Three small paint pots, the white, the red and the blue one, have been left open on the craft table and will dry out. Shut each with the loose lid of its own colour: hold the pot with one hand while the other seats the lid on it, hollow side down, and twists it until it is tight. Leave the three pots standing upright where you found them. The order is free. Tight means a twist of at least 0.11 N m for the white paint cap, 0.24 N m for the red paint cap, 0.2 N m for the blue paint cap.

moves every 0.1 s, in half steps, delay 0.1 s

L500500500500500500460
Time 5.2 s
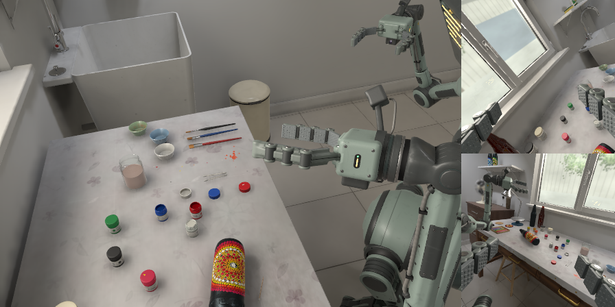C540 R588616500434507425425506566116e664689550 L505586366410507542541540582116e561665321

L491518509505504497460
L475544521514512491460
L458568534518518487500
L450584540521520483500
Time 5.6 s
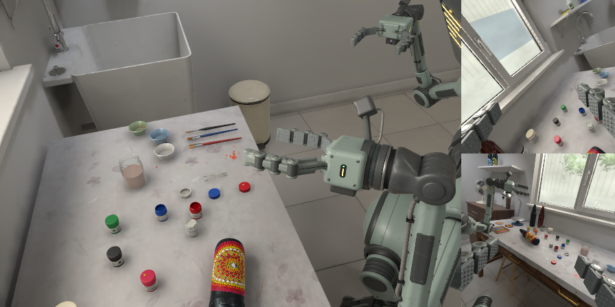C540 R588616500434507425425506566116e664689550 L501593369413508548548532582114e561670323

L447592546521518479460
L444594549517516476460
L444594549513514476464
L443592548509512478500
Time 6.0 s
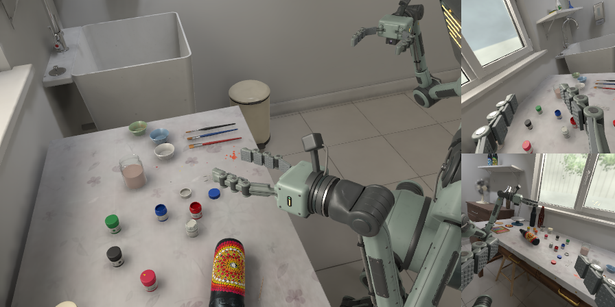C540 R588616500434507425425506566116e664689550 L489613380422514561562512578064e564683329

L441590549505508478500
L440590551501502475500
L439590552498498477500
L439588552493496477500
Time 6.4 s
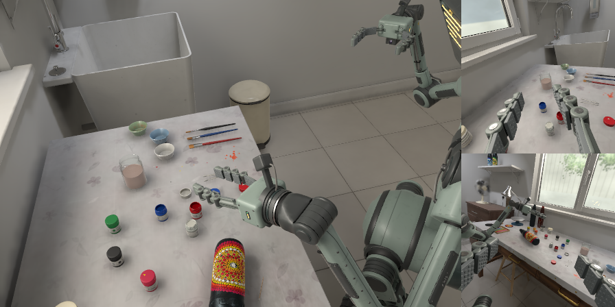C540 R588616500434507425425506566116e664689550 L476633391428525565566497575050e566688332

L439584552489492477500
L437582553485490478500
L436582556482486477500
L434580557479482475500e437444517
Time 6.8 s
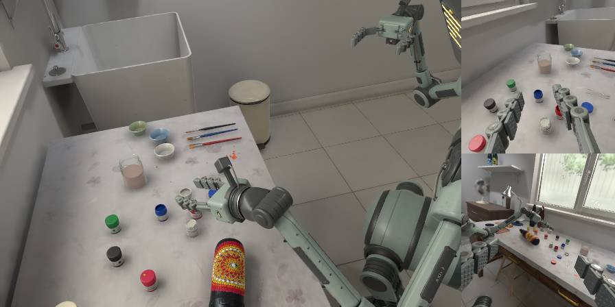C540 R588616500434507425425506566116e664689550 L464650402431541559562493578050e561681330

L436572551477480476500e428460544
L441564544476480478500e429480568
L452550539480482481500
L462536532483486484500
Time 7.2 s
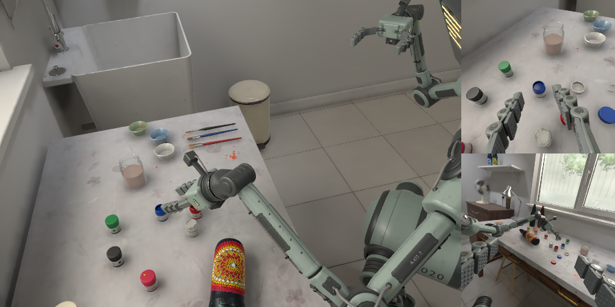C540 R588616500434507425425506566116e664689550 L450668414434562541550496586050e546673340

L476520519488490490500
L489506505
hold
hold
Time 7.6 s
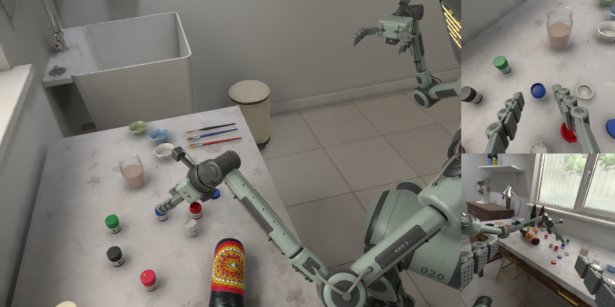C540 R588616500434507425425506566116e664689550 L445673419436571531544500590050e538672350

L500498500500500500500
hold
L498504501
L487526504
L476546510
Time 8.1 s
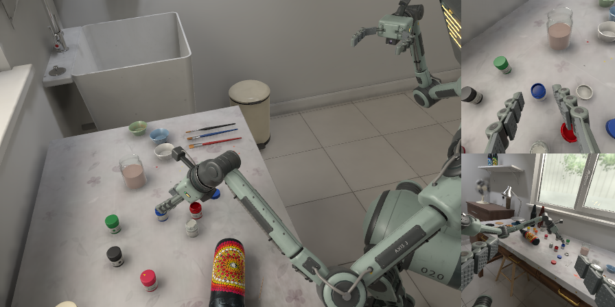C540 R588616500434507425425506566116e664689550 L445673419436571531544500590050e538672350

L472556511
L474552510
L479540508
L487528506
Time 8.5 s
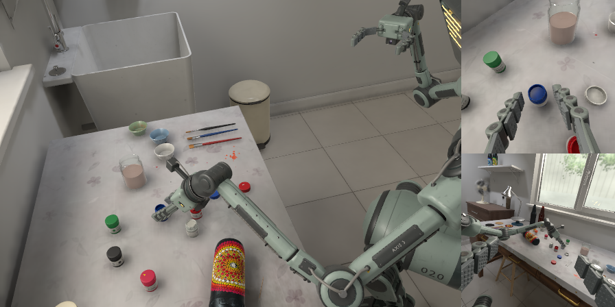C540 R588616500434507425425506566116e664689550 L439684421437571531544500590050e538675354

L495514504
L498504501
hold
L502500499500500500460
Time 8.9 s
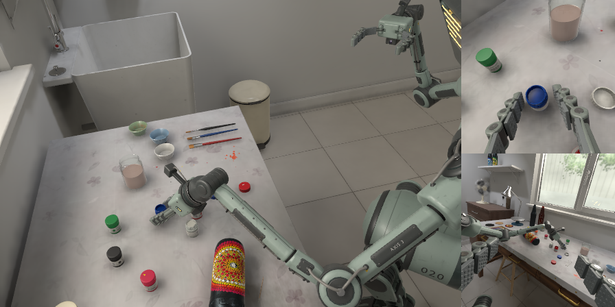C540 R588616500434507425425506566116e664689550 L437688422436571531544500590050e539677355

L502500499500500500460
L500500500500500500460
hold
L500500500500500500460
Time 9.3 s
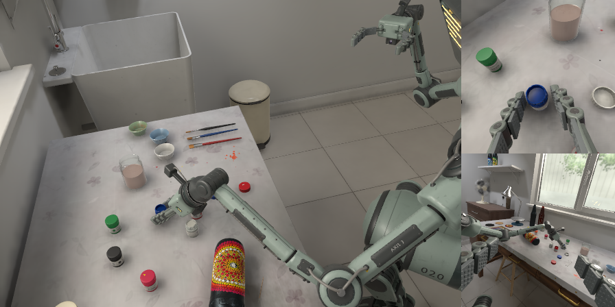C540 R588616500434507425425506566116e664689550 L437688422436571531544500590037e539677355

L500500500500500500469
hold
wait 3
L504474500
L514448502
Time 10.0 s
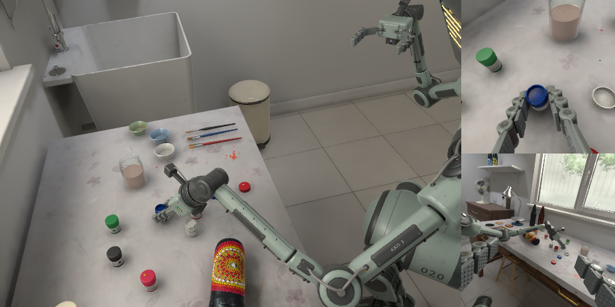C540 R588616500434507425425506566116e664689550 L437688422436571531544500590030e539677355

L540436505
L565440511
L584458513
L596478515e518506473
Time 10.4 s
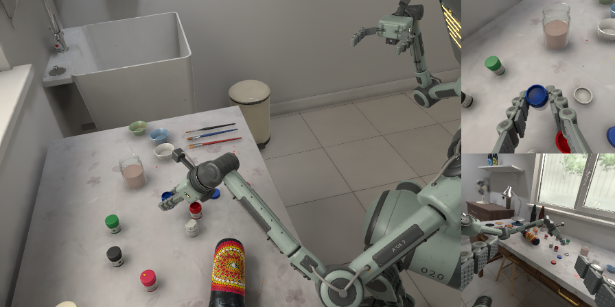C540 R588616500434507425425506566116e664689550 L445676423436570531543500590030e538673352

L601494515
L601506515
L596522514
L587538513
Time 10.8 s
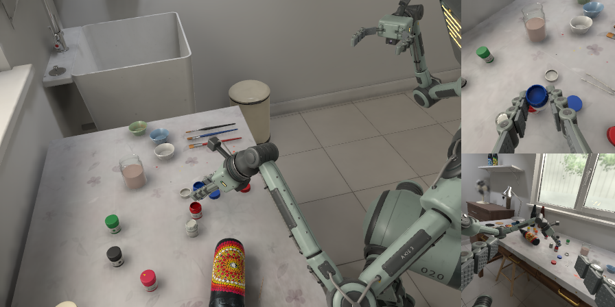C540 R588616500434507425425506566116e664689550 L467673426436570531543500590030e543675345

L565552511
L541556507
L521550503
L510536502499500498520
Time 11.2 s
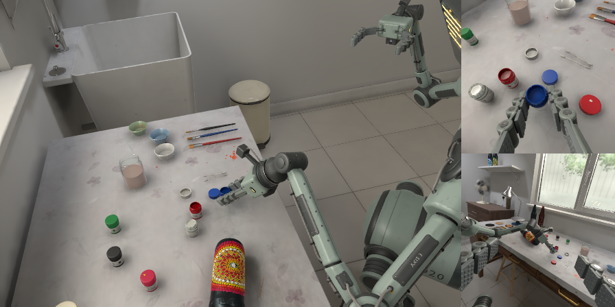C540 R588616500434507425425506566116e664689550 L481681428436570531543500590030e550678339

L503520501
hold
hold
hold
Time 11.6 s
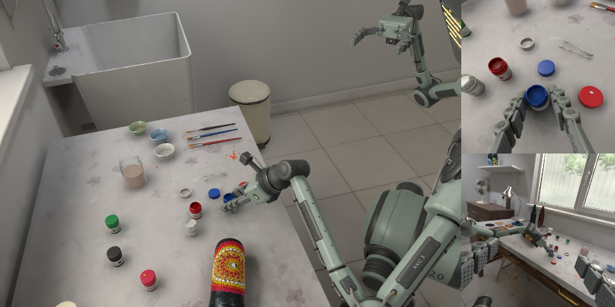C540 R588616500434507425425506566116e664689550 L483688429436571530543500590042e552680338

hold
hold
hold
R474516484504500498460 L507466497
R447534468508500494460 L512434492500502496500
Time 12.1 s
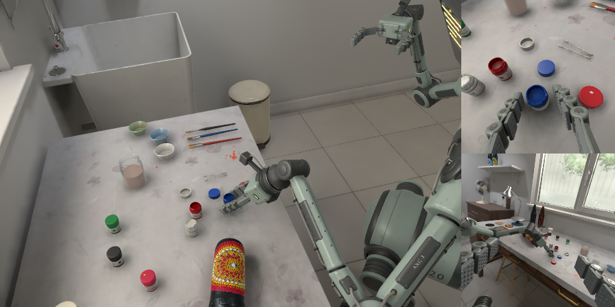C540 R588616500434507425425506566116e664689550 L483688429436571531543500590050e551680338

R427546455512500492460 L505434491498504481500
R414554451514502491500 L493450495494506465500
R408558447513502489500e437494495 L479484508489502454500
R409558446513502489460 L468508522484494450500e433466591
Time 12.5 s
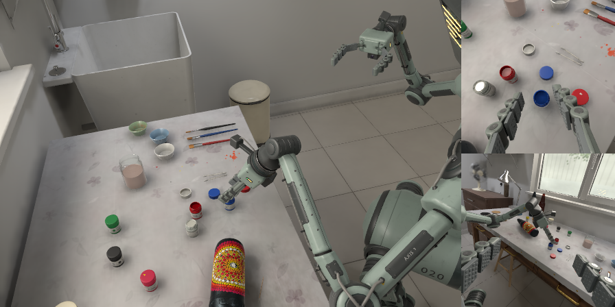C540 R570628489435518426426505567107e657687551 L483674427451582530545495589050e544674343

R408560447514500491460 L463504534481482451500e428444604
R409558446514500491463 L464482540478470455500e433422608
R409558446515502490500 L468472544481466460500e444412605
R409558446515502490500 L473474540483466466500e461408585
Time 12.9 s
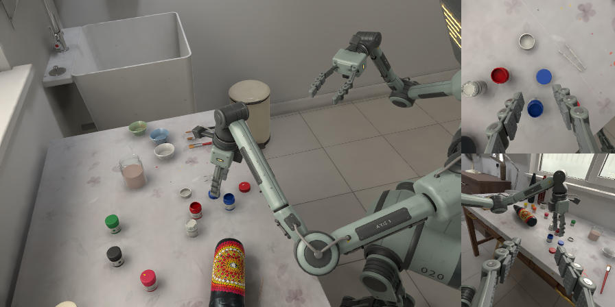C540 R550640477437530428426504567053e640686547 L476674435483598511528494596050e528662366

R408558444513502489500 L479494530488472475500e479434561
R408558444513502489500 L485512519490480485500e491464540
R408558444515500490500 L491514509497490493500
R409558446515500490500
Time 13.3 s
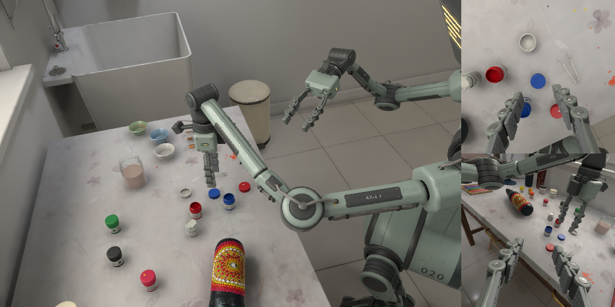C540 R530653465440543432426503567051e624684540 L472673441500600499510501600050e522647382

R409556446514502491500 L500500500501500502500
R409556446514502491500
R416554450514500491500
R425546456512500492500
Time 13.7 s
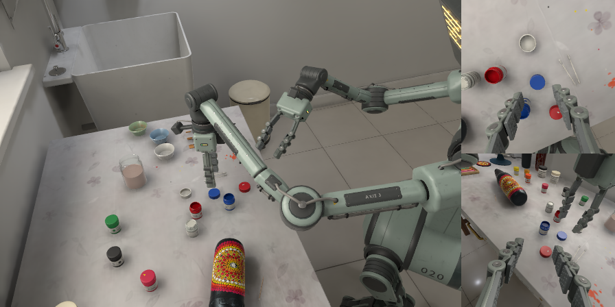C540 R510666454444554437426501567051e608679529 L472673441500600500509500600050e522647382

R440536464508502494500
R458526474507502497500
R477514485
R491504495
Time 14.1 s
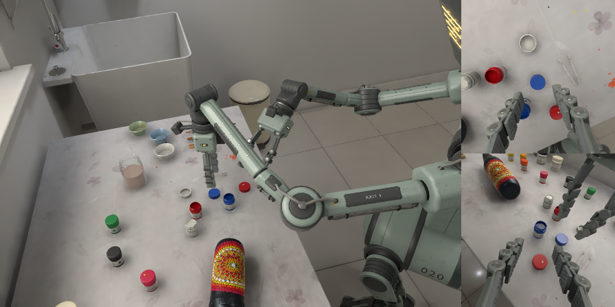C540 R498673447447560441426500567051e598674520 L472673441500600500509500600050e522647382

hold
hold
L498524501e502502490
L498546501e502502481
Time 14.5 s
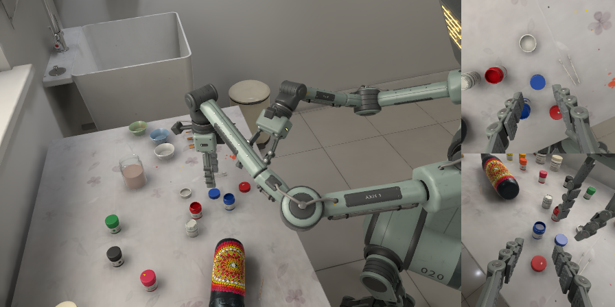C540 R498673447446560441426500567051e598674519 L471674441500600500509500600050e522647382

L497554499e503504479
L500550500e501504484
L499540498
L500528500
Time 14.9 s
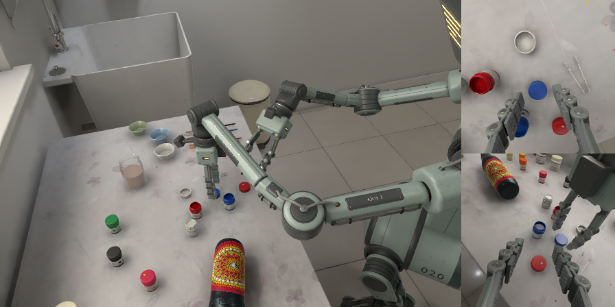C540 R498673447446560441426500567051e598674519 L471685441500600500509500600050e523648378

L500516500
hold
hold
L500498500500500500460
L500498500500500500460
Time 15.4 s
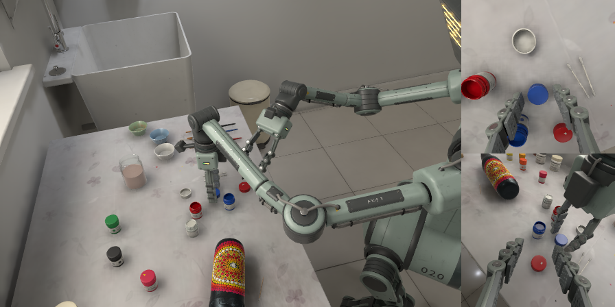C540 R498673447446560441426500567051e598674519 L471688441500600500509500600050e523649377

L500500500500500500460
hold
L500500500500500500460
L500500500500500500463
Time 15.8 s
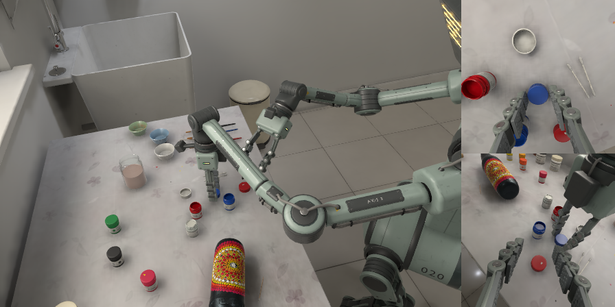C540 R498673447446560441426500567051e598674519 L471688441500600500509500600037e523649377

hold
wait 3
L504464500500488500500e496472497
L508430498500472500500e495444494
L515418490500440500500e498426479
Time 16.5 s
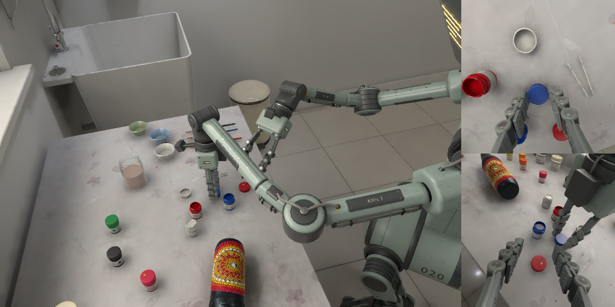C540 R498674447446560441426500567051e598674519 L471686441500600500506500600033e523647377

R498502496498500501500e499500498 L518430482500410500500e504430471
R486518485492500506500e506524484 L520446477502396499500e507448468
R473536473486500513500e512546470 L522464476501394497500e507466470
R462548463480500519500 L519478475499394498500e508482471
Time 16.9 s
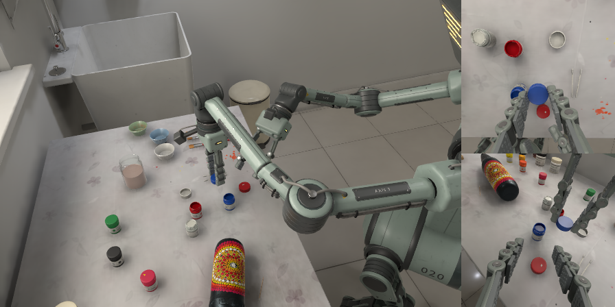C540 R497675445445557439426500567051e598676518 L475670438499600500448499585033e523633371

R458552456478500519500 L520484477499396498500e507484474
R461548457481502516500 L519488480500402500500e511482468
R465536464486502513500 L517490481500412500500
R473526473491500509500 L514494484499430498500
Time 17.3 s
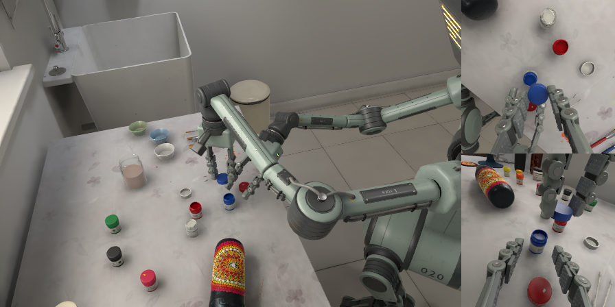C540 R488685436439541432426500567051e601687508 L480666432500600500403500524033e525628364

R481520480494500505460 L510500488499448498500
R490510489497502504460 L506500495500472500500
R496502497501502502460
R500500500500500500500
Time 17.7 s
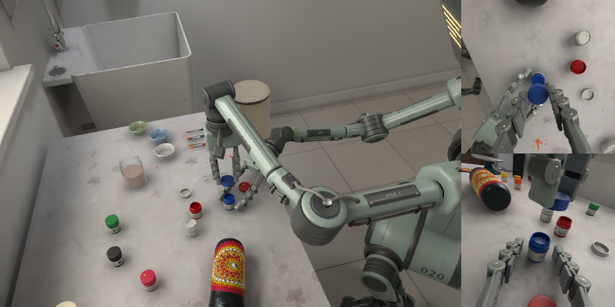C540 R484690432437534430426500567051e600689502 L482665430500600500401500485033e526628361

R500500500500500500460
R500500500500500500468
hold
hold
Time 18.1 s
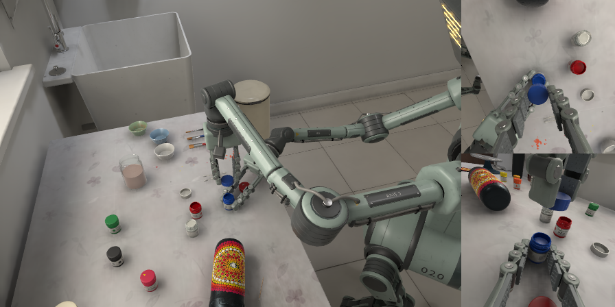C540 R484690431437534431426500567030e600689502 L482665430500600500401500484033e526628361

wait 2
L497530499
L496558497
L498564496
L499550498
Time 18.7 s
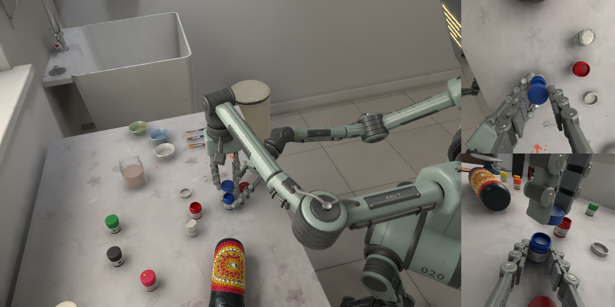C540 R484690431437534431426500567030e600689502 L482672430500600500401500484033e526631360

L500532500
L500518500
L500510500
L500508500
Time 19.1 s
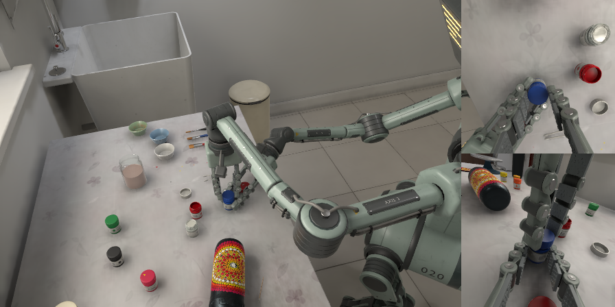C540 R484690431437534431426500567030e600689502 L482679430500600500401500484033e527634359

R500500500
hold
hold
L500506500500514500500
L500504500500534500500
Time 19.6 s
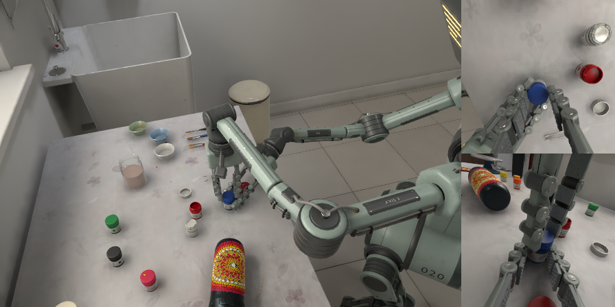C540 R484690431436534431426499567030e600689502 L482680430500600500401500485033e527634359

L500504500500566500500
L500504500500592500500
L500504500500604500500e500496500
L500504500500606500500
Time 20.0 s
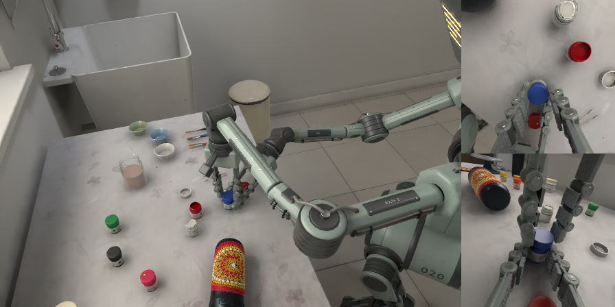C540 R484690431436534431426499567030e600689502 L482680430500600500408500539033e527634359

L498504501500606500500
L498504501500606500500
L498504501500608500500
L500504500503608501500
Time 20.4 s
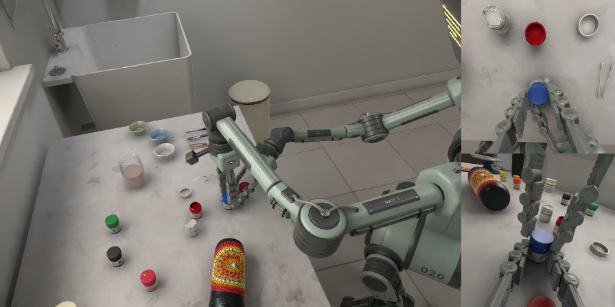C540 R484690432436534431426500568030e600689502 L482680430500600499464501593033e527634359

L500504500503606501500
L498504501500606500500e499496503
L498504501500606500500
L498504501500606500500
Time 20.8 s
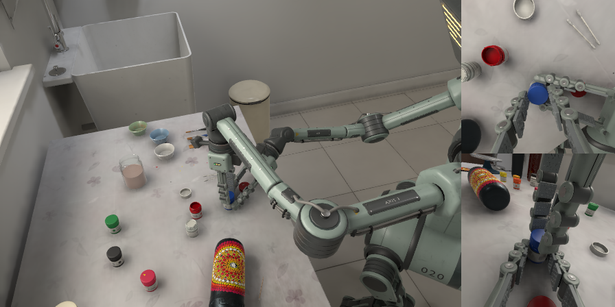C540 R483690432436534431426500568030e600689502 L482680429500600500542500591033e527634359

L498504501500606500500
L498502501500608500500
L500502500502608499500
L501502502502606499500
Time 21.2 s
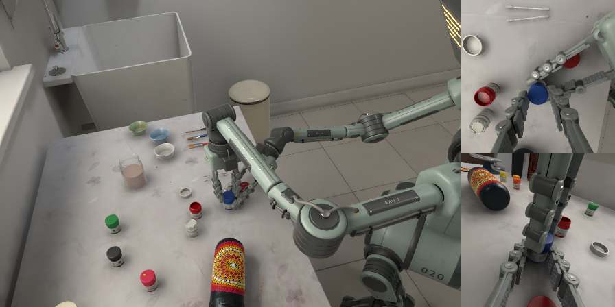C540 R483690432436534431426500568030e600689502 L482680429500600499591500541033e527634359

L501502502500606500500e503492496
L499502503500606500500
L499502503500606500500
L501502502502606499500
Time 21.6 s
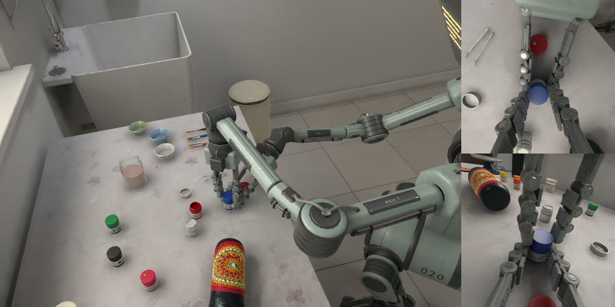C540 R484690432436534431426500568030e600690502 L482680429500600500589500454033e527634359

L501502502502606499500
L500502500500606500500
L501502502500606500500
L500502500500606500500
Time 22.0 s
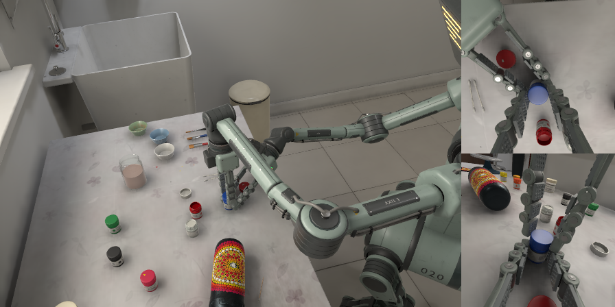C540 R484690432437534431426500567030e600690502 L482680429500600500528500404033e527634359

L500502500500606500500
L500502500500604500500e500494500
L500500500500592500500
L500500500500576500510
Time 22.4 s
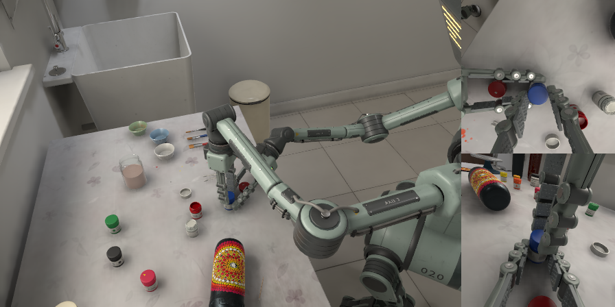C540 R484690431437534431426500567030e600690502 L482680429500600500452500413033e527634359

L500500500500544500500
L500500500500514500500
hold
L500500500500496500500
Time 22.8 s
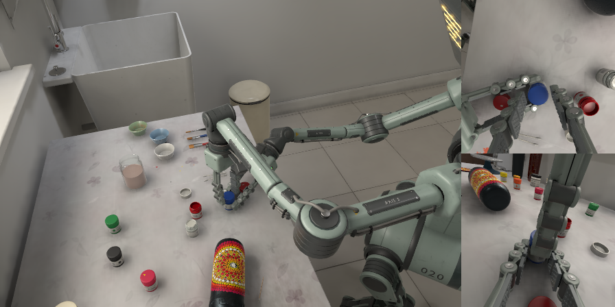C540 R484690431437534431426500567030e600689502 L482680429500600500429500429043e527634359

L500500500500484500500
L500500500500466500500
L500500500500438500500
L500500500500414500500
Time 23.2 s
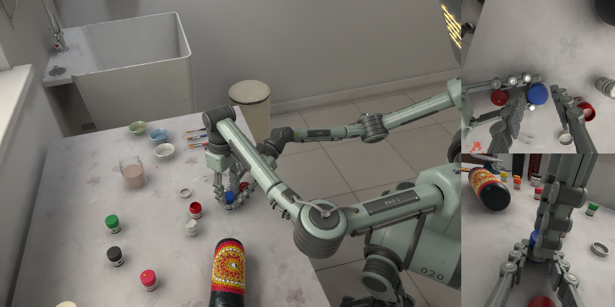C540 R484690431437534431426500567030e600689502 L482680429500600500445500417043e527634359

L500502500500404500500
L500500500500402500500
L500500500500402500500
L500500500500402500500e500494500
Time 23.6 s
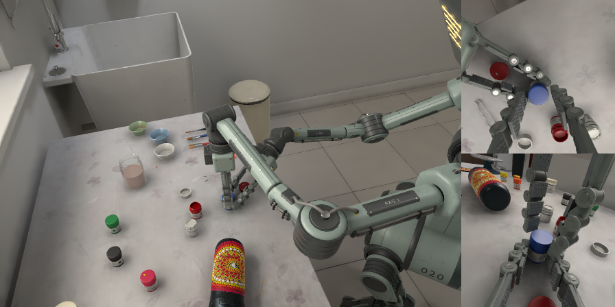C540 R484690431437534431426500567030e600689502 L482680429500600500505500400043e527635359

L500500500500404500500
L500500500500404500500
L500500500500402500500
L500500500500402500500
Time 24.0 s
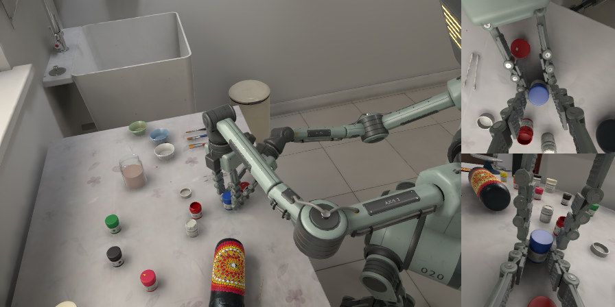C540 R484690431437534431426500567030e600689502 L482680429500600500571500430043e527634359

L500500500500402500500
L500500500500402500500
L500500500500402500500e500494500
L500500500500404500500
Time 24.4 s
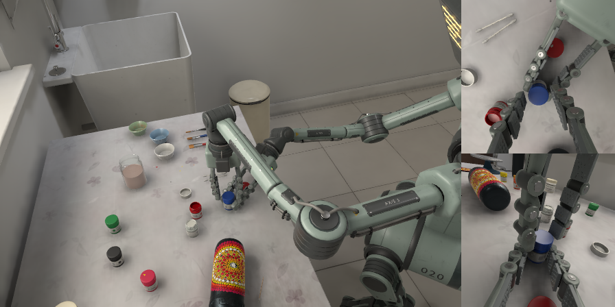C540 R484690431437534431426500567030e600689502 L482680429500600500600500498043e527635359

L500500500500414500500
L500500500500430500500
L500500500500460500500
L500500500500486500500
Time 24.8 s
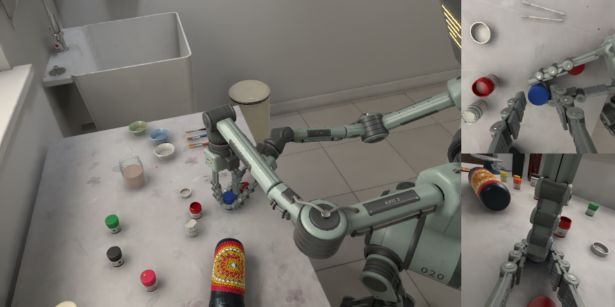C540 R484690431437534431426500567030e600689502 L482680429500600500579500561043e527634359

hold
L500500500500502500460
L500500500500502500460
L500500500500500500460
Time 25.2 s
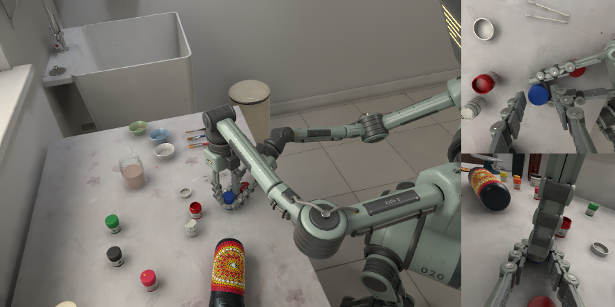C540 R484690431437534431426500567030e600689502 L482680429500600500578500563043e527634359

hold
L500500500500500500460
hold
L500500500500502500500
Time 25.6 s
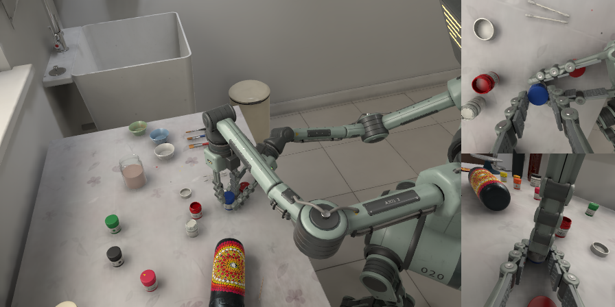C540 R484690431437534431426500567030e600689502 L482680429500600500578500563033e527634359

L500502500500516500500
L500502500500534500500
L500502500500560500500
L500502500500584500500
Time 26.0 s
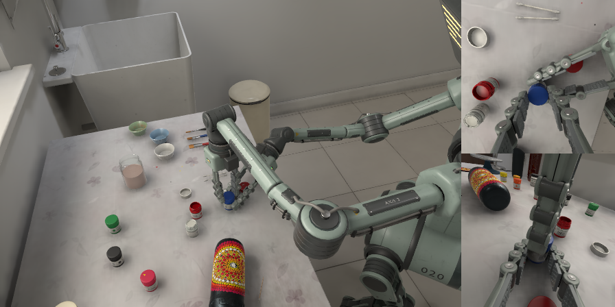C540 R484690431437534431426500567030e600689502 L482680429500600500588500547033e527634359

L500502500500592500500
L500502500500594500500
L500502500500596500500e500496500
L500502500500594500500
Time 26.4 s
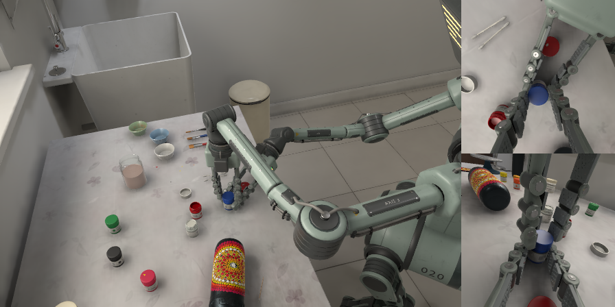C540 R484690431437534431426500567030e600689502 L482680429500600500598500479033e527635359

L500502500500594500500
L500502500500596500500
L498502501500596500500
L498502501500594500500
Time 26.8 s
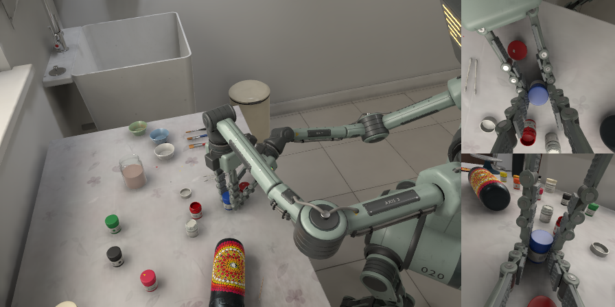C540 R484690432436534431426500567030e600689502 L482680429500600500559500419033e527634359

L498500501501594502500
L500500500501594502500
L500500500500584500500e503492496
L500500500500570500500
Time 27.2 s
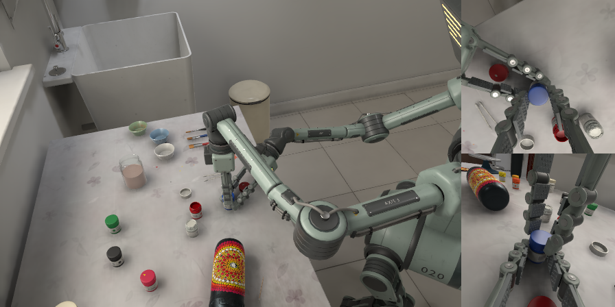C540 R483690432436534431427500568030e600689502 L482680430500600500493500400033e527635359

L500500500500544500500
hold
hold
hold
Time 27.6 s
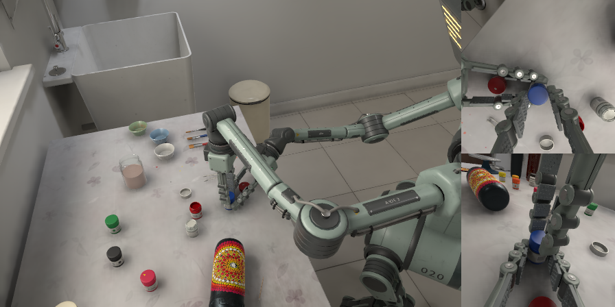C540 R483690431436534431427500568030e600690502 L482680429500600500469500405033e527634359

R500500500500498500520 L498500501500502500517
hold
L500500500
hold
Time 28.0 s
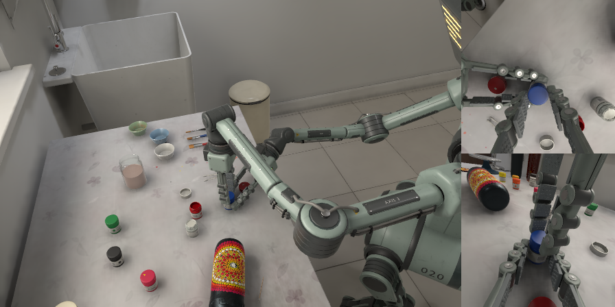C540 R483690431436534431427500568035e600690502 L482680430500600500469500405034e527634359

hold
hold
hold
hold
R519484520503500496500 L502480499503476505500
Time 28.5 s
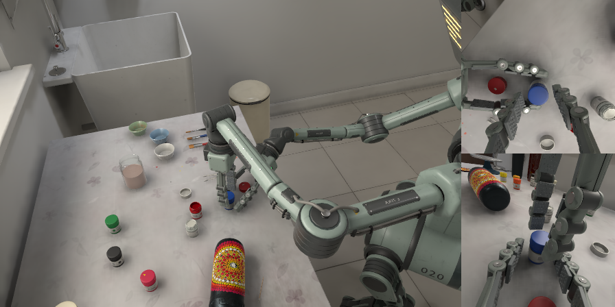C540 R483690431436534431426500567050e600689502 L482680430500600500468500405050e527634359

R537466540507500492500 L504460498505450511500
R549450556514500489500 L508458498511430514500
R554444561519498484500 L508474498517416516500
R553446559520498481500 L508484498520408515500
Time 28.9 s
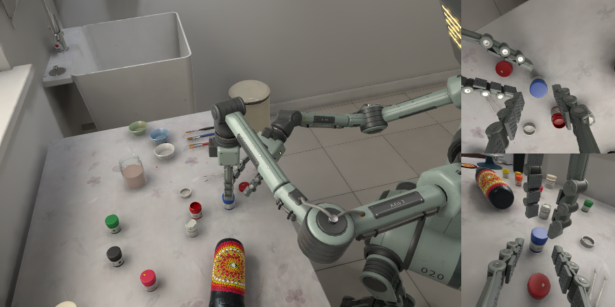C540 R492682441439543434426499568050e602687511 L483673429490599505509506401050e528632355

R548450552520500481500 L511486499522406514500
R538460542516500483500 L510490497526408512500
R528470531514498487500 L508494498530408512500
R516484514 L507496497534408510500
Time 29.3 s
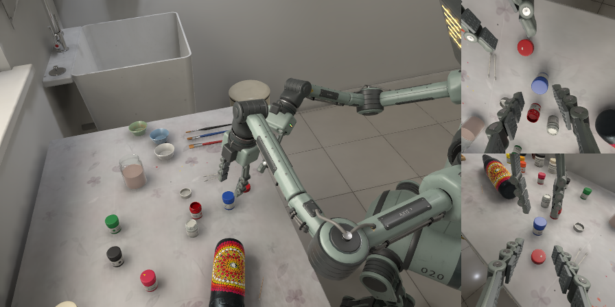C540 R501672451445559441426500568050e601676523 L485671429474596510569526433050e532633347

R504494505503500496500 L509496496537410508500e518502469
Re497502495 L510496497542414509500e519500471
L511498499544414508500
L508500498546416507500
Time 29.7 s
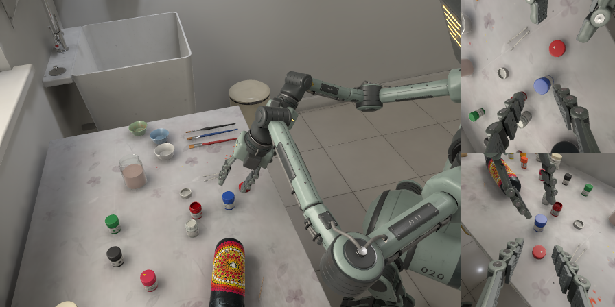C540 R503670452447562442426500567050e601673524 L487670428460590515591542492050e536634340

L507498497550416507500
L510498497554420507500
L510500497556422506500
L508500498555430504500
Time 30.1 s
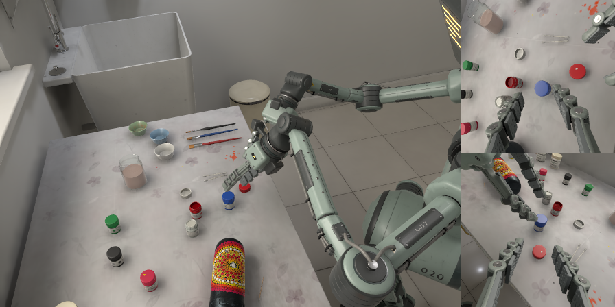C540 R503670452447562442426500567050e600674523 L489669428443580517566533568050e539637336

L507500497551438504500
L505500497542452504500
L504502500530466503500
L503502501516482501500
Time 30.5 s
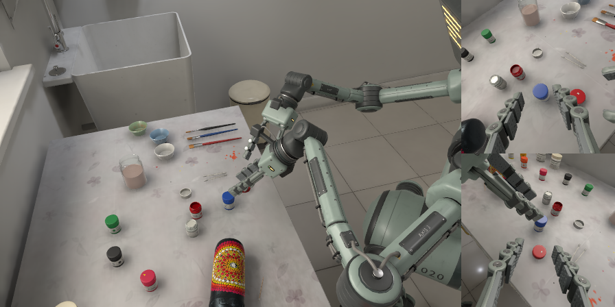C540 R503670452447562442426500567050e600674523 L490669427433572518530505595050e541639333

L502500499506494499500
hold
L500500500
L496504502
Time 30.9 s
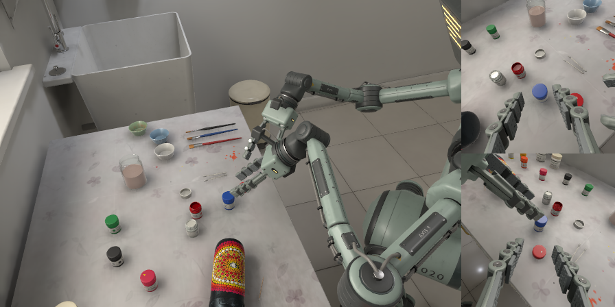C540 R503670452447562442426500567050e600674523 L491669427432571518525500597050e542639332

L487524504e497498504
L477544507
L472552507
L474552506
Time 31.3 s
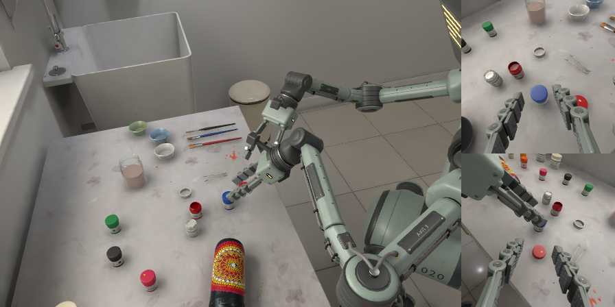C540 R503670452447562442426500567050e600674523 L487676428432571518525500597050e541639333

L480542505
L487530504
L494516501
hold
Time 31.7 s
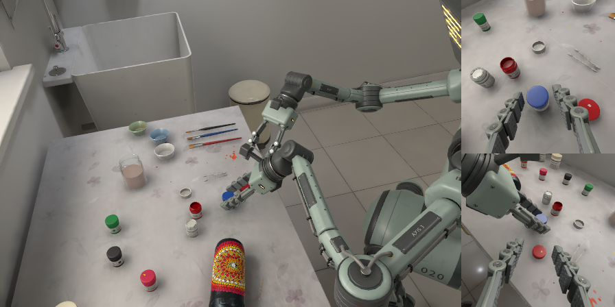C540 R503670452447562442426500567050e600674523 L483684429432571518525500597050e540642334

L500500500
L500500500500500500460
L500500500500500500460
L500500500500500500460
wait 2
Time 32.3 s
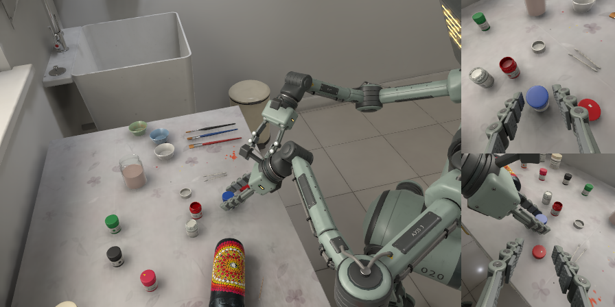C540 R503670452447562442426500567050e600674523 L483684429432571518525500597050e540642335

L500500500500500500460
hold
hold
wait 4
L495474498
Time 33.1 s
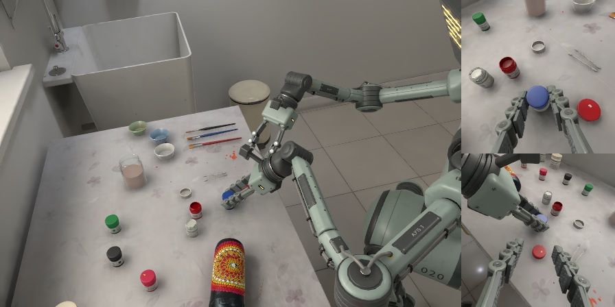C540 R503670452447562442426500567050e600674523 L483685429432571518525500597032e540642335

L485448496
L462436494
L436440491
L415458486
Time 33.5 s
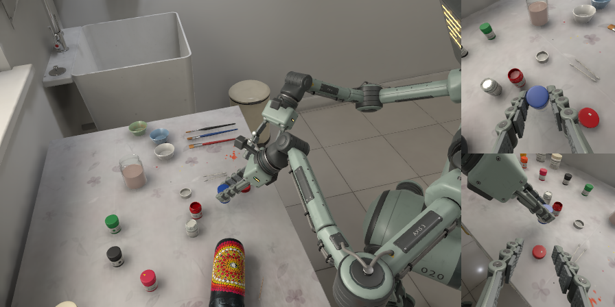C540 R503670452447562442426500567050e600674523 L479675429432571518525500597032e540641335

L404476485
L399492485e486494518
L399506485
L404520485
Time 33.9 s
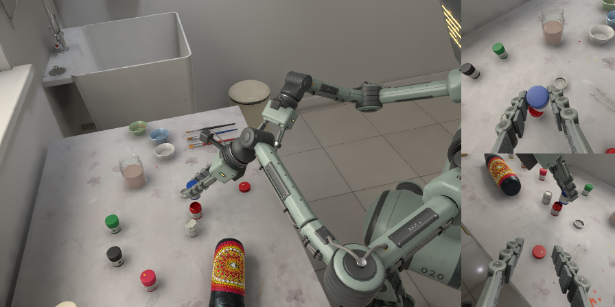C540 R503670452447562442426500567050e600674523 L458669425433572518525500597032e537639339

L415538486
L437550489
L462556494
L480548496
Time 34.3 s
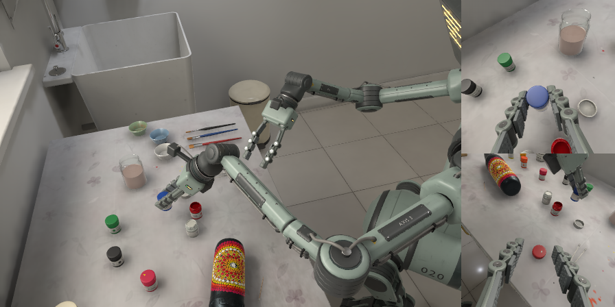C540 R503670452447562442426500567050e600674524 L440676422432571518525499597032e534641344

L493538499498500501518
L498520501
L501508502500500500500
hold
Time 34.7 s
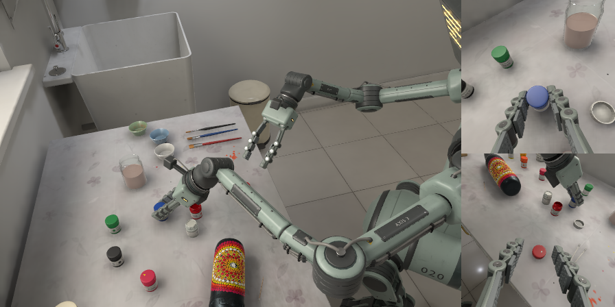C540 R503670452447562442426500567050e600674524 L437684422432571518525500597032e533644346

hold
hold
hold
hold
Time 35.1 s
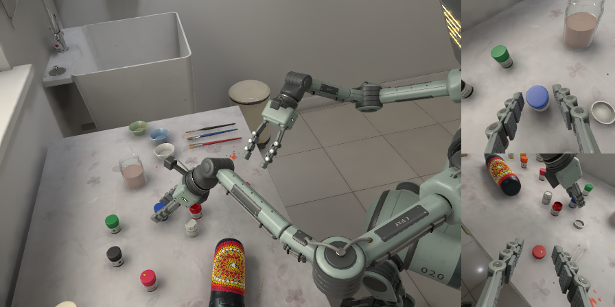C540 R503670452447562442426500567050e600674523 L437685422432571518525500597050e533644345

R530490516504516498500 L511472499501498497500
R560482531506532495500 L525442501500498496500
R567480532505534493500 L550426511503494488500
R552484524504530494500 L568432520504490476500
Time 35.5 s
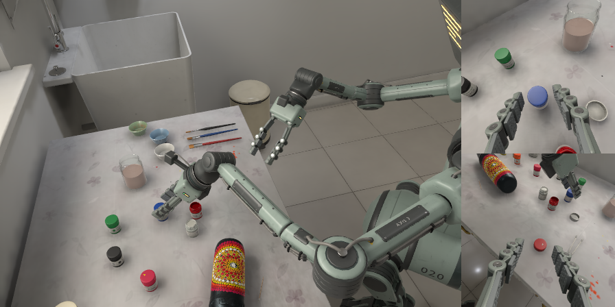C540 R509668456442564450435500576050e604674528 L440678422433572517524499597050e533642345

R527492514502518495500 L583450533503484465500e481470529
R509498505 L596468542502480459500e479470544
L601488547500478455500
R500500500 L602500550500476453500
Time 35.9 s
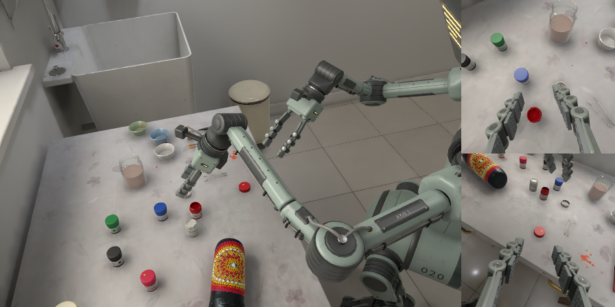C540 R516666459437566460446500584050e606673531 L455667427446583514515493599050e531636350

L603508552497476453500
L600514549495474453500
L591518545495476458500
L579522539494480465500e487492546
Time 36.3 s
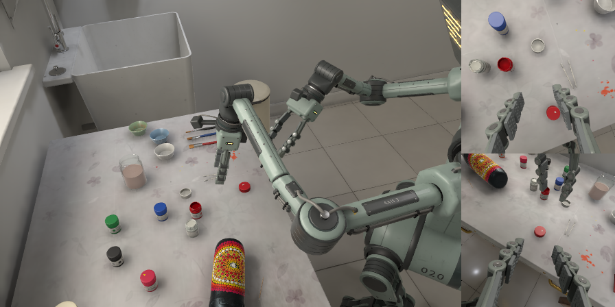C540 R516666459437567460446500584050e606673531 L477667438475597506494492600050e526634362

Re499502498 L556526528494484474500e493488528
L536528518497490484500e496496515
L518520509500496491500
L506506504500498496500
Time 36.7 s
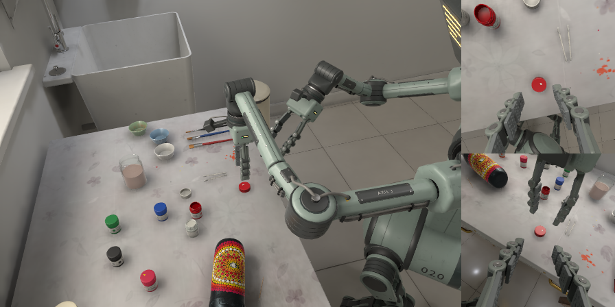C540 R516667459438567460446500584050e606673531 L492672445497600500479499598050e524633369

hold
hold
L497522499
L497544499
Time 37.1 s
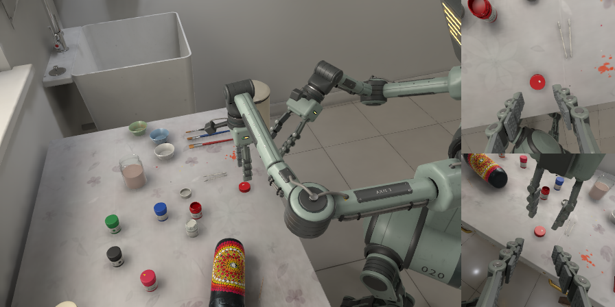C540 R516666459438567460446500584050e607673531 L494674446500600500478500597050e524634370

L497554499
L497548499
L500540500
L500530500
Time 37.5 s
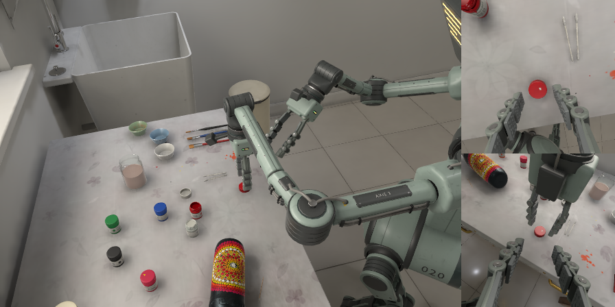C540 R516666459438567460446500584050e607673531 L493683446500600500478500597050e524638368

L500516500
hold
hold
L500500500500500500460
L500500500500500500460
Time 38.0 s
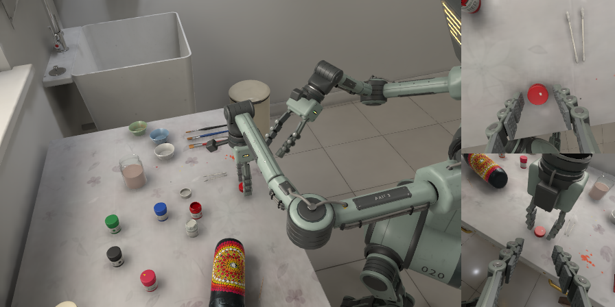C540 R516666459437567460446500584050e607673531 L493688446500600500478500597050e524639368

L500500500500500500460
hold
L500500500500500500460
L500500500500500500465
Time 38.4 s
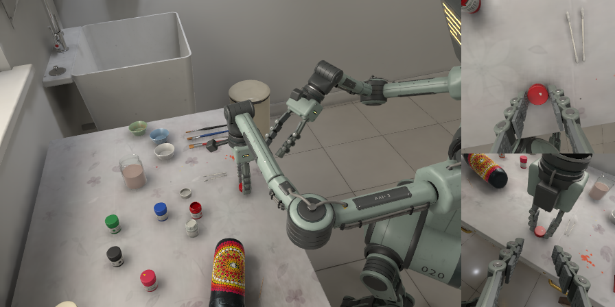C540 R516666459437567460446500584050e607673531 L493688446500600500478500597033e524639368

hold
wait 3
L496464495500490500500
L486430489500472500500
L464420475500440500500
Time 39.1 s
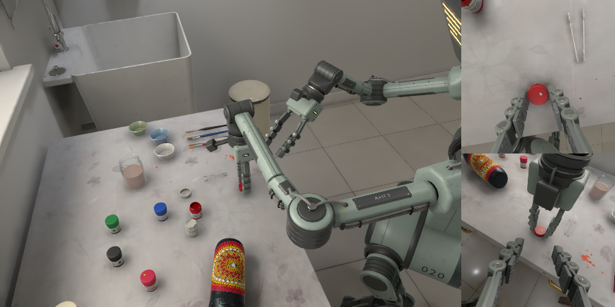C540 R516666459438567460446500584050e607673531 L493688446500600500477500597033e524638368

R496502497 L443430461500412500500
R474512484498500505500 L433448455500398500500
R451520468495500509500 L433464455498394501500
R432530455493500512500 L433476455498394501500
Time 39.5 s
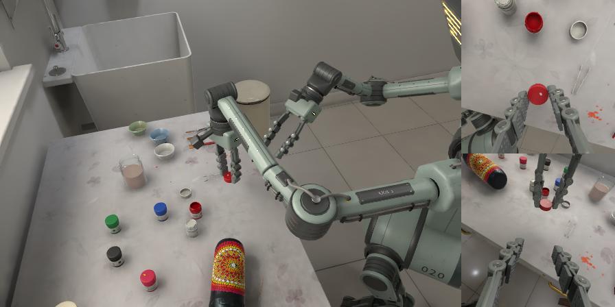C540 R514667458436565459446500584050e606674530 L482670438501600501424500565034e524633368

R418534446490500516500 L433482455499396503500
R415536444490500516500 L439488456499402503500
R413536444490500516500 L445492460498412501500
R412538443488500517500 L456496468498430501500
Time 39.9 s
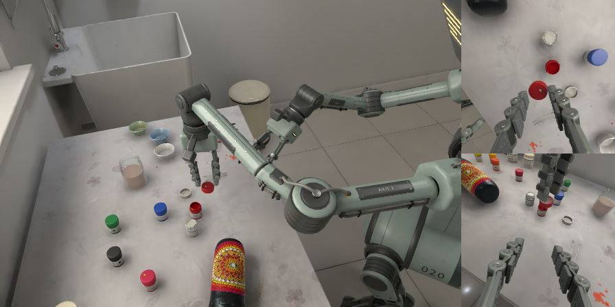C540 R499673448431558456446500584050e601678519 L469666429501600500400501501034e524630370

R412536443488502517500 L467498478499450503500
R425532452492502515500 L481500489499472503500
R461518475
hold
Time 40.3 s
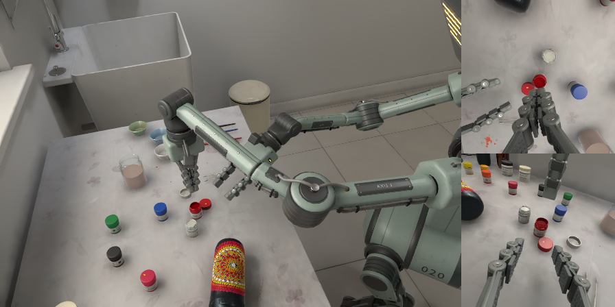C540 R478682435425545451446500584050e595680505 L460665423500600500412500453000e523629372

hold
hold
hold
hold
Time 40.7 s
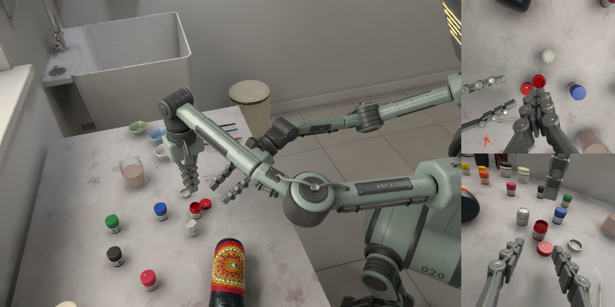C540 R477683434424544451446500584050e595680504 L460665423500600500412500453000e523629372

L500500500500500500540
R503498501 L500500500500500500540
R520482513501500497500 L500500500500500500540
R539464525503500496500 L500500500500500500540
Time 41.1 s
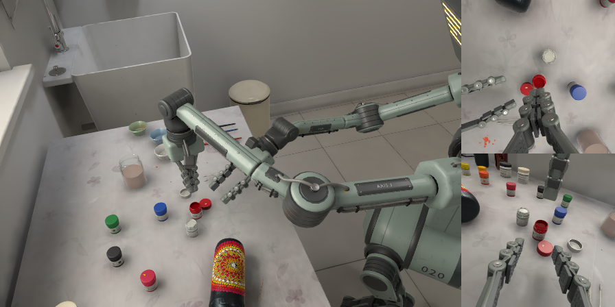C540 R477683434424544451446500584050e595680504 L460665423500600500412500453000e523629372

R553448536505500493500 L500498500500500500540
R561440539509500487500 L500500500500500500534
R559440538510500484500
R552446535509498482500
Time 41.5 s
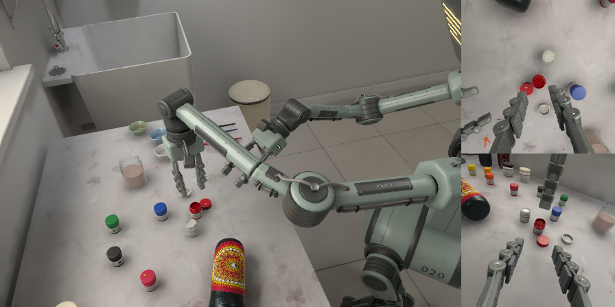C540 R487674440426548453446500584050e597677513 L460665423500600500412500453037e523629372

R542458526510498484500
R529468519509500487500
R516482510
hold
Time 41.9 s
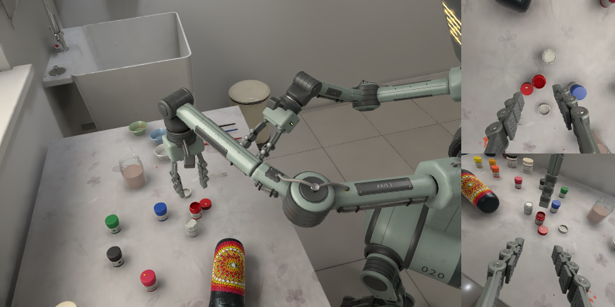C540 R498663447433561457446500584050e596669519 L460665423500600500412500453050e523629372

hold
R500500500
R496504497 L501500502500504500500
R480520487501500497500 L504502509500528500500
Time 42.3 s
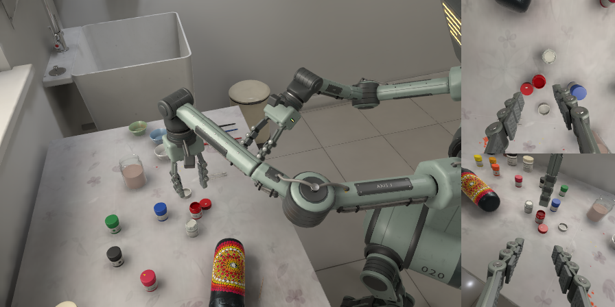C540 R498662448434562458446500584050e596668520 L460665423500600500412500453050e523629372

R466538476503500496500 L510506515500554500500
R464540475503500496500 L512512521500576500500
R468534480503500496500 L514516524500588500500
R481518489 L514518524500588500500
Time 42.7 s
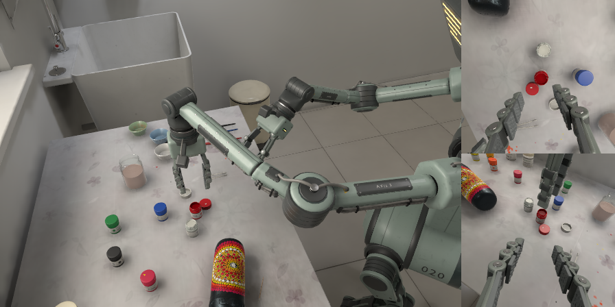C540 R493669444435564458446500584050e593668515 L462667426500600500401500489050e523630372

L512522521502578499500
R500500500 L511526517502560499500
R500502500 L508528512500540500500
L504520505500522500500
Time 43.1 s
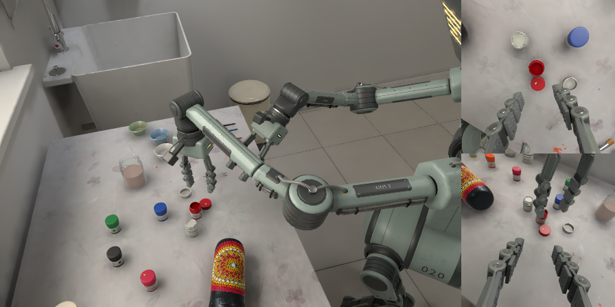C540 R490671442436565459446500584050e592667512 L464671431500600500411500545050e523632373

hold
L500500500500500500500
hold
L500502500
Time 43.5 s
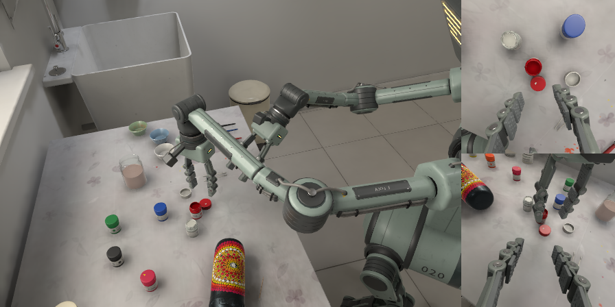C540 R490671442436565459446500584050e592668512 L465674431500600500416500554050e523633372

L500522500
L500544500
R500500500 L500552500
L500550500
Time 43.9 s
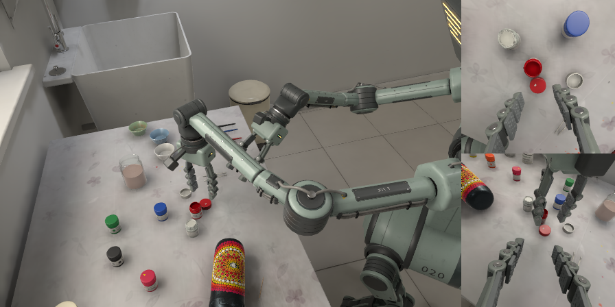C540 R490671442436565459446500584050e592668512 L465679431500600500416500554050e523635372

L500540500
L500528500
L502514499
hold
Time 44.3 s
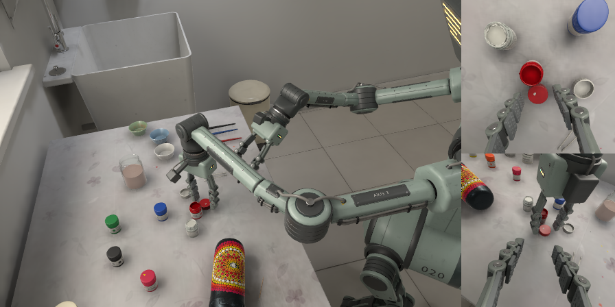C540 R490671442436565459446500584050e592668512 L465687431500600500415500553050e523639371

L500500500
L498500501500500500460
L500500500500500500460
L501500502500500500460
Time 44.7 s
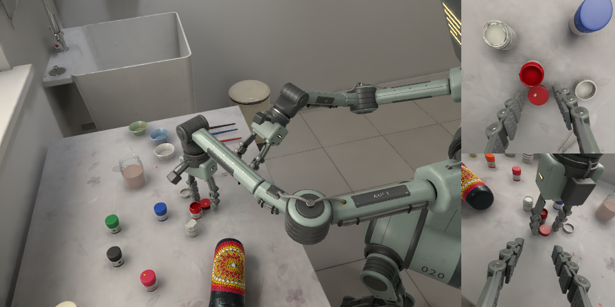C540 R490671442436565459446500584050e592668512 L465688431500600500415500553050e524639370

hold
L500500500500500500460
L500500500500500500461
hold
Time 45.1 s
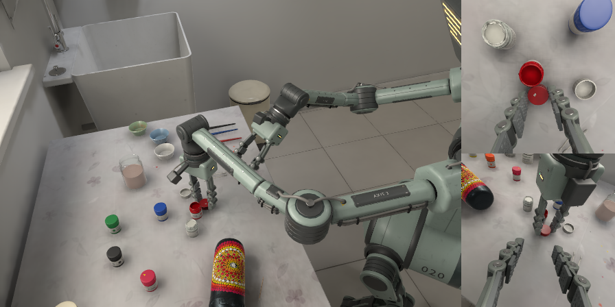C540 R490671442436565459446500584050e592668512 L465688431500600500415500553033e524639370

hold
hold
hold
L499470498500496500500
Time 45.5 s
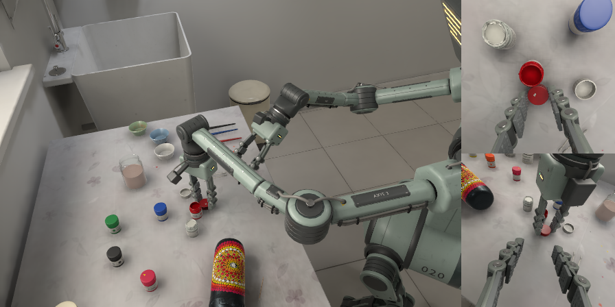C540 R490671442436565459446500584050e592668512 L465688431500600500415500553033e524639370

L496440495500488500500
L493420490500464500500
R496502497498500501500 L489420483500440500500
R480514487495500507500 L487434477500424500500
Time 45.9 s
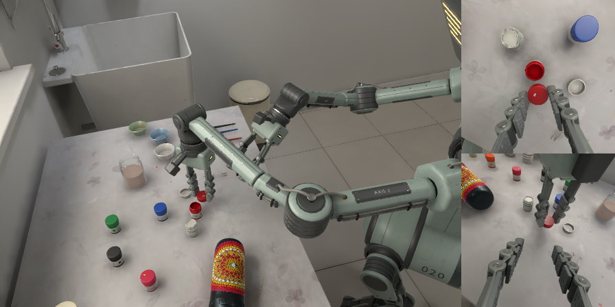C540 R490671442436565459446500584050e592668512 L464677430500600500409500541033e523635371

R461526475491500513500 L486456476499416498500
R442540464489500519500 L487476477499422498500
R432546457486500522500 L489486481500432500500
R432546455485500523500 L490492485498446501500
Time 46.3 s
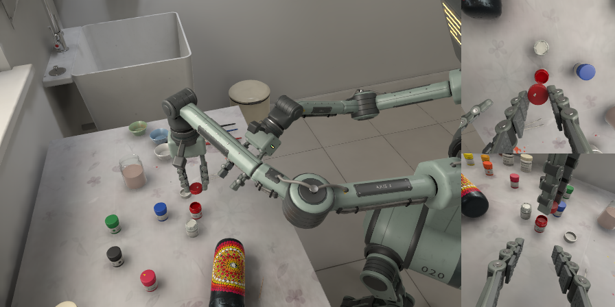C540 R484675438432558456446500584050e592672507 L462667426500600500401500490033e523630372

R435544458486502522500 L494496487498460501500
R442540464489502519500 L497498495500478500500
R451532468492500515500 L499500498
R464524475494500510500
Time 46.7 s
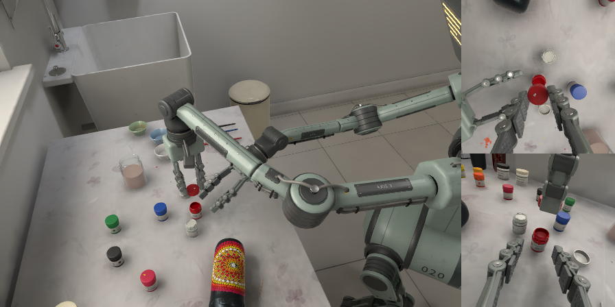C540 R468686428423540450446500584050e590676495 L460665423500600500411500454033e523630372

R474516484496502506460
R488508493499502503460
R496502497500500500460
R500500500
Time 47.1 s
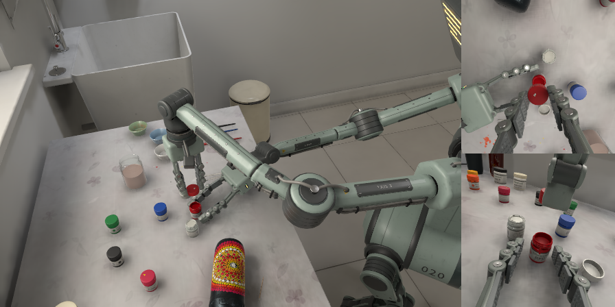C540 R462690424421535449446500584050e589675488 L460665423500600500411500454033e523630372

R500500500500500500460
R499500503500500500466
hold
R500500500
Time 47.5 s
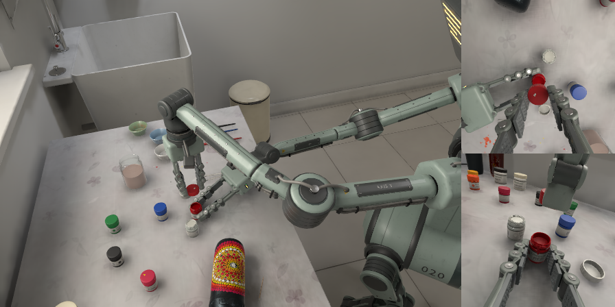C540 R462690424421535449446500584030e588675488 L460665423500600500411500454033e523630372

hold
hold
L499530498
L498560496
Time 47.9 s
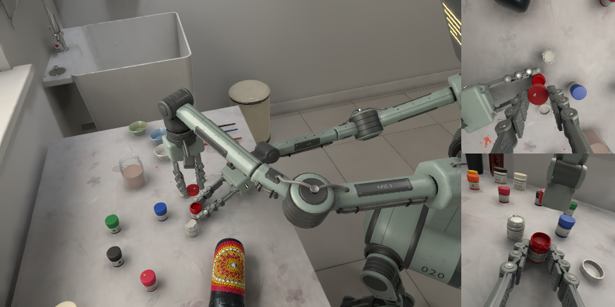C540 R462690424421535449446500584030e588675488 L460665423500600500411500454033e523630372

L496564497
L500550500
L500532500
L500518500
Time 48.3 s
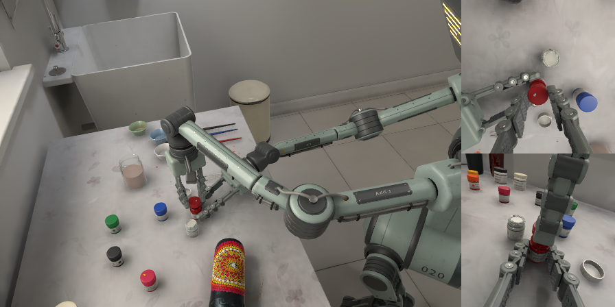C540 R462690424421535449446500584030e588675488 L460676422500600500411500454033e524635370

L500510500
L500508500
hold
hold
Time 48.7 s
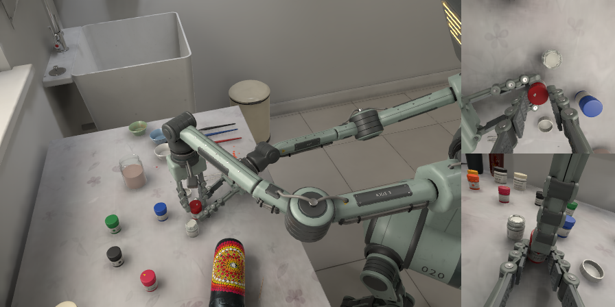C540 R462690424421535449446500584030e588675488 L460680422500600500411500454033e524636369

L500506500500516500500
L500506500500536500500
L500506500500564500500
L500506500500592500500
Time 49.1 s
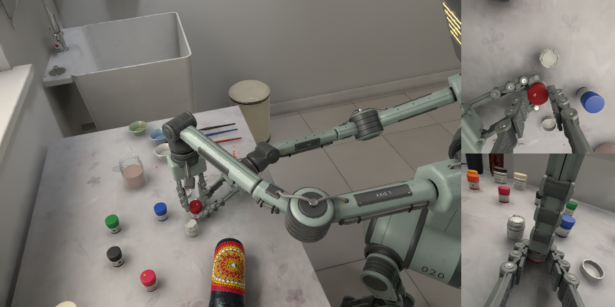C540 R462690424421534449446500584030e589675488 L460680422500600500406500465033e524636369

L500506500500604500500
L500504500500606500500e500492496
L498504501499606503500
L497504499501606502500
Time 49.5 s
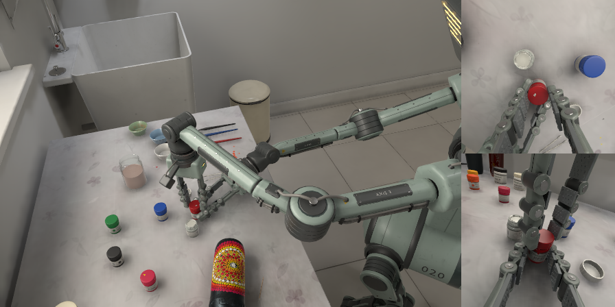C540 R462690424421534449446500584030e589674488 L460680422501600500407501538033e524635369

L497504499500606500500
L497504499501606502500
L498504501501606502500
L498504501501606502500
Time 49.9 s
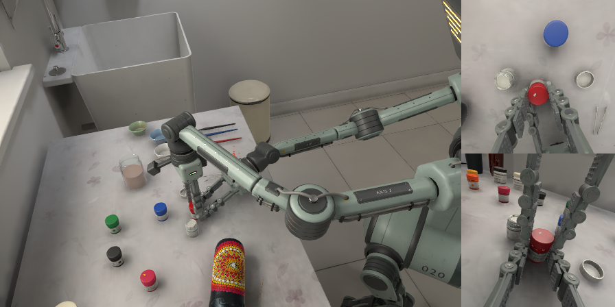C540 R462690424421535449446499584030e589674488 L460680422501600500454501589033e524635369

L498504501501606502500
L498504501501606502500
L498504501501606502500
L498504501500608500500
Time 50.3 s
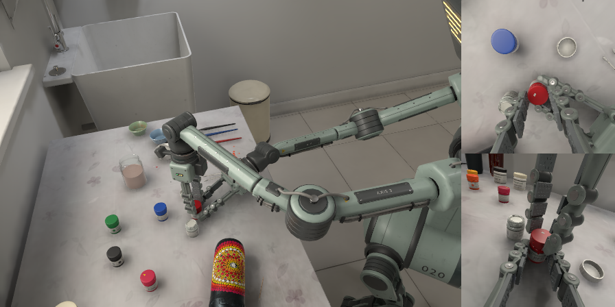C540 R462690424421535449446500584030e589674488 L460680422500600500541500591033e524634369

L498504501500606500500
L498504501500606500500
L498504501500606500500
L499502503501606502500
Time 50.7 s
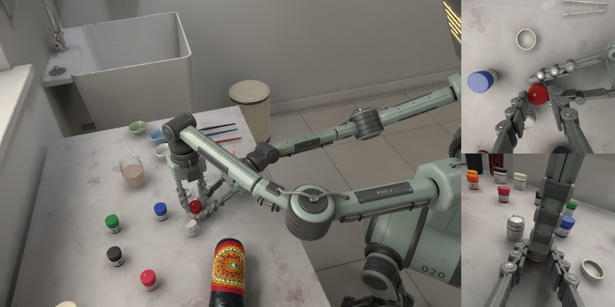C540 R462690424421534449446500584030e589674488 L460680422500600500594500533033e524634369

L499502503501606502500
L501502502500606500500
L499502503500608500500
L499502503501608502500
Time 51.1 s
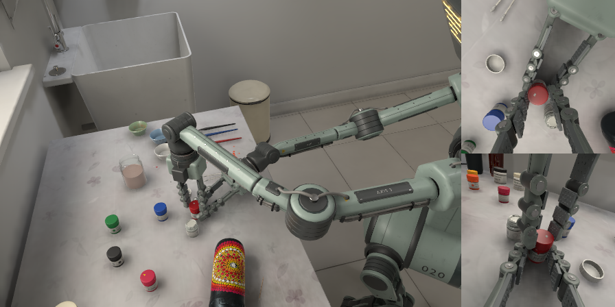C540 R462690424421534449446499584030e589674488 L460680422500600500589499455033e524634369

L500502500501606502500
L500502500503606501500
L498502501502606499500
L499502503500604500500
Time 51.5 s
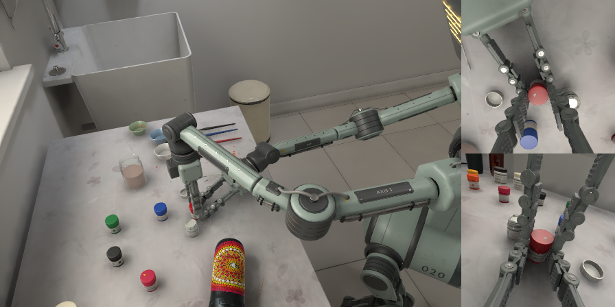C540 R462690424421534449446499584030e589674488 L460680422500600500538500408033e524634368

L501502502501592502500
R500500500 L500502500503576501510
L500502500502544499500
L500502500500514500500
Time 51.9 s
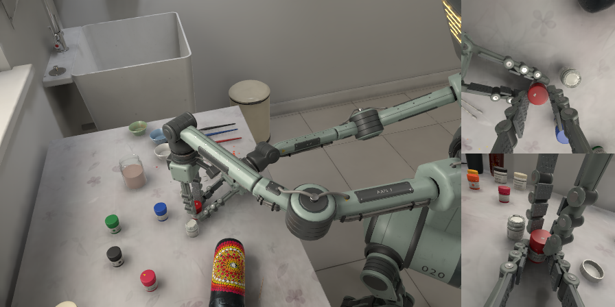C540 R462690424421535449446499584030e589674488 L460680422500600500461500408033e524633368

hold
hold
hold
L501500502500498500500
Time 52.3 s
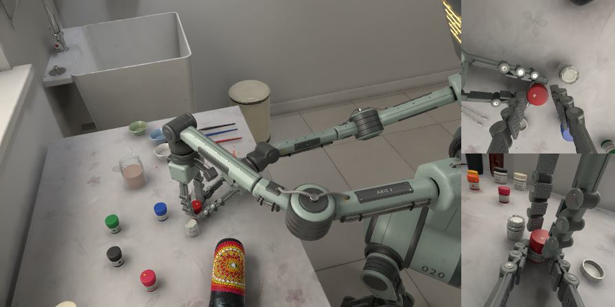C540 R462690424421535449446500584030e589674488 L460681422500600500455500411042e524633368

L501498502500484500500
L500498500500466500500
L498498501500440500500
L498500501500414500500
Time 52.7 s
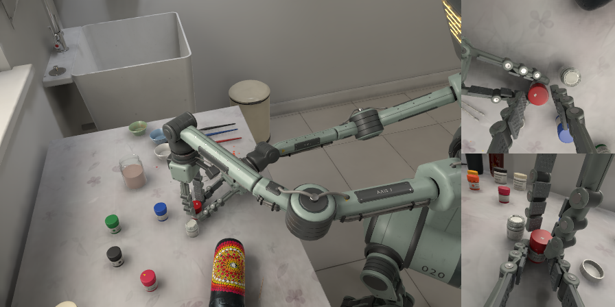C540 R462690424421535449446500584030e589674488 L460680422500600500467500406043e524633368

L500502500500404500500e500494500
L501500497500404500500
L500498500501402502500
L500500500500402500500
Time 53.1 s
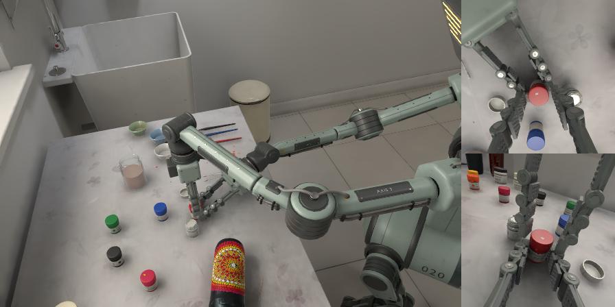C540 R462690424421535449446500584030e588674488 L460680422500600500534500406043e524633368

L500500500500402500500
L500500500500402500500
L500500500500402500500
L500500500500402500500
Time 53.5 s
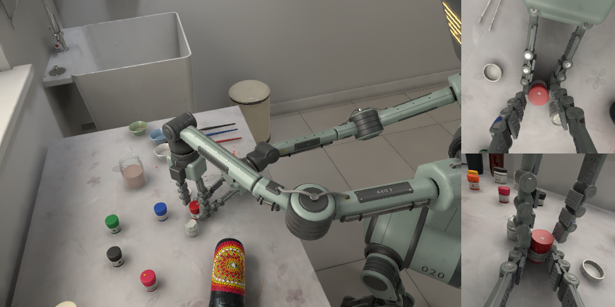C540 R462690424421535449446500584030e588674488 L460680422500600500589500455043e524633368

L501500502500404500500
L500500500500404500500
L500500500500402500500
L500500500500404500500
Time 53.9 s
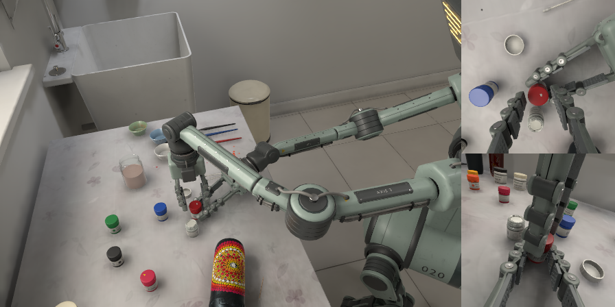C540 R462690424421535449446500584030e589674488 L460680423500600500598500518043e524634369

L500500500500414500500
L499502498500430500500
L499502498500460500500
L500500500
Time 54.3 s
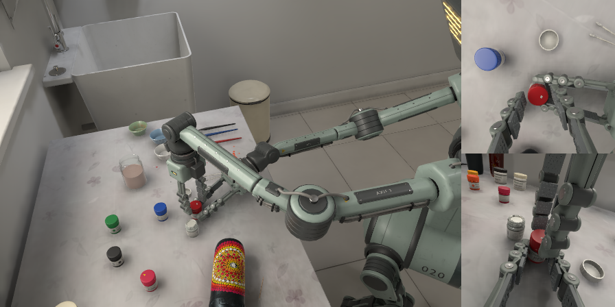C540 R462690424421535449446500584030e589674488 L460680422500600500560500580043e524635369

hold
L500500500500500500460
L500500500500500500460
L500500500500500500460
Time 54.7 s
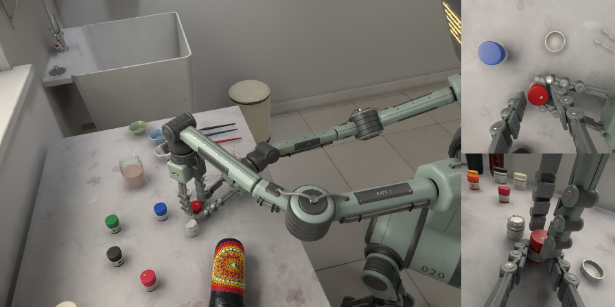C540 R462690424421535449446500584030e589674488 L460680422500600500555500583043e524635369

hold
hold
L500500500500500500461
hold
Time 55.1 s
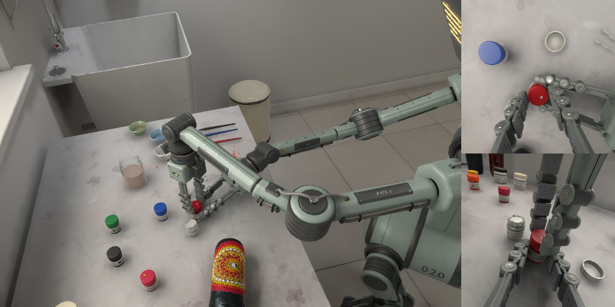C540 R462690424421535449446500584030e589674488 L460680422500600500555500583033e524635369

hold
L500500500500502500500
L500500500500516500500
L500502500500534500500
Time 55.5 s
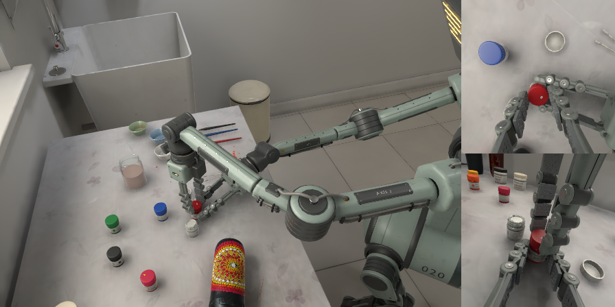C540 R462690424421535449446500584030e589674488 L460680422500600500555500583033e524635369

L500502500500560500500
L500502500500584500500
L500502500500592500500
L500502500501594502500
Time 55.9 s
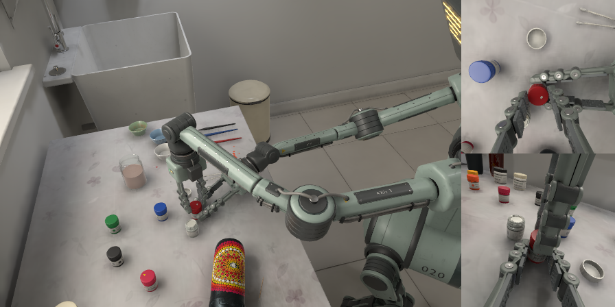C540 R462690424421534449446500584030e589674488 L460680422501600500586499552033e524634369

L500502500501594502500
L500502500500594500500
L498502501500596500500
L498500501501596502500
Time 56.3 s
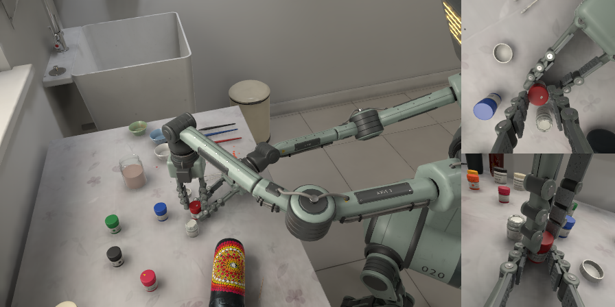C540 R462690424421534449446499584030e589674488 L460680422501600500600500492033e524634369

L500500500501594502500
L500500500501594502500
L500500500501594502500
L498500501501594502500
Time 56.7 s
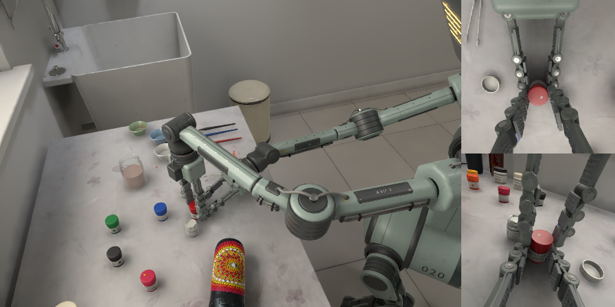C540 R462690424421534449446499584030e589674488 L460681422501600500562499422033e524634369

L500500500503586501500
L500500500503572501500
L500500500500542500500
hold
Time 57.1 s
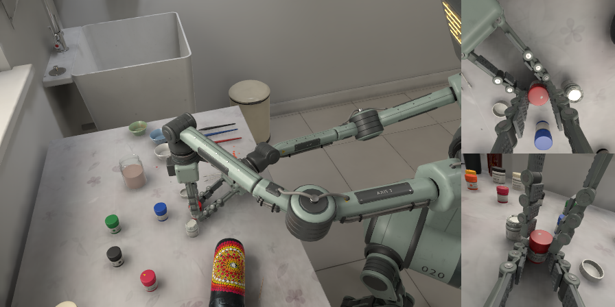C540 R462690424421535450447500585031e589674487 L460681422500600501505501400033e524634368

L498500501500504500500
hold
hold
R502500499500498500520 L500500500499502503517
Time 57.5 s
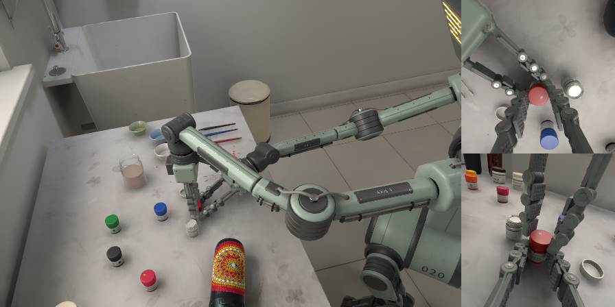C540 R462690424421535450447500585030e588674487 L460681422501600500499500400033e524634369

hold
L500500500500502500500
hold
hold
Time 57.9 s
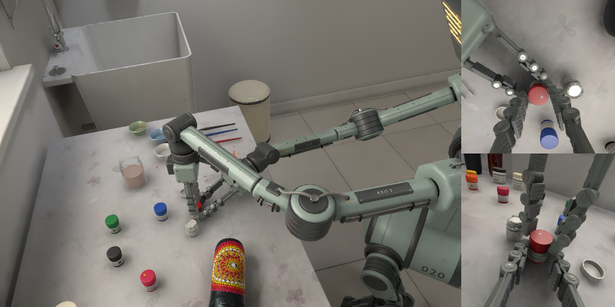C540 R462690424421534450446500584030e589674487 L460681422500600500499500400040e524634368

hold
hold
hold
hold
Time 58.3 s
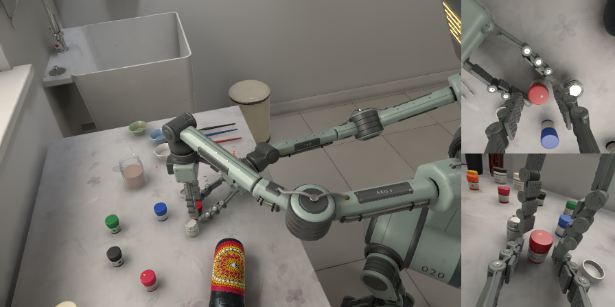C540 R462690424421534449446500584050e588674488 L460680422500600500499500400050e524634368

hold
R522484514503500496500 L501476493503478505500
R545466529505500493500e517520554 L501454484505454511500e511480463
R564450540509500487500e515510564 L501454475511432514500
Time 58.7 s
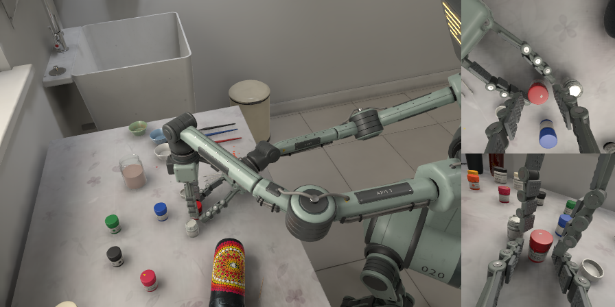C540 R462690424421535449446500584050e589675490 L460680422500600500501500400050e524633367

R570444544512500479500e510490566 L500472469520416515500
R566444544515498477500 L500486464528410511500
R559450538515498477500 L503490465531408505500
R548458530512500479500 L502494468537410498500
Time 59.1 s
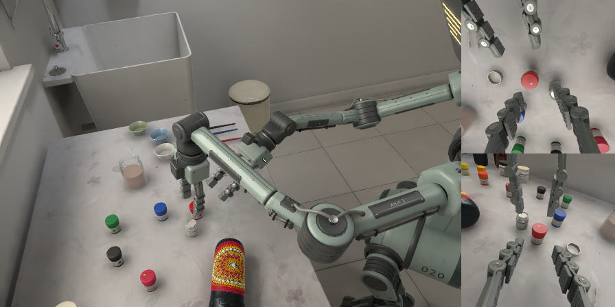C540 R478677434427550453446500584050e592674504 L460672415485598510559517421050e529632353

R535470521510500484500 L502498468541414493500
R519484511506498490500 L502500468545416487500
R506494504 L503500470546420480500
L502502472543430475500
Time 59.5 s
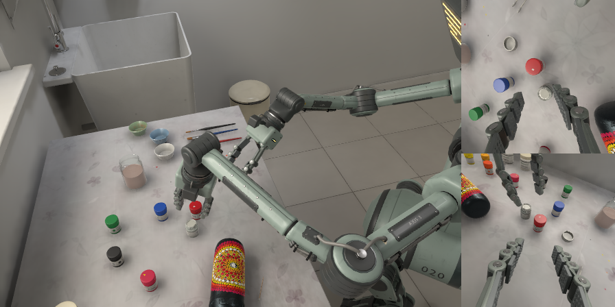C540 R486671439434561457446500584050e591667509 L460671408477594527595528483050e537636339

L501504475538440473500
L501502479531452476500
L501502484522466481500
L501500493512482488500
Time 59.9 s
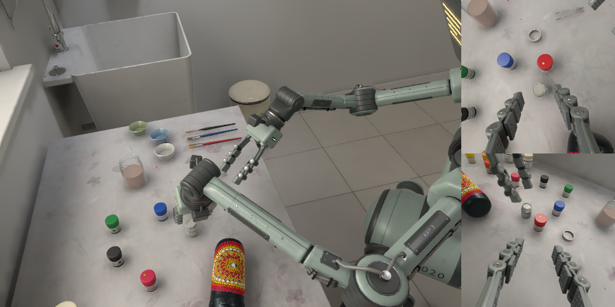C540 R486670439434562457446500584050e590667509 L461671403478588543594507534050e543637331

hold
L500500500
hold
L501504502
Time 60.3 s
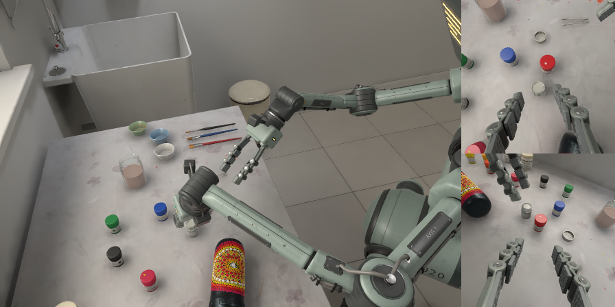C540 R486670439434562457446500584050e590667509 L461671402479586546591500542050e544637330

L495526509
L492550515
L489560519
L490558516e493506508
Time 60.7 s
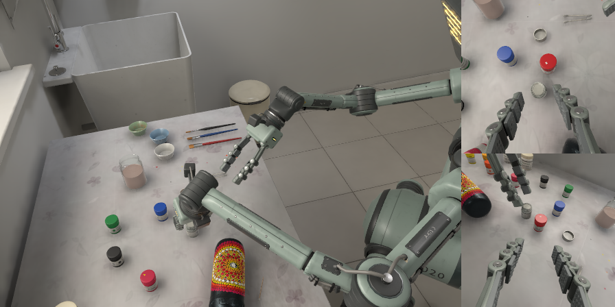C540 R486670439434562457446500584050e590667509 L460675403479587546591500541050e543638330

L493548512e497500504
L495532509e497502504
L498518505
hold
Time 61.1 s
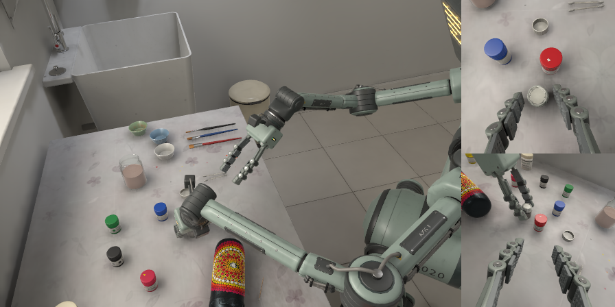C540 R486671439434562457446500584050e590667509 L458687406479587546591500541050e542639332

hold
L500498500500500500460
L500500500500500500460
L500500500500500500460
hold
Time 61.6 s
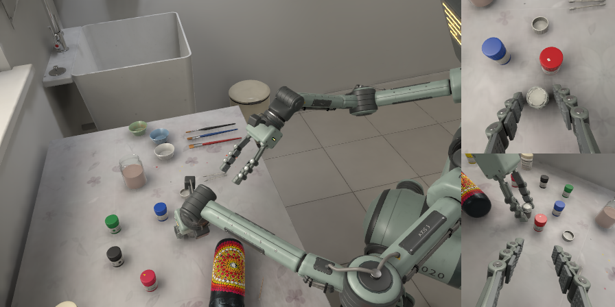C540 R486670439434562457446500584050e590667509 L458688407479587546591500541050e542640332

hold
L500500500500500500460
L500500500500500500467
hold
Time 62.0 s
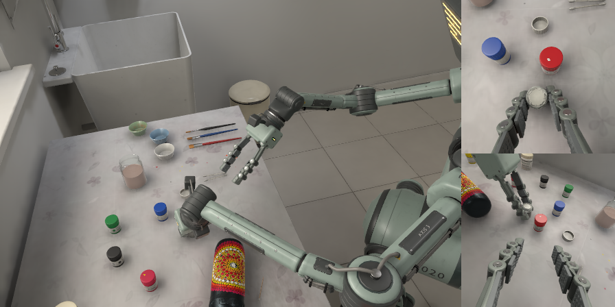C540 R486670439434562457446500584050e590667509 L458688407479587546591500541030e542640332

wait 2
L509478505
L522460509
L547464519
L566484530
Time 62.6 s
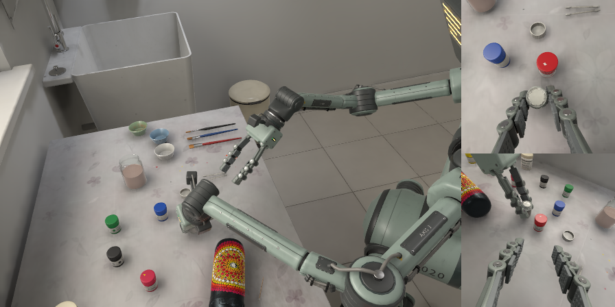C540 R486671439434562457446500584050e590667509 L461684408479587545591500542030e543639331

L562506528
L548524521
L529530515
L513530505500500500520
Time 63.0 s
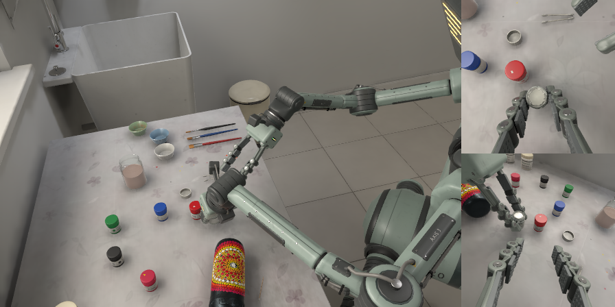C540 R486670439434562457446500584050e590667509 L472683413479587545591500542030e547638326

L504518500
hold
hold
hold
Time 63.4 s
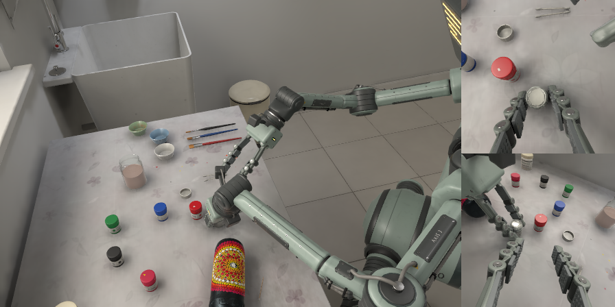C540 R486670439434562457446500584050e590667509 L475688414479586545591500542040e548638326

hold
hold
hold
hold
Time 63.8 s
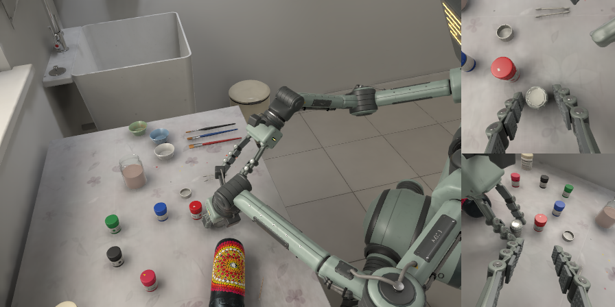C540 R486670439434562457446500584050e590667509 L475688414479587545591500542050e548638326

R468510511496506506500 L503464496502498499500
R434520523493512512500 L508426494501496497500
R419526530492514515500 L517400494502492495500
R417526531492516515500 L524386499506486490500
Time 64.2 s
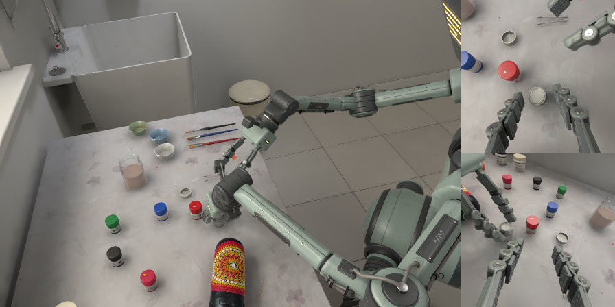C540 R481672441431559458448500586050e590668507 L476683413479586546590500543050e549637325

R428522526494514514500 L535382508511476486500
R446516522495510512500 L545388518515468480500
R473508513497506508500 L560398531519456471500
R491502504 L571412541522446463500
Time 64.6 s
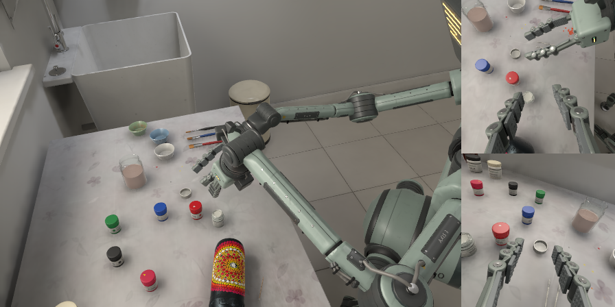C540 R463678447421549463457500590050e588668501 L484655415480585549581487557050e548634325

L580432546525442459500
L579454544524444457500e504490498
L567474537521452461500e504490498
L550486529516464470500e506494495
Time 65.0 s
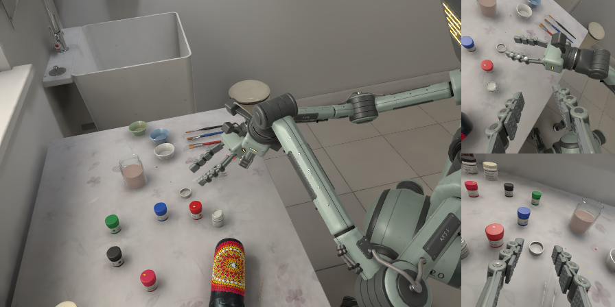C540 R462678448420547463458500591050e588668501 L500639424482582555542456579050e548632326

L527496518509480482500
L510498506
hold
hold
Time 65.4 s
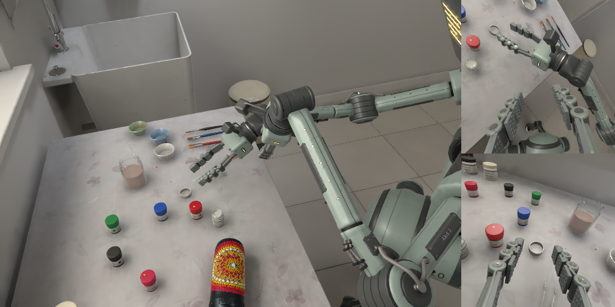C540 R462678448420547463458500591050e588668501 L507638428483580558521445581050e548631326

R483516493
R467534487
R463542484
R467538487
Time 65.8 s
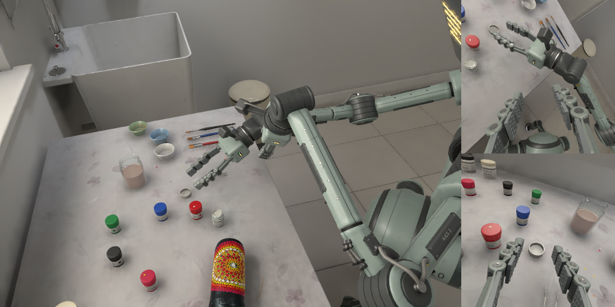C540 R460680447420547463458500591050e587667497 L507637428484580558521445581050e548631326

R475532490
R484526494
R492514497
R497504499
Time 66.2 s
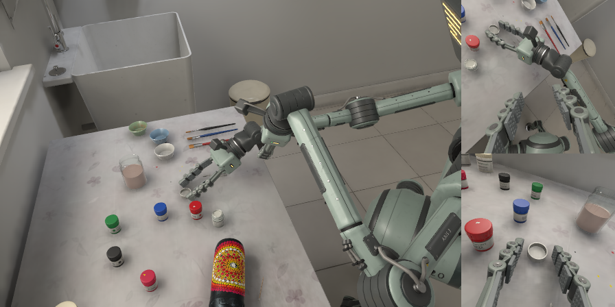C540 R453689444420547463458500591050e584664489 L507638428484580558521445581050e548631326

hold
R500500500500500500460
R500500500500500500460
R500500500500500500460
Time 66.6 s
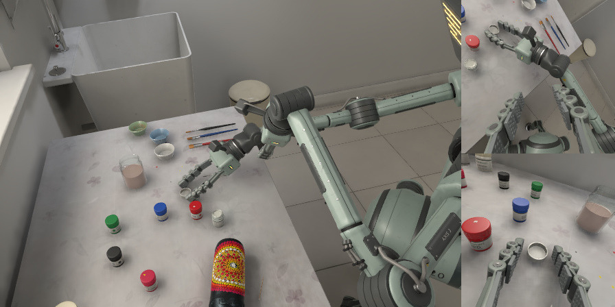C540 R453690444420547463458500591050e584664488 L507638428484580558521445581050e548631326

hold
hold
R500500500500500500460
R500500500500500500465
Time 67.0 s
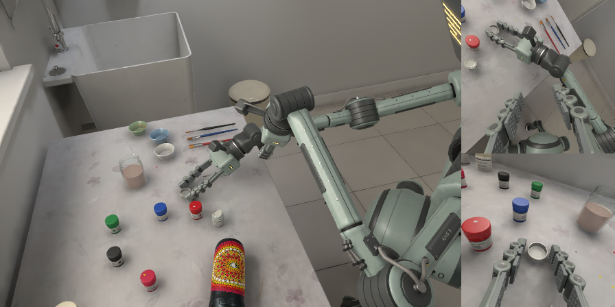C540 R453690444420547463458500591036e584664488 L507638428484580558521445581050e548631326

hold
hold
hold
R516470501488502497500
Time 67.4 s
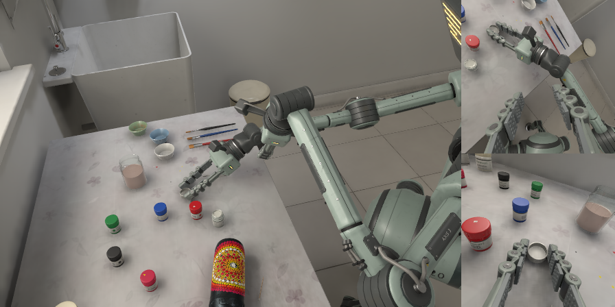C540 R453690444420547463458500591033e584664488 L507638428484580558521445581050e548631326

R532440502473504491500
R546430504451504482500
R556434502432506471500e522538536
R558444501424506463500
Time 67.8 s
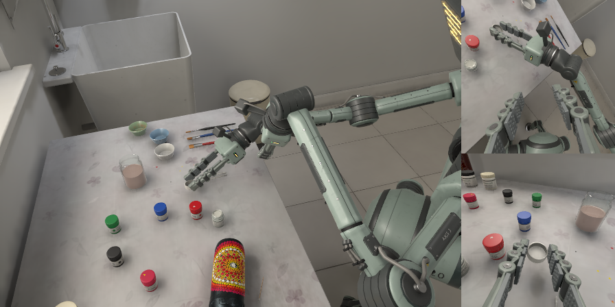C540 R459679444422545456462522590033e587668496 L507637428484580558521445581050e548631326

R557452499424504459500
R555460498429500454500
R553464499431500449500
R554466496433498444500
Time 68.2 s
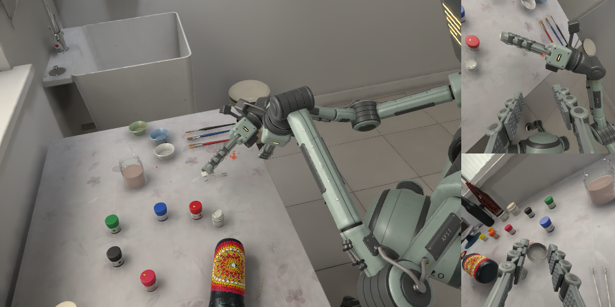C540 R470670444431538438477569568033e591675500 L507637428484580558521445581050e548631326

R554470496436496442500
R552472497441494438500
R550476498445492433500e499502494
R550476498451490431500e497498493
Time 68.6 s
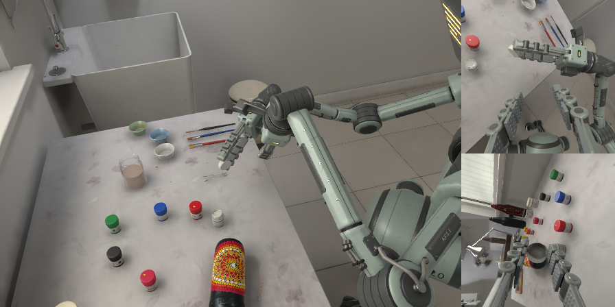C540 R483662444448528419518596521033e593678501 L507638428484580558521445581050e548631326

R551476495454488429500e496494495
R549476496457486425500e495490498
R549478496463484424500e495488498
R546482498470484430500e495490498
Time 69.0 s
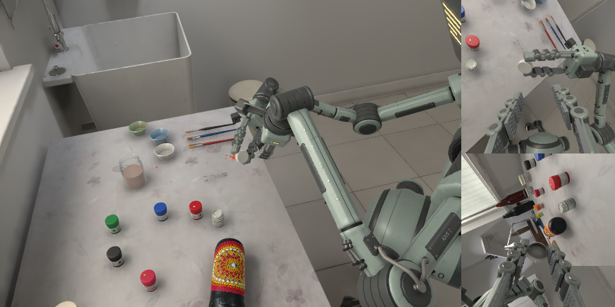C540 R494657443468519407566575493033e592677500 L507637428484580558521445581050e548631326

R539484499478486437500e496488506
R530488499484488450500e497486517
R522490500488490461500
R512496501494494478500
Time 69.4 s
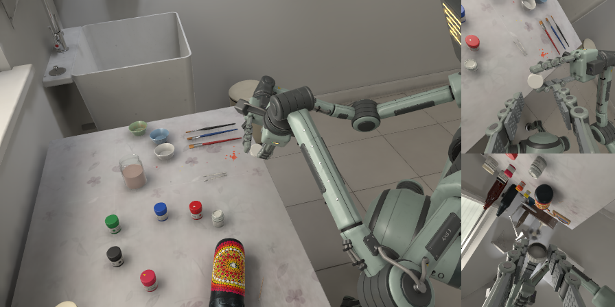C540 R503653443486513402593534491033e591675502 L507638428484580558521445581050e548631326

hold
hold
hold
L495524518
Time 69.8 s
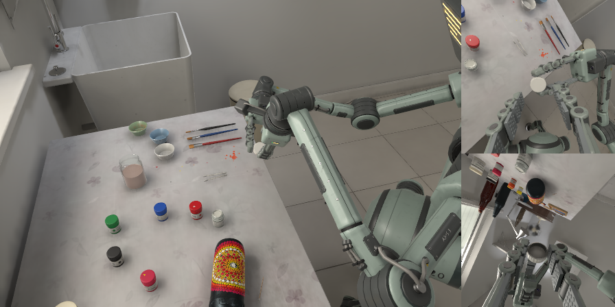C540 R504653443489511401597525492033e591674502 L507638428484580558521445581050e548631326

L490548534
R500500500 L488550535
L493534526
L498518514
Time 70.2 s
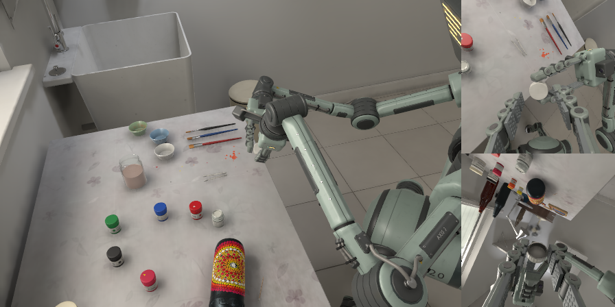C540 R504653443489511401597525492033e591674502 L505645434484580558521445581050e546632327

hold
hold
L500498500500500500460
L500498500500500500460
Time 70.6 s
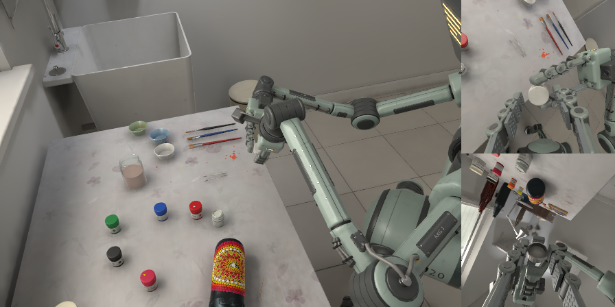C540 R504653443489511401596525492033e591674502 L505648435484580558521445581050e546633328

L500500500500500500460
hold
hold
L500500500500500500460
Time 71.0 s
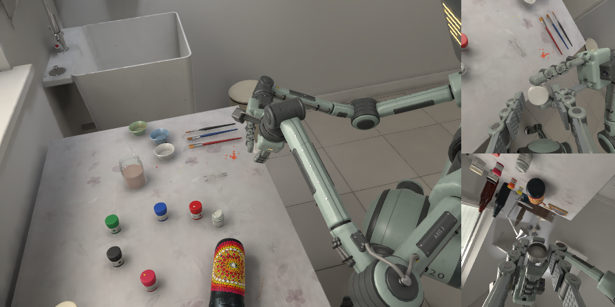C540 R504653443489511401596525492033e591674502 L505648435484580558521445581046e546633328

L500500500500500500490
L500500500500500500490
R500500500500500500517 L500500500500500500490
hold
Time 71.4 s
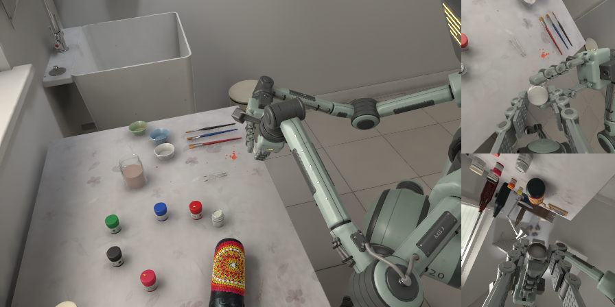C540 R504653443489511401597525492033e591674502 L505648435484580558521445581033e546633328

hold
hold
hold
hold
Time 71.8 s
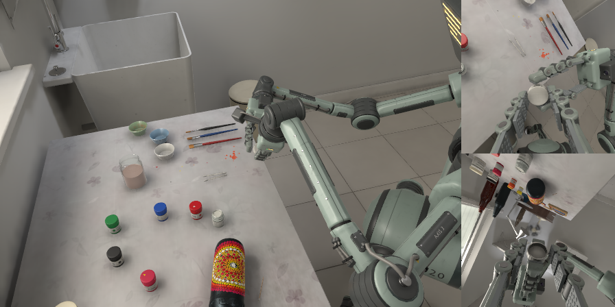C540 R504653443489511401597525492045e591674502 L505648435484580558521445581033e546633328

hold
hold
R495504513506502522500 L495484480499486489500
R491510522514506547500 L489470459496470478500
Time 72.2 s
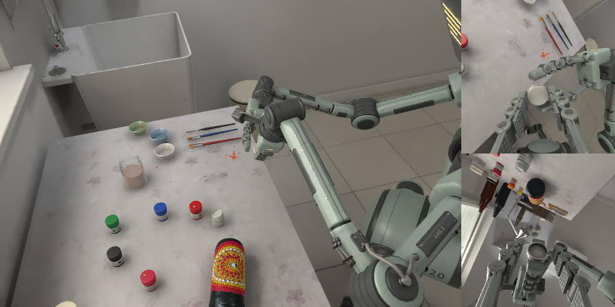C540 R504653443489511401597525492050e591674502 L505648435484580558521445581033e546633328

R486516513522506567500 L478480455491454467500
R480522496530506579500 L466500463488440457500
R477528485536504583500 L458514469487430455500
R477526480538502582500e508518494 L456520474484428459500
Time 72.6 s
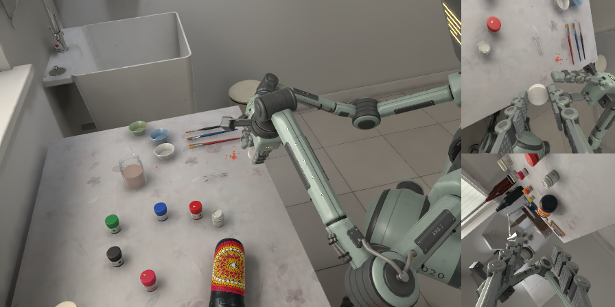C540 R501656445478520404574567497050e593677505 L500644427487586548480450584033e544631331

R476526478541498580500e506516490 L456524479482426462500
R476528474546496580500 L456526479482424467500
R475528472549494578500 L457528481482422471500e477484536
R476528469552492575500 L455530482481420474500
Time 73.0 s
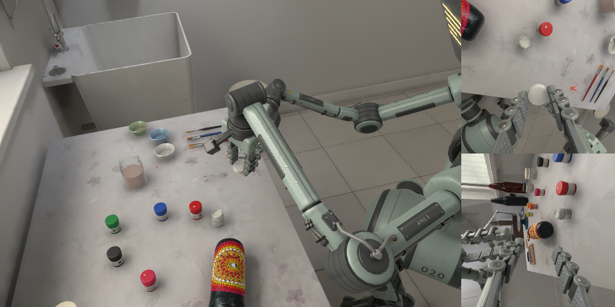C540 R496662440463531412521595525050e595680504 L491649421492595530425474561033e537630339

R476528469556488570500 L455532482480420477500
R475530468559484567500 L457536481480422481500
R475528468561482566500 L461536483480428487500
R477528467563480561500 L466538485482438491500
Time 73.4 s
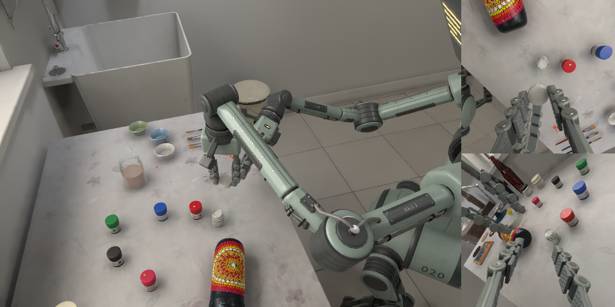C540 R490669433450542424468572561050e594678504 L481656417497599512400496508033e532627348

R478526468561480553500e484478490 L475540490487454495500
R479524470555480544500e484478486 L483536493490468498500
R484518477543482534500 L491520495496484500500
R488514484534486524500 L497506499
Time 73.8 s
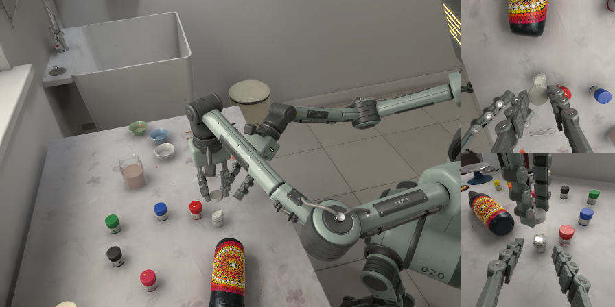C540 R485674426441552438437519575050e591674502 L475664415500600500404500471033e529628353

R494508492519494511500
L500500500500500500500
R502500499500500500500
hold
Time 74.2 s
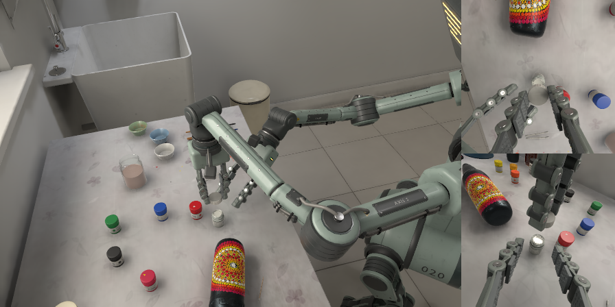C540 R484676423439555443431500572050e589671501 L475665414500600500405500469033e529628353

R500504500498500501500
R493522495491500509500
R483542488484500517500
R476554483480500519500
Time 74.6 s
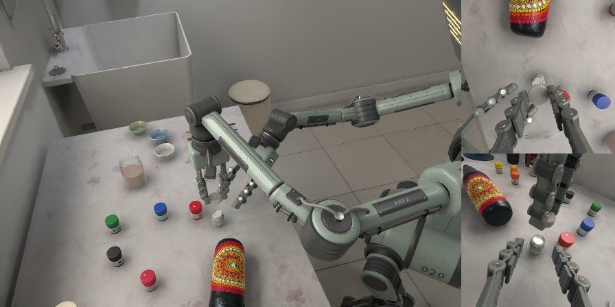C540 R483678423438551441431500572050e590673501 L475665414500600500405500469033e529628353

R473550477482500518500
R477536476488500512500
R481524480495500507500
R488512490
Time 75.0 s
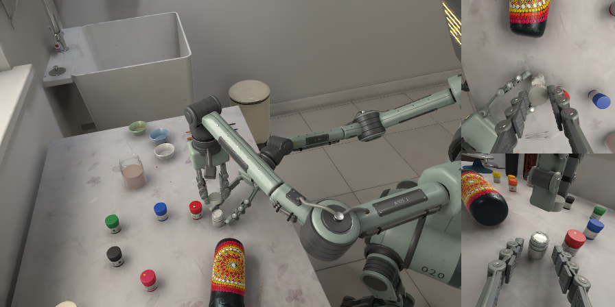C540 R478689418433536435431500572050e594682495 L475665414500600500405500469033e529628353

hold
hold
R501500502500502500460
R500500500500500500460
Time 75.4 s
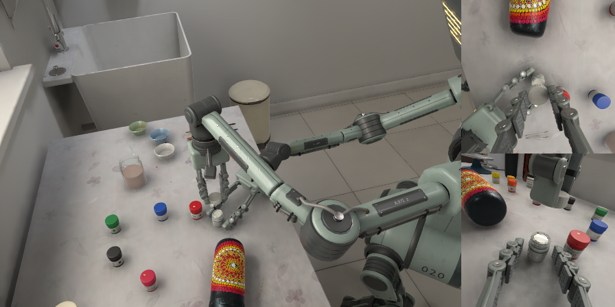C540 R476690417432534435431500572050e594682493 L475665414500600500405500469033e529628353

R500500500500500500460
hold
R500500500500500500460
R500500500500500500461
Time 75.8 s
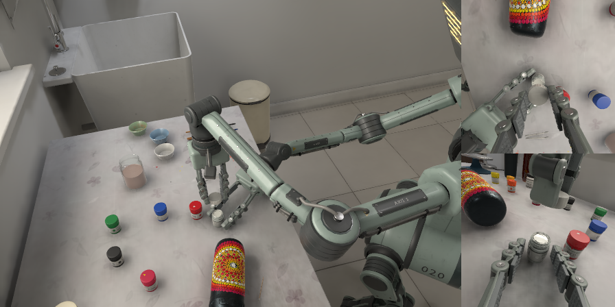C540 R476690417432534435431500572039e594683493 L475665414500600500405500469033e529628353

hold
hold
hold
hold
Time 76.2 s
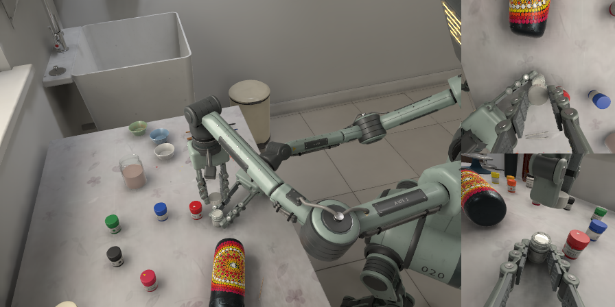C540 R476690417432534435431500572030e594683493 L475665414500600500405500469033e529628353

L498530501
L498560501
L498564501
L498550501
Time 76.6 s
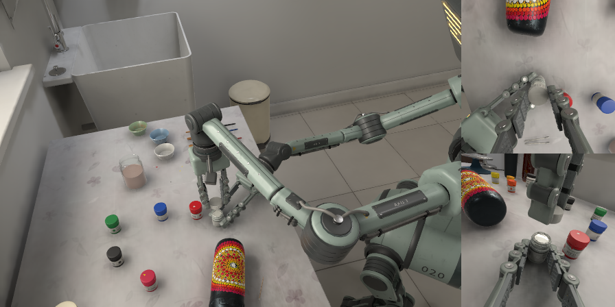C540 R476690417432534435431500572030e594683493 L475670415500600500405500469033e529631353

L500532500
L500518500
L500510500
L500508500
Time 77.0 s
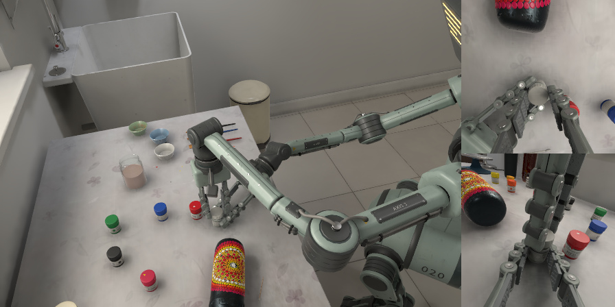C540 R476690417432534435431500572030e594683493 L474679415500600500405500469033e530633352

hold
hold
L497506499500516500500
L497506499500536500500
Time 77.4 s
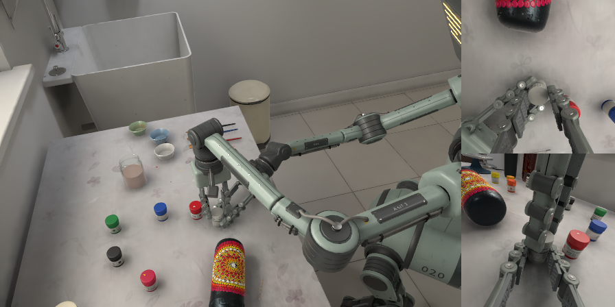C540 R476690417432534435431499572030e594683493 L475680415500600500405500469033e530634352

L499506498500564500500
L499506498500592500500
L499506498500604500500e500496500
L499506498500606500500
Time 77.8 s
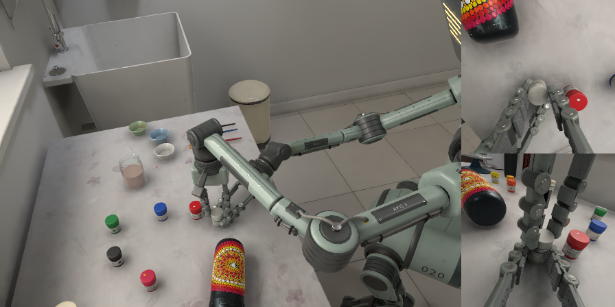C540 R476690417432534436431499573030e594683493 L474680415500600500401500515033e530634352

L499506498501606502500
L499506498501606502500
L499506498500606500500
L500504500498608501500
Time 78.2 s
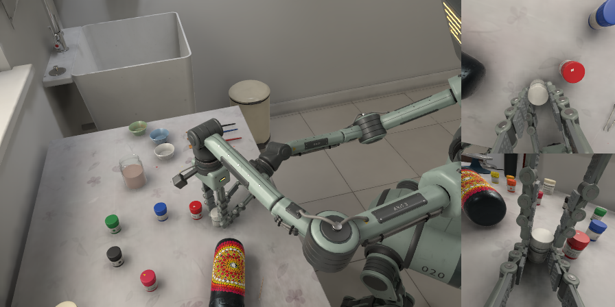C540 R476690417432534436431499573030e594682493 L475680415500600501442500582033e530634351

L500504500500608500500
L499504498500606500500e500496500
L499504498500606500500
L499504498500606500500
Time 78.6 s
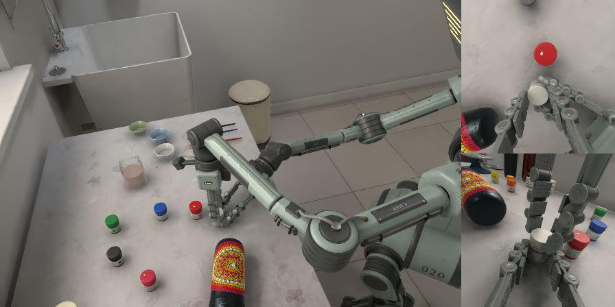C540 R476690417432534436431499573030e594682493 L474680415500600500509500600033e530633352

L499504498500606500500
L499504498500608500500
L499504498500606500500
L499504498500606500500e500496500
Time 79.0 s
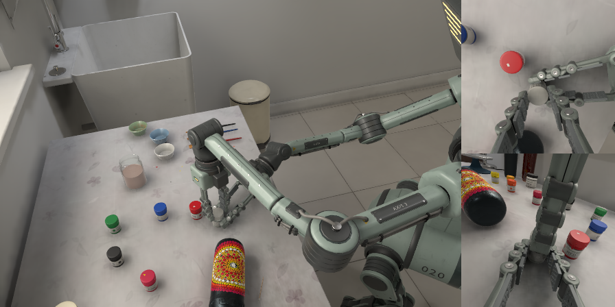C540 R476690417432535436431499573030e594682493 L475680415500600500584500554033e530634352

L499504498500606500500
L499504498500606500500
L499504498500606500500
L499504498500608500500
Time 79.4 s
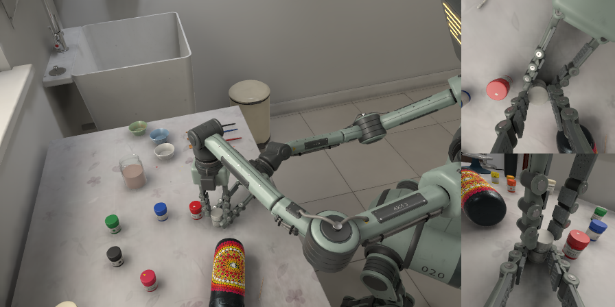C540 R476690417432535436431499573030e594682493 L475680415500600500597500477033e530633351

L499504498500608500500
L497502499500606500500
L498502501498606501500e499494503
L500502500498606501500
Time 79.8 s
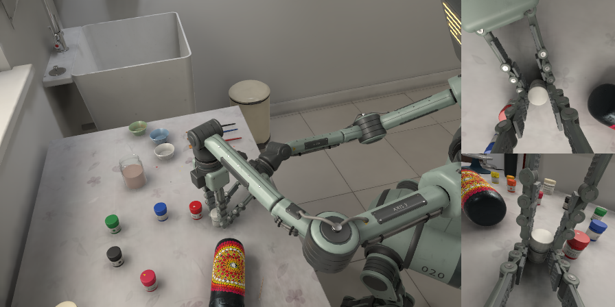C540 R476690417432535436431499573030e594682493 L474680415500600501551500414033e530634351

L500502500500606500500
L499502498500602500500
L499502498500592500500
L499502498500576500510
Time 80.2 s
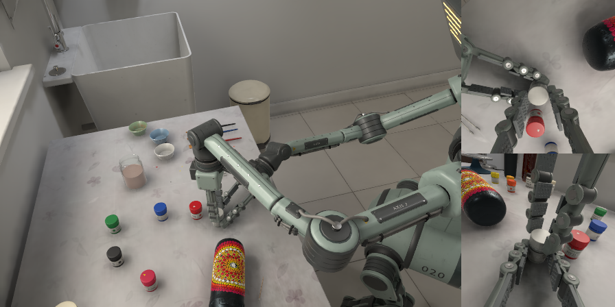C540 R476690417432534435431500573030e594682493 L474680415500600500473500404033e530633352

L499502498500544500500
hold
hold
hold
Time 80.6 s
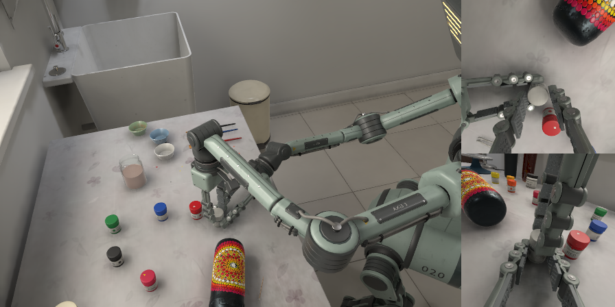C540 R476690417432535435431500572030e594682493 L474681414500600500441501419041e530634351

hold
L501500502500498500500
L501500502500486500500
L500498500500466500500
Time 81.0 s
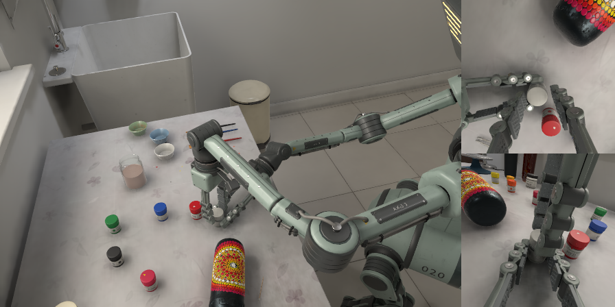C540 R476690417432534435431500572030e594682493 L474681414500600500441500419043e530634351

L500498500500438500500
L500500500500414500500e500496500
L500500500500404500500
L500500500500402500500
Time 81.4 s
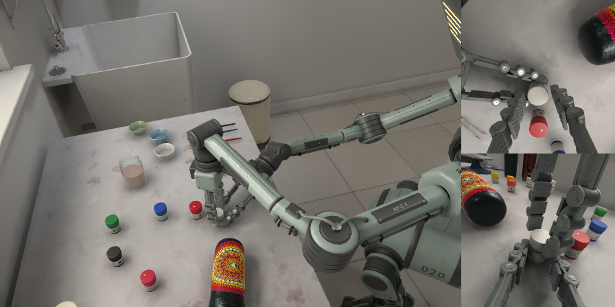C540 R476690417432534435431500572030e594682493 L474680415500600500482500402043e530633351

L500500500500402500500
L500500500500402500500
L500500500500402500500e499494503
L500500500500404500500
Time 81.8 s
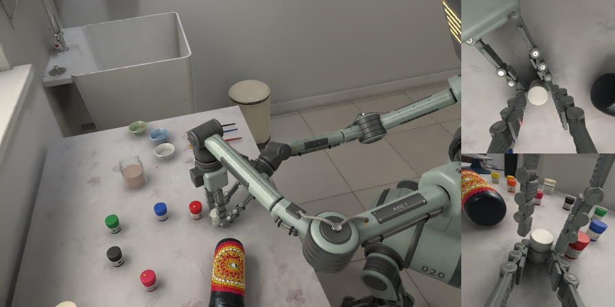C540 R476690417432534435431500572030e594682493 L474680415500600500554500416043e530634351

L500498500500404500500
L500500500500402500500
L500502500500402500500
L500500500500402500500
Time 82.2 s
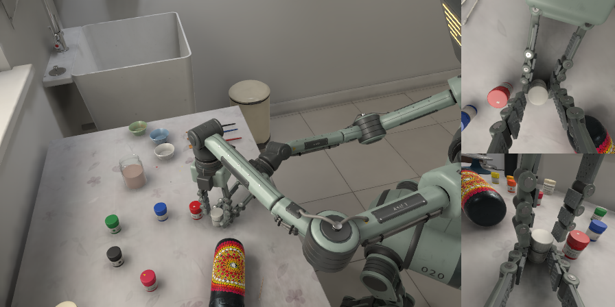C540 R476690417432534435431500572030e594683493 L474680415500600500597500475043e530633351

L500500500500402500500
L500500500500404500500
L500500500500414500500e500496500
L500500500500430500500
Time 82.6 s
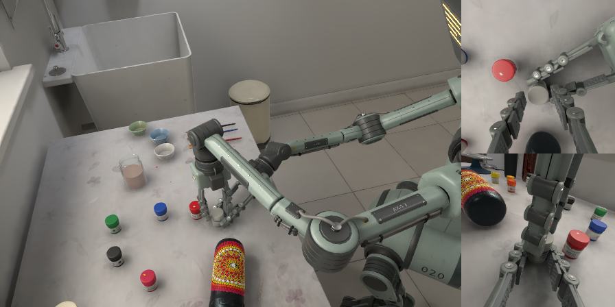C540 R476690417432534435431500572030e594683493 L474680415500600500588500547043e530634352

L500500500500460500500
hold
hold
L500498500500500500460
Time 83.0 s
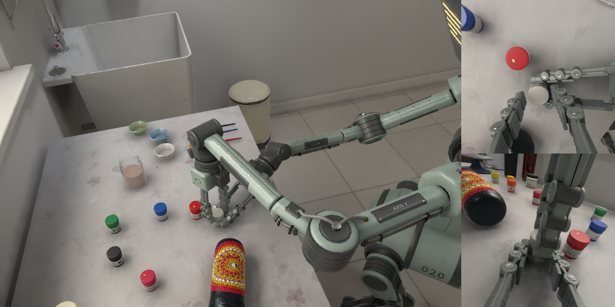C540 R476690417432534435431500572030e594682493 L474681415500600500568500574043e530633352

L500500500500500500460
L498500501500500500460
hold
L500500500
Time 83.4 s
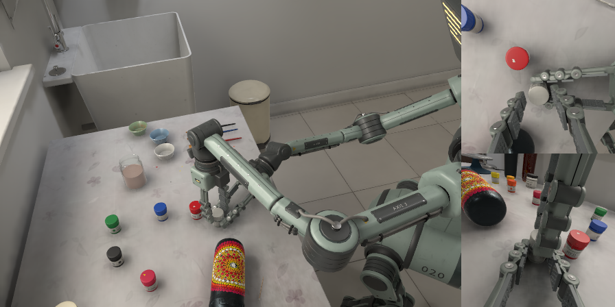C540 R476690417432534435431500572030e594682493 L474680415500600500568500574043e530633352

L502500499500500500463
hold
L500500500
L500500500500504500500
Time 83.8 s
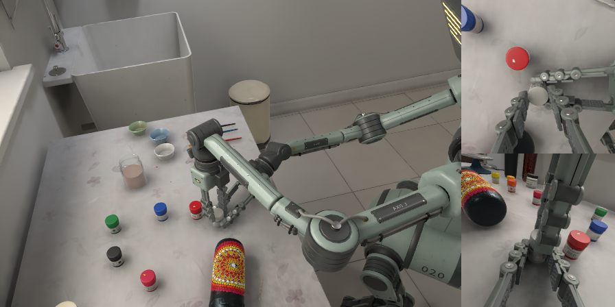C540 R476690417432534435431500572030e594682493 L474680415500600500567500574033e530633352

L500502500500516500500
L500502500500532500500
L500502500500560500500
L500502500500584500500
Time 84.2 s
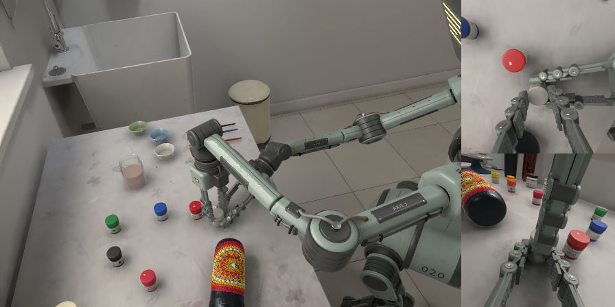C540 R476690417432534435431500572030e594682493 L474680415500600500574500568033e530633352

L499502498500592500500
L499502498500594500500
L499502498500594500500e503494496
L499502498500596500500
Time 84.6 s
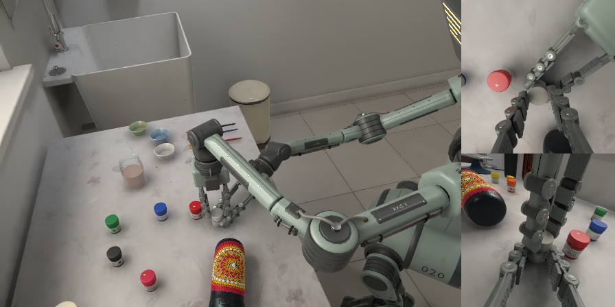C540 R476690417432534435431500572030e594682493 L474680415500600500600500503033e530634352

L499502498500596500500
L499502498500594500500
L499502498498594501500
L500502500498594501500
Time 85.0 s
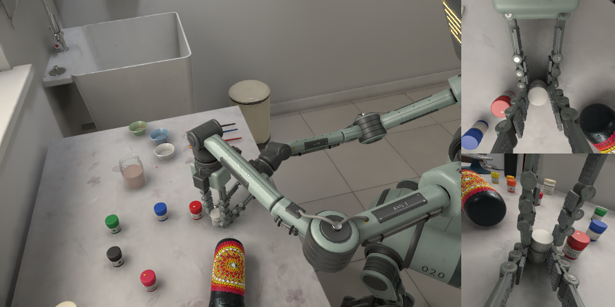C540 R476690417432534435431500573030e594682493 L474681415500600501576500435033e530633351

L500500500500594500500
L497500499500594500500
L499500498500586500500
R503500501500498500500 L500500500498570501500
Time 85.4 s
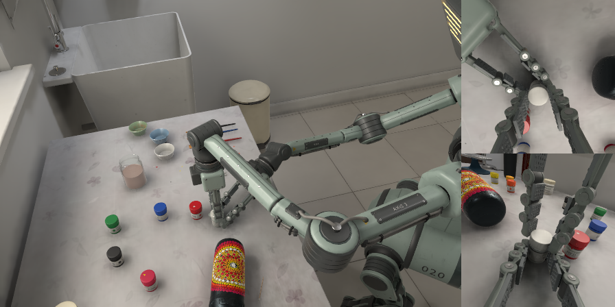C540 R476690417432534436431500573030e594682493 L474681415500600501524500403033e530634352

L501500502498542501500
R501500502
hold
L499502498
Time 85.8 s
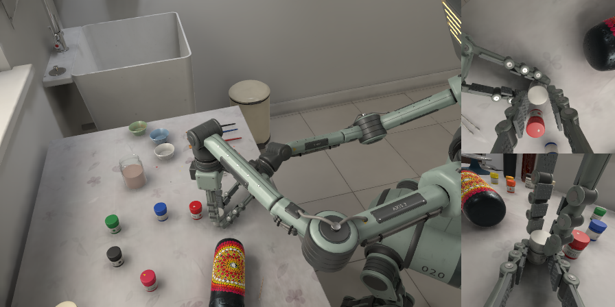C540 R476690417431534436432500573030e594682493 L474681415501600500483500401033e530634352

R501500502500498500520
hold
hold
hold
hold
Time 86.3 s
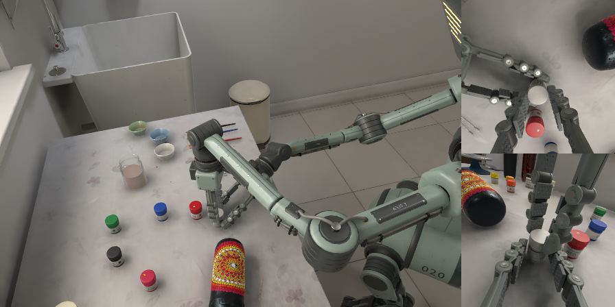C540 R476690417432534436431500573038e594683493 L474681415500600500482500402032e530634352

hold
R504498503 L499498498e502490499
R519484517503500496500 L491480495
R537468535507500492500 L480460490
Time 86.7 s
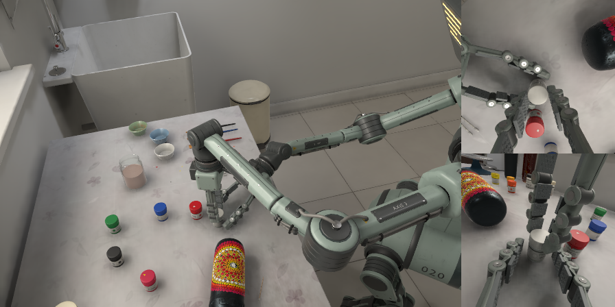C540 R477690418432535435431500572050e594683493 L474680414500600499482499402032e530633352

R552450548512500488500 L457464481
R560444555518498482500 L437484471
R556446555519498480500 L437508471
R550450549519500480500 L451524477
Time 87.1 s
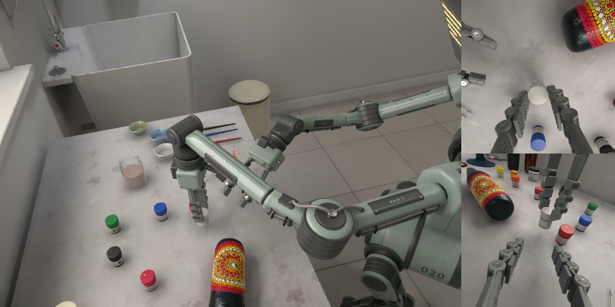C540 R489679429436548440431500573050e596680506 L463674409501600500483500402032e528630356

R541460538516500483500e493460528 L471532485
R531470527513498485500 L486530494501500502517
R518484514 L496516497
L500506500
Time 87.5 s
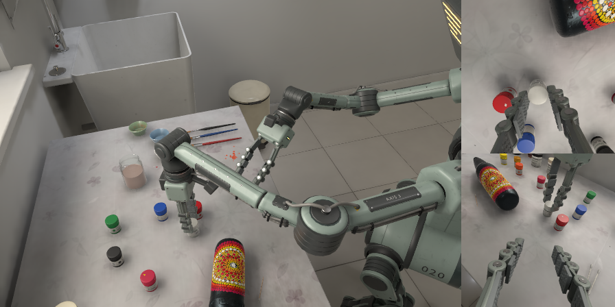C540 R496671436442560445431500573050e594671514 L458680407500600500482500402032e527632359

hold
hold
R500500500
hold
hold
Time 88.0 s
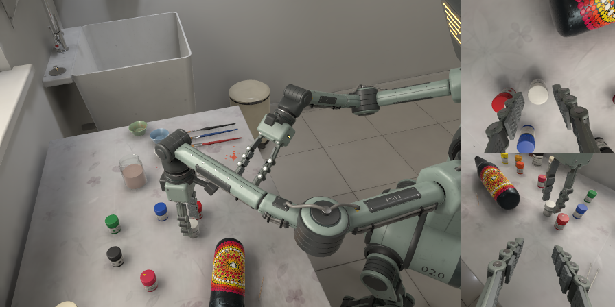C540 R497671436443561445431500572050e594671514 L458681407500600500483500402050e527632359

L504466500505500502500
L511430499515500504500
L524410499531500509500
L532410498544500512500
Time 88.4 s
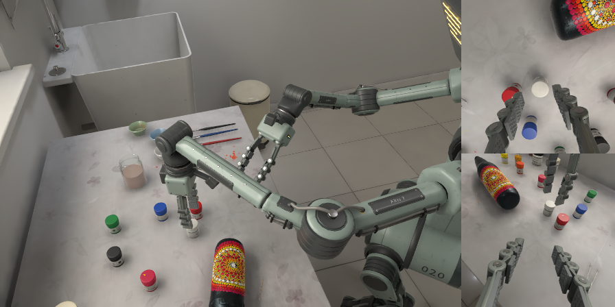C540 R497671436443561445431500572050e594671514 L460671407498600509482508402050e528630356

L534420497546502513500
L531436500543502510500
L527456500535500508500
L520472499527500505500
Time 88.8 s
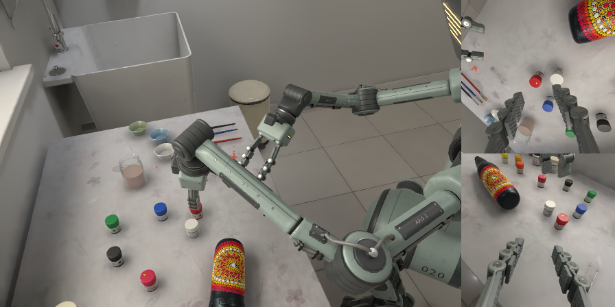C540 R497671437443561445431500572050e594671514 L466655407489592537480535408050e537631338

L509484500514500502500
hold
hold
hold
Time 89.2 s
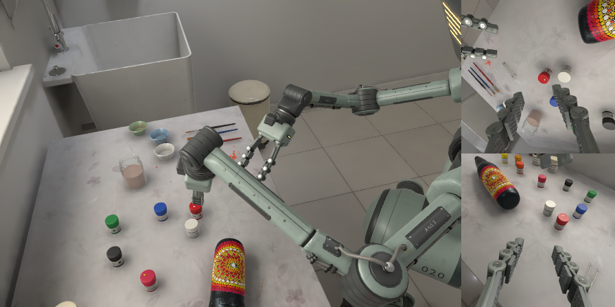C540 R497671436443561445431500572050e594671514 L469651407487587548479545413050e542632333

hold
hold
hold
hold
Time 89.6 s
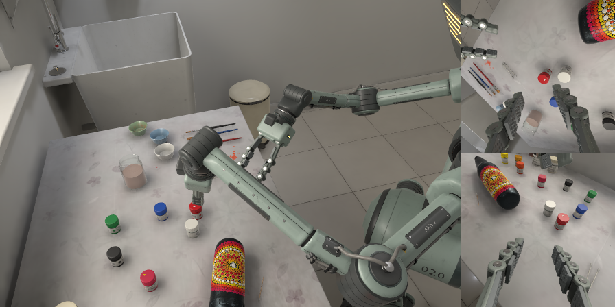C540 R497671436443561445431500572050e594671514 L469651407487587548479545413050e541632333

hold
hold
hold
hold
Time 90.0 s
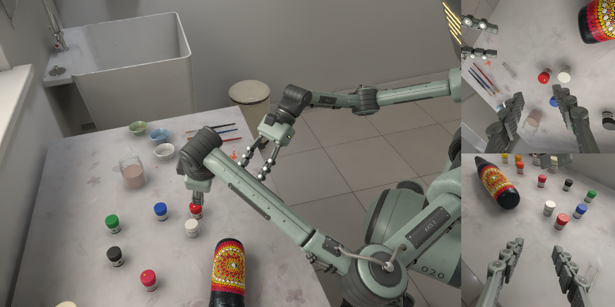C540 R497671436443561445431500572050e594671514 L469651407487587548479545413050e541632333

done
